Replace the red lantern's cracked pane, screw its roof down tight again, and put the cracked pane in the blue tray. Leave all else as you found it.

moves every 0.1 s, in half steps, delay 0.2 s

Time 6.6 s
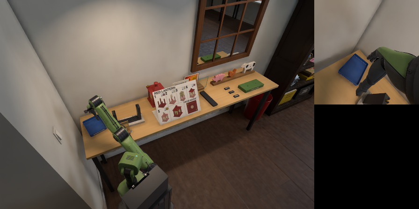C543 R374735474500600500431500572096t515488623i521606624m504606625r487607622e430744433

hold
R500498500
R500492500e500492500
R500482500e498486502
R500474500e498476502
R500468500e500468500
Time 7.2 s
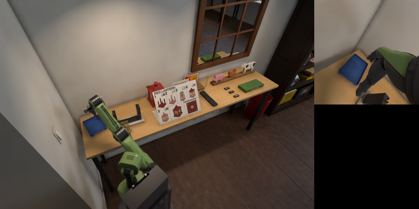C543 R374734474500600500431500572096t515488623i521606624m504606625r487607622e430743433

R500460500e502458498
R500454500e507446492
R500446500e515434483
R498446498e513436485
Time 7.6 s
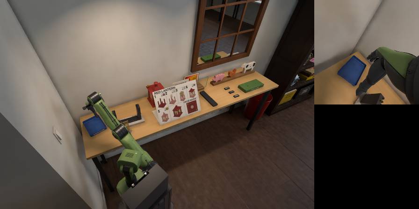C543 R374727474500600500431500572096t515488623i521606624m504606625r487607622e430736433

R498450498e507446492
R498454500e503452497
R498454502e500456500
R500450500e502454498
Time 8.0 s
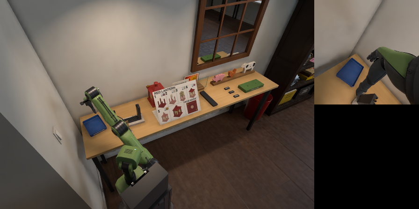C543 R374716474500600501431499572096t515488623i521606624m504606625r487607622e432723431

R500452500e502454498
R498454500e502454500
R498454500e500456500
R498452500e502454500
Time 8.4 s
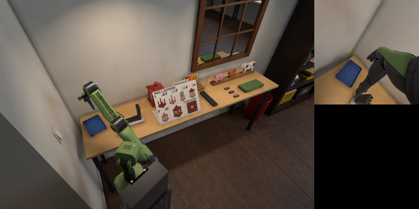C543 R374705474500600501431499572096t515488623i521606624m504606625r487607622e432713431

R500452500e502454498
R500452500e502454498
R498456500e497460503
R498452500e502454500
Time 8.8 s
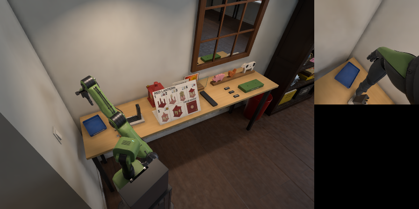C543 R374695474500600501431499572096t515488623i521606624m504606625r487607622e433703431

R498452500e503452497
R500452500e502454500
R500456500e498460502
R498454502e500456500
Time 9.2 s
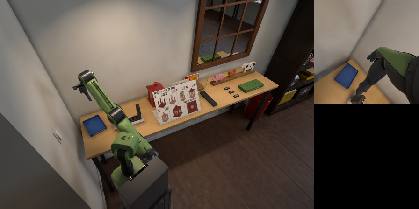C543 R374685474500600501431499572096t515488623i521606624m504606625r487607622e433692431

R498452500e502452498
R500452500e502454500
R500456500e498460502
R498454500e500456500
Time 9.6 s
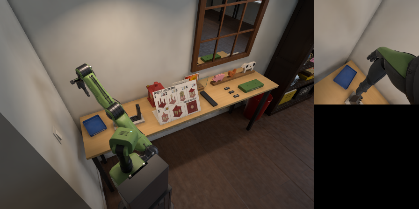C543 R374675474500600501431499572096t515488623i521606624m504606625r487607622e432683431

R498454500e502454498
R500454500e500456500
R500458500e493466508
R498466500e482484520
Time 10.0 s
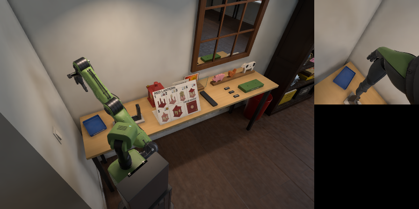C543 R374666474500600501431499572096t515488623i521606624m504606625r487607622e432673431

R498476500e487490515
R500484500e497488505
R502490498e502490500
hold
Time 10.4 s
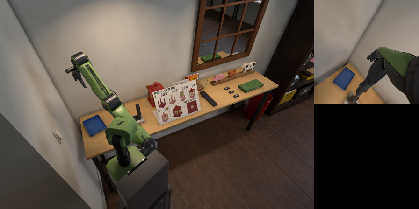C543 R374659474500600500431500572096t515488623i521606624m504606625r487607622e430668433

hold
hold
R500498500
R502490500e500492500
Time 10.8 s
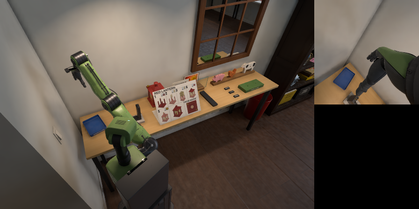C543 R374658474500600500431500572096t515488623i521606624m504606625r487607622e430667433

R502482500e498484502
R500474500e498476502
R498468500e500468500
R500460500e500460500
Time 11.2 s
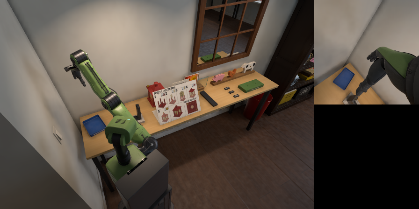C543 R374656474500600500431500572096t515488623i521606624m504606625r487607622e430665433

R500454498e507448492
R500446500e517432482
R500446500e515434484
R500450500e507446492
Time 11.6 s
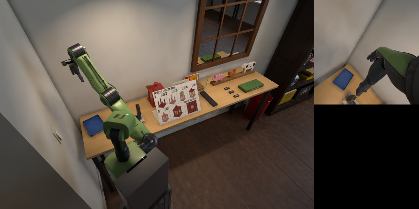C543 R374647474500600500431500572096t515488623i521606624m504606625r487607622e430656433

R498452500e503452497
R498454500e500456500
R498452500e502454498
R498452500e502452498
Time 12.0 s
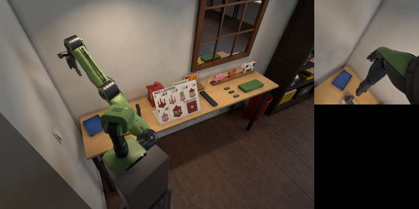C543 R374636474500600501431499572096t515488623i521606624m504606625r487607622e432643431

R500452500e502454498
R500454500e500456500
R498452500e500454500
R498452500e502454498
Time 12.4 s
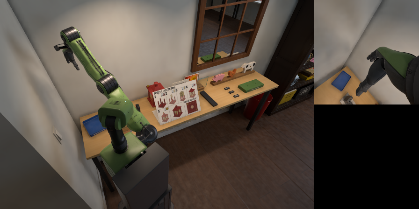C543 R374626474500600501431499572096t515488623i521606624m504606625r487607622e432633431

R500452500e502454498
R500452500e502454500
R500452500e502454500
R498454500e500456500
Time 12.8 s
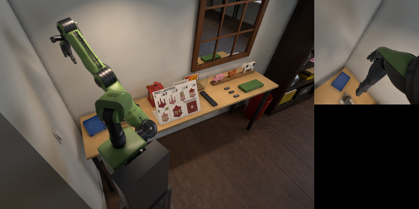C543 R374616474500600501431499572096t515488623i521606624m504606625r487607622e432623431

R498454500e498458500
R498456500e498460502
R500454500e500456500
R500452500e502454498
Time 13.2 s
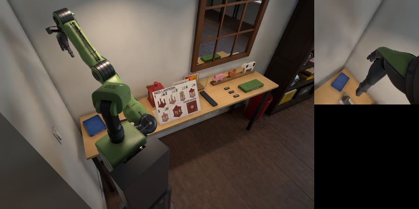C543 R374606474500600501431499572096t515488623i521606624m504606625r487607622e432613431

R500452500e502454498
R500452500e502454498
R498454500e500456500
R498454500e500456500
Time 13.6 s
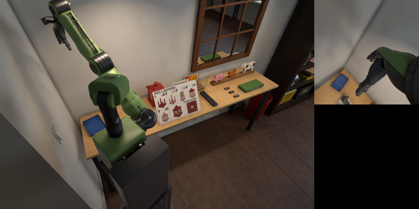C543 R374596474500600501431499572096t515488623i521606624m504606625r487607622e432603431

R498456500e498458502
R500460500e491468508
R500466500e481484518
R498476500e486488513
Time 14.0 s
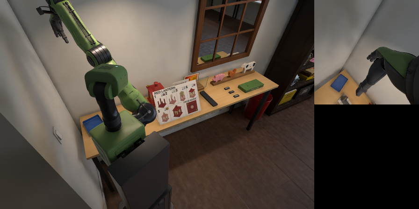C543 R374586474500600501431500572096t515488623i521606624m504606625r487607622e432593431

R498484502e497486503
R500492500e500490500
hold
R502498498
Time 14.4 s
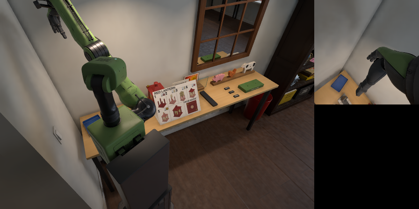C543 R374581474500600500431500572096t515488623i521606624m504606625r487607622e430590434

hold
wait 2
Rm500498500
Ri498500500m500481499r500489501
Ri496500500m500456485r500458494
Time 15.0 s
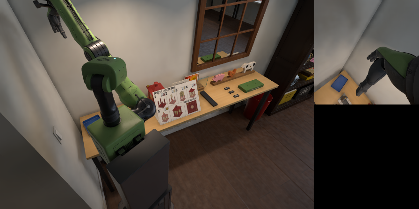C543 R374581474500600500431500572096t515488623i521606624m504606625r487607622e430589433

Ri495500500m502445462r502437467
Rm502459456r503450448
Ri498500500m502483469r502478458
Rr501496479
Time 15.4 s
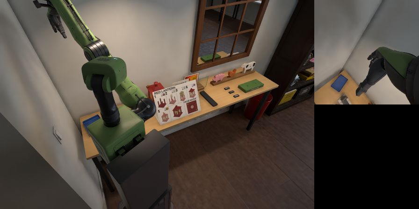C543 R374581474500600500431500572080t515488623i517606624m504561609r488562613e430589433

Rm500499494r500499493
Rt500501500i500499500m500500496r500500495
R498508511498502502500t500509501i500491501
R494522530497506505500t500513501i500489501r500501498
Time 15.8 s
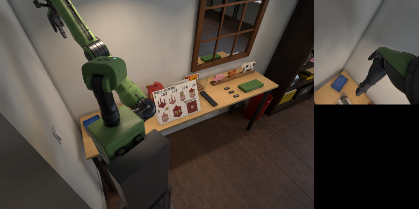C543 R374581474500600500431500572072t515488623i515605624m506544577r490539570e430589433

R489542554494510510500t500515501i500485501
R487558572492516512500t500513500i500486500
R489570580492518512500t500513500i500487500
R494574577492518512500t500514500i500488500
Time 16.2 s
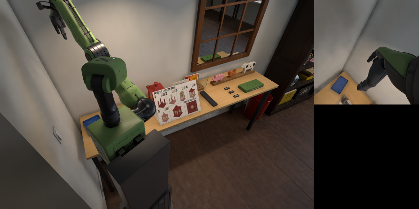C543 R373585480496600498434499575053t515501624i516593625m506544575r490540566e428595438

R501576571494518511500t500513500i500488500
R507578568494520511500t500510500i500489500
R510580563496520511500t500508500i500495500
R514582563496520511500t500502500i500496500
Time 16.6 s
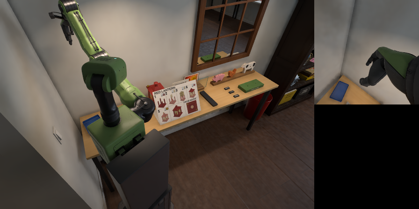C543 R371601496486599493445498583028t515517624i516576625m506544575r490540566e425612450

R519586559498520509500t500503500i499498500
R522588555498520509500t500503499i500495499m500500499
R527588547498520509500t501513497i501487497m500500497r500500497
R532590542499520506500t500504499i500496499m500500499r500500499
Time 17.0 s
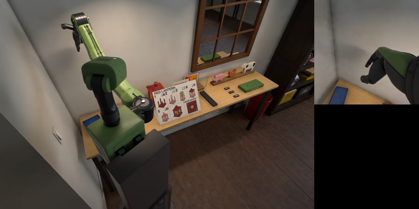C543 R373619510477597493458496591018t515523624i516570625m506544575r490540566e426631459

R539590537501520506500t501509498i501492498m500500498r500500498
R542590532501520506500t499493502i499507502m500500502r500500502
R545590527503520503500i499507502
R548590522503518503500t499493502
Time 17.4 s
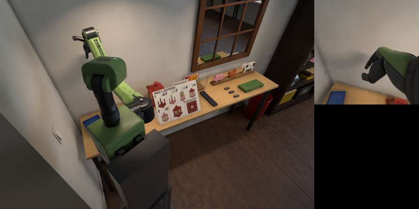C543 R379639519471596497473495596006t516531623i516562624m506544572r490540564e430652464

R552590513505518503500
R557590506507518503500
R559586498507516503500
R559582489506514501500
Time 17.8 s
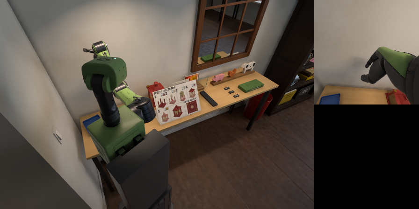C543 R390658524468595504487491599016t515525625i515568626m506544574r490540566e439673464

R563580480508514500500
R565578472510512500500
R565574461510510500500
R564568454510506500500
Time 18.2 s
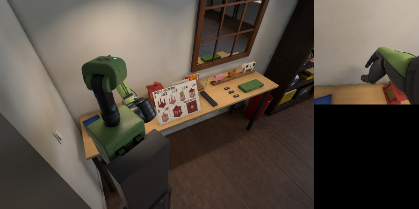C543 R403677523467594514499485599016t515525625i515568626m506544574r490540566e453693461

R556558449510504500500
R548544449508502500500
R537532455506500499500
R525524466504498499500
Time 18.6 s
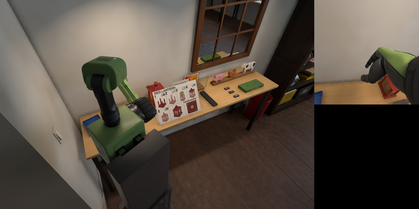C543 R416691514468592524504477597016t515525625i515568626m506544574r490540566e472709452

R512514479
hold
R500500498
hold
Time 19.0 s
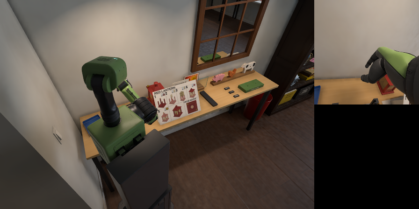C543 R423696506468591527504473596016t515525625i515568626m506544574r490540566e483714447

R500500500500500500500
E509510
E531535
E560568
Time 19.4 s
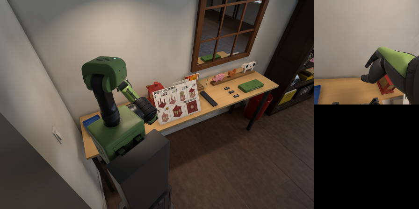C543 R423697506468591527504473596016t515525625i515568626m506544574r490540566e483714447

E583593
E590601
E578587
E550556
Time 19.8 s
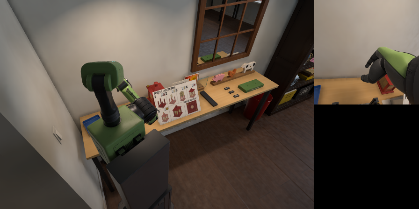C543 R423697506468591527504473596016t515525625i515568626m506544574r490540566e483714447

hold
hold
hold
hold
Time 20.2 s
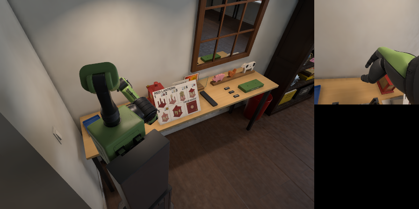C543 R423697506468591527504473596016t515525625i515568626m506544574r490540566e483714447

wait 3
B500500497
B500500492
B500500485
B500500479
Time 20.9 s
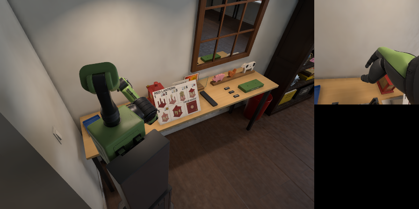C543 R423697506468591527505473596016t515525625i515568626m506544574r490540566e483714447

B500500474
B500500469
B500500463
R502500500 B500500458
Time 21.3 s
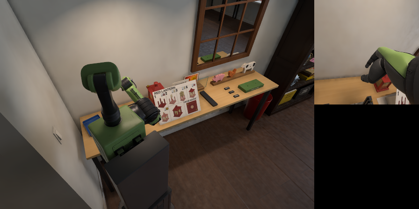C543 R434697509470591529511473596016t515525625i515568626m506544574r490540566e488714445

B500500452
B500500448
B500500443
B500500439
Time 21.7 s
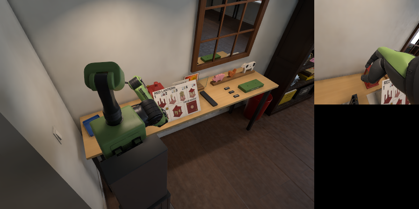C543 R455697511475591533524473593016t515525625i515568626m506544574r490540566e500714442

B500500435
R502498498500500500500 B500500431
B500500428
B500500425
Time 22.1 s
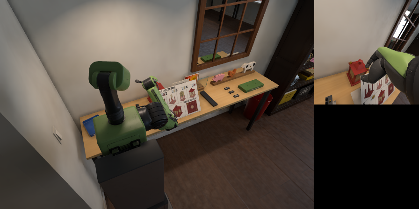C543 R485697510481591537541473587016t515525625i515568626m506544574r490540566e515714433

R500500500 B500500423
B500500420
B500500418
B500500416
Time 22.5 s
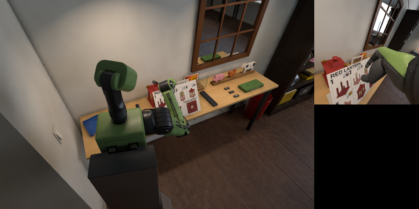C543 R520697501490591540560473575016t515525625i515568626m506544574r490540566e532714419

B500500415
B500500413
B500500414
B500500414
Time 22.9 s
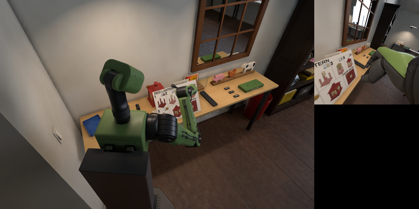C543 R555697481501591542577473558016t515525625i515568626m506544574r490540566e546714400

B500500414
B500500415
B500500417
B500500418
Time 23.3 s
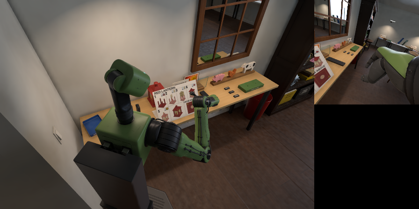C543 R585697453511591540589473536016t515525625i515568626m506544574r490540566e556714377

B500500420
B500500423
B500500426
B500500428
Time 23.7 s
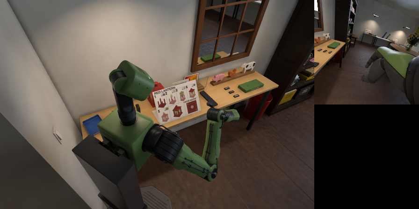C543 R606697421521591536595473513016t515525625i515568626m506544574r490540566e558714353

B500500433
B500500437
B500500441
B500500445
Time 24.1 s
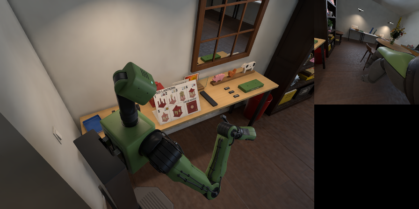C543 R617697389528591531596473493016t515525625i515568626m506544574r490540566e556714333

B500500449
B500500454
R500500502 B500500460
B500500466
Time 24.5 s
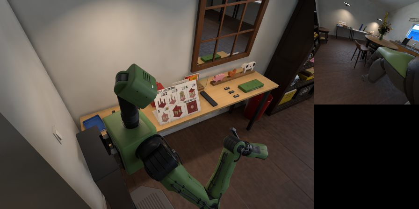C543 R620697363533591526594473478016t515525625i515568626m506544574r490540566e551714317

B500500471
B500500476
B500500482
R500500502 B500500489
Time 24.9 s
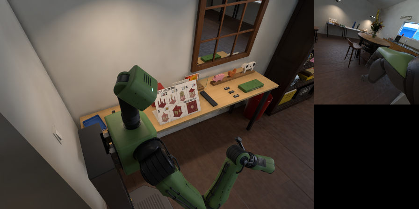C543 R621697348535591523591473468016t515525625i515568626m506544574r490540566e547714308

B500500495
B503500499
B510500500
B520500500
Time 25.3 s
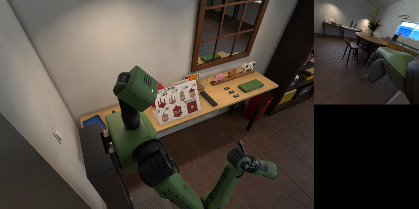C543 R620697343536591522590473466016t515525625i515568626m506544574r490540566e545714305

B530500500
B540500501
B548500501
B555500500
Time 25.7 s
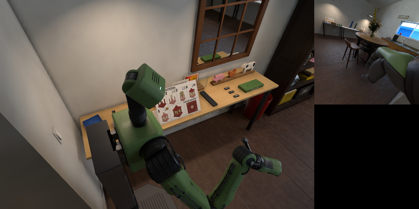C543 R629696347536591522590473466016t515525625i515568626m506544574r490540566e552714308

B561500500
B564500500
B567500501
B568500501
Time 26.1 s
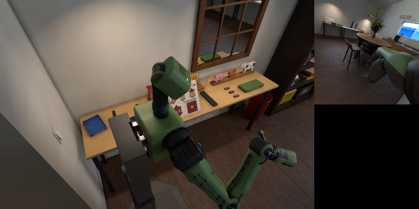C543 R651697358536591522590473466016t515525625i515568626m506544574r490540566e573714318

B568500500
B565500500
R498498500 B561500500
B556500500
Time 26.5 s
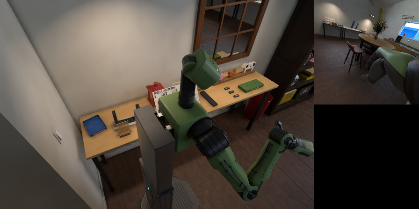C543 R678697371535591522590473466016t515525625i515568626m506544574r490540566e600714331

B549500500
B542500500
B533500500
B523500500
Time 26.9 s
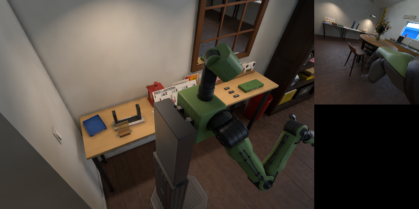C543 R699697382535591522590473466016t515525625i515568626m506544574r490540566e622714342

B513500500
B504500501
B500500505
B499500510
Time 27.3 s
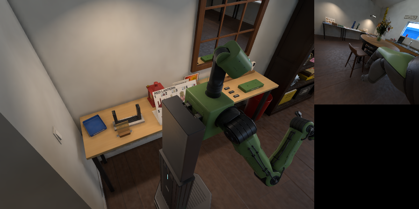C543 R707697386535591522590473466016t515525625i515568626m506544574r490540566e632714347

B499500516
B500500521
B500500526
R500500502 B500500531
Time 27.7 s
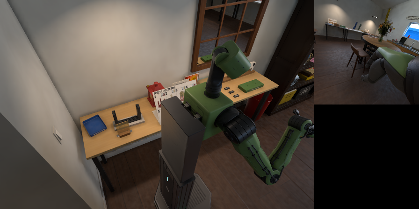C543 R707696391535591523591473469016t515525625i515568626m506544574r490540566e633714349

B500500536
B500500541
B500500546
B500500550
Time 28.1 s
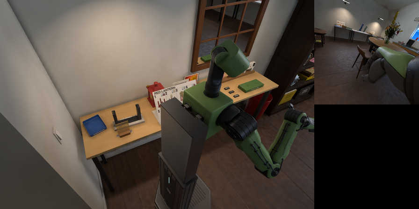C543 R706696406532591526594473478016t515525625i515568626m506544574r490540566e637714357

R500500502500498500500 B500500554
B500500558
B500500563
R499500502500500500500 B500500567
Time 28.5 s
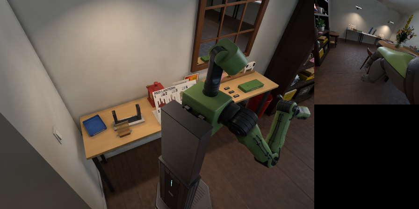C543 R703697431528591531596473494016t515525625i515568626m506544574r490540566e641714370

B500500569
B500500573
B500500575
B500500578
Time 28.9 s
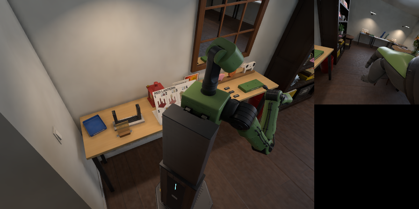C543 R692697461521591536595473513016t515525625i515568626m506544574r490540566e644714389

B500500580
B500500582
B500500583
R497498500 B500500586
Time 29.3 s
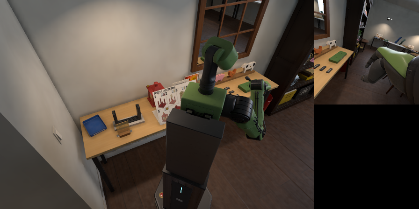C543 R673697493512591540590473535016t515525625i515568626m506544574r490540566e643714412

B500500586
B500500586
B500500587
B500500588
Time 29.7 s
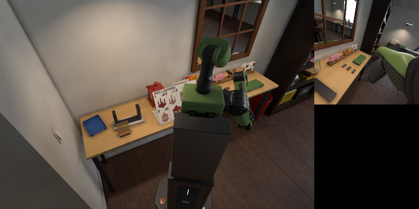C543 R643696522501591541578473557016t515525625i515568626m506544574r490540566e635714435

B500500586
B500500585
B500500584
B500500584
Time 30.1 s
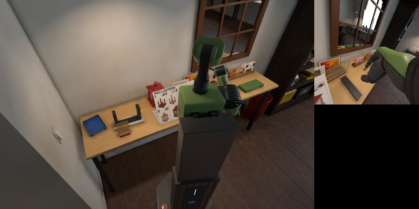C543 R607696542490591540560473575016t515525625i515568626m506544574r490540566e622714456

B500500581
B500500579
B500500577
B500500574
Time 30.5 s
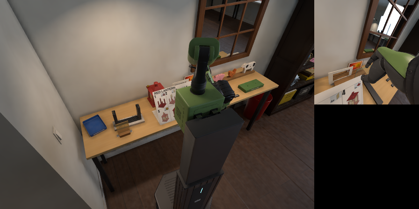C543 R569696552481591537540473588016t515525625i515568626m506544574r490540566e605714472

B500500570
B500500567
B500500563
B500500560
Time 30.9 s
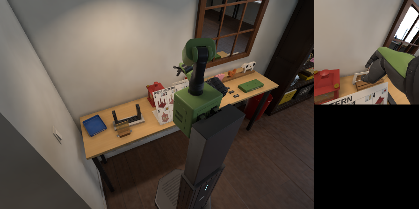C543 R534696552473591532519473594016t515525625i515568626m506544574r490540566e586714483

R500500500 B500500556
B500500552
R502500499 B500500548
B500500543
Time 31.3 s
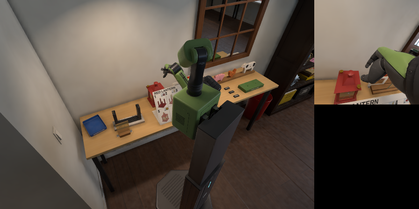C543 R506696547468591526502473596016t515525625i515568626m506544574r490540566e569714488

B500500537
R500500500 B500500533
B500500528
B500500523
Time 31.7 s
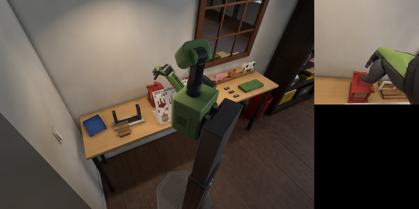C543 R488696541465591522490473596016t515525625i515568626m506544574r490540566e557714490

B500500517
R502500501 B500500512
B500500506
hold
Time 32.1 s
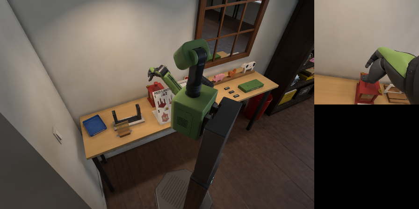C543 R479697537464591520484473595016t515525625i515568626m506544574r490540566e550714490

hold
hold
R500508500e500510500
R500524500e500526500
R500538500e500538500
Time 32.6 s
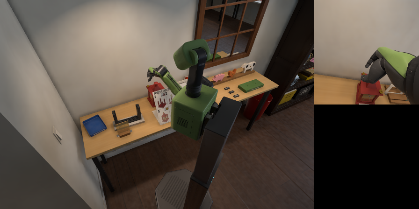C543 R478697536463591520484473595016t515525625i515568626m506544574r490540566e549714491

R500540500e497540501
R500530500e497532501
Re497516501
hold
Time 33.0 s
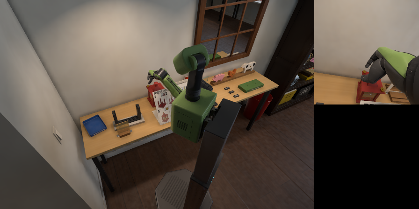C543 R478704536464591520484473595016t515525625i515568626m506544574r490540566e549721490

hold
R500502500
R498502499
R502502501
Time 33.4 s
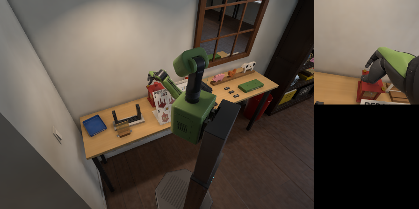C543 R478705536463591520484473595016t515525625i515568626m506544574r490540566e549722491

R511510510497506496500
R524520524493512492500
R537532537489520487500
R544540545488524485500
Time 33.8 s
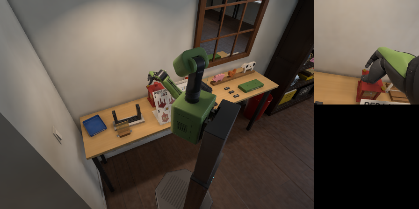C543 R479706537465591520485474595016t515525625i515568626m506544574r490540566e550722491

R549542550486526484500
R551542549486528484500
R553542550486528484500
R553542550486528484500
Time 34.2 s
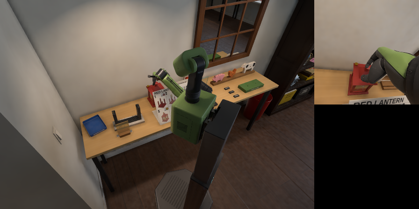C543 R488715546478596516499484599016t515525625i515568626m506544574r490540566e554719495

R552542552487528486500
R552542552487528486500
R547538544488524489500
R542530537491522491500
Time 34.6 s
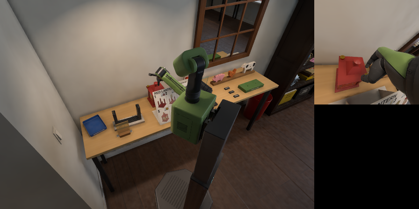C543 R500724557491599508519493598016t515525625i515568626m506544574r490540566e557716499

R533522528494516495500
R522516518496512495500
R513508509
R505502503
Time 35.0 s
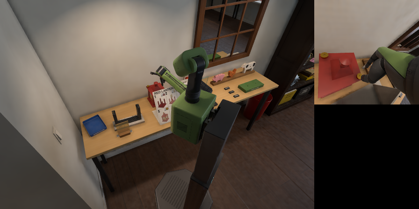C543 R509731565499600501534499594016t515525625i515568626m506544574r490540566e557713502

hold
hold
R500500500
hold
hold
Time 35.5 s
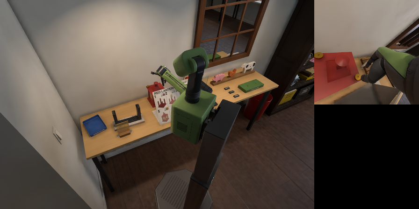C543 R510732566500600500537500593016t515525625i515568626m506544574r490540566e557712502

hold
R499532497500496500500
R500562496500492500500
R500560496498492499500
R499544497500494500500
R498532499500494500500
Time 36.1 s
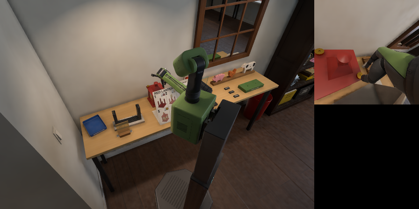C543 R510739566500600500534500594016t515525625i515568626m506544574r490540566e559715500

R498524499500496500500
R500516500500498500500
R500510500500498500500
R500506500
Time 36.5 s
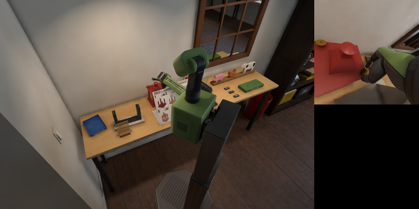C543 R510747566500600500530500595016t515525625i515568626m506544574r490540566e560717498

hold
hold
hold
R480498492499494502500
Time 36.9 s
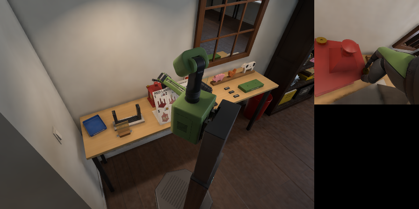C543 R510748566500600500529500596016t515525625i515568626m506544574r490540566e561717497

R464496482498488504500
R469498468498488504500
R483500460499492502500
R505500460500498500500
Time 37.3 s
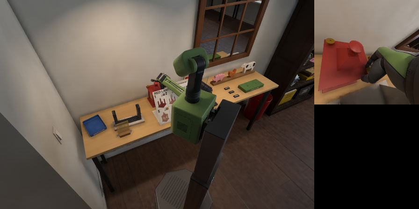C543 R506748563499600499524502597016t515525625i515569626m506544574r490540566e559718496

R523500464501504498500
R535502484502510496500
R540502505502514496500
R531502527502514496500i499502500
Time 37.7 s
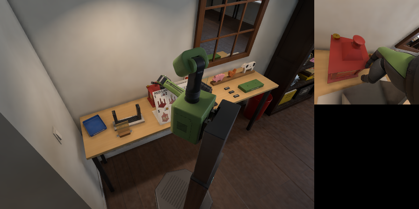C543 R507748555499600499523501597015t515525625i516567625m506544574r490540566e562721493

R516502540
R494500542i499505501
R475500535499494502500
R464498513498490504500i499502500
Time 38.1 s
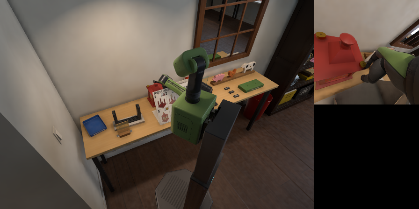C543 R513748561501600500531499595015t515525625i515567625m506544574r490540566e565719495

R462498494498488504500i500500499
R473498475498490504500
R487498464499492502500i500498500
R507500461500498500500i500497500
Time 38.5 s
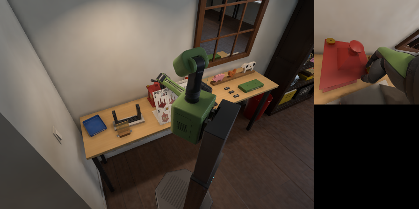C543 R506748563499600499524502597017t515525625i514572625m506544574r490540566e559718496

R522500466501504498500
R538502483502512496500i499496499
R540502505502514496500
R530502524502512496500
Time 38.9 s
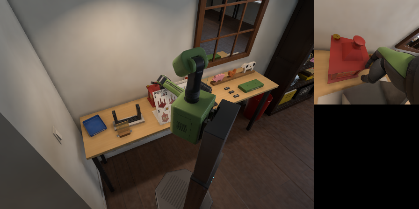C543 R507748555499600499523501597015t515525625i516567625m506544574r490540566e562721493

R515502537501508498500i499504501
R493502539500502500500
R476500533499494502500i499506502
R465498516498490504500i500503501
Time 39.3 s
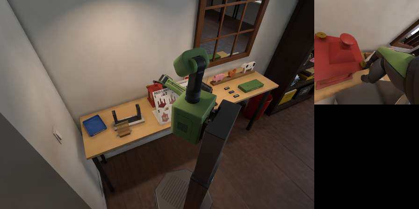C543 R513748561501600501531499595014t515525625i515566625m506544574r490540566e565719495

R461498498498488504500
R471498478499490502500i500498499
R485498463499492502500i500497499
R505498460500498500500i500497499
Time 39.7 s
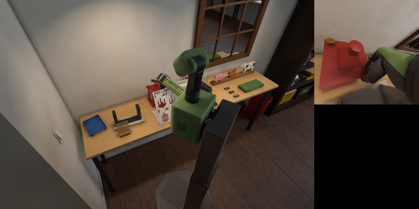C543 R506748563499600499524501597017t515525625i515571626m506544574r490540566e559718496

R522500466501506498500
R537502485502512496500i499497500
R540500505502514496500
R530502524502512496500i499502500
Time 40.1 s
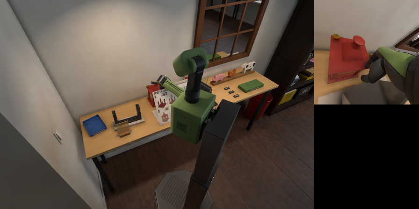C543 R507748555498600499524501597015t515525625i516567625m506544574r490540566e562721493

R515504537i499504500
R493500539
R477498531499496502500i499505501
R463498515498490504500i500502501
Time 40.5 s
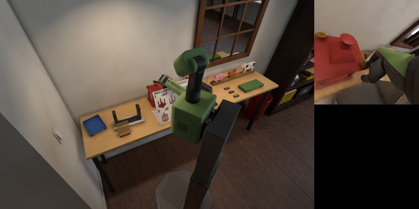C543 R513748561501600500531499595015t515525625i515566625m506544574r490540566e565719495

R461498498498486504500
R472498476499488502500
R485498463499492502500i501497499
R505500460500500500500i500497499
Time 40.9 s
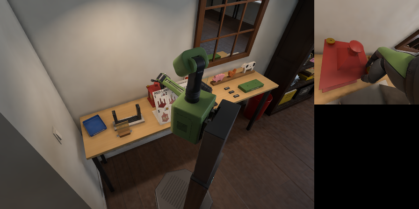C543 R506748563499600499524501597017t515525625i515571626m506544574r490540566e559718496

R522500466500506500500i500496499
R535502484502510496500
R538502504502512496500i499500500
R529502526502512496500i499502500
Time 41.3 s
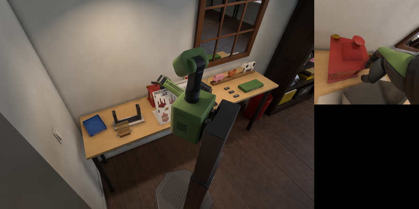C543 R507748555499600499524501597015t515525625i516566625m506544574r490540566e562721493

R516502540501508498500i499503501
R493500544500502500500i499506501
R480500539499496502500
R481498524i500503500
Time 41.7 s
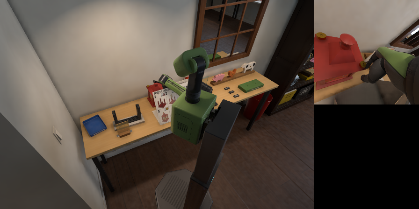C543 R513748561501600501531499595014t515525625i515566625m506544574r490540566e565719495

hold
Ri500499500
hold
hold
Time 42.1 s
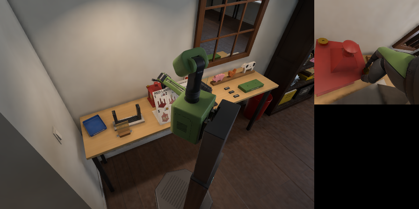C543 R510748565500600500529500596016t515525625i515570625m506544574r490540566e561718497

hold
hold
hold
hold
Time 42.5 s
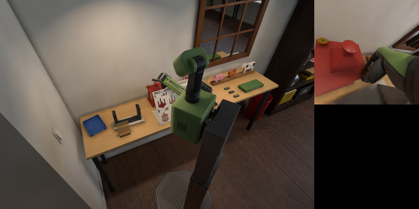C543 R510748565500600500529500596016t515525625i515569625m506544574r490540566e561718497

R486502493499494502500
R471502483496490503500
R472500472496490503500
R482498461499492502500
R503500459500498500500i500495500
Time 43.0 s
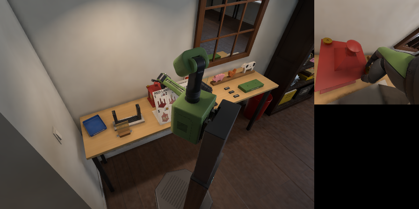C543 R507748564499600499525501597017t515525625i515571626m506544574r490540566e559718496

R523500464501506498500i500495499
R538502483502510496500
R538502504502514496500
R527502525502512496500
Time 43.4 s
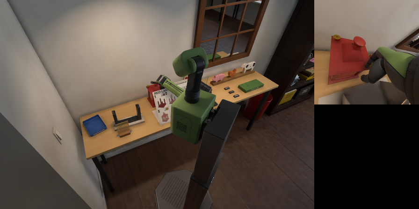C543 R506748556498600499523501597015t515525625i516567625m506544574r490540566e562721493

R515502537500508496500i499503501
R494500538500502500500i499504501
R476498530499494502500
R466498514498488504500i500502500
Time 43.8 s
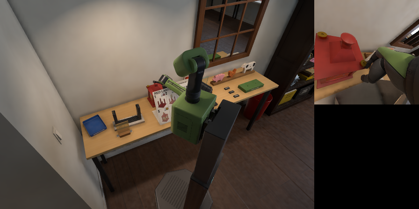C543 R513748560501600500531500595014t515525625i515565625m506544574r490540566e565719495

R462498496498488504500
R469498477498490504500i501498500
R483498462499492502500i501496500
R505500460500498500500i500495500
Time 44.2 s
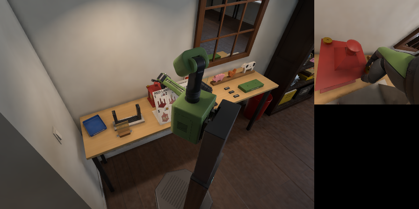C543 R507748563499600499526501597018t515525625i514573626m506544574r490540566e559718496

R522500466501504498500i500495499
R537502485502510496500i499496499
R540502505502514496500
R528502524502512496500i499502500
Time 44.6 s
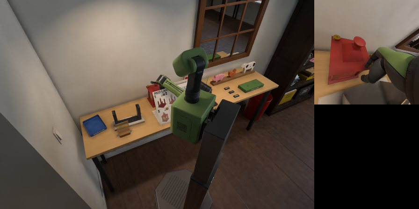C543 R506748556499600499523501597015t515525625i516567626m506544574r490540566e562721494

R513502536501508498500i499504500
R494500538500502500500
R477498531499494502500i500504501
R463498515498488504500i500503501
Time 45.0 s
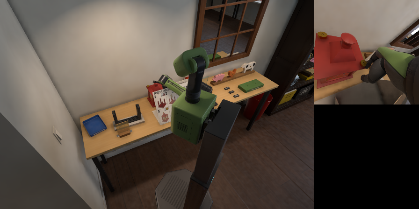C543 R513748560501600500531499595014t515525625i515565625m506544574r490540566e565719495

R459498497498488504500
R469498477498490504500
R483498462499492502500i500496500
R505500460500498500500
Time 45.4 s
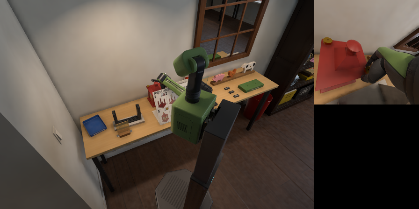C543 R507748563499600499526501597018t515525625i515572626m506544574r490540566e559718496

R522500466501504498500i500495499
R538502483502510496500
R540500505502514496500
R530502524502512496500
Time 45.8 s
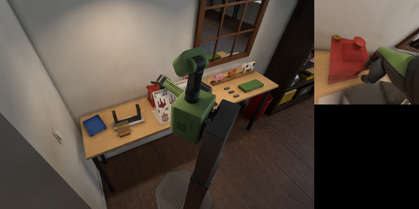C543 R506748556499600499523501597015t515525625i516567626m506544574r490540566e562721493

R515502537501508498500i499504501
R493500539500502500500
R477500531499494502500i499503500
R466498514498490504500i500502500
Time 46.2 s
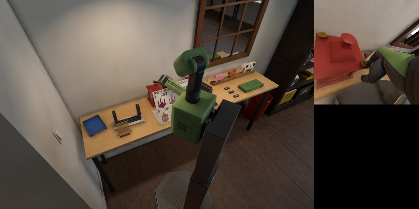C543 R513748560501600500531499595015t515525625i515566625m506544574r490540566e565719495

R462498494498488504500
R472498476498490504500i501498500
R485498463499492502500i500497500
R506498462500498500500i500497499
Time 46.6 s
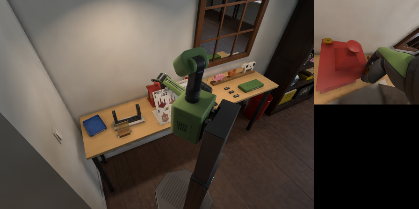C543 R507748563499600499525501597017t515525625i515572626m506544574r490540566e559718496

R524500467501504498500
R534502486502510496500
R536502505502514496500
R526502524502512496500i499503501
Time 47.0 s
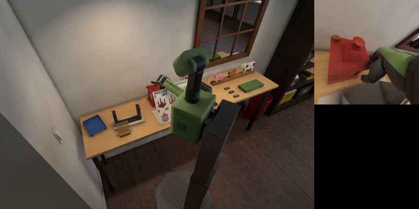C543 R507747556499600499523501597015t515525625i516567625m506544574r490540566e562721494

R513502536501508498500
R494500538500502500500
R477498531499494502500i500501501
R466498514499488502500
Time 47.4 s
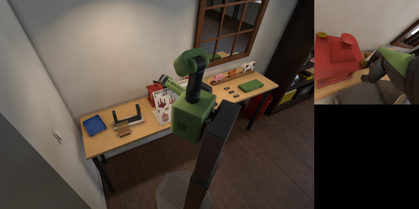C543 R513748560501600500531499595015t515525625i515568625m506544574r490540566e565719495

R464498495498488504500
R473498477498490504500i500497499
R485500463
R507500461i500498499
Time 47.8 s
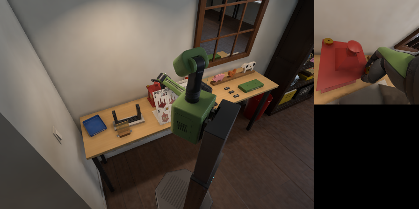C543 R507747563499600499525501597017t515525625i515571626m506544574r490540566e559718496

R522500466501504498500
R534500486502510496500
R538502506502514496500
R527502525502512496500
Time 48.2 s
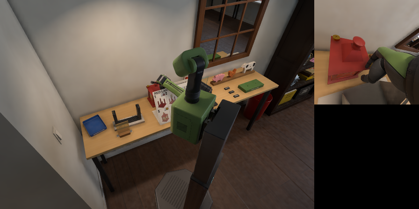C543 R507747556499600499523501597015t515525625i515567625m506544574r490540566e562721493

R514502539i499503501
R495500540
R482498536499498502500i500501500
R485498521499496502500
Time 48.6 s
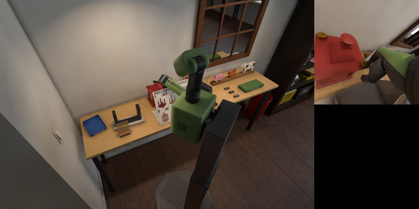C543 R513748560501600500531499595015t515525625i515568625m506544574r490540566e565719495

hold
R500500500
hold
hold
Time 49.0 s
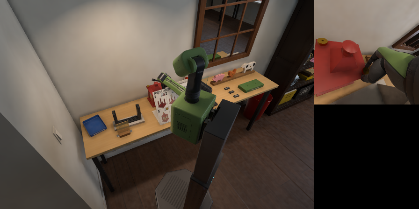C543 R510747565500600500529500596016t515525625i515569625m506544574r490540566e561717497

Rt500506500i500496500
hold
Rt500506500i500496500
Rt500502500i500499500
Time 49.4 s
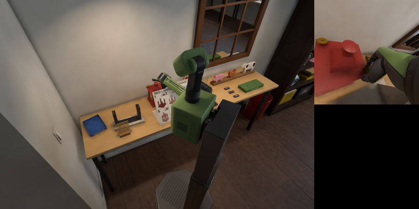C543 R510748565500600500529500596012t515528625i515567625m506544574r490540566e561717497

Rt501506498i501495499m500500499r500500499
Rt501510497i501490497m500500497r500500497
Rt501510497i501489497
Rt501510497m500500497r500500497
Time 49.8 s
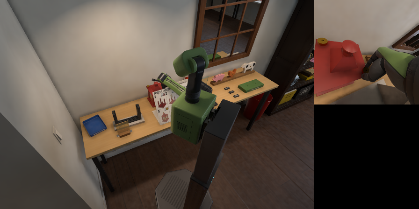C543 R510748565500600500529500596009t515531625i515566626m506544574r490540566e561717497

Rm500500497r500500497
Rm500500497
Rm500500497r500500497
R500498500t501511497i502488497m500500497
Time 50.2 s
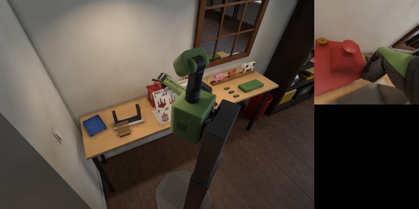C543 R510748565500600500529500596008t515531624i515565625m506544570r490540562e561717497

R500496500500494496500t501513496i502486496m500500497r500501497
R498496499497488492500t501514496m500500497r500501497
R498496499498486490500m500500497
R498496499497486492500m500501498r500501498
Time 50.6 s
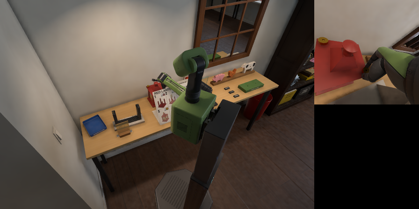C543 R510747565502600500526500596008t515531624i515565625m506544566r490541558e561717497

R500492500498492495500
R500490500
R500490500501504503500
R501488498502508505500
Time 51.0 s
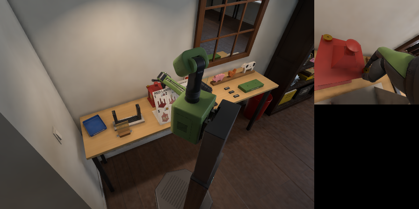C543 R510746565507600498519500598008t515531624i515565625m506545563r490542556e560717498

R501486498502512505500
R501486498501514507500
R500488500501516507500
R500490500502512505500
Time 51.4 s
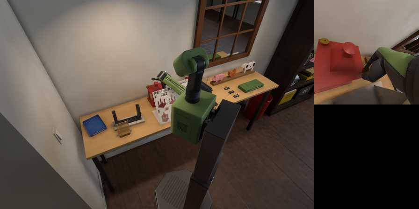C543 R510744565504600499526500597008t514531624i515565625m506545563r490542556e560716498

R500494500501506503500
hold
hold
hold
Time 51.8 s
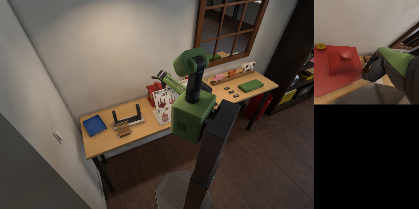C543 R510742565500600500533500595008t514531624i515565625m506545563r490542556e559716499

R498476504500502500500
R493454514
R477452544500492500500
R463468576500482500500
R456490590500474500500
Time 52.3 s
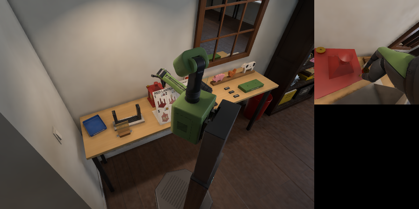C543 R509737566500600500533500594008t514531624i515565625m506545563r490542556e558714501

R456514590502472501500
R467550569502474501500
R481576542502480501500
R493566519502488501500
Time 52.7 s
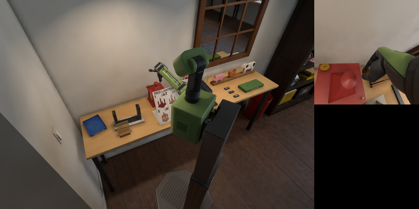C543 R501735584500600499517501599008t514531624i515565625m506545563r490542556e545706507

R499538506t503514496m500500499r500501500
R501518498502498501500
R501510498
hold
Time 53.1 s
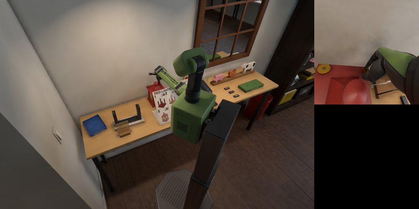C543 R498747590500600499508501600008t514531624i515565625m506545563r490543556e542705507

hold
hold
Rt501507498i501493498
Rt499500500i500499500
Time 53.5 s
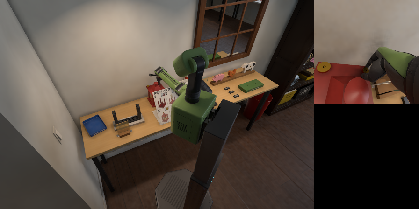C543 R498748590500600500507500600009t515531624i515565625m506545562r490543556e542706506

Rt500498500i500502500
Rt500498500i500503500
Rt500498500i500503500
Rt500498500
Rt500497500i500499500m500499502r500499502
Ri500499500m500499506r500499505
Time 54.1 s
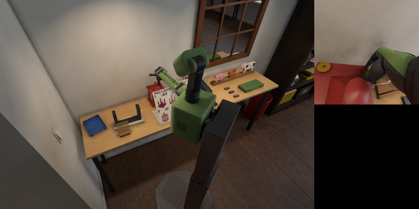C543 R498748590500600500507500600013t515528624i515568625m506545562r490543556e542706506

R498488499r500499505
R498466499500502500500i500501500m500500505r500499505
R496438498500504500500m500500502r500499505
R489416495500502500500m500500502r500499504
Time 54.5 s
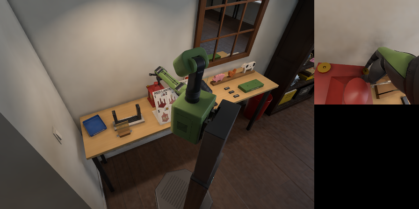C543 R498746590500600500507500600015t515526624i515568625m507544568r490542561e542705506

R469418486500492500500m500500502r500499503
R440442476500480500500
R417472469500470500500m500500502
R407492466498466499500m500500502
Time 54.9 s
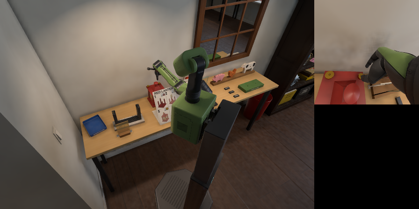C543 R493730588500600500504500600016t515526624i515569625m507543570r490540566e540702508

R417512469500468500500m500500502
R434534475500474500500m500500502
R461544484500484500500m500500502
R482540495
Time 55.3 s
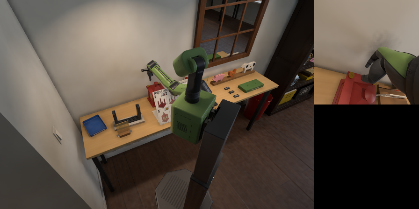C543 R476730581500600500481500598015t515526624i515569625m507543573r490540566e530701505

R494530499500498500500
R496514498
hold
R498498499502500501500
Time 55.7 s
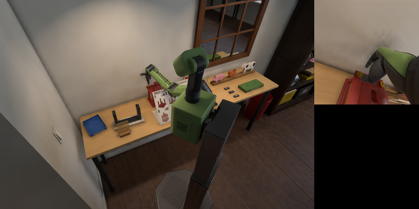C543 R472738580500600500476500597015t515526624i515569625m507543574r490540566e528703503

hold
R500500500500500500500
hold
hold
hold
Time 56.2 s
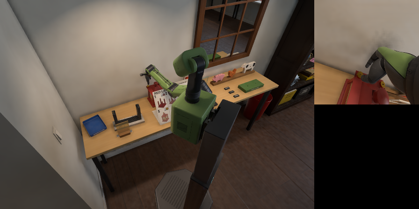C543 R472738580500600500475500597015t515526624i515569625m507543574r490540566e528703503

R501510498
R503522499
R502532501
R500534500500498500500
R500532500
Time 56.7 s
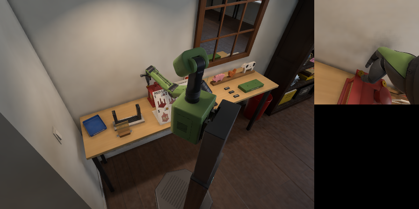C543 R472741580500600500475500597015t515526624i515569625m507543574r490540566e528704502

R500524500500498500500
R500516500
R498510499
R500506500
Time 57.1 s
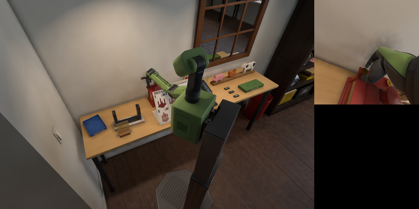C543 R472747580500600500474500597015t515526624i515569625m507543574r490540566e528705502

hold
hold
hold
R489498483500496500500
R478498468499494502500
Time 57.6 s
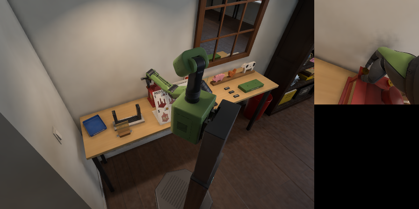C543 R472748580500600500474500597015t515526624i515569625m507543574r490540566e528705501

R488500458
R504500457
R524500467501504498500i500497500
R540500484501508498500
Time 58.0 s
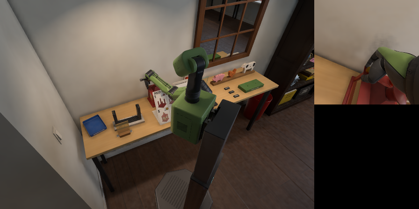C543 R469748574499600500472500596016t515526624i515571626m507543574r490540566e529709499

R544500507502510496500
R534502526501510498500i499501500
R513502540
R493500544i500502500
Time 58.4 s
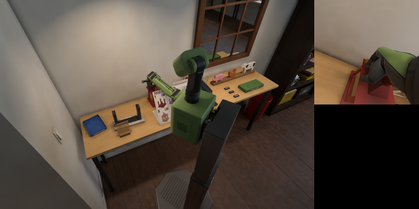C543 R476748570500600501475499597014t515525624i515567625m507543574r490540566e536714497

R474498529500496500500
R462498512499490502500
R463498492499490502500
R473498475499492502500
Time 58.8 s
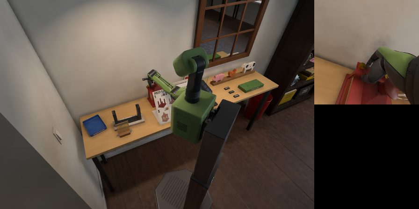C543 R475748578500600500477500597015t515525624i515568625m507543574r490540566e532708500

R488498462
R507500461500500500500
R524500470501504498500i500497500
R536500483501508498500
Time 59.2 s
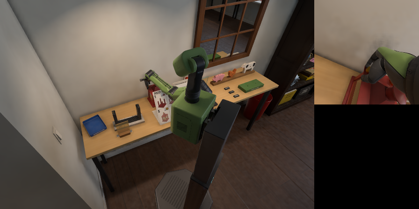C543 R469748574499600500471500596016t515525624i515570626m507543574r490540566e529709499

R541502508501510498500
R534502526501510498500i498500500
R514500539i498502500
R494500542i498504500
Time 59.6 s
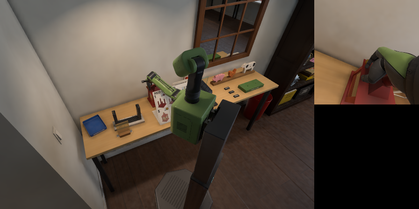C543 R475748570500600501475499597014t515525624i516565625m507543574r490540566e535714497

R476500528500496500500i500502500
R465498511499492502500i500502500
R465498493499492502500
R470498476499492502500
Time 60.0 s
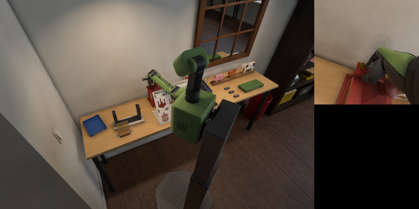C543 R475748578501600500477500597015t515525624i515568625m507543574r490540566e532708500

R485500463i501498500
R505500460i501496500
R525500468501504498500
R538500483501508498500i500495499
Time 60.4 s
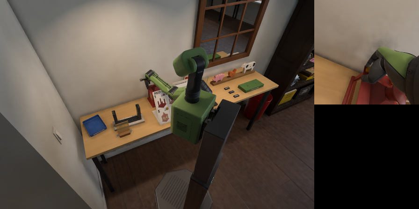C543 R469748574499600500471500596017t515526624i515572626m507543574r490540566e529709499

R541500508501510498500
R531500527501510498500
R512500538i499502500
R493500539
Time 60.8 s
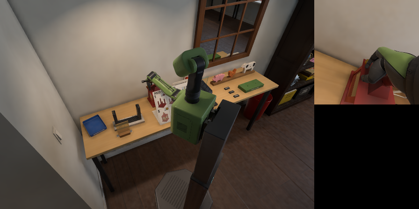C543 R476748570500600501476499597014t515525624i516565625m507543574r490540566e535714497

R476500528500496500500i499503501
R464498513499492502500i499504501
R463498492499490502500
R470500476499492502500
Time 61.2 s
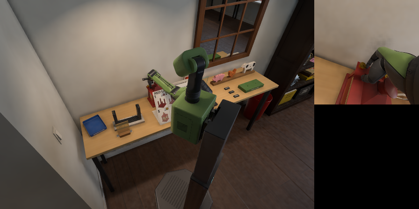C543 R476748578500600500477500597015t515525624i515567625m507543574r490540566e532708500

R487500464i501499500
R505500460i501497499
R524500470501502498500i501496499
R538500483501508498500i500495499
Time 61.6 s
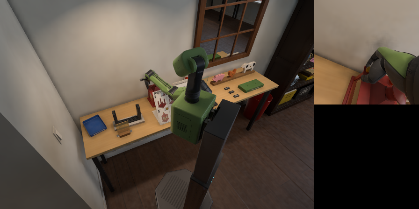C543 R469748574499600499472500596017t515525624i514572626m507543574r490540566e529709499

R541500508501510498500i499496499
R534500526501510498500
R516502540i499502500
R496502543i499504501
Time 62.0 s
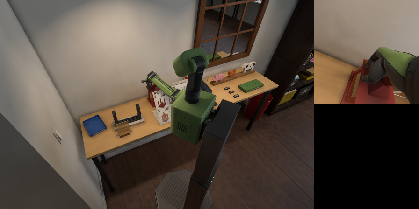C543 R475748570500600501475499597014t515525624i516565625m507543574r490540566e535713497

R475500532500496500500
R465498520499492502500i500503501
R475496510
hold
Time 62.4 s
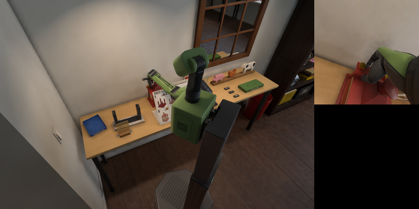C543 R475748578501600500477500597015t515525624i515568625m507543574r490540566e531708501

R501500498
hold
hold
hold
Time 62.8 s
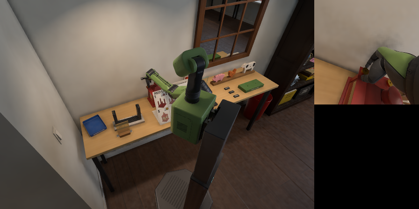C543 R472748580500600500474500597015t515525624i515569625m507543574r490540566e528706501

R488500485500496500500
R480500469500492500500
R489500461
R505500460500500500500i500498500
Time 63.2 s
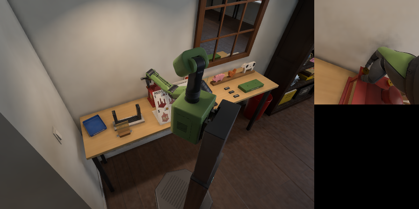C543 R471748578500600500473500596015t515525624i515569625m507543574r490540566e528706501

R524500470500504500500i500497500
R537500485501508498500i500496499
R541500508501510498500i499497499
R534500526501510498500
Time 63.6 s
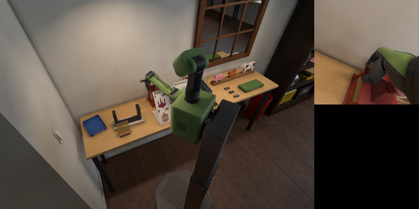C543 R471748570499600500472499596016t515525624i516570626m507543574r490540566e532712497

R514502539i498503500
R494502542i498504501
R476500530498496499500i499503501
R464498513499492502500
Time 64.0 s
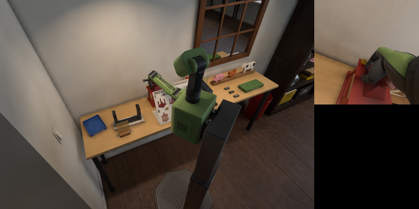C543 R478748574501600501477499597014t515525624i515566625m507543574r490540566e535712499

R465498493499492502500i500501500
R472498476499492502500
R487498464
R507500461i501498499
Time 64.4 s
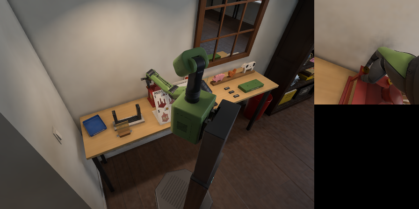C543 R471748578500600500473500596016t515525624i514570626m507543574r490540566e529707501

R524500470501504498500
R538500483501508498500i500497499
R541500508501510498500i499498500
R534502526501510498500
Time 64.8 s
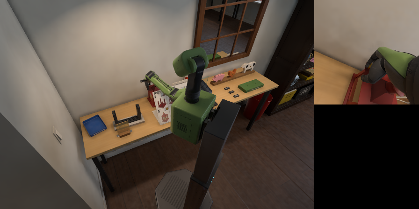C543 R471748571500600500472500596016t515525624i516569625m507543574r490540566e532712497

R514502539i499503501
R494502542
R476500530500496500500i499506501
R464500513499492502500i499505501
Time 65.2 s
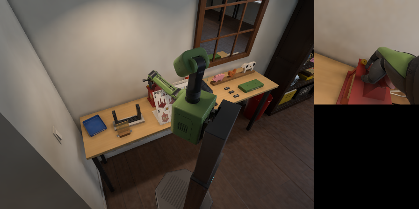C543 R478748574501600501478499597013t515525624i516564624m507543574r490540566e535711499

R463498492499490502500
R472498476499492502500
R489498465i500498500
R506500462
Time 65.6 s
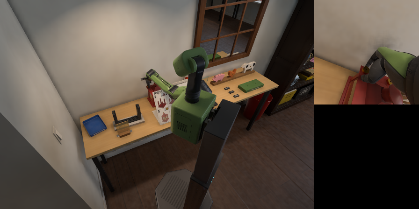C543 R471748578500600500473500596017t515525624i514571626m507543574r490540566e529707500

R524502470501504498500i501495499
R536500483501508498500
R545500505501510498500i499495499
R536500525501510498500
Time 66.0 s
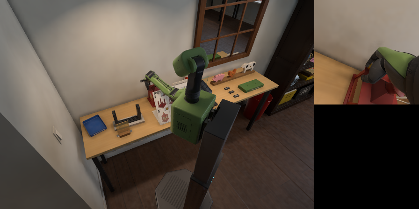C543 R470748571499600500472500596017t515525624i516572626m507543574r490540566e532712497

R517502540
R496502543i499503500
R476500530500496500500i499504500
R464498513499492502500
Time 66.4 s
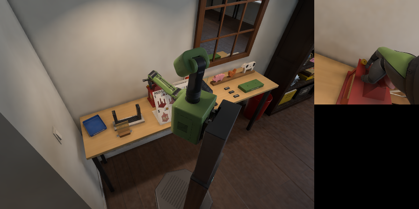C543 R478747575501600501478499597014t515525624i515565625m507543574r490540566e535711499

R464498491499490502500
R470500476499492502500
R487500464i501499500
R507500461i501497500
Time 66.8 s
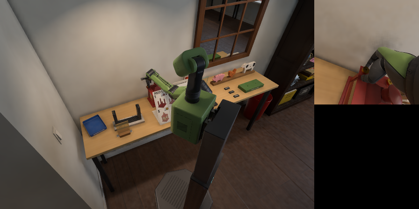C543 R471748578500600500473500596016t515525624i514570625m507543574r490540566e529707500

R524500470501504498500
R536500483501508498500i500496500
R541500508501510498500i499497500
R535500527501510498500
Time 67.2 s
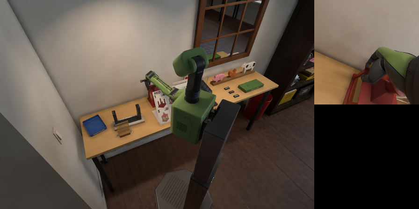C543 R471748571500600500472500596016t515525624i516570626m507543574r490540566e532712497

R516502540i499503501
R494502542i499505501
R476500530498496499500
R464498513499492502500i499503500
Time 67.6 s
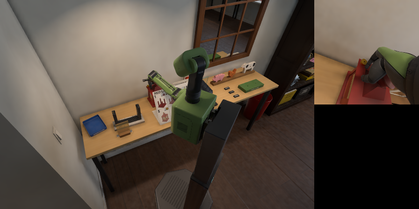C543 R478747575501600501478499597014t515525624i515566625m507543574r490540566e535712499

R463498492499490502500
R472498476499492502500
R489498465i501499500
R507500461i501498499
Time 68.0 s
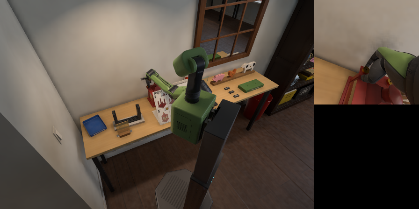C543 R471748578500600500473500596016t515525624i514570626m507543574r490540566e528706501

R525500468501504498500
R536500482501508498500i500495499
R541500508501510498500
R534500526501510498500
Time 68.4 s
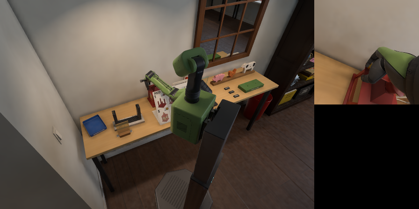C543 R471747571500600500472500596016t515525624i516570625m507543574r490540566e532712497

R516502540i498503501
R496502543
R475502535500496500500i499505501
R464500522499492502500i499503500
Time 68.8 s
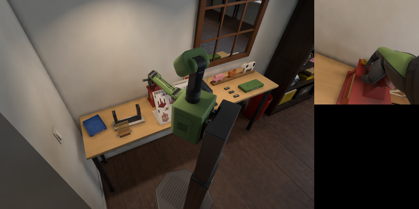C543 R478747574501600501478500597013t515525624i515564624m507543574r490540566e535711499

R475498510i500501500
R492496503
hold
hold
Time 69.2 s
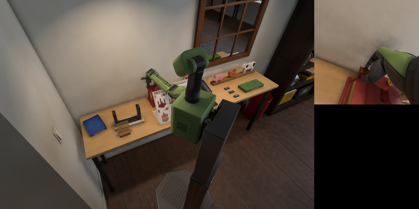C543 R472748580500600500474500597015t515525624i514569625m507543574r490540566e528705501

hold
hold
R501500498t500505500i500495500
hold
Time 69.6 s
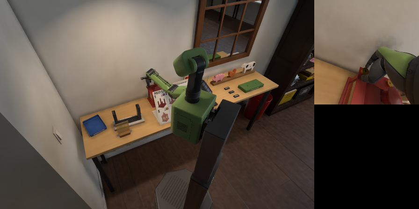C543 R472747580500600500474500597015t515525624i515569625m507543574r490540566e528705501

Rt500505500i500494500
Rt500501499i500498499
Rt501506498i501494498m499500499r500500499
Rt501510497i502490497m500500497r500500497
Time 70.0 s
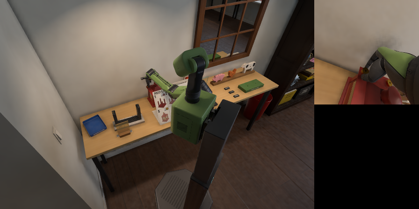C543 R472747580500600500474500597011t515528624i515565626m507543574r490540566e528705501

Ri502490497
Rt501510498m500500497r500500497
Rm500500497r500500497
Ri501491498m500500497
Rm500500497r500500497
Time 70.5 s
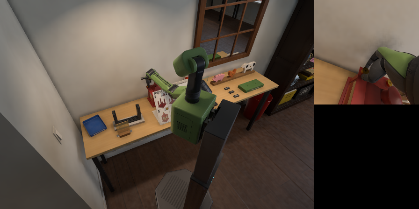C543 R472748580500600500474500597010t515529624i516564625m507543571r490540562e528705501

R498498499501498498500t501512497i501489497m500500497r500501497
R498498499503492495500t502514496i502487496m500500497
R498498499502488492500i502486496m500500497r500501498
R498496499503486490500m500500497r500501498
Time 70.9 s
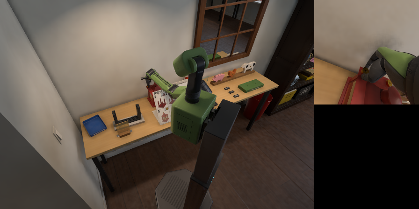C543 R472747580501600500473500596010t515529624i515564625m507544567r490541558e528705501

R498494499504486493500t501514496i502486496m500501498
R498490499503492495500
R498486499501498498500
R498484499499504502500
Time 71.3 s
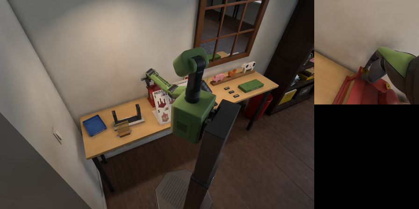C543 R472747580507600503464500593009t516529624i516564625m507544563r490542556e528705501

R501498498500500500500
hold
R501500498
R500500500500500500500
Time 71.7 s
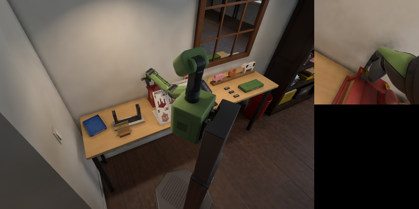C543 R472747580507600503463500593009t516530624i516564625m507544563r490542556e528705501

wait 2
R500502500497514510500t500509498i501491498r500501500
R502504501496524516500t500502500i500498500r500501500
R502504501496518512500t501499500i500501500r500499500
Rt501498500i500502500r500499500
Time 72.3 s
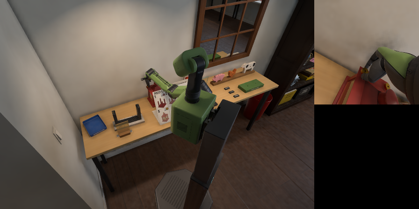C543 R472747580505600502467500594009t515529624i516564625m507544563r490542556e528705501

Rt501497500i500504500
Ri500503500
hold
Rm500499503r500499503
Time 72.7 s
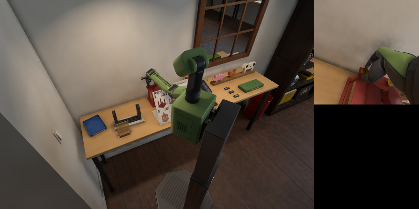C543 R472747580500600500475500597014t515526625i516566626m507544563r490542556e528705501

Rm500500506r500499505
Rm500499507r500498506
R499500497t499500500i499500500m500500506r500499506
R490498484500496500500m500500502
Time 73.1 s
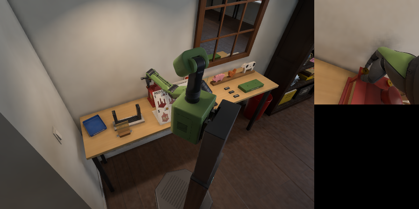C543 R472747580500600500474500597015t516525625i516568626m507544566r490541559e528705501

R482498469500494500500m500500502r500500503
R489498461m499500502
R503500459
R524502467500504500500i501495499m500500502
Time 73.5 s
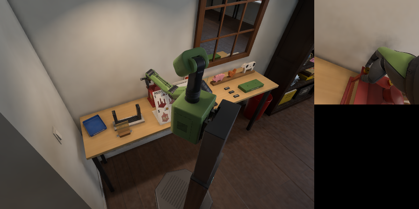C543 R470747577499600500472500596017t515525625i515571626m507544571r490540565e528707500

R536500483501508498500i500496499m500500501
R539500507501510498500
R529502526501510498500
R510502537
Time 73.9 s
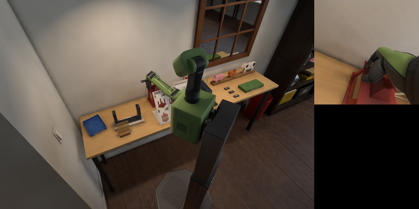C543 R473747570500600501474499597015t515525625i516567625m506543574r490540566e534713497

R493500539500500500500i499502500
R476498528500496500500i499502500
R466498514499492502500i500502500
R465498493499492502500
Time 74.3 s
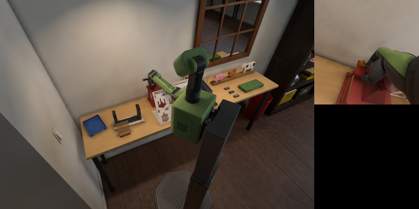C543 R477748577500600501478499598015t515525625i515567625m506543574r490540566e534710500

R472500476499492502500
R489500465
R507500461i500498500
R524500470501504498500
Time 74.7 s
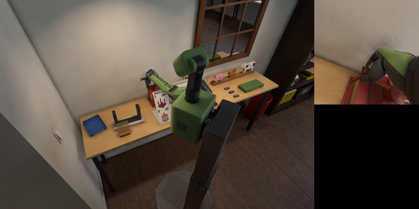C543 R470747576499600500472500596016t515525625i515570625m506543574r490540566e528707500

R537500485501508498500
R537500508501510498500
R529502526501508498500
R512502538i499503501
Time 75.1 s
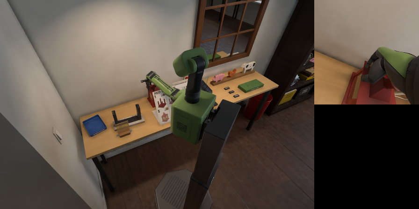C543 R473747570500600501474499597014t515525625i516566625m506543574r490540566e534713497

R493502539i499504501
R476500528497496501500
R466498514499492502500i500502500
R467498494499492502500
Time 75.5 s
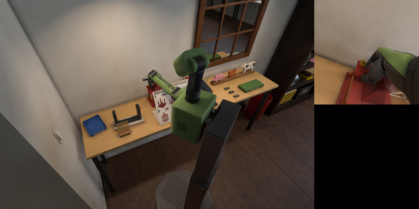C543 R477748577500600501478499597015t515525625i515568626m506543574r490540566e534710500

R473498477499492502500
R489498465i500499500
R507500461i500498500
R524502470500504500500
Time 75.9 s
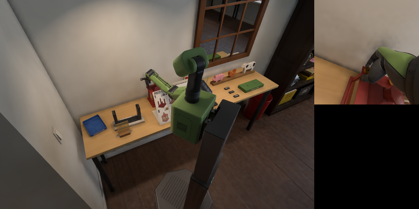C543 R470747576499600500472500596017t515525625i515571626m506543574r490540566e528707500

R537500485501508498500i499498499
R539500507501510498500
R530502524501510498500
R510502537
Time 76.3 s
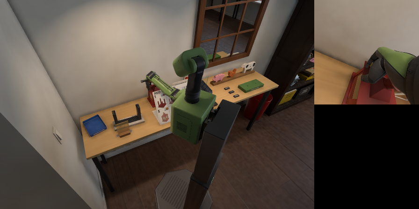C543 R473747570500600501474499596014t515525625i516566625m506543574r490540566e534713497

R492500541i499503501
R476500533500496500500i500502501
R467498521499492502500
R478498509
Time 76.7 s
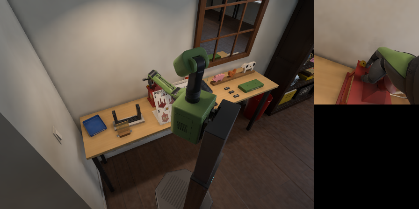C543 R477748577500600501478499598015t515525625i515568625m506543574r490540566e534710500

R494498504500498500500
hold
hold
hold
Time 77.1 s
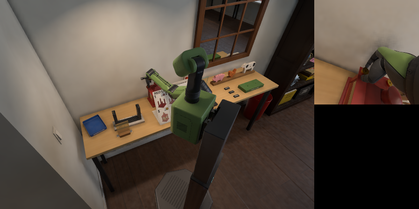C543 R472747580500600500474500597016t515525625i515569626m506543574r490540566e528706501

Rt500505500i500494500
Rt500506500
Rt500506500i500493500
Rt500501499i500497499
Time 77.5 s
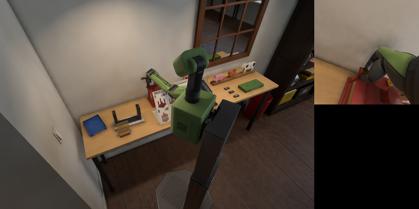C543 R472747580500600500474500597012t515528625i515566626m506543574r490540566e529706501

Rt501505498i501493498
Rt501509497i502489497m500500497r500500497
Rt501512497i502489497
Rm500500497r500500497
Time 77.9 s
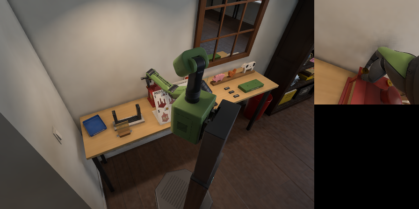C543 R472747580500600500474500597010t515529624i515563626m506543574r490540566e529706501

Ri501490497m500500497r500500497
Rm500500497
Rm500500497r500500497
Rt501512497i502488497m500500497r500501497
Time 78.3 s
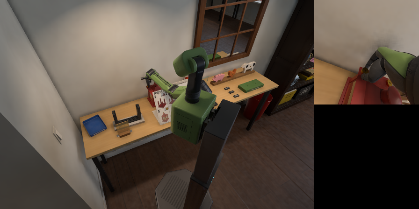C543 R472747580500600500474500597009t515529624i515563626m506544570r490540561e529706501

R498498499502494496500t501514496i502486496m500500497
R498498499502486492500t501515496i502486495m500500497r500501498
R498496499503484490500m500500497r500501498
R498494499502488492500
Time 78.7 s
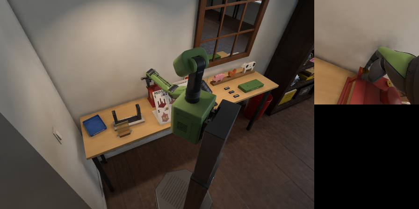C543 R472747580502600501471499596009t515530624i515563626m506544566r490541558e529706501

R498492499502492496500
R498492499501498498500m500501499r500502499
R501490498499504502500
R500488500497510505500
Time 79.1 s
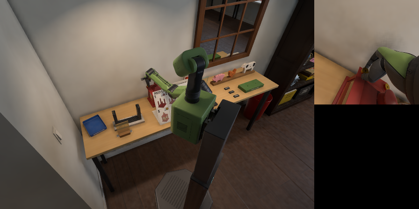C543 R472746580507600503464500593008t515530624i515563625m506544564r490542556e528705501

R502488501499512506500
R502486501499512506500
R501488498499512506500
R500488500497510505500
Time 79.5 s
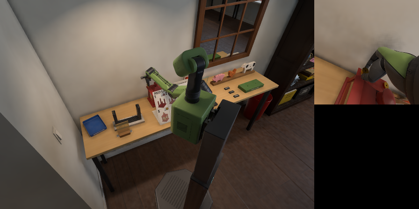C543 R472744580503600501470500595009t515530624i515563625m506545563r490543556e528705502

hold
hold
hold
hold
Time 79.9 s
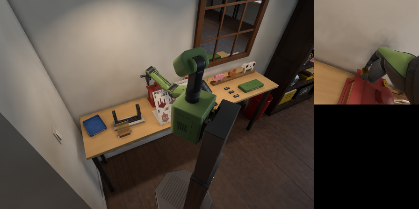C543 R472742580500600500475500597009t515530624i515563625m506545563r490543556e528704502

R505480491502502501500
R509462478502504501500
R521468455500506500500
R532486429498508499500
R539498412498508499500
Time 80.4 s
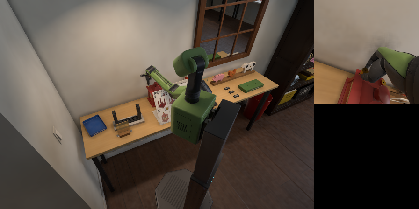C543 R473738578499600501477499597009t515530624i515563625m506545563r490543556e530706502

R540508408
R533536423
R523562447498496499500
R510556471
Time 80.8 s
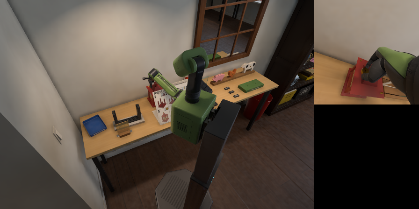C543 R481737561500600501481499598009t515530624i515563625m506545563r490543556e541717495

R501534489500496500500
R497518496
R498510499
R498504499498500499500
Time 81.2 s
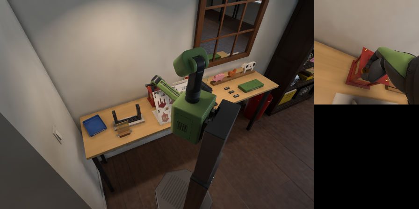C543 R484747553500600501479499598009t515530624i515563625m506545563r490543556e548723490

hold
hold
hold
Rt500507498i501493498
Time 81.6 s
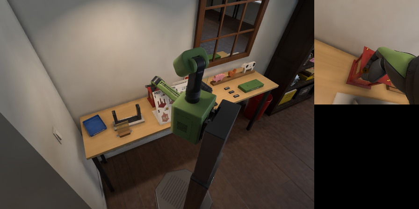C543 R484748553500600500479500598009t515530624i515563625m506545563r490543556e548723489

Rt501500500i500499500
Rt500498500i500501500
Rt500497500i500503500
Rt500497500i500504500
Rt500495500i500506500m500500502r500499502
Ri500505500m500500504r500499505
Rm500500506r500499505
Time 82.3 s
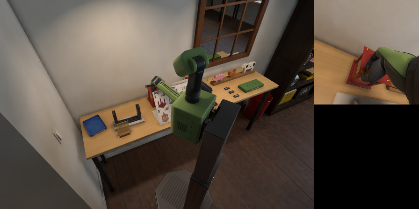C543 R484748553500600500479500598015t515526624i515567626m506545563r490543556e548723489

Rm500500506r500499505
Rm500500506r500499505
R500488500m500500502r500499504
R500468500502504501500m500500502r500499503
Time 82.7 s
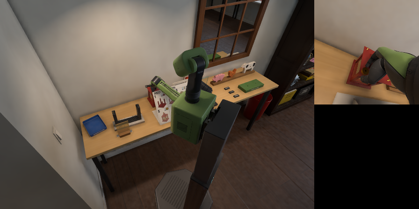C543 R484748553500600500479500598020t515523624i515571625m506544570r490542562e548723489

R501442503500506500500m500500502
R504420506500510500500
R508420524500514500500
R517434549500520500500m500499501
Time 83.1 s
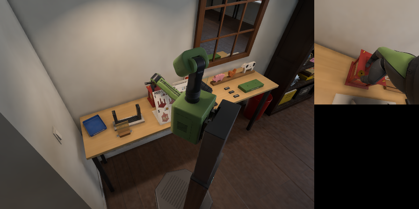C543 R484739554500600500482500598020t515522624i515571625m507544573r490541566e547721491

R525456565498522499500
R526476567500520500500
R522490558500514500500
R517496542500510500500
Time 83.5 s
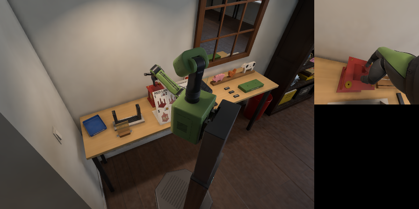C543 R488727564500600500496500600020t515522624i515571625m507543574r490541566e543713500

R510496523
R506498510
hold
hold
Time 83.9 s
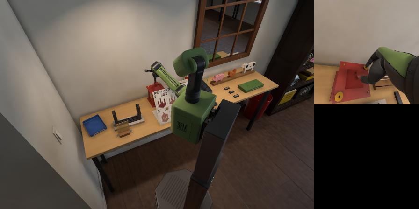C543 R491726572500600500503500600020t515522624i515571625m507543574r490541566e542708504

R501500498500500500500
hold
R500500500
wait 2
Rt500499500i500502500
Rt500492501i501510501m499501511
Rt500480502i502521502m498512533
Rt500471500i505526500m497541547
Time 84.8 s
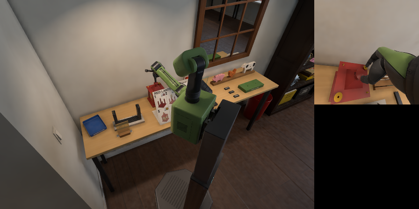C543 R491726573500600500503500600020t515522624i515572625m507543574r490541566e542708504

Rt500474497i505523497m500560537
Ri506513497m502543517
Rm502525502
Rm501510499
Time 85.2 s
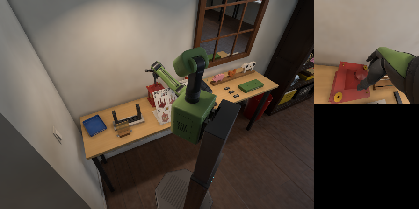C543 R491726573500600500503500600080t515495625i520599626m504580623r490541566e542708504

Ri501501500
hold
hold
hold
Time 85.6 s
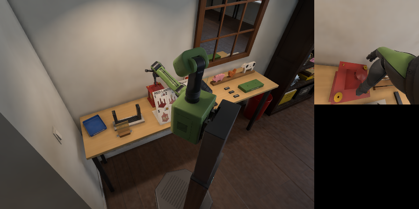C543 R491726573500600500503500600096t515488623i523606624m506606625r490541566e542708504

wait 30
R500512500t500506501i500497500m500497500
R502524501t500516501i500489500m500489500
R502530501t500516501i500489500m500487500
R500528500t500513500i500492499m500488500
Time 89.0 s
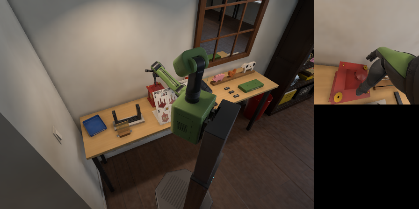C543 R491727573500600500503500600096t515489623i524603625m506606625r490541566e542709504

R498530499502498501500t500512500i500490499m500488500
R500532500t500508500i500488500m500488500
R500528500500498500500t500508500i500498500m500498500
R498522499500498500500t501520498i500494500m500494499r500500498
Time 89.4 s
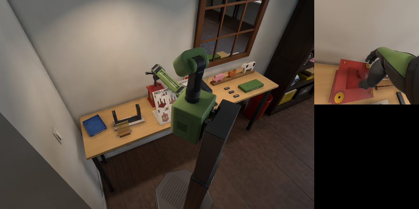C543 R491733573500600500502500600067t515508624i523590625m506590625r490541566e544711502

R498516499t500501500i500498500m500499500r500500501
R500510500t501510498i500490499m500491499r500500499
R500504500t500490501i500499500m500498501r500500501
hold
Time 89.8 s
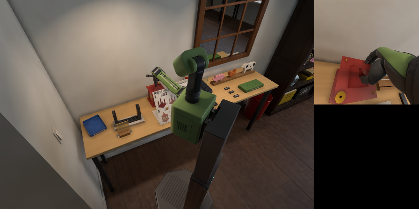C543 R491739573500600500501500600044t515523624i523581625m506582625r490540565e545712501

hold
hold
Rt500505500i500496500m500495500
Ri500495500
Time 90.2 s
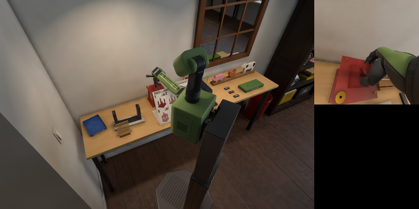C543 R491739573500600500501500600051t515514624i523580625m506580626r490540566e545713501

Ri500495500m500495500
Rt500504500i500495500m500495500
Rt500504500i500495500m500495500
Rt500504500i500495500m500494500
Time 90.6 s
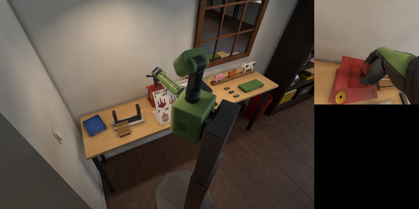C543 R491739573500600500501500600042t515518625i523575625m506575626r490540566e545713501

Rt499504500i500495500m500494500
Rt499504500i500495500m500494500
Rt500505500i500495500m500494500
Rt500500499i500495500m500494500
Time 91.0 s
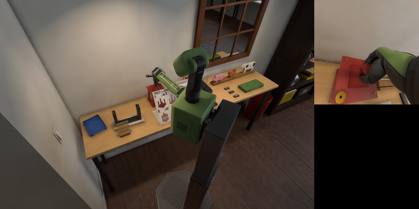C543 R491739573500600500501500600031t515523625i523569625m506568626r490540566e545713501

Ri500495500m500499499
Rt500503500i500499500m500498499
Rt501511498i500498499m500496498r500500499
Rt501518496i499496498m500493497r500500497
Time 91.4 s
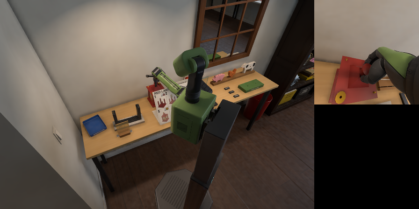C543 R491739573500600500501500600026t515523624i524564626m506563626r490540566e545713501

Rt501515497m500494498
Rr500500497
Rm500493498r500500497
Rt501513497
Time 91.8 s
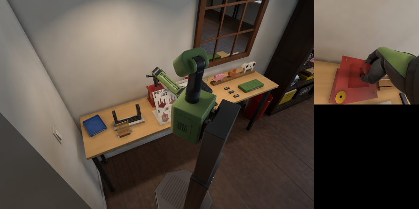C543 R491739573500600500501500600023t515525624i524564625m506563625r490541563e545713501

Ri499495499r500500497
hold
R500496500r500501497
R500492500
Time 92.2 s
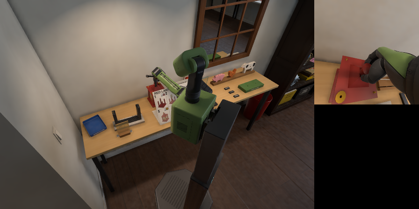C543 R491739573500600500501500600023t515526624i523564625m506564626r490541560e545713501

R498484499i499494498m500492497r500501498
R498478499t501515496i499493498r500501499
R498472499500502500500t501517496i499492498m499491496r500501499
R500468496m499490496r500501499
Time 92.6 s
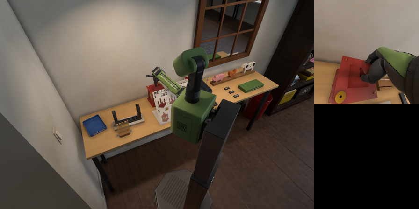C543 R491738573500600500501500600023t515526624i523564625m506564626r490542557e545712501

R505454487500504500500
R511446479500506500500t501517495i499492497
R515450472500508500500
R516462470498508499500
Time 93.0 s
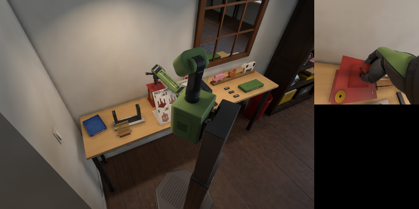C543 R491731572500600500503500600023t515526624i523564626m506564626r490543556e544711502

R513472475498506499500
R507480481500504500500
R503488490
hold
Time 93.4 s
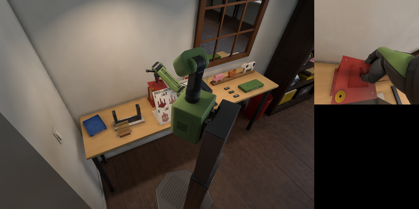C543 R495723566500600500508500600023t515526624i524564625m506564626r490543556e546710503

hold
hold
hold
R499496497
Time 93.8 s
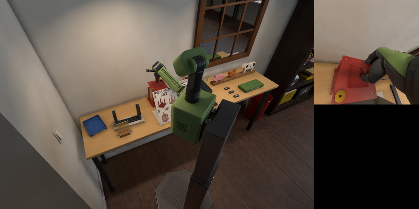C543 R495722565500600500509500600023t516526624i524564625m506564626r490543556e546710503

hold
R499496497
R499496497
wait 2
B500500503
B500500513
B500500527
R496496498 B500500541
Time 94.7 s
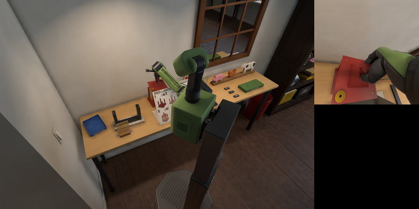C543 R494722565500600500508500600023t515526624i524564625m506564626r490543556e546710503

R495496497t500517496 B500500553
B500500562
B500500569
R500496497500500500500 B500500572
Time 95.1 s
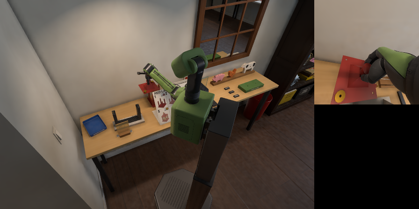C543 R472722556500600500495500600023t515526624i524564625m506564626r490543556e533710502

B500500574
B500500573
B500500568
B500500561
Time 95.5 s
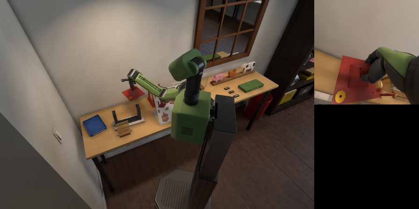C543 R438722535500600500473500596023t515526625i524564625m506564626r490543556e511710496

B500500551
B500500539
R503496501 B500500525
B500500512
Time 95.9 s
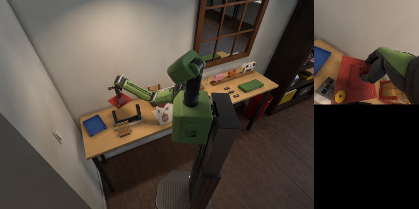C543 R416722514500600500457500590023t515526625i524564625m506564626r490543556e492710487

R504498502
R503498501
hold
hold
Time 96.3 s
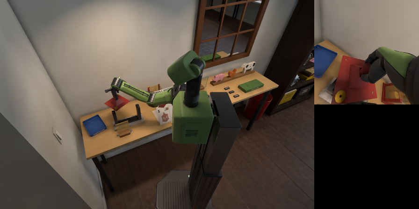C543 R412722510500600500454500589023t515526625i524564625m506564626r490543556e488710485

R510504513500508500500
R523510531500518500500
R535518547500528500500
R541524557500534500500
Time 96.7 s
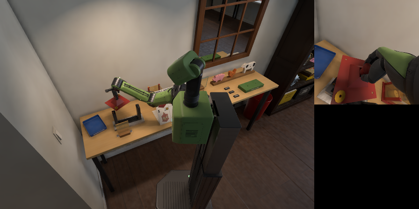C543 R413723512500600500458500591023t515526625i524564625m506564626r490543556e489710485

R543526561500538500500
R542524559502538499500
R542522556502536499500
R542522556502538499500
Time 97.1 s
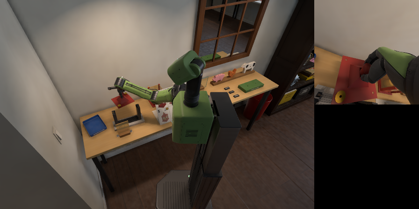C543 R422729524500600500483500598023t515526625i524564625m506564626r490543556e494709491

R542522556500538500500
R540522556502538499500
R540526556502538499500
R540532556503536501500
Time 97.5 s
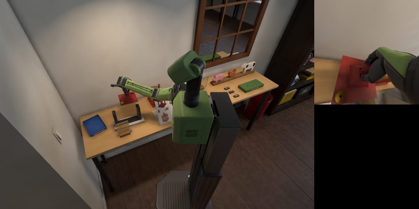C543 R430734536501600500511500599023t515526625i524564625m506564626r490543556e497707495

R536554549503526501500
R530580538
R518596522502492499500
R506602506502476499500
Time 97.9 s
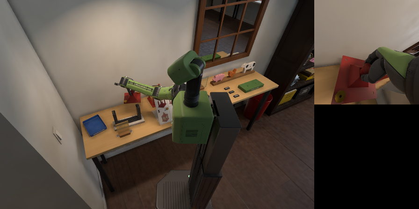C543 R438745548501600501533499594023t515526625i524564625m506564626r490543556e499705497

R501598497500466500500
R500588496500462500500
R500568496500468500500
R499548498500478500500
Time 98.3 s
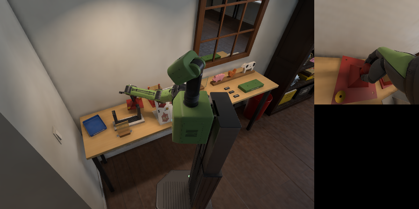C543 R440767550501600501516499599023t515526625i524564625m506564626r490543556e503711495

R497530499501484502500
R498520497501490502500
R500510496
R499506498500498500500
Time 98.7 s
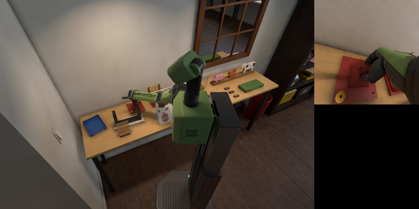C543 R440777550501600502500498600023t515526625i524564625m506564626r490543556e505714493

hold
hold
R500498500
R500498500
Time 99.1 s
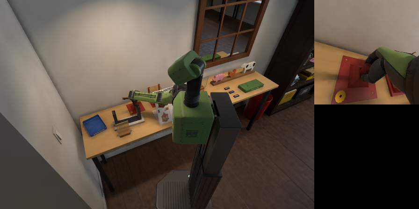C543 R439778550501600501499499600022t515526625i524564625m506564626r490543556e506714492

hold
hold
R500498500
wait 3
Rt500516495i499493498
Rt500508498i500497499m500495498
Rt500499500i500501500m500501500
Rt500499500i500502500m500502500
R499500498t500498500i500503500m500503500
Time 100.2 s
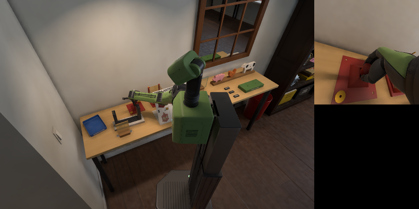C543 R440778550501600502499498600024t515525625i524565625m506564626r490543556e506714492

Rt500497500i500504500m500504500
Rt500492500i500509501m500510500r500499503
Rt500488500i500514501m500515500r500498506
Rt500491500i500511500m500512499r500497507
Rr500499506
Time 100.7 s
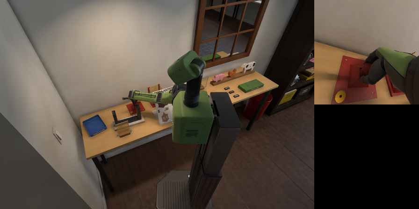C543 R439778550501600502499499600038t515519625i524572626m506572626r490542557e506714492

Rr500500504
Rr500500503
hold
R500494500498506501500
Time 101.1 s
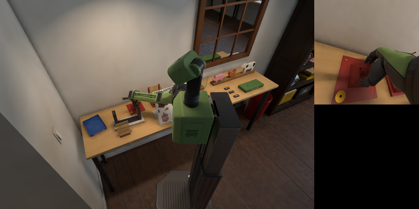C543 R439778550501600501499499600054t515512625i524581625m506582625r490540565e506714492

R499484498498516501500
R499464498498524501500
R500440500500528500500
R498418501501518495500
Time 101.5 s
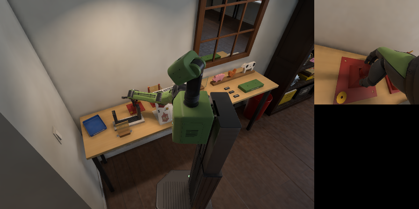C543 R439776550500600500506500600054t515512625i524581625m506582625r490540566e505714492

R497404499504498486500
R493398492502484483500
R485398483499480482500
R473418465495478487500
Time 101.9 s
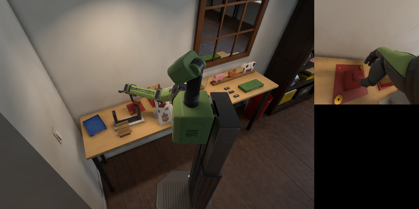C543 R439758550506600502513497599054t515512625i524581625m506582625r490540566e503710495

R456446440491474493500
R445472423490470499500
R440484417489470502500
R439490415488470503500
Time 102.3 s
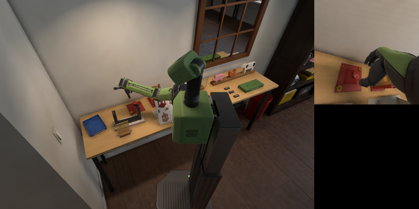C543 R432742540513599500495501600054t515512625i524581625m506582625r490540566e499707496

R437492416489468504500
R436494415489468504500
R436494415489468504500
R435492413490468506500
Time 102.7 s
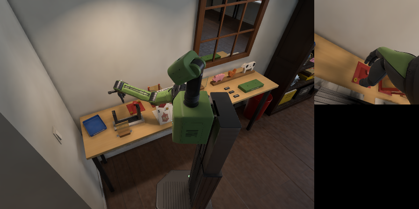C543 R419740522511599494471509595054t515512625i524581625m506582625r490540566e492710488

R438492414490468506500
R438492414492468507500
R438492414492466507500
R438492414493466509500
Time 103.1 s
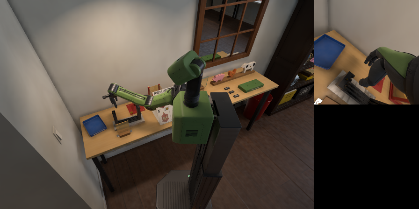C543 R406738503510599490449514585054t515512625i524581625m506582625r490540566e484712478

R438492414495468508500
R438492414495466508500
R438492414496466509500
R438492411497466511500
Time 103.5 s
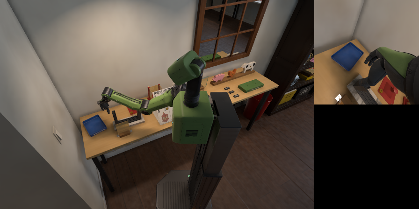C543 R392737485507599487429514569054t515512625i524581625m506582625r490540566e477711467

R439492413499468510500
R438492414499468510500
R439492413502468511500
R446492420502470511500
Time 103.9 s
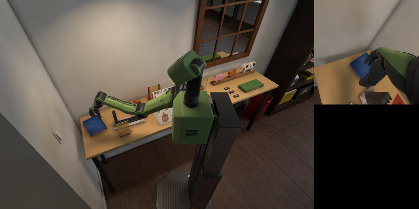C543 R379735466504599487413510548054t515512625i524581625m506582625r490540566e469709456

R452492431503474510500
R463494445502480508500
R473496458501486506500
R483498475500492504500
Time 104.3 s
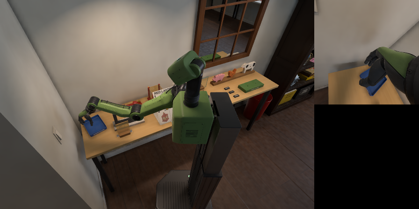C543 R367733450500599490404503528054t515512625i524581625m506582625r490540566e463703447

hold
R499500498
hold
hold
hold
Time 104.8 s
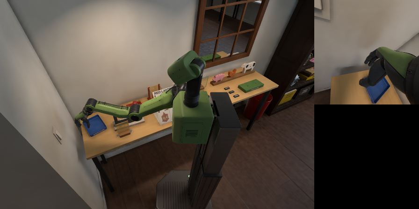C543 R364733446498599490403500523054t515512625i524581625m506582625r490540566e461700444

hold
R501502502
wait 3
B499500497
B498500490
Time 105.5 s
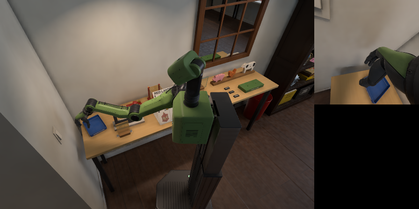C543 R364733446498599490403500524054t515512625i524581625m506582625r490540566e461701444

B496500479
B494500469
R504498502 B493500459
R504498502 B491500450
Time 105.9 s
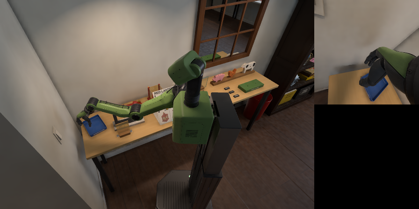C543 R367733451498599490404500526054t515512625i524581625m506582625r490540566e463700446

R501500502 B489501442
B488501436
R503498500 B487501431
B486501426
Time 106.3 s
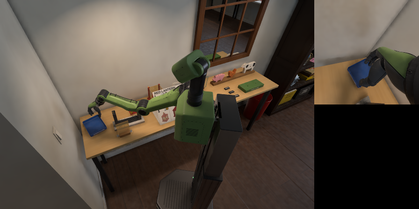C543 R381733477496600491408501540054t515512625i524581625m506582625r490540566e476701458

B485501422
R502498501 B485501421
B485501420
B486501421
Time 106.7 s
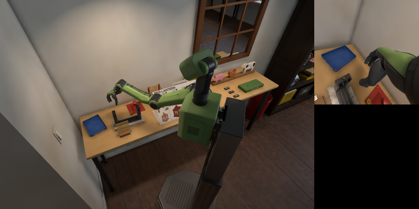C543 R409733511494600492420500559054t515512625i524581625m506582625r490540566e497701472

B486501423
B486501426
B487501431
R501500498 B488501438
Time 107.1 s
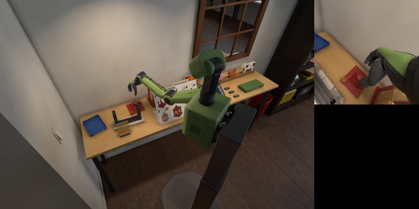C543 R447733540493600493436500577054t515512625i524581625m506582625r490540566e523701481

B489501445
R498500500 B491501453
B493501461
R498500502 B495501471
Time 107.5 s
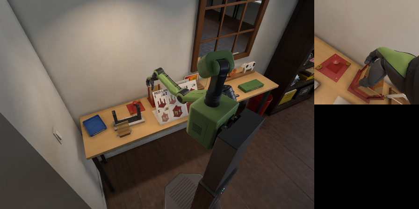C543 R482733556491599495452500588054t515512625i524581625m506582625r490540566e546701483

R498502500 B497500482
B498500492
R496500500
hold
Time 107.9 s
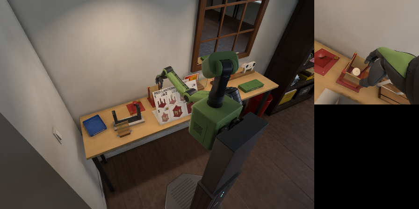C543 R500733561491599496460500592054t515512625i524581625m506582625r490540566e556701483

hold
hold
R496516498t500503500i500497500m501498500
R489536495500498500500t500511500i500489500m501489500
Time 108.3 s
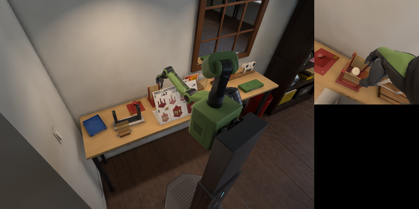C543 R500733561491599496460500592054t515512625i524581625m506582625r490540566e556701483

R483556494500496500500t500512500i500488500m500488500
R481564494500496502500t500511500i500488500m500488500
R486556496t500511500m500489500
R494542497t500504500i500495500m500495500
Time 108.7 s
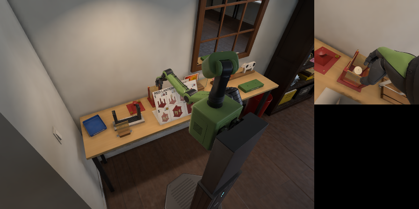C543 R498740561491599495459501591037t515520625i524572625m507573625r490540566e556701482

R500532500t500505500i500496500m500496500
R502532500t500504498m500498499
R500528500t501512496i499494498m500494498r500501498
R500522500t500504499i499498500m500498500r500501500
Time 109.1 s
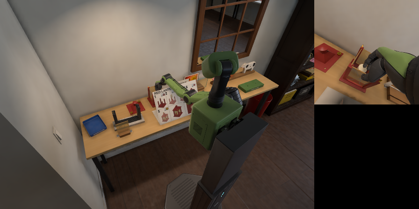C543 R496750560490599495458500591020t515529625i524564625m506564625r490540566e555702481

R500514500t501508498i499496499m500497499r500500498
R500508500t501511497i499495499m499495498r500500497
R500504500t499495502i501502501m500502501r500499501
Rt499491503m500504502
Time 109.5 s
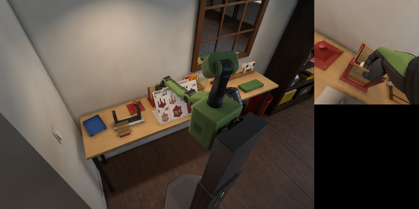C543 R496755560490599495458500591008t516537623i523560625m506560624r490541565e555701481

Rt499490503i501505501r500500503
Rt500496501
Rt500506500i500495500m500496500
Rt500509499i500495500m500495500
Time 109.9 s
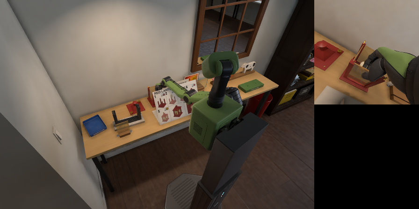C543 R496756560490599495458500591015t515531625i524561626m506562625r490540566e555701482

Ri500495500m500495500
Rt500506500i500494500m500495500
Rt500501500i500495500m500495500
Rt500499500i500494500m500495500
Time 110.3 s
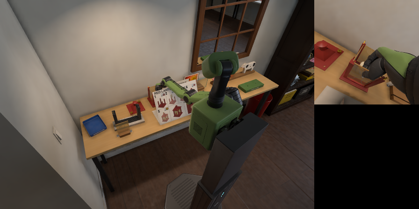C543 R496756560490599495458500591005t515537624i524557625m506557625r490540566e555701482

Rt500505498i499498499m500499499
Rt501511497i499497498m500498498r500500497
Rt501512496i498497497
Ri499498498r500500497
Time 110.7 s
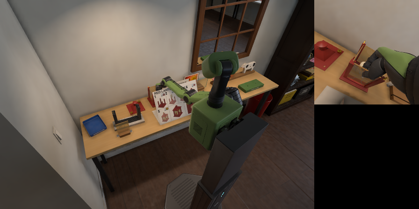C543 R496756560490599495458500591001t515537625i524553626m506553626r490540566e555701482

Rt501510497r500500497
R500498502t501510497i499495498m499496499r500500497
R500492502t502515495i498492497m499494497r500500497
R500486502r500500497
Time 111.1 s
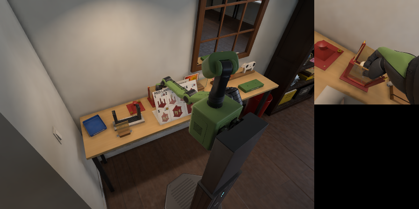C543 R496756560490599495458500591000t515540624i523554626m507554625r490540562e555701481

R500476502t502516494m500494497
R500462502r500501497
R500444502
R500428502
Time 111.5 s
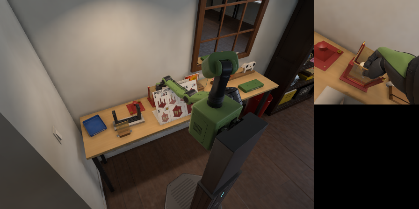C543 R496754560490599495458500591000t515540624i523553625m506553625r490540559e555702481

R500414502r500501499
R500406502
R500404500
R500408500
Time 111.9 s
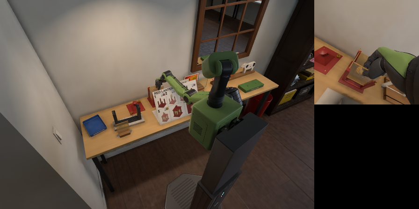C543 R496740560490599495458500591000t515540624i523553625m507553625r490542556e555701482

R498418500
R498432498
R500452498
R500470500
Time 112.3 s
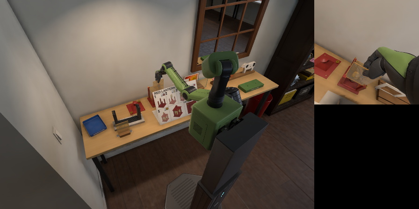C543 R496720561490599495458500591000t515540624i523553625m507553625r490542556e553695485

R500486500
R500494500
hold
hold
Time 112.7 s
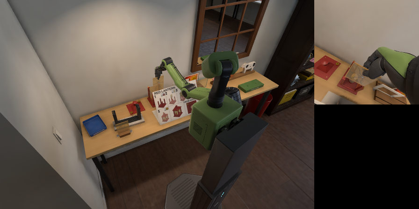C543 R496713560490599495458500591000t515540624i523553625m507553625r490542556e552692486

hold
R498486500504492496500
R498472498507484493500t501515494r500501500
R498458498511478489500
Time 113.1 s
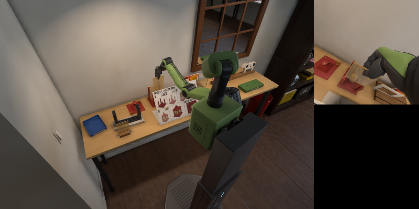C543 R496713560491599495458500591000t515540624i523553625m507553625r490542556e552692486

R498452496514472485500
R498446496514470483500
R501446494514470483500
R505450491516470484500
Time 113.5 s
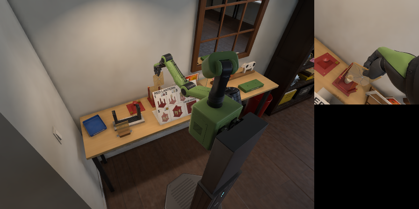C543 R496704560500600504442497581000t515540624i523553625m507553625r490543556e551689487

R512454483516470484500
R523462474516472482500
R530474469516472482500
R534486466516472482500t501515495i499493497m499493496
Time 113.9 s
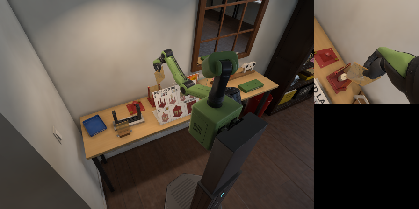C543 R498693558510598517425496566000t515540624i523553625m507553625r490543556e549686487

R536494464516472482500
R539500462516472482500
R539502462516474482500
R541502462516474480500
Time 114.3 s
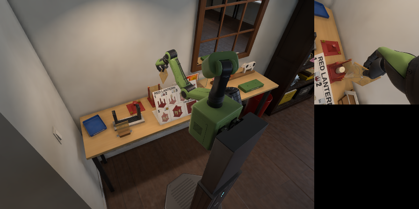C543 R506690551518593533412500548000t515540624i523553625m506554625r490543556e551693485

R541502462516474480500
R541502462516474480500
R540502464516474480500
R540504464516474480500
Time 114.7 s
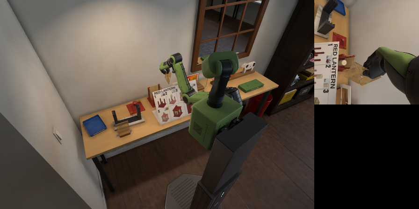C543 R515690543522585549405508530000t515540624i524553625m506554625r490543556e554701481

R540504464516474480500
R540502464518476480500
R540502464520476480500
R540504466522478482500
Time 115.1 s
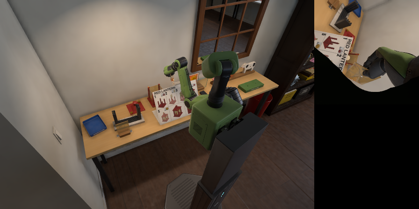C543 R523690536523573564403519513000t515540624i524553625m506554625r490543556e557709477

R540504468524480485500
R540504468526480483500
R538504466524480483500
R538506466524480481500
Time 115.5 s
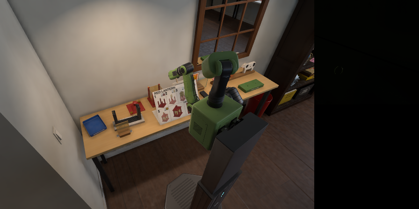C543 R532691529519558579405530501000t514540624i523553625m506554625r490543556e562716471

R538508468523480478500
R538518470519480476500
R533526474513482473500
R522532482509484475500
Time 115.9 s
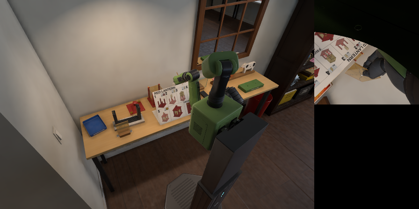C543 R540692522513540591411545493000t514540624i523553625m506554625r490543556e569724465

R513532491505486476500
R506526497500490482500
R502518500499492488500
R500510500499496494500
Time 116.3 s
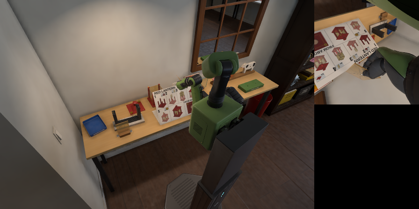C543 R544698519508533594422560486000t514540624i523553625m506554625r490543556e575729458

hold
R500498500500500500500
hold
hold
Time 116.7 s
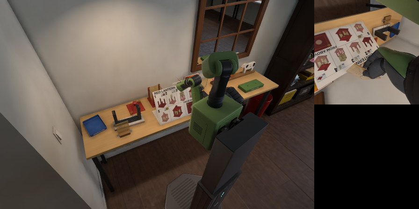C543 R544700519507533594425564483000t514540625i523553625m506554625r490543556e576730457

Ri499494498m499492496
hold
hold
hold
B500500501
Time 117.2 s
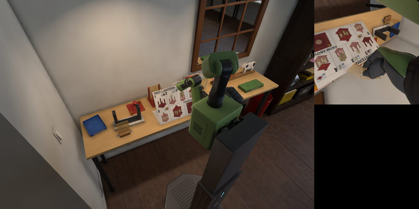C543 R544700519507533594425564483000t514540625i524553625m506554625r490543556e576730458

B500500506
B500500514
B500500522
B500500529
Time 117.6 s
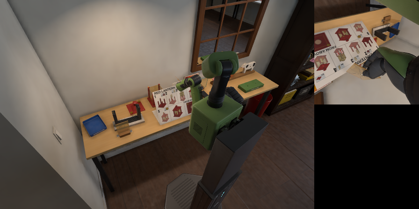C543 R542700519506533594425563483000t514540625i524553625m506554625r490543556e575730458

B500500535
B500500542
R498498500 B500500548
B500500554
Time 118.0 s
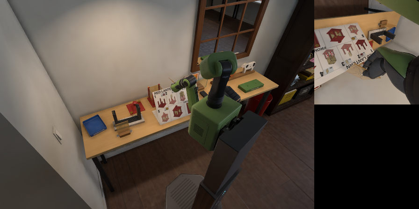C543 R530700516498533594427564476000t514540625i524553625m506554625r490543556e569730458

B500500559
B500500564
B500500568
B500500572
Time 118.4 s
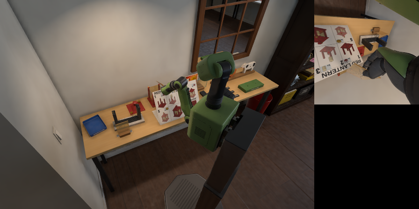C543 R508700507482533592432563464000t514540625i524553625m506554625r490543556e557730457

B500500576
R499500497502498501500 B500500579
B500500582
B500500583
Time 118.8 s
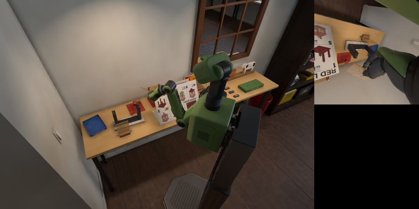C543 R482700490462533586441563450000t514540625i524553625m506554625r490543556e542730452

B500500584
B500500585
B500500584
B500500584
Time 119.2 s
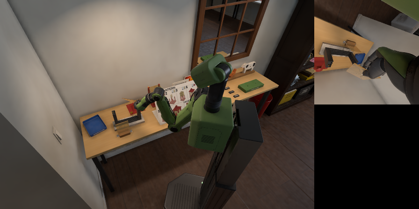C543 R458700465441533574456564436000t514540625i524553625m506554625r490543556e526730443

R500498500500500500500 B500500582
B500500580
B500500578
B500500575
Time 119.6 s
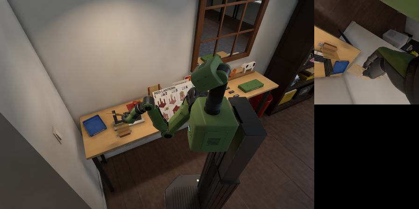C543 R442700435425533557473564428000t514540625i524553625m506554625r490543556e513730430

B500500571
B500500566
B500500561
B500500556
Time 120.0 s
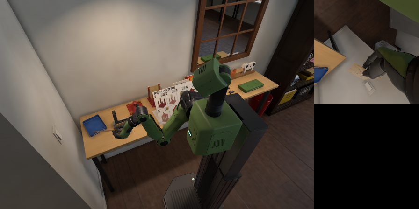C543 R433700405414533539490564423000t514540625i524553625m506554625r490543556e503730416

B500500549
R502500502 B500500544
B500500537
R500500502500500500500 B500500531
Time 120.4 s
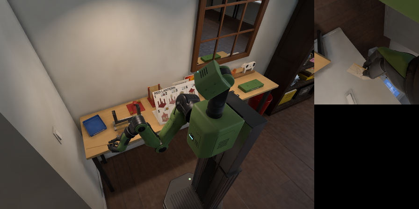C543 R432700382409533524502564423000t514540625i524553625m506554625r490543556e499730404

B500500524
B500500517
R500498502 B500500510
B501500502
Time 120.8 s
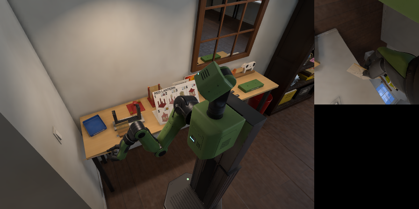C543 R433700371407533517509564423000t514540625i524553625m506554625r490543556e497730397

B505500492
B512500482
R498500500500500500500 B520500472
R496502500 B527499462
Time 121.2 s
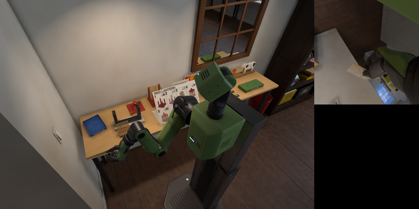C543 R432699371407533517509564423000t514540625i524553625m506554625r490543556e496730396

B533499452
B539498445
B544498438
B548497433
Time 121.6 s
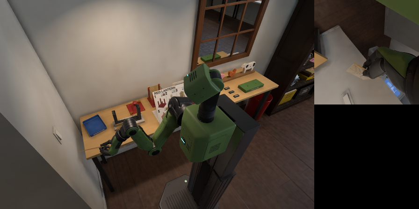C543 R420700382410533528499564423000t514540625i524553625m506554625r490543556e488730399

B551496428
R499500502 B554496424
B557496422
B558496421
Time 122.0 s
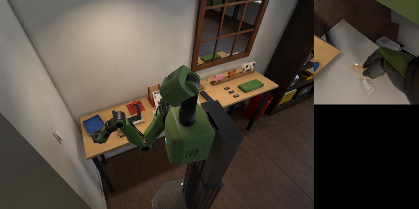C543 R403700405418533547483564425000t514540625i524553625m506554625r490543556e475730407

B557496420
B556496422
B554496425
B552496428
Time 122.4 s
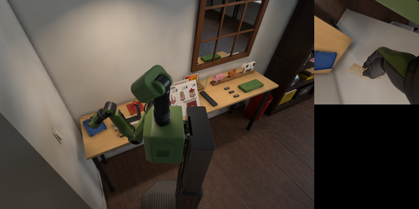C543 R390700434432533565466564431000t514540625i524553625m506554625r490543556e460730419

B547496435
B543497442
B537498450
B532498457
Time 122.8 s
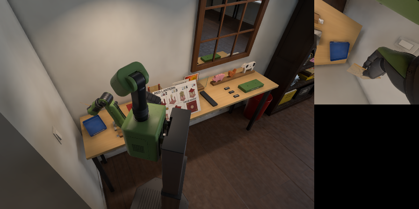C543 R385700463447533578452564440000t514540625i524553625m506554625r490543556e450730433

B525498465
B518499475
R501498498 B511499486
R501498496
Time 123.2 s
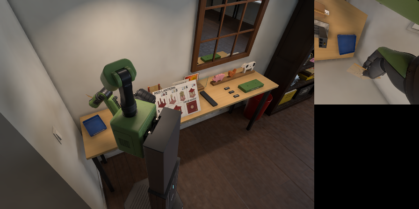C543 R385700480457533584445564447000t514540625i524553625m506554625r490543556e445730443

hold
hold
hold
hold
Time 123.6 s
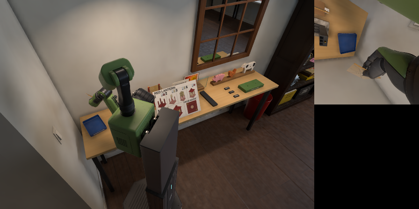C543 R385700481458533584444564447000t514540625i524553625m506554625r490543556e444730445

hold
hold
hold
R493512502500496493500
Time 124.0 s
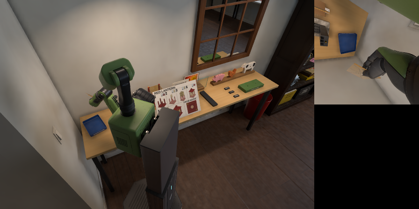C543 R385700481458533584444564447000t514540625i524553625m506554625r490543556e444730445

R484526508501492486500
R474538511501488478500
R469548514502486474500
R468552516502484471500
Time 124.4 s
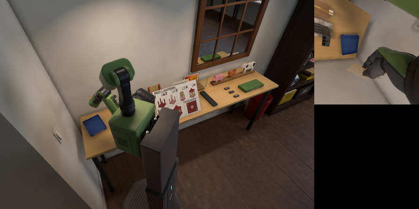C543 R383704482458536583451568446000t514540625i524553625m506554625r490543556e444730445

R468552516502482471500
R467552513500482470500
R467552513499482472500
R466550515499480472500
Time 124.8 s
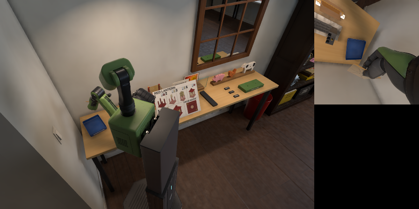C543 R375715486456544578474577442000t514540625i524553625m506554625r490543556e442728445

R466550515498480473500
R466550515498480473500
R467550513497480475500
R467550513497480475500
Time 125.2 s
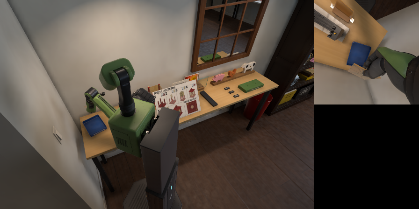C543 R368727489456554572499579439000t514540625i524553625m506554625r490543556e437725447

R466550515495478474500
R466550515494478475500
R468550516493478477500
R472542514493480480500
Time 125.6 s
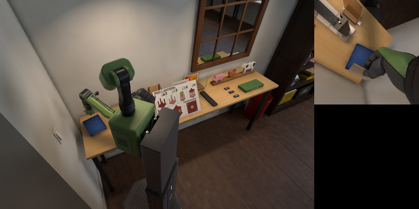C543 R361739492458566562525575438000t514540625i524553625m506554625r490543556e431720449

R477534510495484484500
R482524507496488489500
R489514504498492493500
R494506501
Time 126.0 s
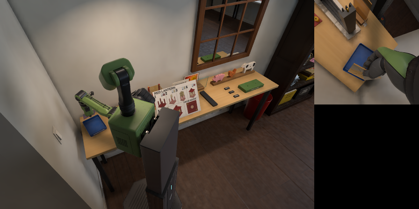C543 R355748494460575553543567439000t514540625i524553625m506554625r490543556e423713452

hold
R501500498500500500500
hold
hold
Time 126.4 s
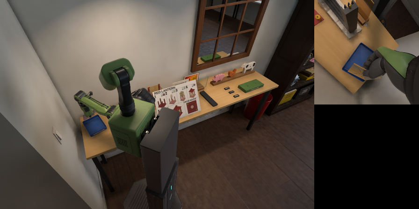C543 R354750495460576552546565440000t514540625i524553625m506553625r490543556e421711453

hold
hold
hold
R498498499t501516494m500493497
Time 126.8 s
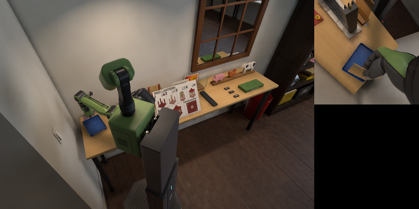C543 R354750495460576552546565440000t514540625i524553625m506553625r490543556e421711453

hold
hold
R501500498
hold
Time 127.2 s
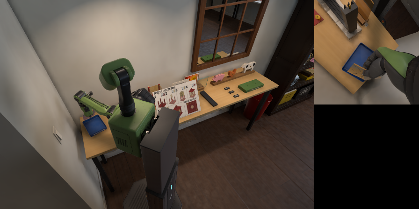C543 R354750495460576552546565440000t514540625i524553625m506554625r490543556e421711453

R500502500
R499520502
R500540503
R501548506
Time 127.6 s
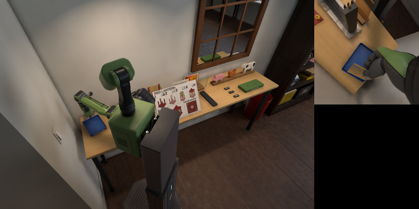C543 R354751495460576552546565440000t514540625i524553625m506554625r490543556e421711453

R498546506
R493538510
R490530513502500501500
R493516510
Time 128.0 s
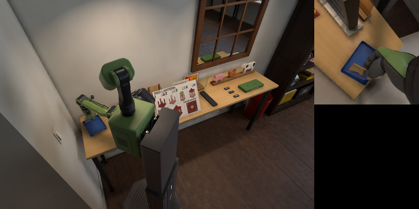C543 R354761496461576552547565440000t514540625i524553625m506554625r490543556e422711453

hold
hold
hold
hold
Rt501512496i499495498m500495498
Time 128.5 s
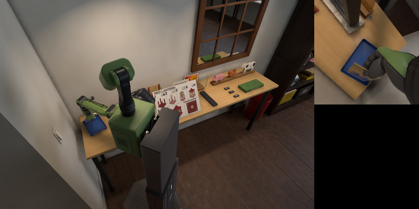C543 R352764497460575552546566440000t514540625i524553625m506553625r490543556e421710454

Rt500504499i500498499m500498499
Rt500499500i500501500m500501500
Rt500498500i500502500m500502500
Rt500497500i500504500m500504500
Rt500496500i500504500m500504500
Rt500489500i500512500m500511500r500498504
Rm500510500r500499505
Rr500499505
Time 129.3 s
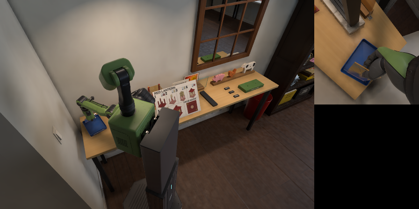C543 R352764497460575552546566440008t515535625i524558625m506558625r490543556e421710454

Rt500498499r500499505
Ri499500500r500499505
Rr500499504
R500502497
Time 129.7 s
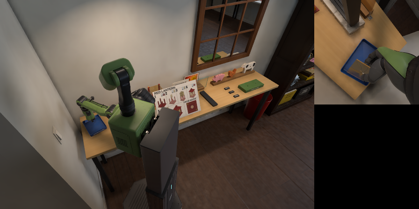C543 R352764497460575552546566440025t515527624i524567625m507568625r490541563e421710454

R504506491
R509512482498500499500
R513514477
R514516478498500499500
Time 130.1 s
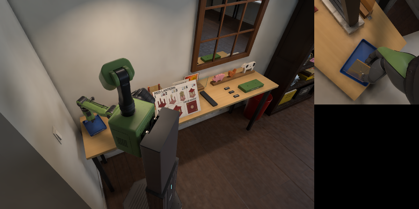C543 R353765496460576552546565440025t515527624i523567625m507568625r490540566e421710454

R512522481498500499500
R511528483498500499500
R511530483498500499500
R512530484498500499500
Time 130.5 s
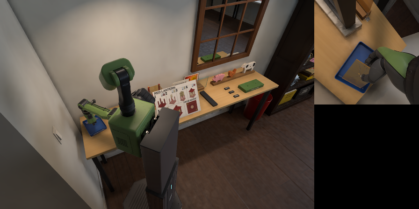C543 R356769492461577551547564439025t515527624i523567625m507568625r490540566e424714451

R510526487
R507522490
R506522492498500499500i501499500
R505522494i500499500
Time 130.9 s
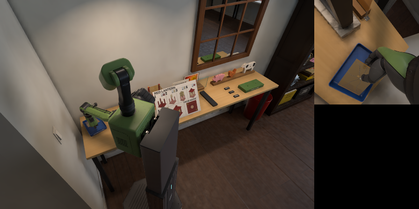C543 R358775489461577550547563438025t515527624i523567625m507568625r490540566e426717449

R504518495
R504512495
R501510496m500499500
R502510494
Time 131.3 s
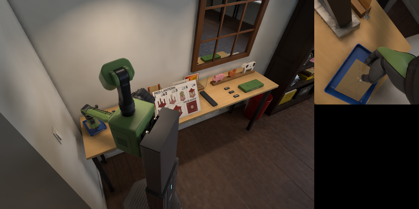C543 R359780488462578549547563438025t515527624i524567626m507568625r490540566e427718448

R507502490498500499500
R513488483
R512456484
R507430490
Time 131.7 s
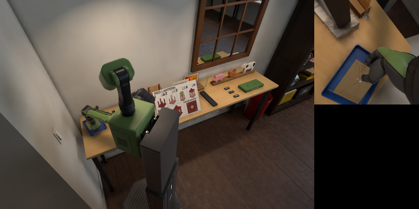C543 R360781486462578549548562438025t515527624i523567625m507567625r490540566e428719447

R502448497
R500482500
hold
hold
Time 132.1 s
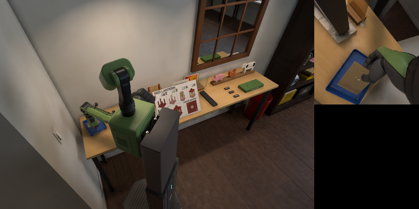C543 R362770484462579548547562437025t515527624i523566625m507567625r490540566e430721446

hold
hold
B499500501
B495500504
B488500510
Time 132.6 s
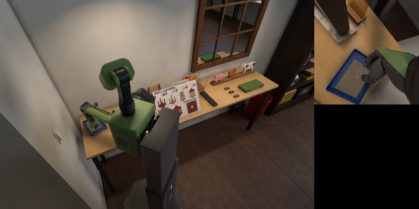C543 R362770484462579548547562437025t515527624i523566625m507567625r490540566e430721446

R501498498500500500500 B479500514
R503496497 B470500516
B462500520
B454500526
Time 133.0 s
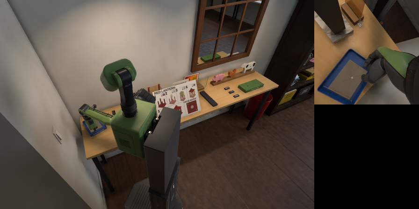C543 R360771477460579546551561440025t515527624i523566625m507567625r490540566e431721442

R503498497 B448500533
B443499539
B439499545
B434499548
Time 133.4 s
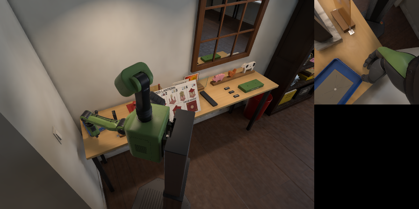C543 R370771458455579542556562445025t515527624i523566625m507567625r490540566e443721430

R500498500500500500500 B432499552
R500500500 B430498556
B431498557
B432498556
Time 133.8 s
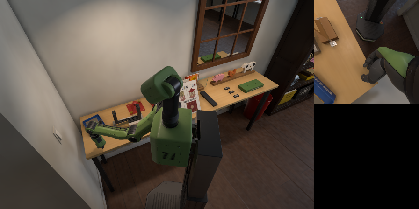C543 R386770432450579535564561454025t515527624i523566625m507567625r490540566e462721415

B433498556
B436498555
B440498551
R500500500 B445498546
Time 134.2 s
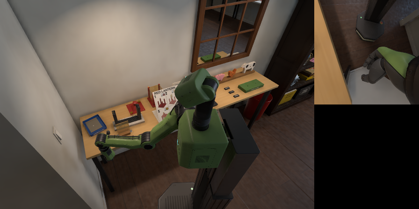C543 R406770406444579526571561465025t515527624i523566625m507567625r490540566e484721403

B452499540
B458499535
B466499529
B474500522
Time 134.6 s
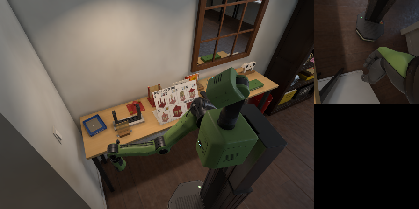C543 R426770388441579518575562475025t515527624i523566625m507567625r490540566e504721395

R498502501 B483500514
B492500508
hold
hold
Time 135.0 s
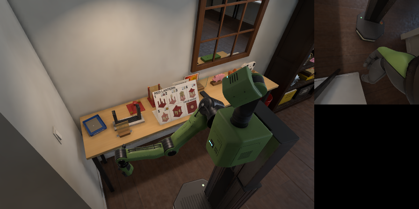C543 R437770380440579514576562480025t515527624i523566625m507567625r490540566e514721392

hold
hold
hold
hold
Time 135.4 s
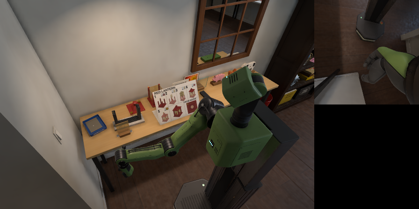C543 R437771379440579514576561481025t515527624i523566625m507567625r490540566e514721392

hold
R500498506500508500500
R499496513500518502500
R497494519500528502500
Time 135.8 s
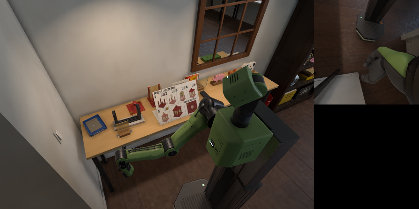C543 R437770379440579514576562481025t515527624i523566625m507567625r490540566e514721392

R496492524500534502500
R494490526501538504500
R494492526501538504500
R494492526501538504500
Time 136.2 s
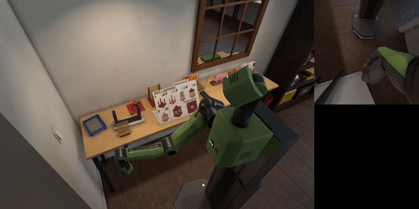C543 R436769384443578526571563467025t515527624i523566625m507567625r490540566e513721393

R494492526501538504500
R494490526501536504500
R494490526501536504500
R494492526501538504500
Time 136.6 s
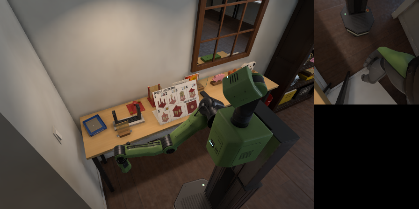C543 R435767390450576542556565449025t515527624i523566625m507567625r490540566e512720396

R494492526501538504500
R494492526501536506500
R494492526501536506500
R492490527500536506500
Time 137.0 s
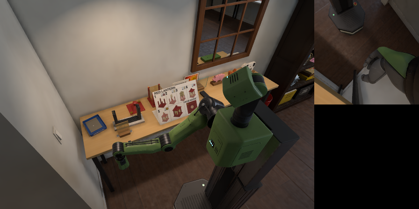C543 R435765396462574555538567436025t515527624i523566625m507567625r490540566e509718399

R493490529500536506500
R495492528500536506500
R495492528500538506500
R493490529500538508500
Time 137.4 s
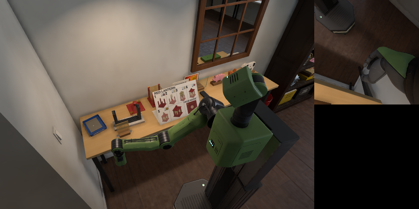C543 R434763403475572564516569429025t515527624i523566625m507567625r490540566e508717402

R493490529500536508500
R493492529500536508500
R493492529500536508500
R493490529500536508500
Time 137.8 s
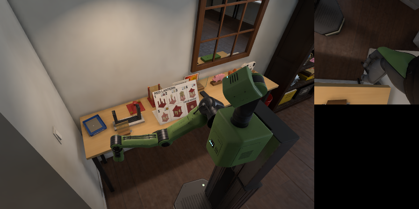C543 R433761409490571569492569428025t515527624i523566625m507567625r490540566e506715405

R493490531500536508500
R493490531500536508500
R495490528498536509500
R495490530499536511500
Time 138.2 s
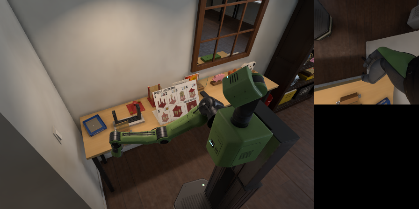C543 R432760415505572570468567433025t515527624i523566625m507567625r490540566e504713409

R493492531499536511500
R493492531499536511500
R493490531499536511500
R495490530499536511500
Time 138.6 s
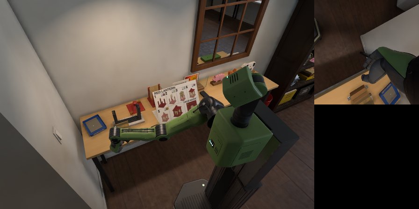C543 R431758422519573566447564444025t515527624i523566625m507567625r490540566e503712413

R496490532499536511500
R496490532499534513500
R494488532499534513500
R496490532499536513500
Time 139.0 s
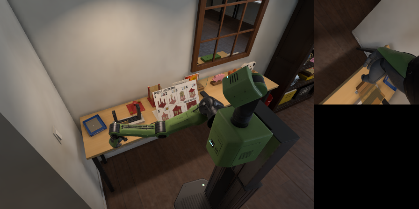C543 R430756428530576558429558461025t515527624i523566625m507567625r490540566e502710417

R495490530499536513500
R496490532499534513500
R496490532499534513500
R496490532499534513500
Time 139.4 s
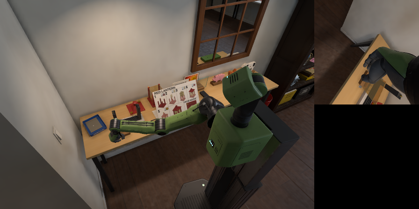C543 R429754435537579548416550481025t515527624i523566625m507567625r490540566e502709421

R498490532498534515500
R498490532498536515500
R498490533498534515500
R498488533498534515500
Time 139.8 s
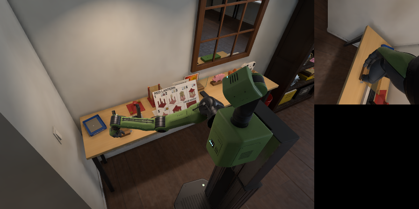C543 R428752441540584537409541504025t515527624i523566625m507567625r490540566e503708426

R498490532498534515500
R498490532498534517500
R498490533498534517500
R500490531498532517500
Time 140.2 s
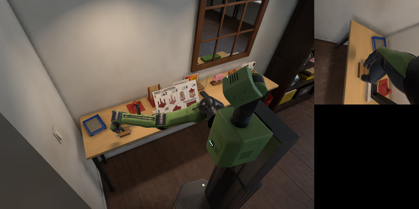C543 R427750447538589525409531527025t515527624i523566625m507567625r490540566e504707430

R500490531498532517500
R500490533498534517500
R498490533498534517500
R498490532498532517500
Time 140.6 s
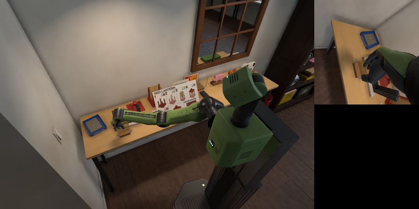C543 R427748454531594515415520549025t515527624i523566625m507567625r490540566e505707435

R499490529499532519500
R501490531499532519500
R501490531497532519500
R500490531497532519500
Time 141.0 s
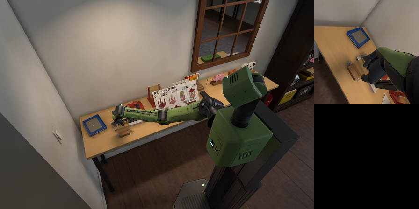C543 R426746461521598506428511568025t515527624i523566625m507567625r490540566e507706439

R500490531497530519500
R500492527498528517500
R501492522498522515500
R500494516499516513500
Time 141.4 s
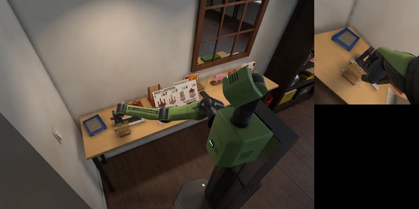C543 R425744467507600500445504584025t515527624i523566625m507567625r490540566e509706443

R501496512498512509500
R501498506499506504500
hold
R500500500500500500500
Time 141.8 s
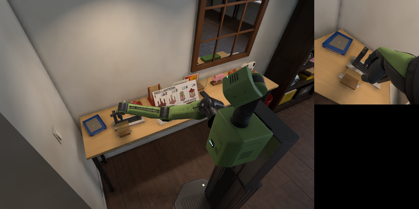C543 R425743471498600498457500590025t515527624i523566625m507567625r490540566e510706445

hold
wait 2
R500518498500504506500t500504500i500496500m500496500
R498536499497506511500
R498542500498504509500
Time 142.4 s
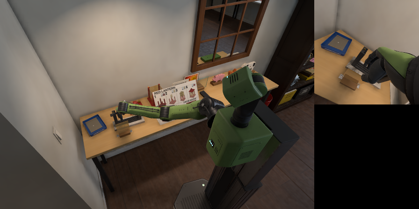C543 R424743471497600498458500591025t515527624i523566625m507567625r490540566e511706446

R498538500499500504500t501502499i500498499m500498499
R500534498499498502500t501509498i499495499m500495498r500500498
R501532498498498500500t501500500i500499500m500499500r499500500
R502528500500498500500t500505499i500497499m500497499r500500499
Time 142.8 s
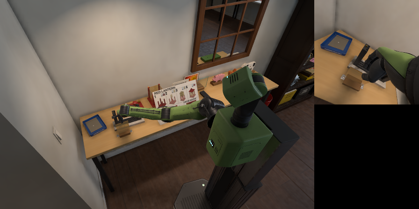C543 R424751471491600497460499592016t515531624i523562625m506563625r490540566e513708445

R500522500500498500500t499496501i501503500m500502501r500500501
R500516500500498500500m500502501
R500508500i500503501
R500504500t500498501
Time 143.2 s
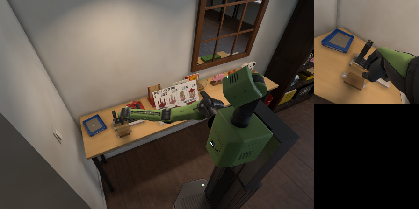C543 R424757471491600496459500591009t515535623i523559624m507560624r490540565e514710444

hold
hold
hold
R500490500
R500476500
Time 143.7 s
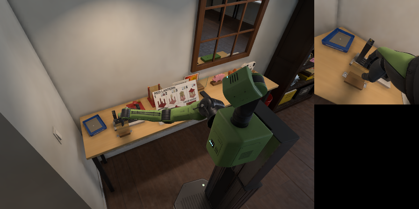C543 R424758471491600496458500591016t515531624i523562625m507562625r490540566e514710444

R500460500502504500500
R500450498
R500448498502504500500
R502454500
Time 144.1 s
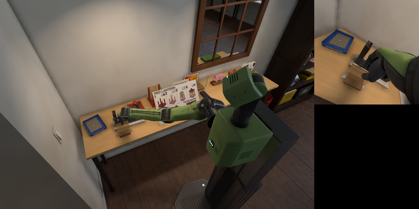C543 R424753471491600496459500591016t515531624i523562625m507562625r490540566e513709445

R500472500
R500490500500502498500
hold
R500500500500500500500
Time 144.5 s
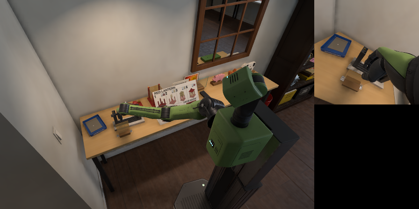C543 R424744471491600498461498592016t515531624i523562625m507562625r490540566e512707446

hold
R502500500
hold
hold
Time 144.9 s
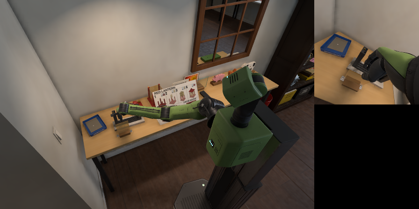C543 R424744471492600498461499592016t515531624i523562625m507562625r490540566e512707446

R500512500500498500500
R500526500
R502534500500496498500
R501534498
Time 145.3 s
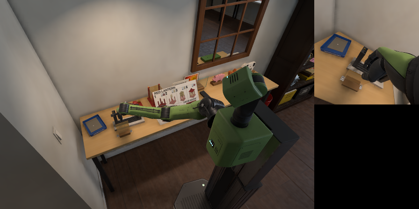C543 R424745471492600498461499592016t515531624i523562625m507562625r490540566e512707446

R500534498498498500500
R500532500499498502500
R500528500
R502522500500498500500
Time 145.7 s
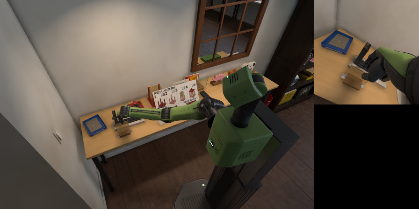C543 R424753471492600497459500591016t515531624i523562625m507562625r490540566e513709445

R500514500500498500500
R500508500
R500504500
hold
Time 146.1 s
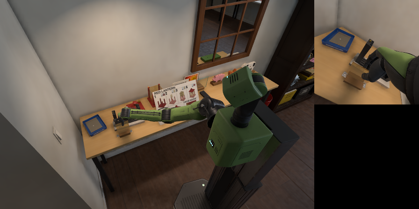C543 R424758471492600496457500591016t515531624i523562625m507562625r490540566e514710444

hold
hold
Rt500505500i500496500m500495500
hold
Rt500505500i500495500m500495500
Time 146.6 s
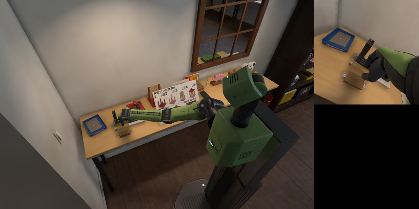C543 R424758471492600496457500590016t515531624i523562625m507562625r490540566e514710444

Rt500505500i500495500m500495500
Rt500504500i500495500m500495500
Rt500505500i500495500m500494500
Rt500502500i500496500m500499500
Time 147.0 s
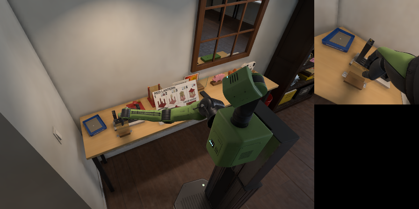C543 R424758471492600496457500590003t515538625i523556625m507555626r490540566e514710444

Rt501505498i500499499m499498498r500500499
Rt501510496i499498498m499496497r500500497
hold
Ri499496499m500495498r500500497
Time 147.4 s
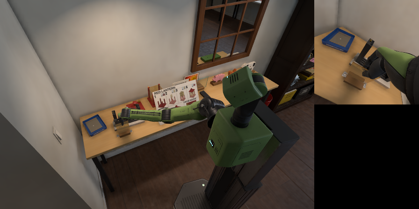C543 R424758471492600496457500590000t515539625i524554626m506554626r490540565e514710444

Rr500500497
hold
Rr500500497
hold
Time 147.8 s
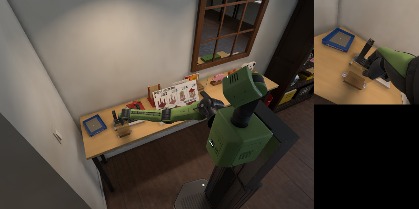C543 R424758471492600496457500590000t515540624i524554625m507553625r490540561e514710444

R500496498t501513496i499494498m499493497r500501497
R500490498t501515494i498493497m499492496
R500480500500502500500r500501498
R502470500502504500500t502516494r500501498
R500456498r500501499
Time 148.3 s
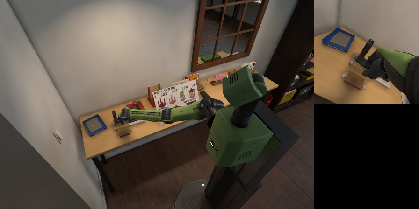C543 R424757471492600496457500590000t515540624i523553625m506553625r490541558e514710444

R500446498502504500500
R500454498
R502478500
hold
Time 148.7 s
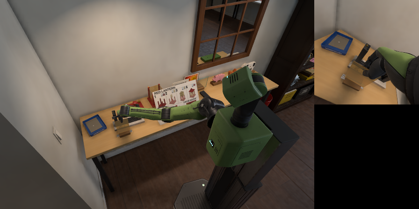C543 R424749471492600497460499592000t515540624i523554625m506553625r490542556e513708445

hold
hold
R496490476500494498500
R494480450499486496500t501515495i499492497r500501499
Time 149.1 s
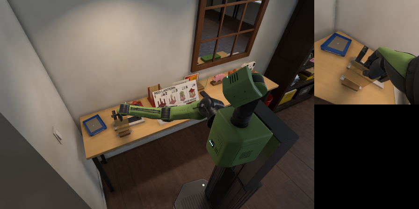C543 R424746471492600498460499592000t515540624i523554625m506553625r490542556e513708446

R491470424497480495500
R489464408496474493500
R488462402496470493500
R487462400497468495500
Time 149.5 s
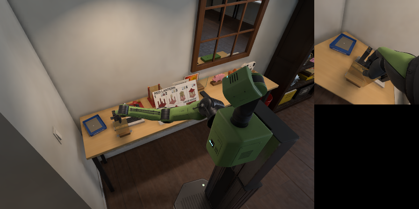C543 R423742462495600496452501588000t515540624i523554625m506553625r490543555e511709443

R485462401495468495500
R487462398495468497500
R487462398496468499500
R487462400496468499500
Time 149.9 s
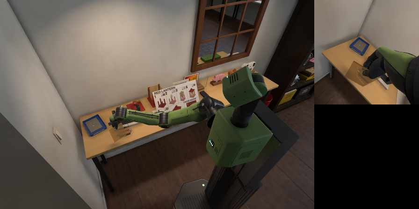C543 R421734441500600493433505574000t515540624i524554625m506553625r490543555e507710434

R487462398496466499500
R487462398496466499500
R489462398496466501500
R489460398497464503500
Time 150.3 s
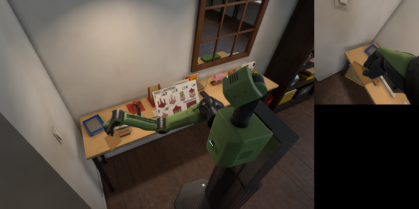C543 R419726419503599490417508555000t515540624i524554625m506553625r490543555e503710422

R489462400497464505500
R489462398497464505500
R489462398498466507500
R489460398498464507500
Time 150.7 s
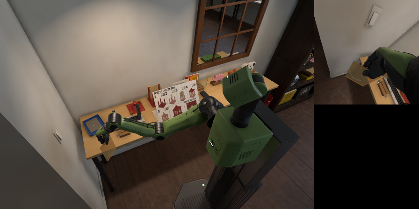C543 R416718397504599489405507531000t515540624i524554625m506553625r490543555e499707409

R491462397500464508500
R492464401500466508500
R492466411500470508500
R493470423500474508500
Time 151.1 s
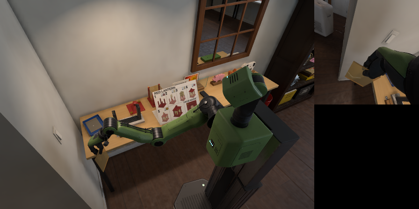C543 R414710376502599490400503505000t515540624i524554625m506553625r490543555e496702396

R496478441500480508500
R498484459501486506500
R499492480
R500496494
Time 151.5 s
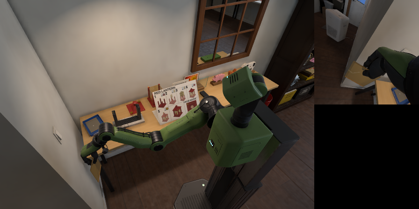C543 R412704360498600491401497485000t515540624i524554625m506553625r490543555e495698387

R501500498498500500500
hold
B500500499
R500498500500500500500 B500500489
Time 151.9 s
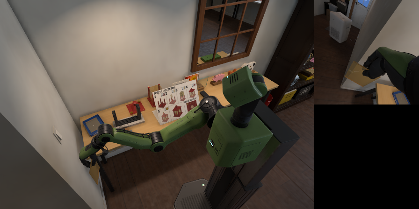C543 R412703357497600491402496482000t515540624i524554625m506553625r490543555e495697385

B500500472
R502498506 B500500454
R502498508 B500500444
B500500444
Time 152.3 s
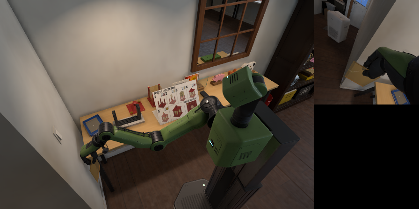C543 R412703363497600491401496486000t515540624i524554625m506553625r490543555e495697388

B500500452
B500500468
B500500486
R497500495 B501500493
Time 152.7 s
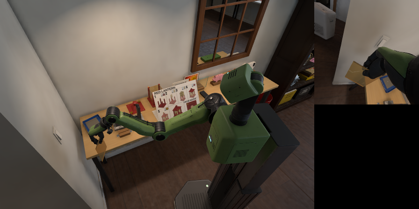C543 R413703393495600491400496502000t515540624i524554625m506553625r490543555e500697404

R498500496 B504500488
B507500477
R500500504 B509500467
R500500504 B511500459
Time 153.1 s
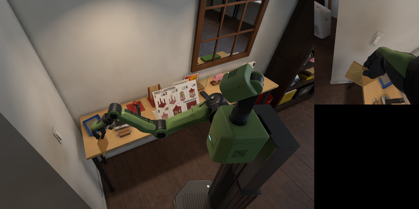C543 R414703399495600492400496506000t515540624i524554625m506553625r490543555e501697408

B513499451
R501498502 B515499443
B516499437
B518499432
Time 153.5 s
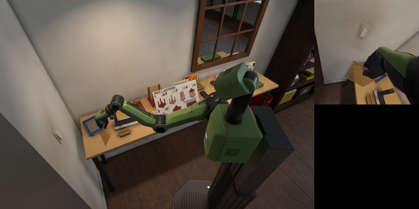C543 R414703421494600492402496518000t515540624i524554625m506553625r490543555e501697419

B519499427
R501500501500500500500 B521498423
B521498420
B522498419
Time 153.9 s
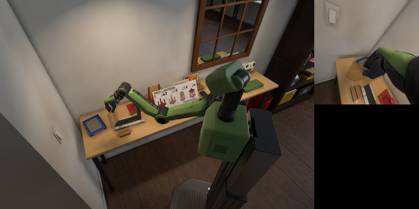C543 R421703457493600494407496537000t515540624i524554625m506553625r490543555e506697437

B522498418
B522498419
B521498422
B520498424
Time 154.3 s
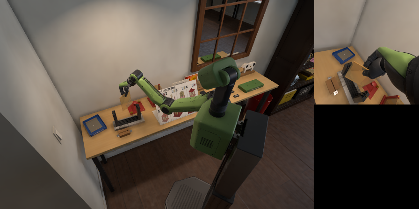C543 R438703498491600496419496559000t515540624i524554625m506553625r490543555e516697457

B519498427
B518498432
B517499439
B515499445
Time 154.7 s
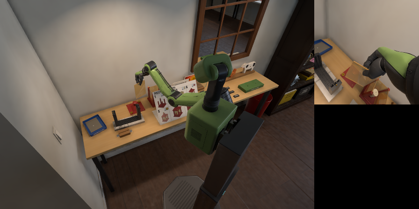C543 R464703531491600498435496576000t515540624i524554625m506553625r490543555e529697473

R498498498 B513499451
B511499458
B508499468
B506499476
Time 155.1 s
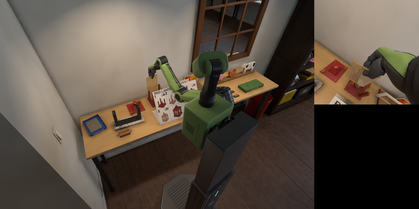C543 R486703551490600499449496586000t515540624i524554625m506553625r490543555e541697483

R498498498 B504499485
R496498498
hold
hold
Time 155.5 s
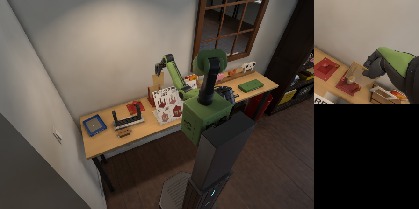C543 R498703559490600500456496590000t515540624i524554625m506553625r490543555e547697487

hold
hold
hold
hold
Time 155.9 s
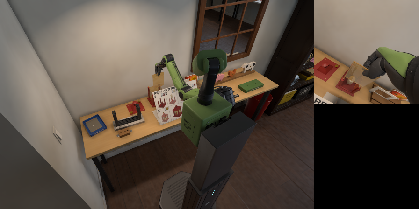C543 R497703558490600500456496590000t515540624i524554625m506553625r490543555e547697487

R500502500 B500500500
R500520502
R500542506
R498558508500502500500t500515494
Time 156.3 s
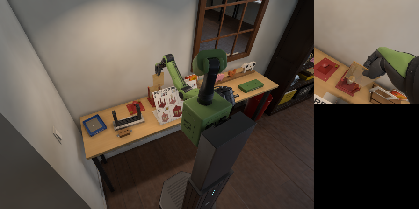C543 R497704559490600500456495590000t515540624i524554625m506553625r490543555e547697487

R498564508
R500552504
R500538500
R500518500
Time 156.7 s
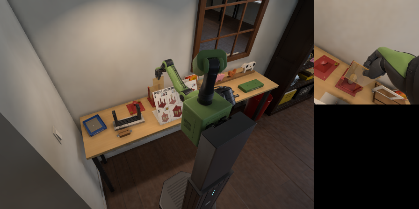C543 R497716560490600500456496590000t515540624i524554625m506553625r490543555e549701485

hold
hold
hold
hold
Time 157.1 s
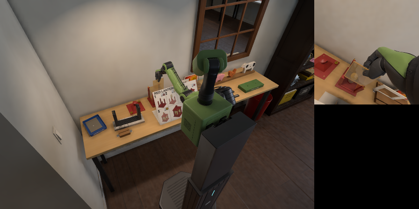C543 R497720560490600500456496590000t515540624i524554625m506553625r490543555e550704483

R500500498
R500502498500502502500
R500504498
R500504500500500500500
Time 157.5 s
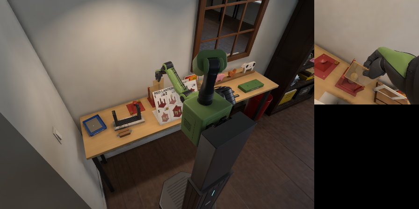C543 R497720560490599500457496590000t515540624i524554625m506553625r490543555e550704483

R500506500
R500506500
hold
hold
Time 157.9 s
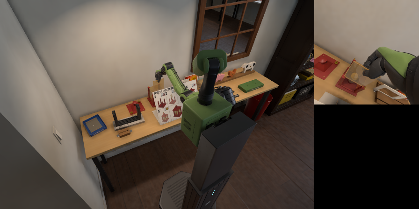C543 R497721560490599500457495590000t515540624i524554625m506553625r490543555e550704483

hold
R498508498
R498518496
R498524496
R500526498
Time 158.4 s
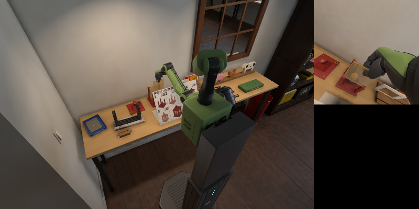C543 R497722560490599500457495590000t515540624i524554625m506553625r490543555e550705483

R500530500
R500538500
R498550500498500500500
R498560500496500498500
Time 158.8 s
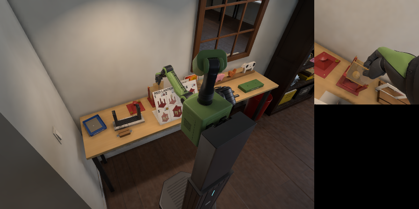C543 R497728560490599500457496590000t515540624i524554625m506553625r490543555e551707481

R498564500494500498500
R500566500494500496500
R500562500
R500554500496500498500
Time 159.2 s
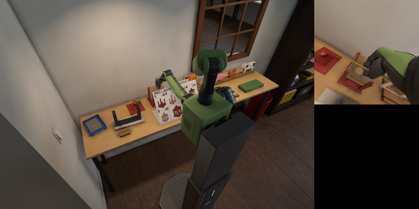C543 R497740560491600497457499590000t514540624i524553625m506553625r490543555e552709480

R500542498
R498528500
R500520500
R498514500
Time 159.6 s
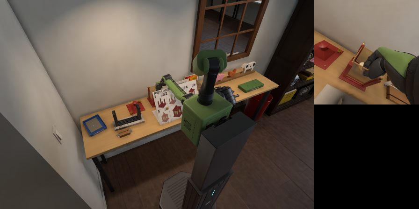C543 R497752560493600494457502590000t514540624i523553625m506553625r490543555e552709480

R500512498
R498506498
hold
hold
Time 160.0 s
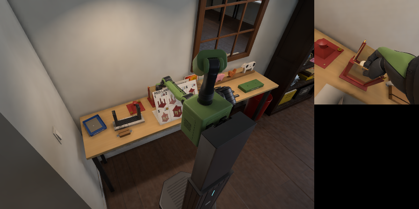C543 R497756560493600494457502590000t514540624i523553625m506553625r490543555e552709480

Rt501507497i499496498m500496498
Rt501500500i500499500m500499500
Rt500499500i500502500m500502500
Rt500498500i500503500m500503500
R500504500t500497500i500504500m500504500
Rt500492500i500508500m500509500r500499503
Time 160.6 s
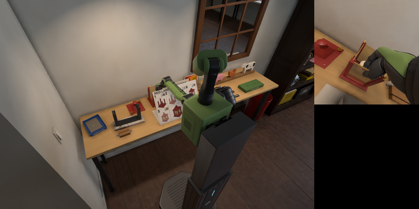C543 R497756560493600494457502590001t514538624i524554625m506554626r490543555e552709480

Rt500485500i500515500m500516500r500499505
Rt501479500i500521500m500522500r500499505
R500498500t501482500i500518500m500518500r500499505
Rm500510500r500499505
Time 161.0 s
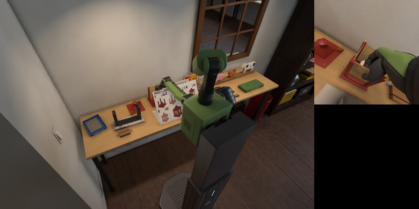C543 R496757560493600494457502590025t514527624i523566625m506567625r490542559e552709480

Rr500499504
Rr500499503
hold
hold
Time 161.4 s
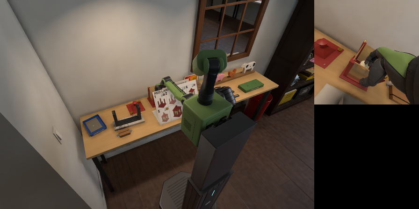C543 R496757560493600494457502590053t515512624i524581625m506581626r490541565e552709480

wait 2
R500496500
R500488500
R500474500
R500458500
R500444498
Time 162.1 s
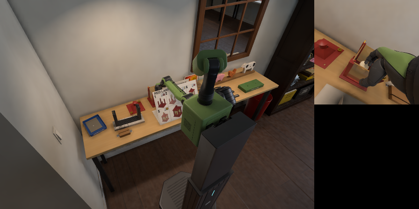C543 R497755560493600494457502590054t515512624i524581625m506581626r490540566e552709480

R500436498
R500438500
R500446500
R500456500
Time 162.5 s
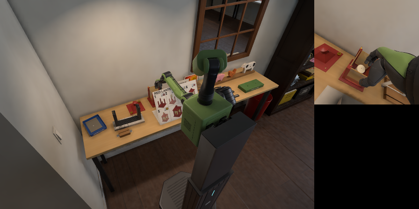C543 R497743560493600494457502590054t515512624i524581625m506581625r490540566e551708480

R500468500
R498480500
R498490500
R500498500
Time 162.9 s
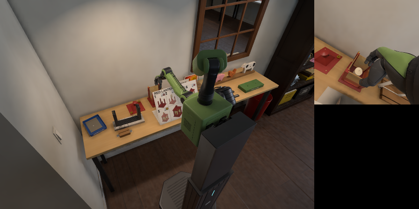C543 R497734560493600494457502590054t515512624i524581625m506581625r490540566e550706482

hold
hold
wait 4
B500500502
B501500509
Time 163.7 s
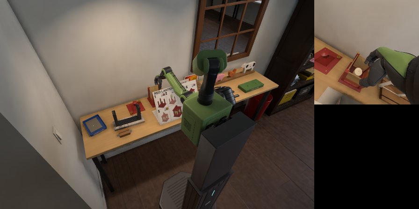C543 R497734560493600494457502590054t515512624i524581625m506581625r490540566e550705482

R500500500 B502500519
B503500529
R496502500 B504500538
B505500547
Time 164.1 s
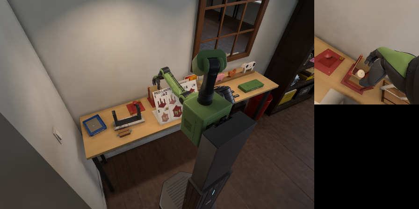C543 R490734558493600494454502589054t515512624i524581625m506581625r490540566e548705482

R498500500 B506500555
R498498500 B506500562
B507500568
R499500498 B508501574
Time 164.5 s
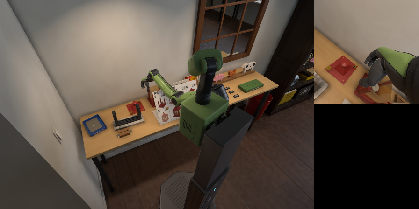C543 R464734548494600493441502581054t515512624i524581625m506581625r490540566e534705481

B508501577
B508501580
B509501581
B509501581
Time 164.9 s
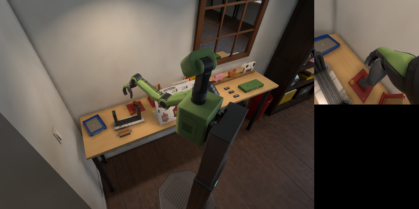C543 R429734525496600492425502566054t515512624i524581625m506581625r490540566e512705476

R498500499 B508501580
B508501578
B508501575
B508501570
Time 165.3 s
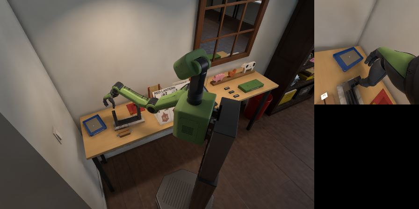C543 R397734492498600491411502545054t515512624i524581625m506581625r490540566e490705465

B507500565
B506500558
R503498500 B505500551
R503498500 B504500542
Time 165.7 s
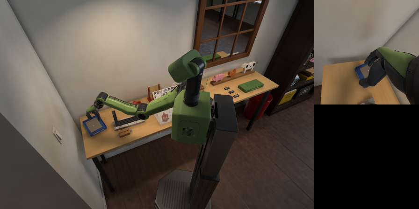C543 R377734459500600491403502526054t515512624i524581625m506581625r490540566e473705451

R501500502 B504500533
B503500524
B501500514
R501500502
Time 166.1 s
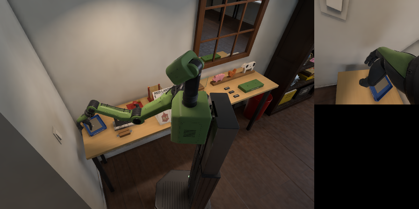C543 R369734439501600491401502514054t515512624i524581625m506581626r490540566e464705441

R504498502
hold
hold
hold
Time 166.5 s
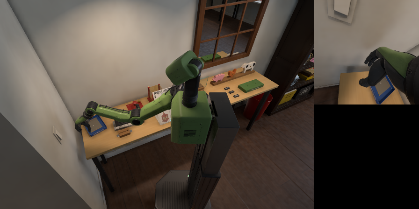C543 R369734436501600491401502513054t515512624i524581625m506581625r490540566e463705439

hold
hold
R512500521499508498500
R527502545499516494500
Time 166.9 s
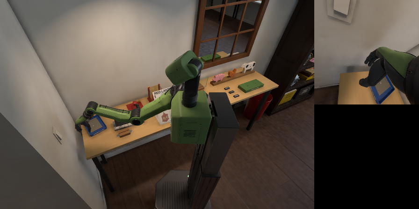C543 R368734437501600491401502513054t515512624i524581625m506581625r490540566e463705439

R540502567497524490500
R549502582498530489500
R554504589498534489500
R556504590500534488500
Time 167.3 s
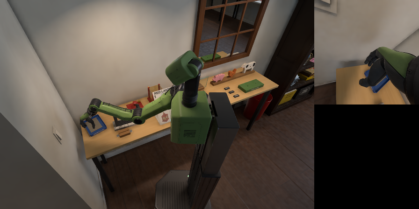C543 R375734447504599489404507527054t515512624i524581625m506581625r490540566e465708444

R555502588500534488500
R554502589501534490500
R555504591504534491500
R555504591504534491500
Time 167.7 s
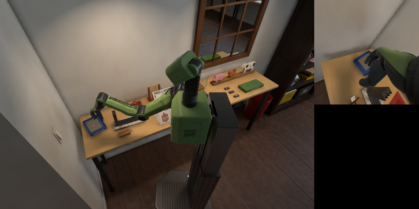C543 R387735466509599487415514550054t515512624i524581625m506581625r490540566e471712455

R556504590504534491500
R556502590507534491500
R556502590508534493500
R556502590508534493500
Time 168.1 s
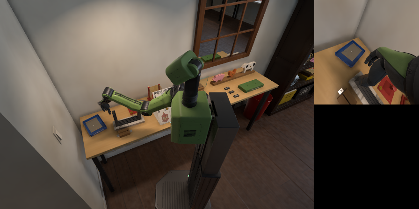C543 R399736486512599488432517571054t515512624i524581625m506581626r490540566e477714466

R558504589508534493500
R558504589510534494500
R555502588511534496500
R556502590511534496500
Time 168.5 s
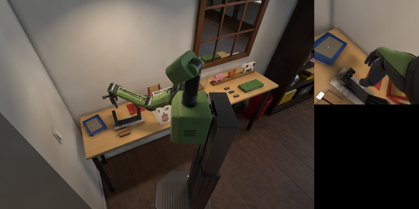C543 R411736505513599490453515587054t515512624i524581625m506581626r490540566e483713478

R557504587511532496500
R557504587511532496500
R557502587511532496500
R557504587512532497500
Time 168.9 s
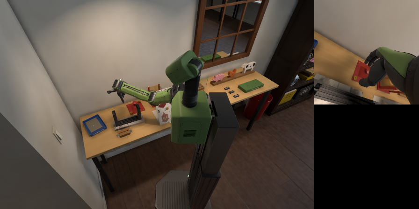C543 R422737524514599495477509597054t515512624i524581625m506581625r490540566e490710488

R555516584512530500500
R550532575511528503500
R536562553510526508500
R522584529507522515500
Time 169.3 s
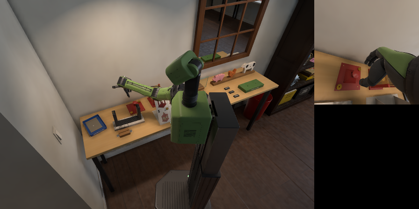C543 R434740543515599499500501600054t515512624i524581625m506581625r490540566e496706496

R512586509502518515500
R505576501499516514500
R502558499500512512500
R503540498501508509500
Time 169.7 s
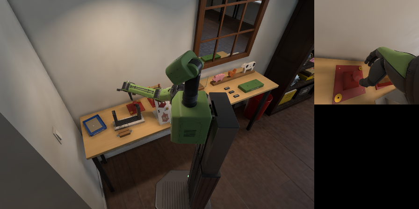C543 R438757549505600501517499599054t515512624i523581625m506581625r490540566e501709496

R502520499500504504500
hold
hold
hold
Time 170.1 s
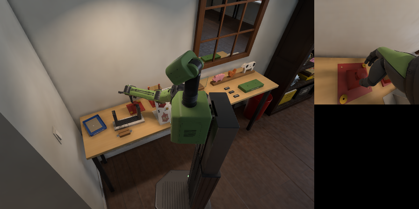C543 R438764549500600500522500598054t515512624i523581625m506581625r490540566e502711494

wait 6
R507510503500502500500t500501500i500499500m500499500
R512520509500504500500
R509520507500502500500
R504516502500496500500
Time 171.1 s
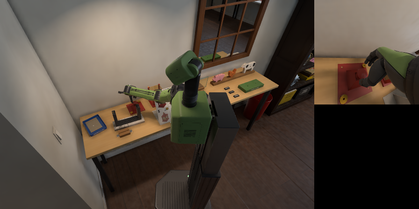C543 R438765549500600500522500597053t515512624i523581625m506581625r490540566e502711494

R502520499500492500500
R502526499500488500500
R500530500500486500500
R499532498500486500500
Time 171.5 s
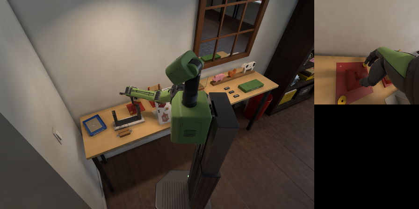C543 R440769550500600500520500598052t515513624i523580625m506580626r490540566e502712494

R499528498500488500500
R499524498500490500500
R500516500500492500500
R500510500
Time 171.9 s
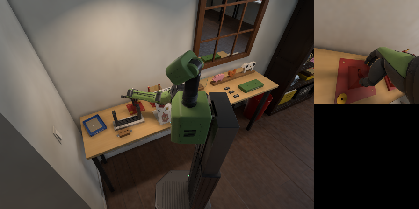C543 R440776550500600500511500599052t515513624i523580625m506580626r490540566e503714493

hold
hold
hold
Rt500505500i500495500m500495500
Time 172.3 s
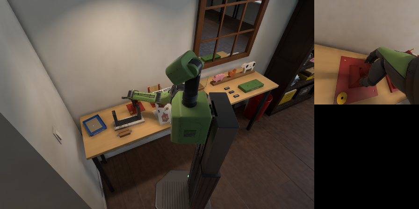C543 R440778550500600500507500600052t515513624i523580625m506580626r490540566e504714492

hold
Rt500505500i500495500m500495500
Rt500504500i500495500m500495500
Rt500504500m500495500
Rt500504500i500496500m500495500
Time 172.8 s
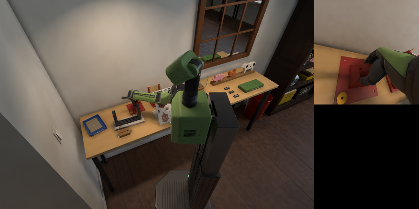C543 R440778550500600500507500600042t515518624i523575625m506575625r490540566e504714492

Rt500504500i500496500m500495500
Rt500504500i500496500m500495500
Rt499505500i500496500m500495500
Rt499505500i500496500m500494500
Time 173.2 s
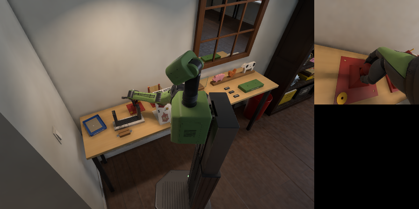C543 R440778550500600500507500600031t516523625i523569625m506568626r490540566e504714492

Rt499500500i500496500m500494500
Ri500496500m500500499
Rt500503499i501500500m500498499
Rt501511498i500498499m500495498r500500499
Rt501517496i499496498m500492497r500500497
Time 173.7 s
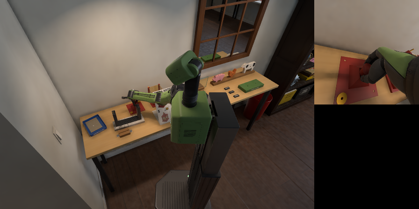C543 R440778550500600500507500600026t515523625i524564626m506565626r490540566e504714492

Rt501515497i499495499
Ri499495499r500500497
Rt501513497r500500497
hold
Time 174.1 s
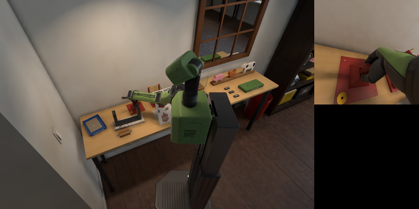C543 R440778550500600500507500600023t515526624i524565625m507564626r490540563e504714492

Rr500500497
hold
R500498500r500501497
R500494500
R500488500501504502500
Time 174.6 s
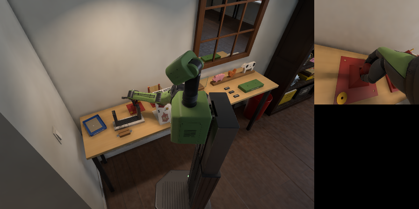C543 R440778550500600500507500600023t515526625i524565625m507564626r490540559e504714492

R499482498501506502500t501514496i499494498r500501499
R499476498500508500500t501516496m499491497
R497472499500512500500t501517496i499493498r500501499
R491454493500512500500t501518495i499492498m499490496r500501499
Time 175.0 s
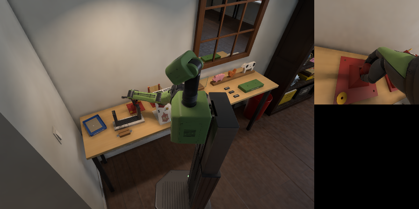C543 R440777550500600500509500600023t515526624i524565625m507564626r490542557e504714493

R484428481500512500500
R476412472500508500500
R470408466
R469408465499494498500
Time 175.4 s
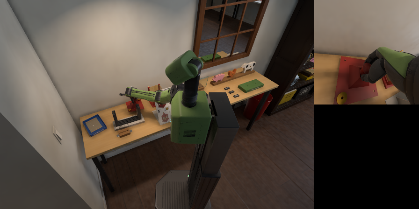C543 R438767549500600500518500598022t515527624i524565625m506564626r490543556e503712494

R469408465500488500500
R468410463500484500500
R467410464500482500500
R470416466499480498500
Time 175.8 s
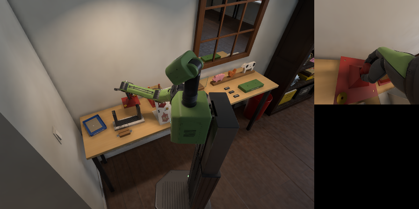C543 R432748541500600501515499599022t515527624i524565625m506564626r490543556e500710495

R474426469499482498500
R478442476500484500500
R484456481500488500500
R491472489500492500500
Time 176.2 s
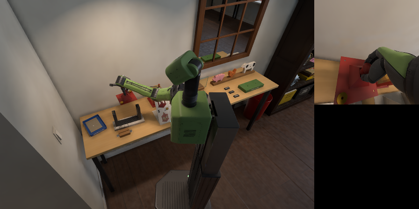C543 R426730534500600500501500600022t515527624i524565625m506564626r490543556e495706495

R494486494
R499494498
hold
hold
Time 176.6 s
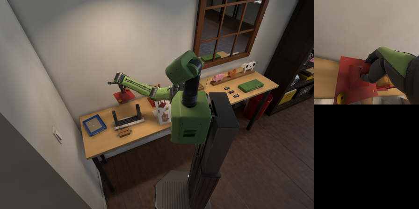C543 R423724532500600500495500600022t515527624i524565625m506564626r490543556e492705495

hold
hold
hold
Ri498491497
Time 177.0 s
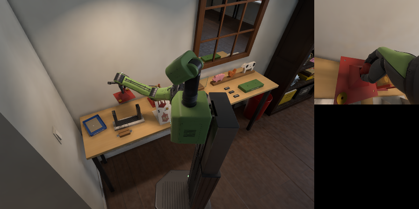C543 R423724532500600500495500600022t515527624i524565625m506564626r490543556e492705495

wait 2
B500500497
B499500486
B498500471
R504496500 B497500456
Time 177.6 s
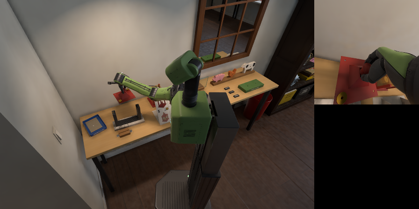C543 R424724532500600500495500600022t515527624i523565625m506564626r490543556e493705495

R506496501 B496500444
B495500435
R502496499 B495500429
R502496499500502500500 B495500427
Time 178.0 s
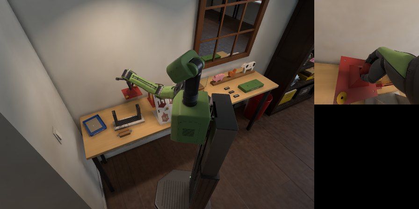C543 R442724546500600500507500600022t515527624i523565625m506564626r490543556e506705501

B495500429
B495500434
B496500442
B497500452
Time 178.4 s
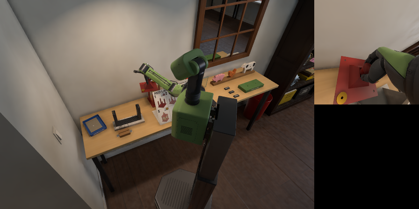C543 R480724565500600500529500596022t515527624i523565625m506564626r490543556e532705507

R498496496 B498500466
B499500482
R495498497500498500500
hold
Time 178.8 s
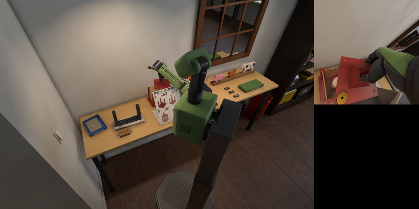C543 R507724572500600500543500590022t515527624i523565625m506564626r490543556e550705507

hold
hold
hold
R503502499500502500500t500517495
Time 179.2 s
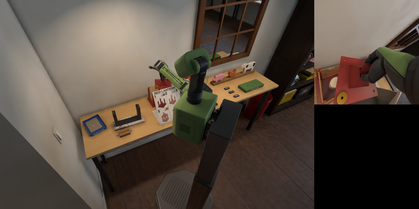C543 R508724573500600500543500590022t515527624i523565625m506564626r490543556e551705507

R504506498
R505510496500504500500
R506510497500504500500
R505508499500504500500
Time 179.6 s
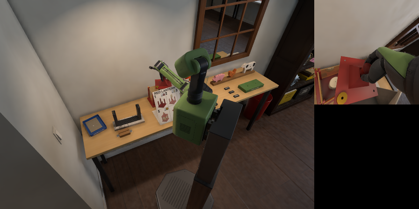C543 R508725573500600500544500590022t515527624i523565625m506564626r490543556e551705507

R504506498
hold
hold
hold
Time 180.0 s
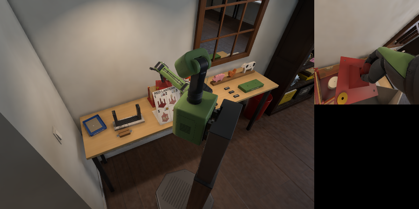C543 R509728572500600500546500589022t514527624i523565625m506564626r490543556e552706506

hold
hold
hold
hold
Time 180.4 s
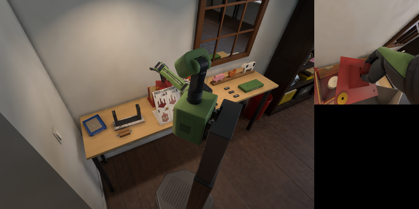C543 R509728572500600500546500589022t514527624i523565625m506564626r490543556e552706506

R489498498500494500500
R478500498502486501500
R463502499502476501500
R454504499502470501500
R448504497502468501500
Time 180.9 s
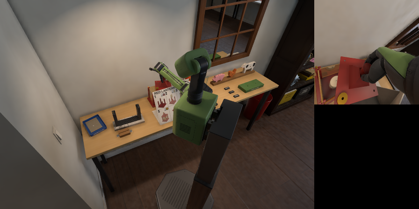C543 R507728572500600500542500591022t514527624i523565625m506564626r490543556e552707506

R447506499502470501500
R452508499502474501500
R462510498500478500500
R476512497500486500500
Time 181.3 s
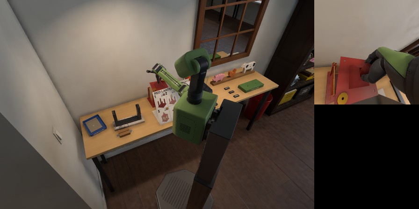C543 R497730572500600501520499598022t514527624i523565625m506564626r490543556e547708504

R488512500502492501500
R496508500
hold
hold
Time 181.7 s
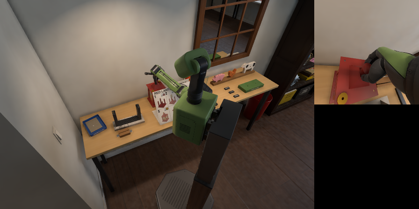C543 R491733572500600502509498600022t514527624i523565625m506564626r490543556e545710503

R499496497
hold
hold
hold
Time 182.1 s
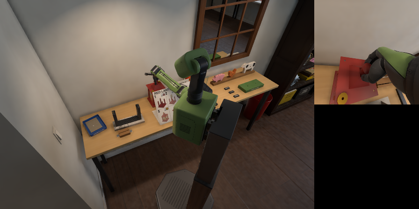C543 R491734572500600502508498600022t514527624i523565625m506564626r490543556e545710502

hold
R500500500
R500502500
R501506498
R501508498
R501508498
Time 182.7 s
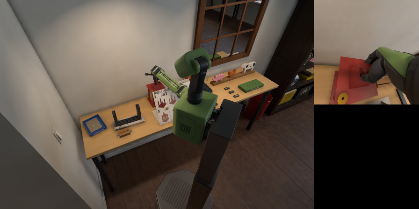C543 R491735573499600502509498600022t514527624i523565625m506564626r490543556e545710502

R500508500
R498508499t502517496i498490497m501491497
R499508497
R501508498500500500500
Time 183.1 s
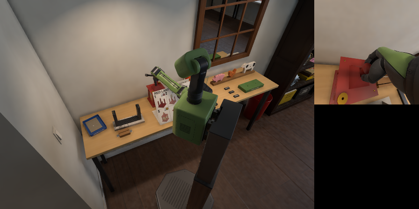C543 R491737573499600502508498600022t514527624i523565625m506564626r490543556e545711502

R501506498
R498504499
hold
hold
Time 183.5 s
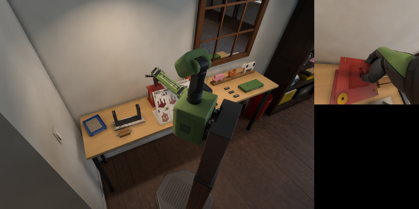C543 R491739573499600502508499600023t515527625i523565625m507564626r490543556e545711501

R500498500
hold
hold
hold
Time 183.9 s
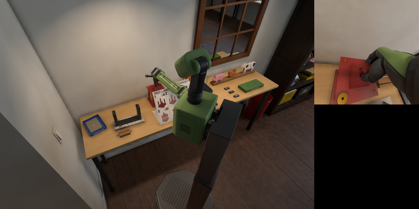C543 R491739573499600501508499600023t515526625i523564625m507564626r490543556e545711501

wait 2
R501500498t501509498i499495499m500495499
Rt501500500i500499500m500499500
Rt500498500i500501500m500501500
Rt499497500i500503500m500503500
Rt499497500i500504500m500504500
Rt500494500i500508500m500510500r500499502
R498500499t500488500i500514500m500515499r500498506
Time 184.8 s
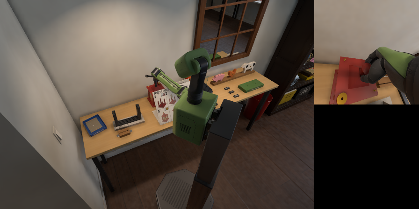C543 R492739573499600502508499600028t515523625i523567625m507566626r490543556e546711501

Rt500490500i500511500r500497507
Rm499506499r500498506
Rr500500504
Rr500500503
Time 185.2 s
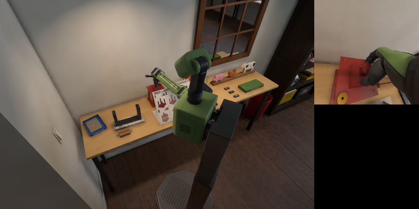C543 R492739572499600501508499600053t515513625i523580626m507581626r490540562e546711501

hold
R500494500498502499500t500501500
R498486499497502498500
R498474499497502498500
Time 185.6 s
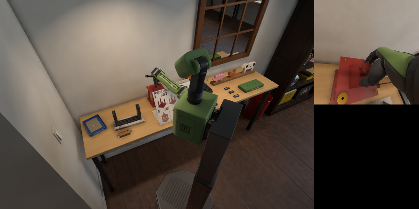C543 R492739572499600501509499600054t515511625i523581626m506581625r490540566e546711501

R498460499498504499500
R500452500500504500500
R500454500
R500464500500502500500
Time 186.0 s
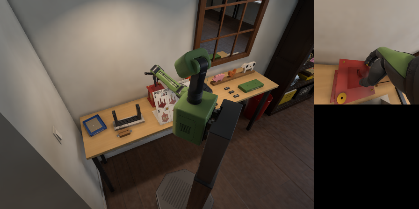C543 R491733572500600499511501599054t515512625i523581626m506581625r490540566e543709503

R500476500
R500488500
hold
hold
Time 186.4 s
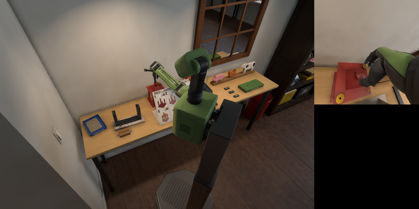C543 R491726572500600500512500599054t515512625i523581626m506581625r490540566e542706505

hold
hold
hold
R499500502
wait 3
Rt500499500i500502500
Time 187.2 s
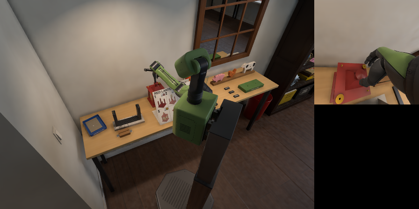C543 R491726573500600499512501599054t515512625i523581626m506581625r490540566e542706505

Rt500494500i498508501m499490497
Rt500486500i495516500m499471479
Rt500480499i494518499m500465460
Rt500482498i494516497m501476457
Rm501491475
Rm501497491
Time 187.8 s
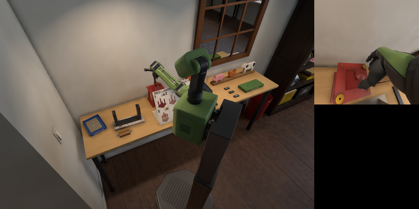C543 R491726573500600499512501599060t515499625i519597626m505552603r490540566e542706505

Rm500500495
hold
hold
hold
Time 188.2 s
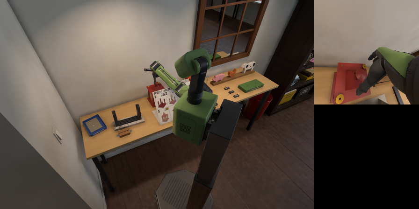C543 R491726573500600499512501599070t515489623i515606623m506543577r490540566e542706505

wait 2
R501488503t501512501i500485502
R505478508500502500500t501516501i500482502
R512478523500506500500t500514501i500484501
R517486538500506500500t500512500i500488500
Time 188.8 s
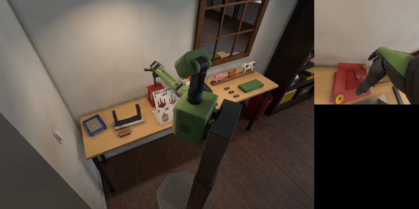C543 R491725573500600499512501599067t515491624i515602624m506544574r490540566e542706505

R520494549500506500500t500513500i500488500
R522502550500506500500t500513500i500488500
R522512545t500511500i500490500
R519524539502504501500t500508500i500495500
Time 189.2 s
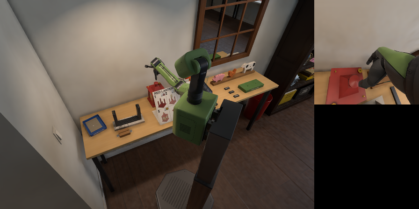C543 R494722580500600499516501599038t515510625i515581625m506544574r490540566e540701508

R513536529502502501500t500502499i500495499
R509546519t501515497i502482496m500500498r500501498
R506546510t500502500i500497500m501500500r500500501
R501540503500498500500t501513498i501489498m500500498r500500499
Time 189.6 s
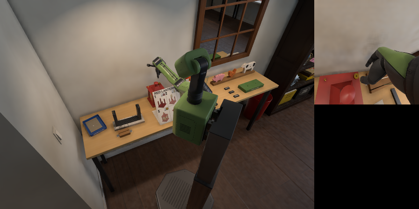C543 R498726589500600499519501598022t515521624i515572625m506544574r490540566e540698510

R500528500t499494501i498509502m500500501r500500501
R500520500i499508501
R500510500r500500501
hold
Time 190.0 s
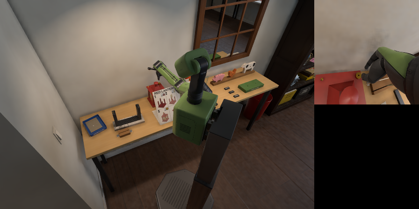C543 R499735590500600499518501598007t516530623i516562624m506544573r490540565e541700509

hold
hold
R501500498
hold
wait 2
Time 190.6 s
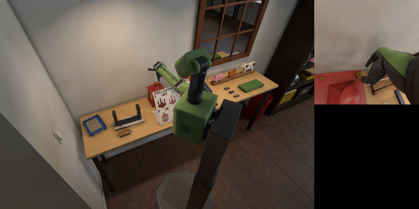C543 R499737590500600499518501598020t515522624i515571625m506544574r490540566e541700509

R498516499500498500500
R498532496500496500500
R499540497500496500500
R500536500
R500532500502498501500
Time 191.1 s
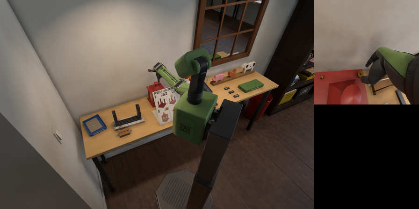C543 R499740590500600499517501599020t515522624i515571625m506544574r490540566e541701508

R498524499500496500500
R498516499
R498510499
hold
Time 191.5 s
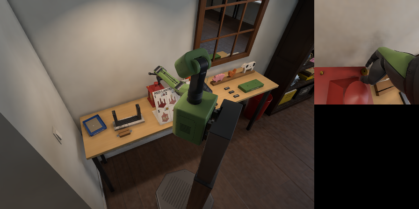C543 R499747590500600500514500599020t515522624i515571625m506544574r490540566e541703507

hold
R500500500
hold
Rt501503500i500496500
Rt501504500i500495500
hold
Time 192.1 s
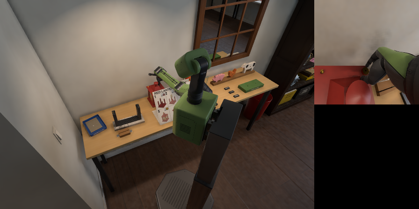C543 R499748590500600499514501599020t514522624i515571625m506544574r490540566e541703507

Rt500504500i500495500
Ri500495500
Rt500503500i500495500
Rt500503500i500499500
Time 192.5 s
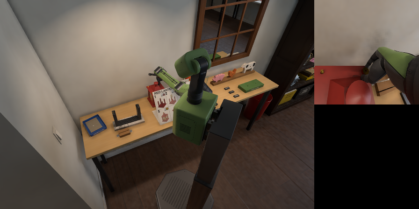C543 R499748590500600499514501599013t515527624i515566625m506544574r490540566e541703507

Rt500502500i500497499
Rt500506499i501492498m500500498r500500498
Rt501509498i502489497m500500497r500500497
Rm500500497
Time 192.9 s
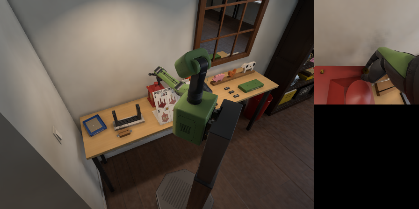C543 R499748590500600499514501599010t515528624i515564625m506544574r490540566e541703507

Rt501511497i501490497m500500497r500500497
Rm500500497r500500497
Rm500500497
Rm500500497r500500497
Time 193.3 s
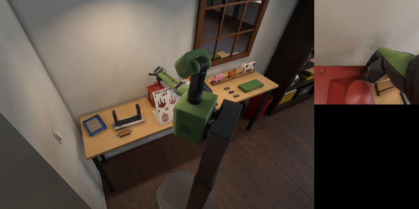C543 R499748590500600499514501599009t515529624i516562625m507544570r490540562e541703507

R500496500t501512497i502488497m500500497
R501476498502502501500t501514496i502486496m500500497r500501497
R501450494502506501500m500500497
R509432477500514500500r500501498
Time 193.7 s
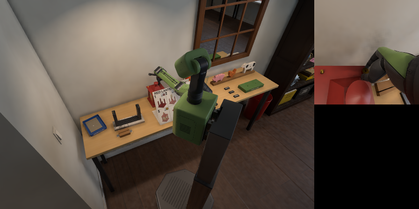C543 R499748590500600499514501599009t515529624i515562625m507544566r490540559e541703507

R521428457500522500500m500501498r500501499
R534450432500530500500
R542478413498534499500r500501499
R540496417498532499500
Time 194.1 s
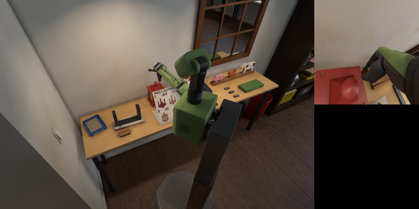C543 R502734584500600501527499596009t515529624i515562626m507545563r490542557e545704507

R535504430498526499500
R522516455498516499500
R510526476498508499500
R504520489
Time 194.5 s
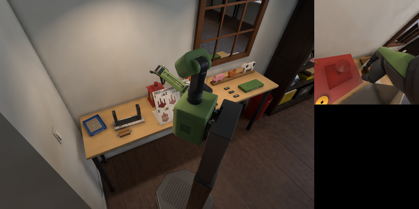C543 R509733567500600501546499589009t515529624i515562626m507545563r490543556e555710504

hold
R500500500498500499500
hold
hold
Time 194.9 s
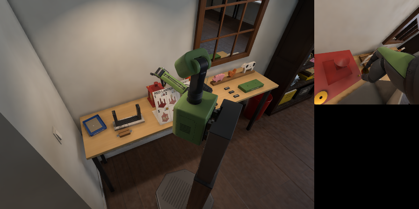C543 R510736566500600500548500588009t515529624i515562626m507545563r490543556e557712502

hold
hold
R500516500500498500500
R498530499500496500500
R501532498500496500500
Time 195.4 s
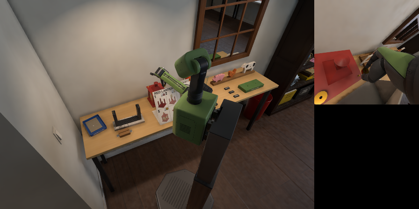C543 R510737566500600500548500588009t515529624i515562626m507545563r490543556e556711502

R501526498502496501500
R500518500
R500510500500498500500
R498504499
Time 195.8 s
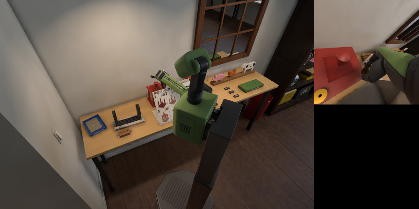C543 R510743565500600500545500589009t515529624i515562626m507545563r490543556e558713501

hold
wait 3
R500500500
R500502500
R500504500
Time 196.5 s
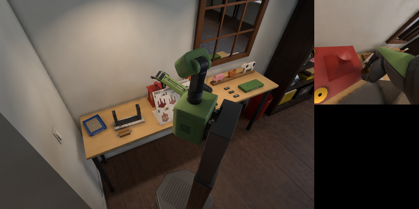C543 R510744565500600500544500590009t515529624i515562626m507545563r490543556e558714500

R500506500500498500500
R500508500
R501508498500498500500
R499508497500498500500
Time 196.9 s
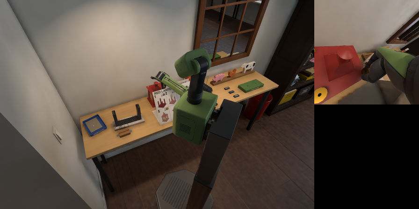C543 R510745566500600500544500590009t515529624i515562626m507545563r490543556e558714500

R498508499
R500508500
hold
hold
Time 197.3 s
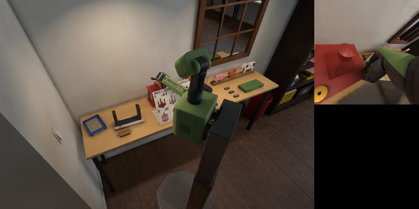C543 R510747565500600500543500590009t515529624i515562626m507545563r490543556e559715499

hold
Rt501507498i501493498
R500498496t500499500i500499500
R507500481t500498500i500501500
R512500463501502498500t500497500i500502500
R506500455500500500500t500496500i500501499
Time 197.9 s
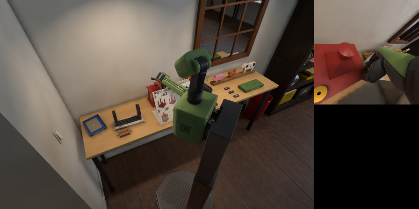C543 R510747565500600500543500590010t515529624i515563626m507545563r490543556e559715499

R489498459499496502500t500498500i500499499
R471498474496490502500
R462500489496488502500i500501500m500500501r500500501
R462500513498488503500i500501500
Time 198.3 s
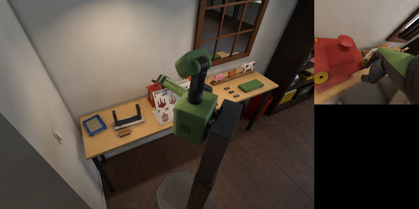C543 R511747557500600501542500591015t515525624i515567626m507545563r490543556e563717496

R473502530499492502500i500502500
R490502541500498500500i500504500
R509502540501504498500i500506501
R526502527502510497500i499507501
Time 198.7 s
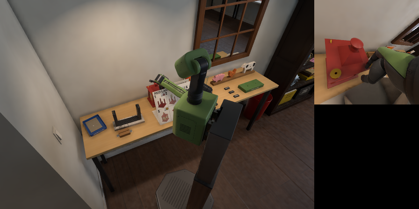C543 R505747558498600498535502594014t515525624i515564625m507545564r490543557e558718496

R536502510502512497500i499507501
R538502487502512497500
R529500471502508497500
R508498463502502501500i500498500
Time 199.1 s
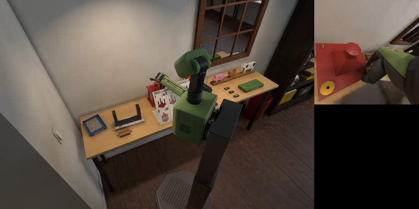C543 R508748564499600499540501592018t515525624i515571626m507545564r490543557e558715499

R489498463499496502500
R473500475496490502500i500497500m500499503r500499503
R464500490496488502500i501496499
R464498514498490503500i501497500r500499502
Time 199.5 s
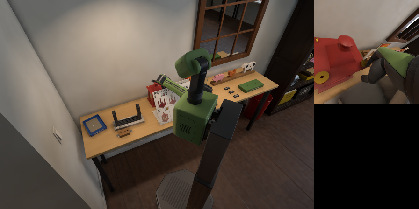C543 R511747557500600500542500591018t515525624i514572626m507545564r490543557e562717496

R470500531499492502500
R487504541500498500500
R509504540501504498500i500505501
R529502526504510498500
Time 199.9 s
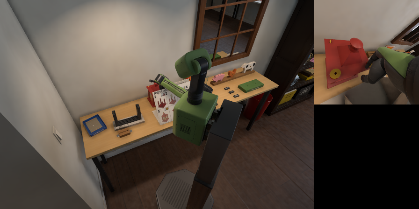C543 R505747558498600498535502594014t515525624i515564625m507544567r490542559e557717496

R537500508504512498500i499505500
R536500486502510497500i499504500
R526500471502508497500i499501500
R508500463500502500500
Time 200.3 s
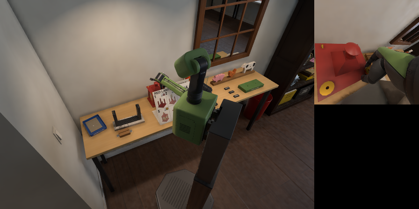C543 R508748564499600500540501592017t515525624i516570626m507544567r490541559e558716498

R489500463499496502500i500498500
R473500475496490502500i500497500m500500502r500499502
R464498490496488502500
R462498513498488503500i501495499
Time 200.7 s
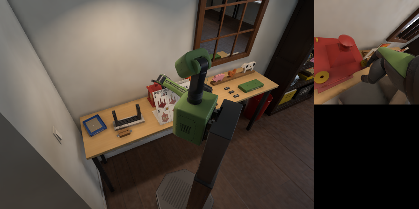C543 R511748557500600500542500591018t515525624i514573626m507544567r490541559e563717496

R467500532
R487502541
R509504540501504498500i500504501
R529502526504508498500i500506501
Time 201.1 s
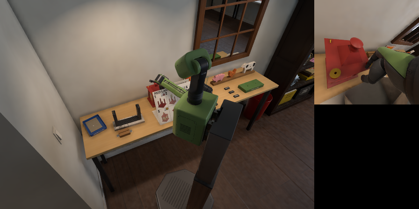C543 R505747558498600498535502594014t515525624i515564624m507544568r490540561e557718496

R537502508504512498500i499506501
R538502487502512497500i499505501
R528500472502508497500i499501500
R508498463500502500500
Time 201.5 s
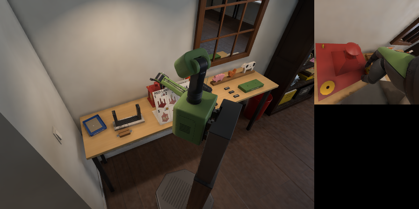C543 R508748564499600500540500592016t515525624i516570625m507544569r490540561e558716498

R490498462499496502500i499498500
R473500475496490502500i500498500
R464500490495488504500i501496500
R462498513498488503500i501496499
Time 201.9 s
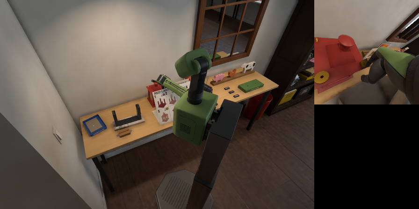C543 R511748557500600501542500591018t515525624i514573626m507544569r490540561e563718496

R469500533499492502500i501499500
R487504541
R509504540501504498500i500504501
R529502526502510497500i499505501
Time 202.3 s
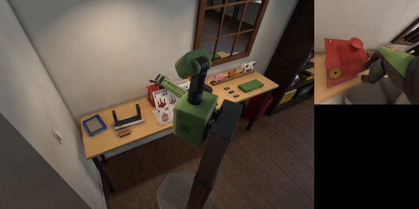C543 R505747558498600498535502594014t515525624i515564624m507544569r490540561e558718496

R535498507504512498500i499504501
R536500486502512497500i498504501
R528500472502508497500
R508500463500500500500i499499499
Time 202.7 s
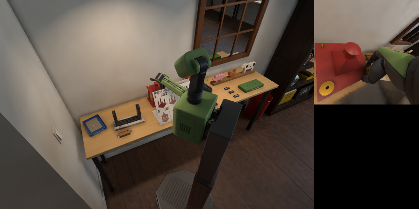C543 R508748564499600500540501592017t515525624i515570626m507544569r490540561e558716498

R490500462499496502500i500498499
R473500475498490503500i501498499m500500502r500500502
R464498490497488505500i501496499
R462498513498488503500i501497500
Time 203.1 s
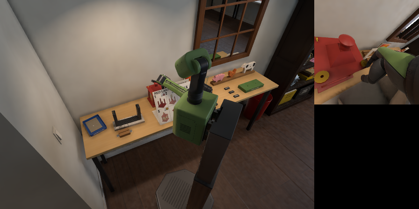C543 R511748557500600500542500591018t515525624i514572626m507544569r490540561e563718496

R469500533
R487504541
R509504540501504498500i500504501
R529502529502510497500i499505501
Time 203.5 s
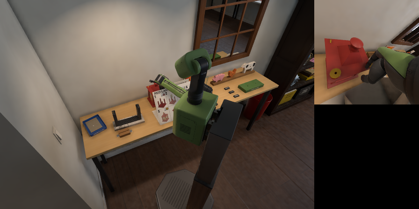C543 R505747558498600499535502594014t515525624i516564624m507544570r490540563e558718496

R536500517502512497500i499504501
R527498505502508497500i499504501
Rm500500501
Ri500499499m499500502r500500501
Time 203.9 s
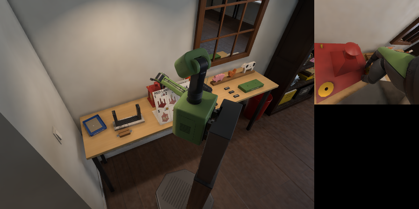C543 R509748565499600499540501592016t515525624i515569626m507544571r490540563e558715499

Rr500500502
Rm500500502r500500502
R500500500m500500502r500500502
hold
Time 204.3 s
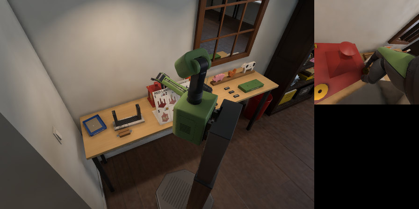C543 R510748565500600500541500591016t515525624i515569625m506544572r490540564e559715499

R500500500
R501500498
R510500483501504498500
R515500467
R506500459500500500500
R489500459499496502500i500499500
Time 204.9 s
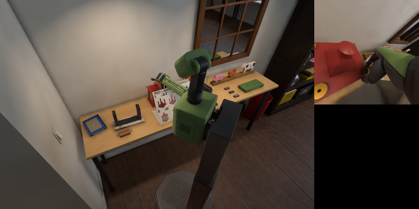C543 R511748564500600500542500591016t515525624i515569625m506544574r490540566e560716498

R471500471498490503500i500498500
R460500488495486504500i500498500
R460498513498488503500
R469500533498492503500
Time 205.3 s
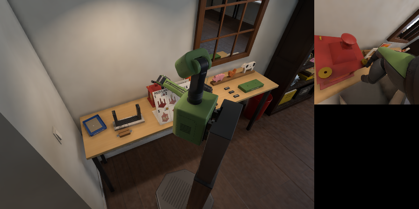C543 R510748556499600500540500592016t515525624i514570625m506544574r490540566e562718495

R489504542500498500500
R511504541501504498500i500503501
R528500528502510497500
R537498508502512497500
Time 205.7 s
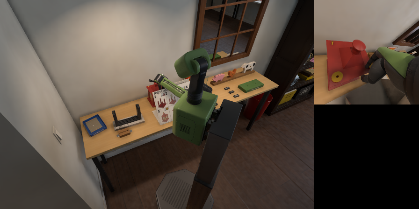C543 R504748561498600498534502594015t515525624i515567625m506544574r490540566e557717497

R536500486504512498500
R527500470504508498500
R509500461500502500500
R489498459497496501500i499498499
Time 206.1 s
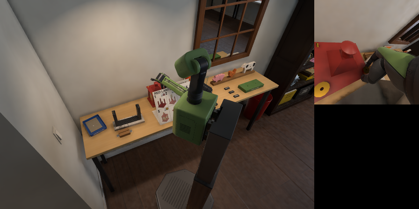C543 R511748564500600500542500591016t515525624i515570626m506544574r490540566e560716498

R471498471496490502500i499498499
R459498490497486505500i500497499
R461500514498488503500
R469502533499492502500
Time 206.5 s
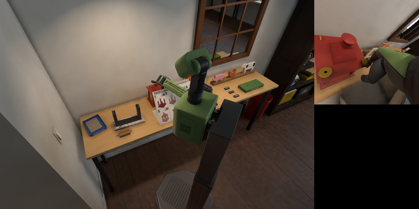C543 R510748556500600499540501592016t515525624i514569625m506544574r490540566e562718496

R489504542500498500500i500503501
R511504541501504498500i500504501
R529500529502510497500
R536498514504512498500
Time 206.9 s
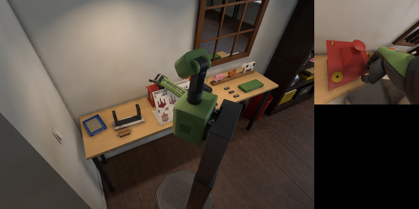C543 R504748561498600498534502594015t515525624i515567625m506544574r490540566e556717497

R526498504504508498500
hold
hold
hold
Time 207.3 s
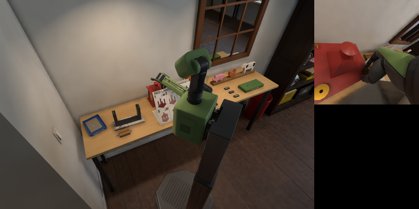C543 R510748565500600500541500591016t515525624i515569625m506544574r490540566e559715499

hold
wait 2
Rt500504500i500495500
hold
Rt500504500i500495500
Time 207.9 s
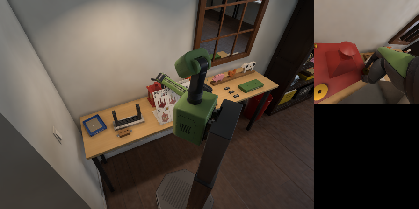C543 R510748565500600500541500591016t515525624i515569625m506544574r490540566e559715499

Rt500499500i500499500
Rt500505499i500494498m500500499r500500499
Rt501510498i501489497m500500497r500500497
Rt501514496i502486496
Rm500500497r500500497
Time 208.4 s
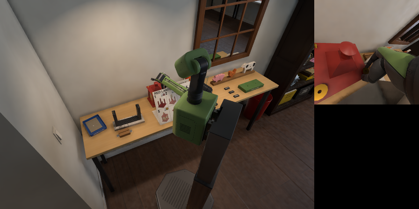C543 R510748565500600500541500591011t515528624i515564625m506544573r490540565e559715499

Rt501515496i502486496m500500497r500500497
Rt501514496m500500497
Rm500500497r500500497
Rm500500497
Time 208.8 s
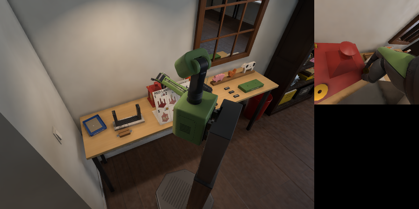C543 R510748565500600500541500591009t515529624i515563625m506544569r490541561e559715499

Rm500500497r500501497
hold
Rm500500497r500501498
hold
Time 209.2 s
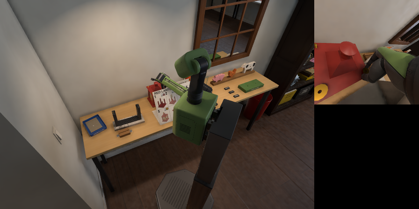C543 R510748565500600500541500591010t515529624i515563625m506544566r490541558e559715499

hold
Rm500501499r500501499
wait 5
Rt501508498i501493498m500500501r500500501
Rt500496500i500504500m500500502r500499502
Rt498495500i501505500m500500503r500499503
Rt493497500i507503500
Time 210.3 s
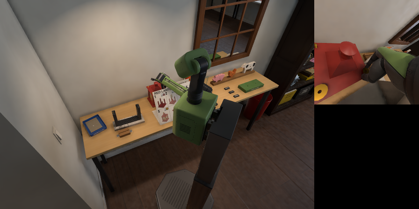C543 R510748565500600500541500591011t515529624i515564625m507545563r490543556e559715499

Rt488502500i512498500m500500502r500500502
Rt486507500i513494500m500500502
Rt491508500i509492500r500500502
Rt499510500i501491499m500500502
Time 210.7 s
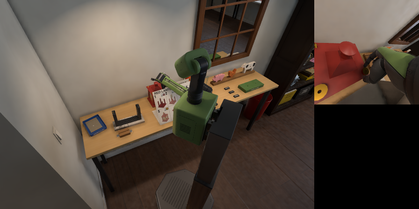C543 R510748565500600500541500591014t506526624i525566625m507545566r490542559e559715499

Rt508513499i495487497
Rt511514498i492485495
Rt513509499i494490497
Ri494490496
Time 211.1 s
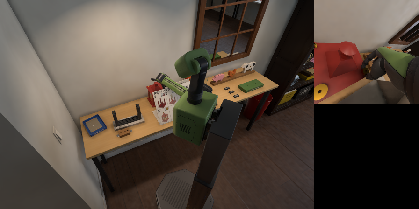C543 R510748565500600500541500591000t501536624i528557625m507545568r490542561e559715499

Rt513509498i495490496r500500501
Rt512510497i494489495m500500501
Rt512512496
Rt512513495i494488494
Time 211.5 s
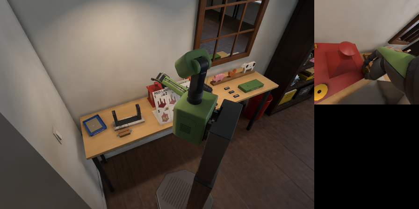C543 R510748565500600500541500591004t505533625i526559626m507545569r490542561e559715499

Rt511514495
Rt510515495i496486495
R498500499t508516495
Rt502499499i498502500
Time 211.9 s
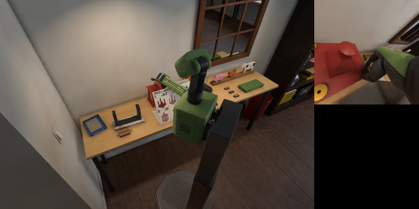C543 R510748565500600500541500591008t512530624i518562625m507545569r490542562e559715499

Rt500495499i500505500
Rt499495500
Rt495497500i504503500
Rt489501500i510499500
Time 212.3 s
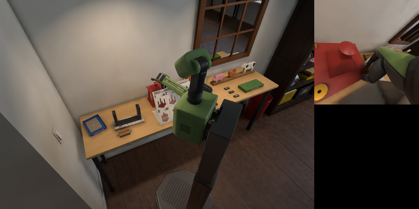C543 R510748565500600500541500591013t515527624i515566625m507545569r490542562e559715499

Rt486505500i514495500
Rt488507500i512493500
Rt496509500i505492499
Rt505512499i496489497
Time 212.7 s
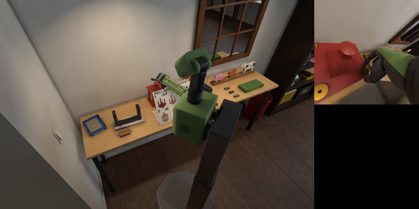C543 R510748565500600500541500591012t503528624i528564626m507545569r490542562e559715499

Rt511515498i492485496
Rt513509499i493489497
hold
hold
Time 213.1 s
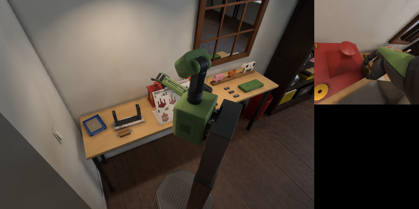C543 R510748565500600500541500591000t502536624i528557625m507545569r490542562e559715499

Rt512510497i495490495
Rt513511497i494489495
Rt513512496i494489495
Rt513513496i495488495
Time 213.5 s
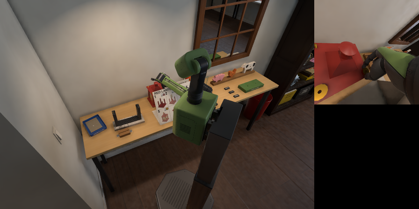C543 R510748565500600500541500591004t505533624i525559625m507545569r490542562e559715499

Rt512514495i496487495
Ri497486495
Rt504499499i496501499
Rt502497500i498504500
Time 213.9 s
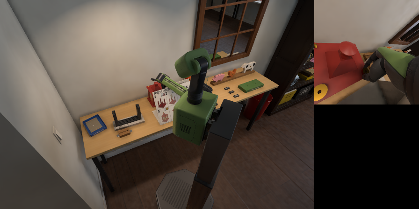C543 R510748565500600500541500591009t512530625i518562626m507545569r490542562e559715499

Rt501496500i499505500
Rt498497500i502503500
Rt492499500i507501500
Rt487503500i512496500
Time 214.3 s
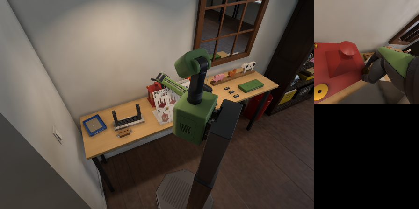C543 R510748565500600500541500591015t514526624i516567626m507545569r490542562e559715499

Rt487507500i513493500
Rt492508499i507492499
Rt502511499i500490498
Rt509513498i494487496
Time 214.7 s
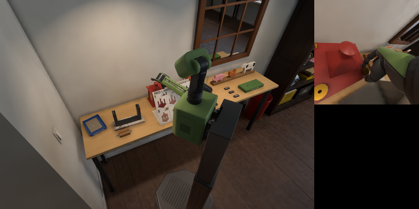C543 R510748565500600500541500591009t500529624i530562626m507545569r490542562e559715499

Rt512514498i493486496
Rt512509500i494490497
Rt512509499i494490496
Rt513509498i494490495
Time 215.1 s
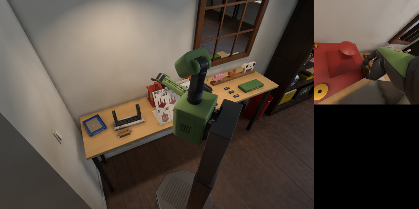C543 R510748565500600500541500591001t502535624i528557625m507545569r490542562e559715499

Rt513510497i494489495
Rt514511496i494489495
Ri494488495
Rt513513495
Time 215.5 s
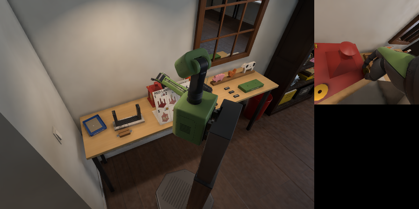C543 R510748565500600500541500591004t505533624i524559625m507545569r490542562e559715499

Rt512515495i496486495
Ri498486495
Rt505498500i497503500
Rt504495500i499506500
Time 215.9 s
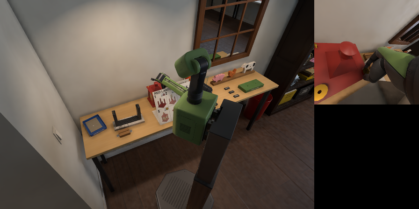C543 R510748566500600500541500591008t510530624i517562625m507545569r490542562e559715499

Ri501505500
Rt496497500i506503500
Rt489502500i511498500
Rt486506500i513494500
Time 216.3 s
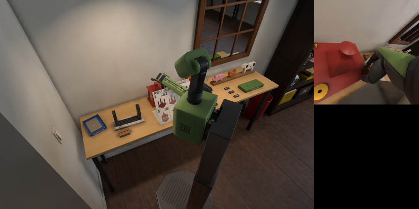C543 R510748565500600500541500591015t514526624i516567625m507545569r490542562e559715499

Rt489508500i509492500
Rt497509500i502491499
R500500500t506512499i495488497
Rt512514498i493486495
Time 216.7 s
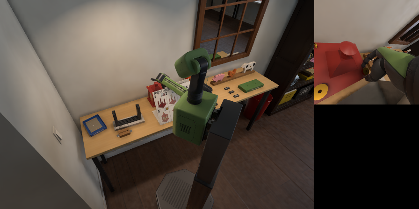C543 R510748565500600500541500591007t499531624i530561626m507545569r490542562e559715499

Rt513509499i494490497
hold
Rt513508498i495490496
Rt513509497i495490495
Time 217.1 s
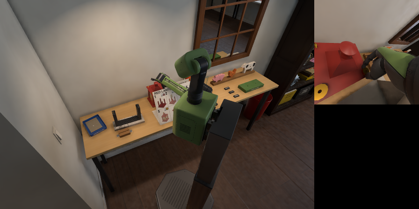C543 R510748565500600500541500591001t503535624i527557625m507545569r490542562e559715499

Rt514510497i494490495
Rt515511497i494490495
Rt515512496i495489495
Rt515513496i496488495
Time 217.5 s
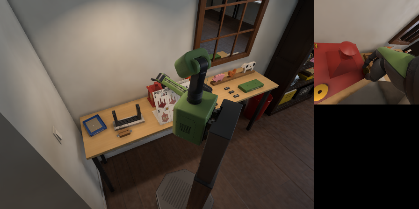C543 R510748566500600500541500591004t503533623i523559625m507545569r490542562e559715499

hold
Rt510513497i498488496
Rt509505498i498495498
Rt509496500i498504500
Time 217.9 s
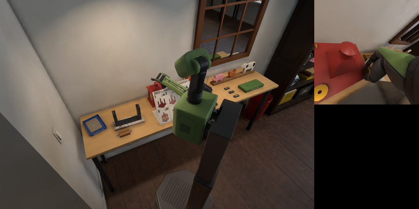C543 R510749566500600500540500591007t506531623i517561625m507545569r490542562e559715499

Rt509494501i499506500
hold
hold
hold
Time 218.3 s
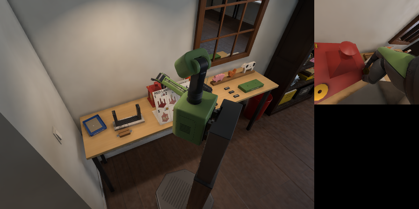C543 R510748565500600500541500591015t514526624i515566625m507545569r490542562e559715499

hold
Rm500500501
Ri500501500m500499504r500499503
Rr500498504
R500496500t500498500i499503500m500499503
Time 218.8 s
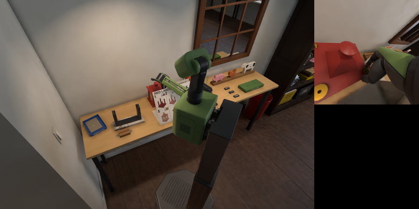C543 R510748565500600500541500591017t515525624i515568625m507545570r490542562e559715499

R500476500500504500500
R498452499500508500500i500502500
R491426495
R480410491498498499500
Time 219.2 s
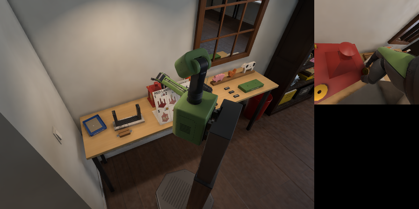C543 R510746565500600500542500591019t515523624i515570625m507544574r490540566e559715499

R465428484498484499500
R450458478500470500500
R444482474500462500500
R442494473500462500500
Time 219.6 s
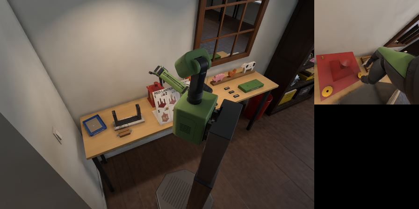C543 R506730563500600500540500592020t515523624i515571625m507544574r490540566e554711503

R440502472500462500500
R437508472500462500500
R444522476500466500500
R456536481500474500500
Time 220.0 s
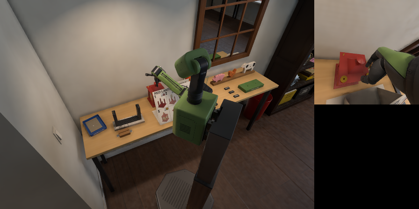C543 R494728558500600500512500599020t515523624i515571625m507544574r490540566e548713500

R473542486499484502500
R488540493499492502500
R497524498500496500500
R498508499
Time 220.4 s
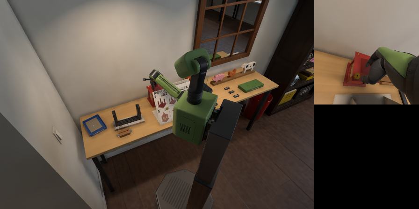C543 R485735554500600500492500600020t515523624i515571625m507544574r490540566e545717495

hold
hold
hold
R498512499500498500500
R498524499502496501500
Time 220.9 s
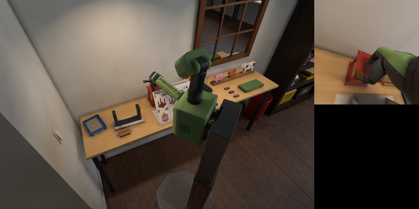C543 R484738553500600500490500600020t515523624i515571625m507544574r490540566e546718494

R498532499502496501500
R498534499500496500500
R499530497500496500500
R501524498
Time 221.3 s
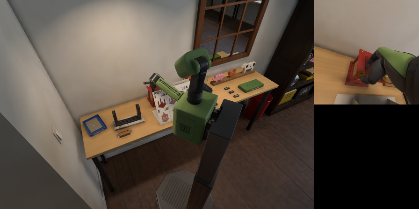C543 R484742553500600500488500599020t515523624i515571625m507544574r490540566e547720493

R500516500500498500500
R500510500
R500506500
hold
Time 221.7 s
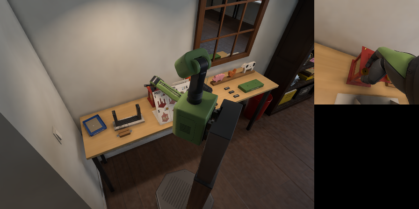C543 R484748553500600500486500599020t515523624i515571625m507544574r490540566e548721491

hold
hold
Rt500505500i499496500
hold
Rt500505500i500495500
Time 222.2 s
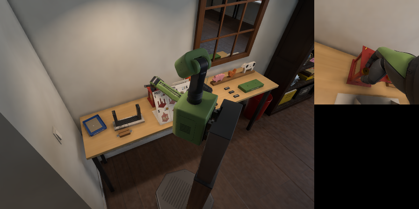C543 R484748553500600500486500599019t515523624i515571625m507544574r490540566e548721491

Rt500504500i500495500
Rt500504500i500495500
Rt500504500i500495500
Rt500502499i500497499
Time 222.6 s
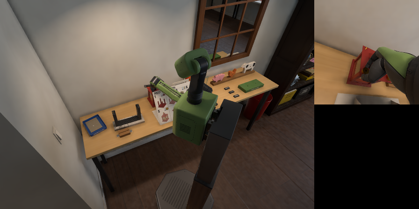C543 R484748553500600500486500599011t515528624i515566625m507544574r490540566e548721491

Rt501506498i501493498m500500498r500501498
Rt501510497i502490497m500500497r500500497
Rm500500497r500500497
Rm500500497r500500497
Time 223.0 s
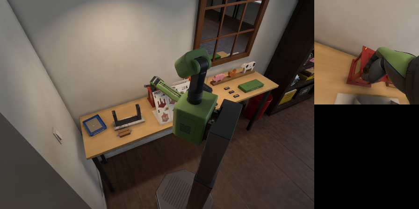C543 R484748553500600500486500599010t515529624i515564625m507544573r490540565e548721491

Ri501490497m500500497r500500497
Rm500500497r500500497
Rm500500497r500501497
hold
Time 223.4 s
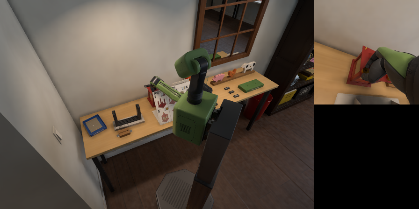C543 R484748553500600500486500599009t515530624i515564625m507544569r490540561e548721491

R500486500500502500500t501513496i502488496m500500497r500501498
R499464502500504500500t501514496i502487496m500500497r500501498
R490448517500504500500
R478442545m500501498r500501498
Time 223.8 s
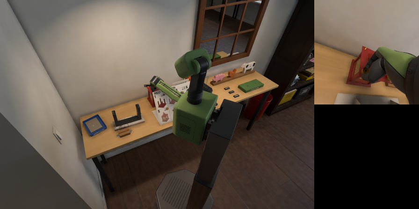C543 R484746553500600500487500599009t515530624i515563625m507544565r490541558e548721491

R468456569
R461480586500496500500
R463496583500492500500
R469498568502490501500
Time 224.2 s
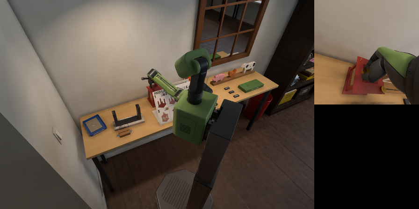C543 R479736564500600499488501599009t515530624i515563625m507545563r490543556e540714497

R478498550502492501500
R487500534502494501500
R492500521
R497500510502498501500
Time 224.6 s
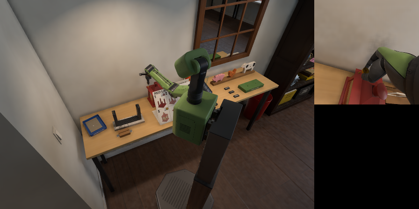C543 R472736578500600499482501598009t515530624i515563625m507545563r490543556e529704502

hold
hold
hold
hold
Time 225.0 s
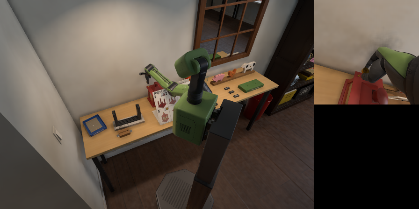C543 R472736580500600500481500598009t515530624i515563625m507545563r490543556e527701503

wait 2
R501514498
R500530496500498500500
R500534496
R500526500
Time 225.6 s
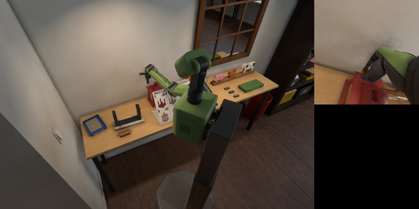C543 R472737580500600500481500598009t515530624i515563625m507545563r490543556e528702503

R500518500
R498510499
R498504499
hold
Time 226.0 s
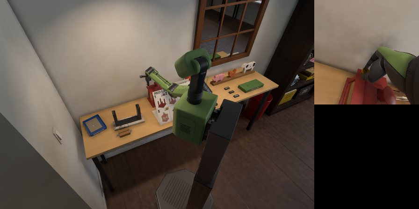C543 R472743580500600500480500598009t515530624i515563625m507545563r490543556e528703502

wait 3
R501500498500498500500
R501502498
R501504498
R500506500500498500500
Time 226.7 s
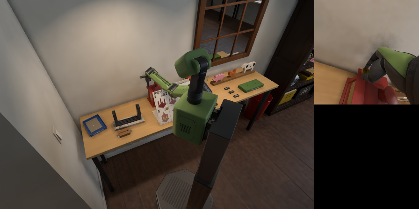C543 R472744579500600500479500598009t515530624i515563625m507545563r490543556e528704502

R500508500
R500510500
R501510498
R499510497
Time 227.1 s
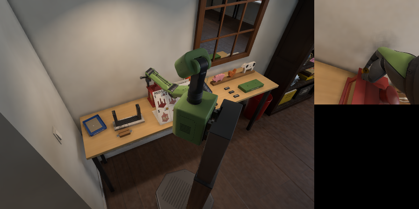C543 R472746579500600500478500598009t515530624i515563625m507545563r490543556e528704502

R498506499
hold
hold
hold
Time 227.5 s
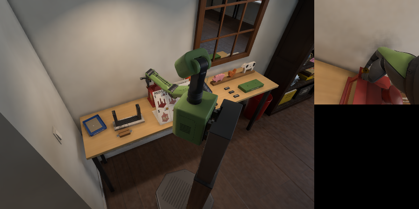C543 R472747579500600500478500598009t515530624i515564625m507545563r490543556e528704501

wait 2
R500498500t500507498i501493498
R503498499t500501500i500500501
R517498491503504499500t500499500i500502500
R531500479501508498500t500497500i500502500
R531502467t500496500i500501499
R516500461
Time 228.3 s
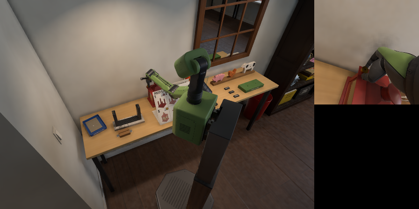C543 R474747578500600501480499598012t515530624i515569626m507545563r490543556e530706501

R493500461500498500500i501497499
R474500469499494502500
R463500488499490502500i501498500
R458500508497490501500
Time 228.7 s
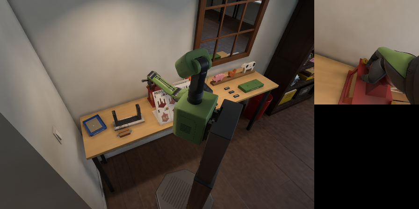C543 R476747571500600501481499598015t515526624i515568625m507545563r490543556e536712498

R468500527
R485502537500498500500i500503500m500500501r500500501
R506500536502502501500m500499503r500499503
R525500529503506499500i499504500
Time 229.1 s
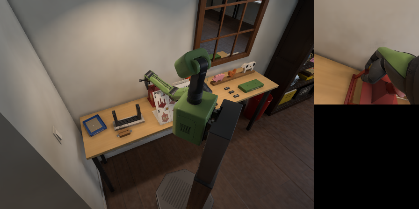C543 R469747573500600499476500597013t515526624i516564625m507545563r490543556e530709498

R537500513501510498500i499503500
R541500494501510498500i499501500
R531500474501506498500
R515500463i500496500
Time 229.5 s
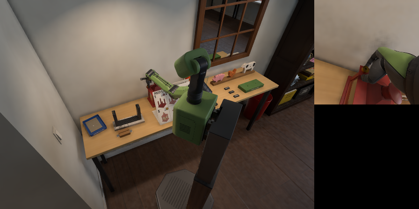C543 R474748578500600500480500598016t515526624i515572625m507544566r490542558e530706501

R495498462500498500500i500496500
R474500469499494502500i500495500
R461500487499490502500i501495500
R458500505497490501500
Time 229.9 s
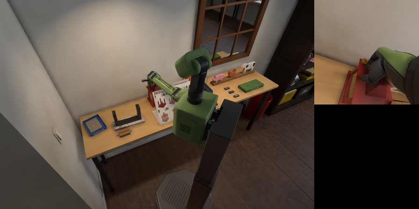C543 R476747571501600501481499598015t515526624i514569625m507544566r490542558e536712498

R468502527
R484502539500498500500i500502500
R506500536502502501500i499504500m500500502r500499502
R525498529503506499500i499505500
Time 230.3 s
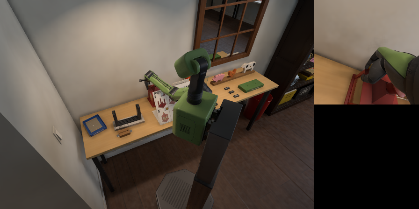C543 R469748573500600499476500597012t515526624i516563625m507544566r490542558e530709498

R538500514501510498500i499505500r500500501
R543500495501510498500i499502500
R532500473501506498500i500499500
R515498463t500499500
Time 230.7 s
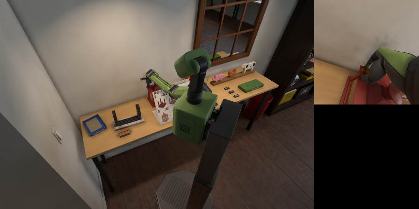C543 R474748578500600500480500598016t515526624i515571625m507544568r490541560e530706501

R493500461500498500500i501496500
R474500469499494502500
R463500488499490502500i501496500
R458502508497490501500
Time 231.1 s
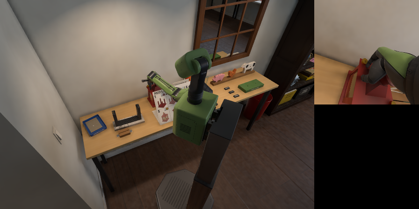C543 R476748571500600501481499598016t515526624i514569625m507544568r490541560e536712498

R466502526
R484502539i500503500
R506500536500502500500i499503500
R525498529503506499500i499504500
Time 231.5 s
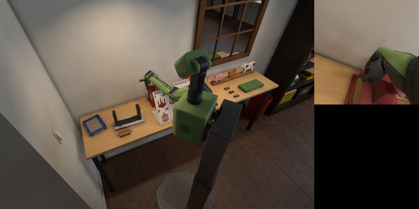C543 R469748573500600500476500597014t515526624i516565625m507544568r490541560e530709498

R538498514503508499500i499504501
R543500495501510498500i499502500
R531502474501508498500i499499500
R515500463i500497500
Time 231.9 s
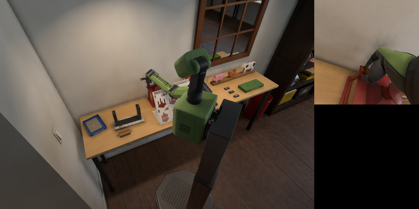C543 R474748578500600501480499598017t515525624i515571626m507544568r490541560e530706501

R493498461500496500500
R474500469499492502500i501497499
R463500488499490502500
R458500508497490501500i501499500
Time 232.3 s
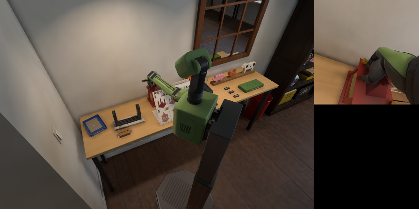C543 R476748571501600501481499598016t515525624i514569626m507544568r490541560e536712498

R466502526i500502501
R483502536
R506500536500502500500i499503501
R527498530503506499500i499503500
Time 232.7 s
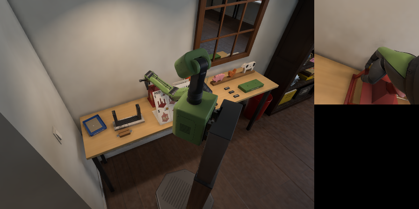C543 R469748573500600500475500597014t515525624i516565625m507544568r490541560e530709498

R538500514503510499500i499503500
R541500494501510498500
R530500473501506498500
R515500463i500497500
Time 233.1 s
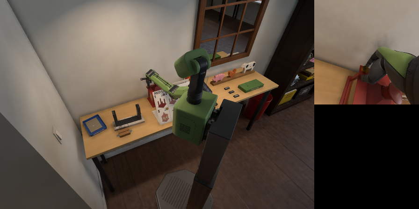C543 R474748578500600501480499598017t515525624i515571626m507544568r490541560e530706501

R495500462500498500500i501497500
R474500469499494502500i501496500
R463500488497490501500
R458502508497490501500i501499500
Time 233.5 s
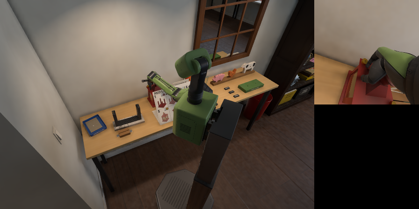C543 R476748571500600501481499598016t515525624i514569626m507544568r490541560e536712498

R466502526499494502500
R484502539i500503500
R506500541500502500500i499504500
R521498536501504498500
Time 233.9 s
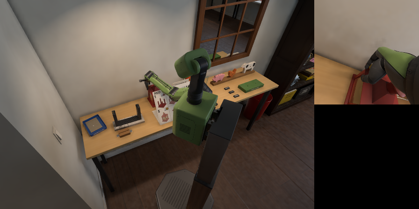C543 R469748573500600500476500597014t515525624i516565625m507544568r490541560e530709498

R520498521501504498500i499504500
Ri499502500
Ri500500501m499500503r500499503
Rm499499505r500499504
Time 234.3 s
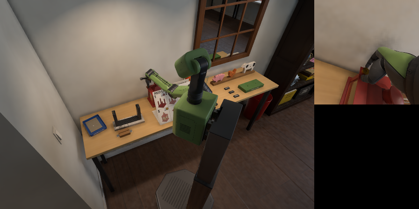C543 R472748579500600500478500597016t515525624i515569625m507544568r490541560e528704501

R500500500i500499500m500500502r500499505
Rm500500502
Rm500500502
Rm500500502
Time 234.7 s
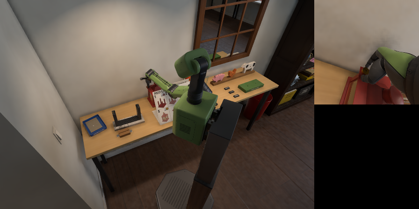C543 R472748579500600500478500598016t515525624i515569626m506543571r490540565e528704501

R502500497m500500502r500500501
R517500491502504501500
R532500484503510499500
R531500472i500499500
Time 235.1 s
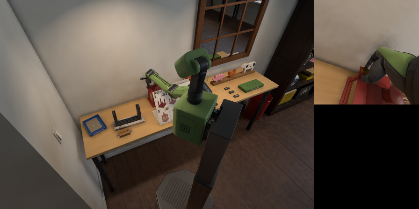C543 R472748579500600500478500598016t515525624i515569625m507543573r490540566e528705501

R516500461
R491500460498498499500
R473500468497492501500
R459500487499490502500
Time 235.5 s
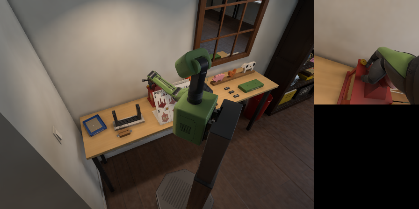C543 R478748573501600501482499598016t515525624i515569625m507543574r490540566e536711499

R455502509499490502500
R465502528
R483502541i500504501
R506502541500502500500
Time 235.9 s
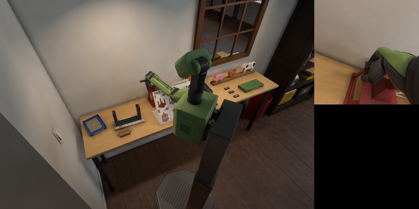C543 R470748571499600500476500597014t515525624i515565625m507543574r490540566e532711497

R526500531501506498500i500504500
R538498511501510498500i500501500
R540498491503510499500i500499500
R528500472503506499500
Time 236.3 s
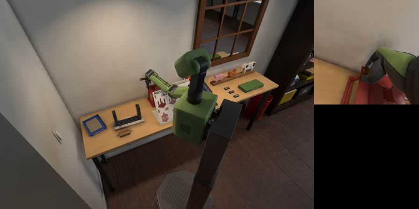C543 R472748579500600500478500598016t515525624i515570626m506543574r490540566e528705501

R513500462
R493500461498498499500i500498499
R474500466497492501500i500497499
R460500486499490502500i500497499
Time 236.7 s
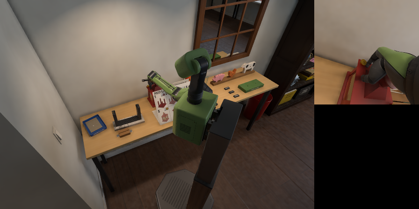C543 R478748573501600501482499598016t515525624i515571626m507543574r490540566e536711499

R454502508499490502500i500499500
R465502528i500501501
R483502541i500503501
R506500541500502500500i500504501
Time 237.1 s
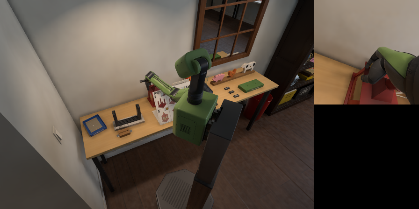C543 R470748571499600500476500597014t515525624i515566625m507543574r490540566e532711497

R524500535501506498500
R520500521
Ri499501500
Ri499500500
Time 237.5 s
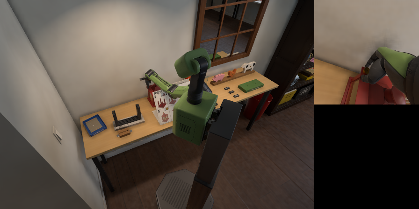C543 R472748579500600500478500598015t515525624i516569626m506543574r490540566e528705501

hold
hold
hold
Rt500504501i501494500
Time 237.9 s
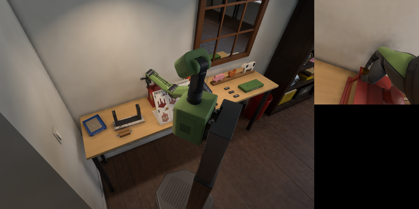C543 R472748580500600500478500598015t515525624i515569626m507543574r490540566e528704501

hold
Rt500504500i501494500
Rt500506500i500499500
Rt500505499i500494499
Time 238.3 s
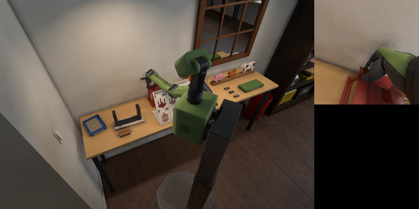C543 R472748580500600500478500598011t515528625i516565626m507543574r490540566e528704501

Rt501510497i501489496m500500498r500501498
Rt501514495i502484494m500500497r500500497
Rm500500497r500500497
Rt501514496i502485496m500500497r500500497
Ri502486496m500500497r500500497
Rm500500497r500500497
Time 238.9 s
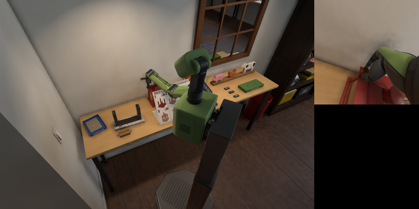C543 R472749580500600500478500598008t515530624i515563625m507543571r490540564e528704501

hold
Rm500500497r500501497
hold
Rm500500497r500501497
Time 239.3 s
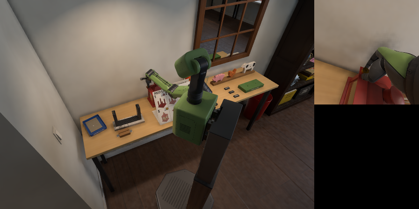C543 R472748580500600500478500598008t515530624i515563625m507544568r490540560e528704501

hold
Rm500501498r500501498
hold
hold
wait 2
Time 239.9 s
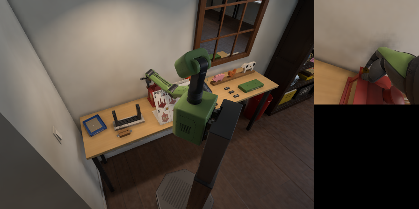C543 R472748580500600500478500598009t515530624i515563625m507545564r490542556e528704501

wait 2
Rt501508498i501493498m500500501r500500501
Rt500496500i500504500m500500502r500499502
Rt498495500i501505500m500500503r500499503
Rt493497500i506503500m500500503
Rt488502500i512498500r500500502
Rt486506500i513494500m500500502
Rt491508500i509492500r500500502
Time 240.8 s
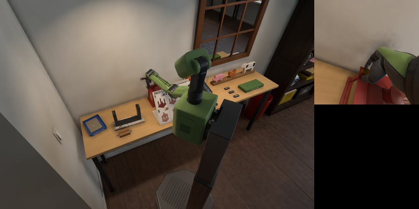C543 R472748580500600500478500598015t510526624i519567626m507545567r490541559e528704501

Rt500510500i501491499m500500502
Rt509513499i495487497
Rt512514498i493485495
Rt513508499i494489496
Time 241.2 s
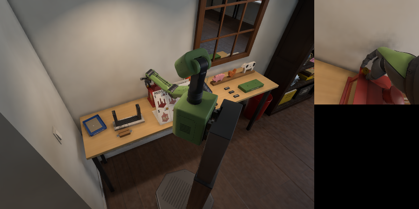C543 R472748580500600500478500598001t501535625i529558625m507545569r490541561e528704501

Rt512508499i494490496
Rt513509498i494490496m500500501r500500501
Rt512511497i494489495
Rt512512496i494488495
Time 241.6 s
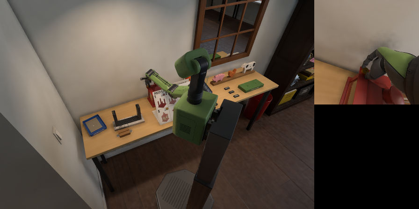C543 R472748580500600500478500598002t505534625i526558626m507545570r490541561e528704501

Rt512513495i494488494
Rt511514495
Rt511515495i497486495
hold
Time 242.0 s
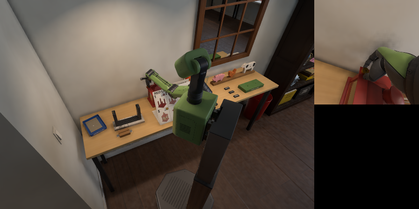C543 R472748580500600500478500598007t510531625i520562626m507545570r490541562e528704501

Rt502499500i497501500
R498498499t500496500i498504500
Rt499495500i499504500
Rt496497500i504503500
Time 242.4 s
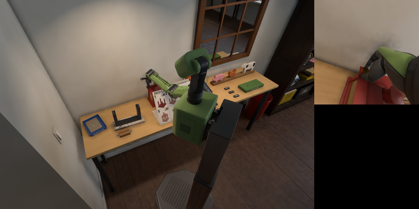C543 R472748580500600500478500598010t515529625i516564626m507545570r490541562e528704501

Rt491501500i510499500
Rt486505500i513495500
Rt488507500i512493500
Rt495509499i504492499
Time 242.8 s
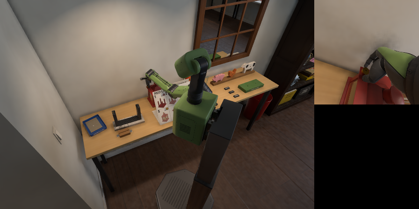C543 R472748579500600500478500598014t508526625i522567626m507545570r490541562e528704501

Rt506512499i497489498
Rt511515498i492485496
Rt514509499i494489496
Ri494490496
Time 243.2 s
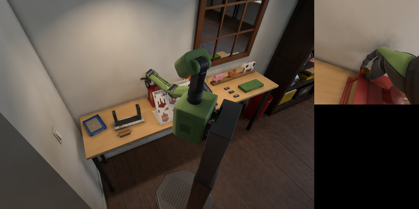C543 R472748580500600500478500598000t502536625i529557625m507545570r490541562e528704501

Rt513509498
Rt512510497i494489495
Rt512512496
Rt512513496i494488495
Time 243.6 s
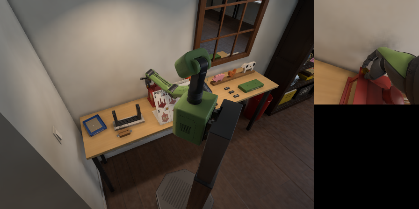C543 R472748580500600500478500598003t505533625i526559626m507545570r490541562e528704501

Rt512514495
Rt512515495i496486495
Ri498485495
Rt504500500i497501500
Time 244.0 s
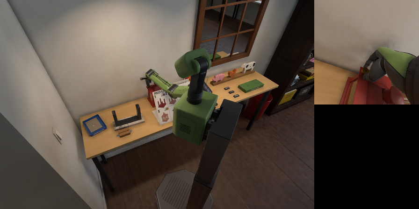C543 R472748580500600500478500598008t510530625i519562626m507545570r490541562e528704501

Rt502498499i498503499
Rt501496499i499505499
Rt498497499i502503499
Rt492499500i507500500
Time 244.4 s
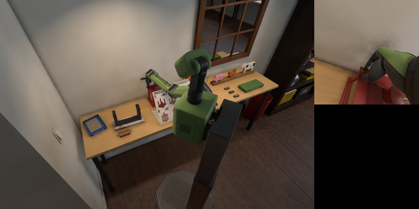C543 R472748580500600500478500598012t515528624i515565626m507545570r490541562e528704501

Rt487504500i512496500
Rt487507500i513493500
Rt492508500i507493500
Rt502510500i500490499
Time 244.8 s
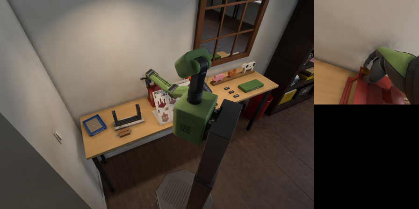C543 R472748580500600500478500598012t504528624i525565625m507545570r490541562e528704501

Rt509514499i493487497
Rt512514498i493485495
Rt513509499i494489496
hold
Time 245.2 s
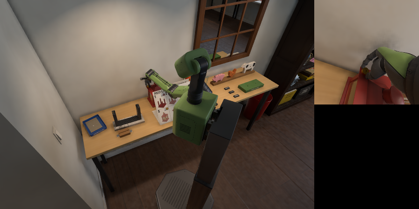C543 R472748580500600500478500598001t502536625i528558626m507545570r490541562e528704501

Rt513509498i494489496
Rt513511497i494489495
Rt513512496i493488495
Rt513513495
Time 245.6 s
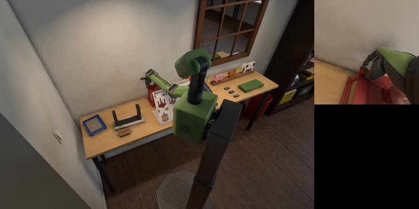C543 R472748580500600500478500598003t504534625i526559626m507545570r490541562e528704501

Rt513514495i495486494
Rt512516495i497486495
hold
Rt504499500i498502500
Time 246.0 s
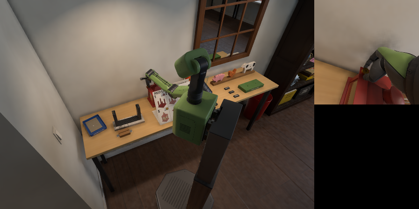C543 R472748580500600500478500598008t510530624i518562626m507545570r490541562e528704501

Rt503496500i499505500
Rt501496500i500505500
Rt495498500i505502500
Rt489502500i511498500
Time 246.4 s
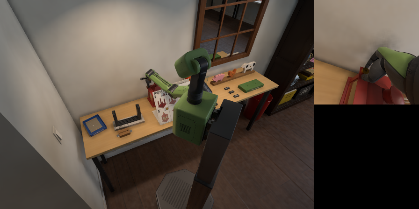C543 R472748580500600500478500598013t515527625i515566626m507545570r490541562e528704501

Rt486506500i513494500
Rt490508499i510493499
Rt498509500i503491499
Rt507512499i496488497
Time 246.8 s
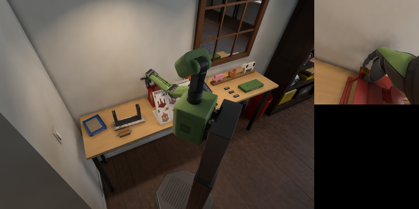C543 R472748580500600500478500598010t502529625i528564626m507545570r490541562e528704501

Rt511514498i492485496
Rt513509499i494489497
Ri494489496
Rt513509498i495489495
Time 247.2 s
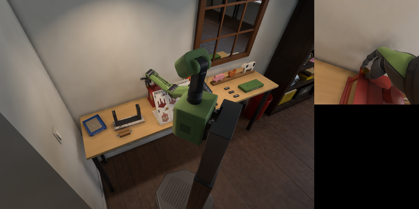C543 R472748580500600500478500598000t502536625i527558626m507545570r490541562e528704501

Rt513510497i494489495
Rt513511496
Rt514512496i494488495
Rt514513496i495488495
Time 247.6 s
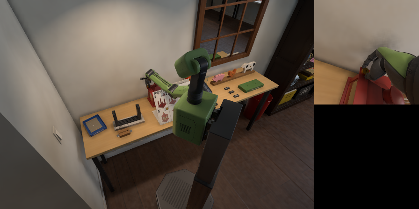C543 R472748580500600500478500598003t504533624i524559626m507545570r490541562e528704501

Rt514514496i496487495
Rt513515495i497486495
Rt507499500i496502500
Rt506496500i497505500
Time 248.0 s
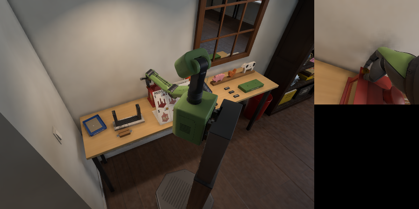C543 R472748580500600500478500598007t508531624i519562626m507545570r490541562e528704501

Rt504495500i499506500
Rt499497500i503503500
Rt492500500i509500500
Rt487505500i513495500
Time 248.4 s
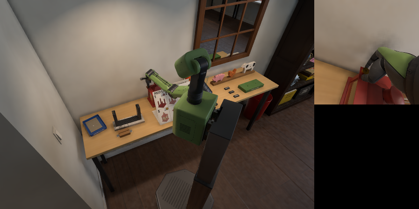C543 R472748579500600500478500598014t514526624i515567626m507545570r490541562e528704501

Rt487507500i512493500
Rt494508500i506492499
Rt503511499i498490497
Rt511514498i493486496
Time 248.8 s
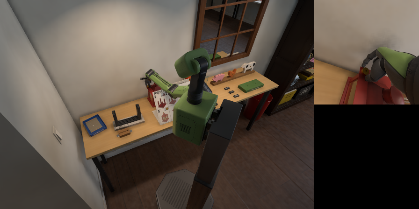C543 R472748580500600500478500598008t500530625i530562626m507545570r490541562e528704501

Rt512514498i493486496
Rt512508499i494490497
Rt513509499i494490496
Rt513509498i494490495
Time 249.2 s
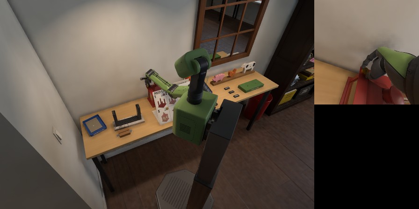C543 R472748580500600500478500598000t502536624i528557626m507545570r490541562e528704501

Rt514510497i494489495
Rt515511496
R503500499t516512496i495489495
Ri496488495
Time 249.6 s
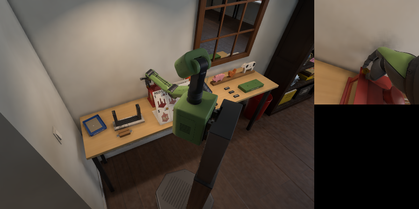C543 R471748580500600500478500597003t503534624i523559626m507545570r490541562e528704501

Rt516514496i496488495
hold
Rt511509498i499492497
Rt510500500i499501499
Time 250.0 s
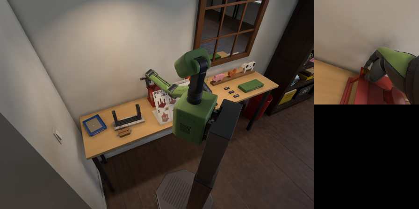C543 R471748580500600500477500597006t505531623i518561625m507545570r490541562e528704501

Rt510494501i498507500
hold
hold
hold
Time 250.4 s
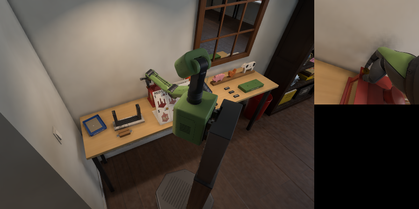C543 R472748579500600500478500597013t513527624i516566625m507545570r490541562e528704501

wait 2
Rm500500502r500499502
Rm499499504r500499504
Rr500499504
R500486500502502501500t500492500i500508500
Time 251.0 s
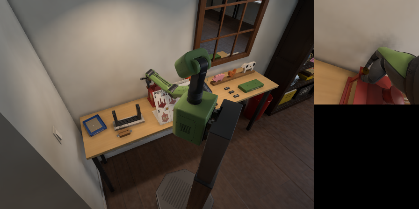C543 R472748580500600500478500598016t515525624i515568625m507544572r490541563e528704501

R501464498t500489500i500511500
R508444491503506502500i500509500
R522430478506508501500
R538428464509510501500
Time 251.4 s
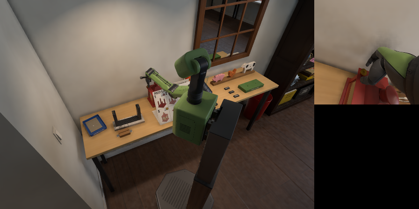C543 R472743579499600501479499598028t515517624i515577625m506544574r490540566e529704502

R548432454509512501500
R554438448508512498500
R556436445508510498500
R557434443511510497500
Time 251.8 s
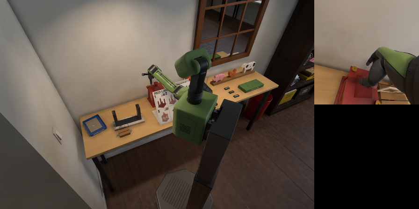C543 R481728571498600508487492599032t515514624i515579625m506544574r490540566e538709501

R557434443511510497500
R555438447511508497500
R546446453509506496500
R536458463506506497500
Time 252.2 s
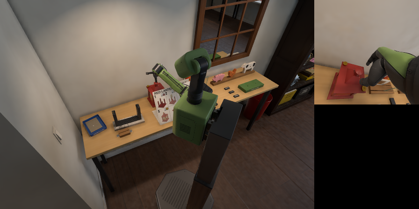C543 R493714560500599517494483598032t515514624i515579625m506544574r490540566e551711502

R527470474504506498500
R516482484
R507490492501500498500
hold
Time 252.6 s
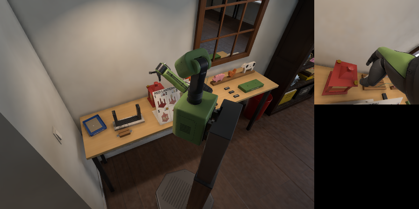C543 R501706553502598522497478598032t515514624i515579625m506544574r490540566e557710504

R500500500
hold
hold
hold
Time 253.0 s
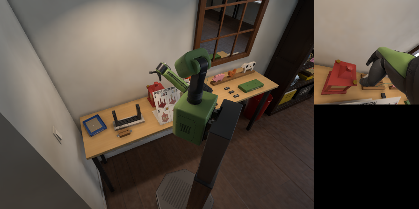C543 R501705552503598522497478598032t515514624i515579625m506544574r490540566e557709504

hold
hold
hold
hold
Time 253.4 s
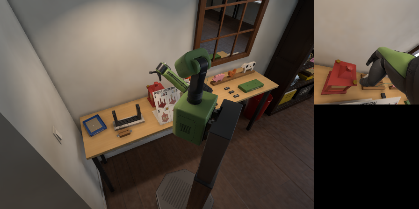C543 R501705552503598522497478598032t515514624i515579625m506544574r490540566e557709504

hold
hold
hold
hold
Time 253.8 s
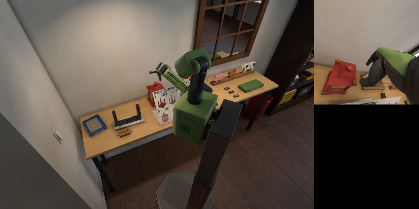C543 R501705552503598522497478598032t515514624i515579625m506544574r490540566e557709504

done
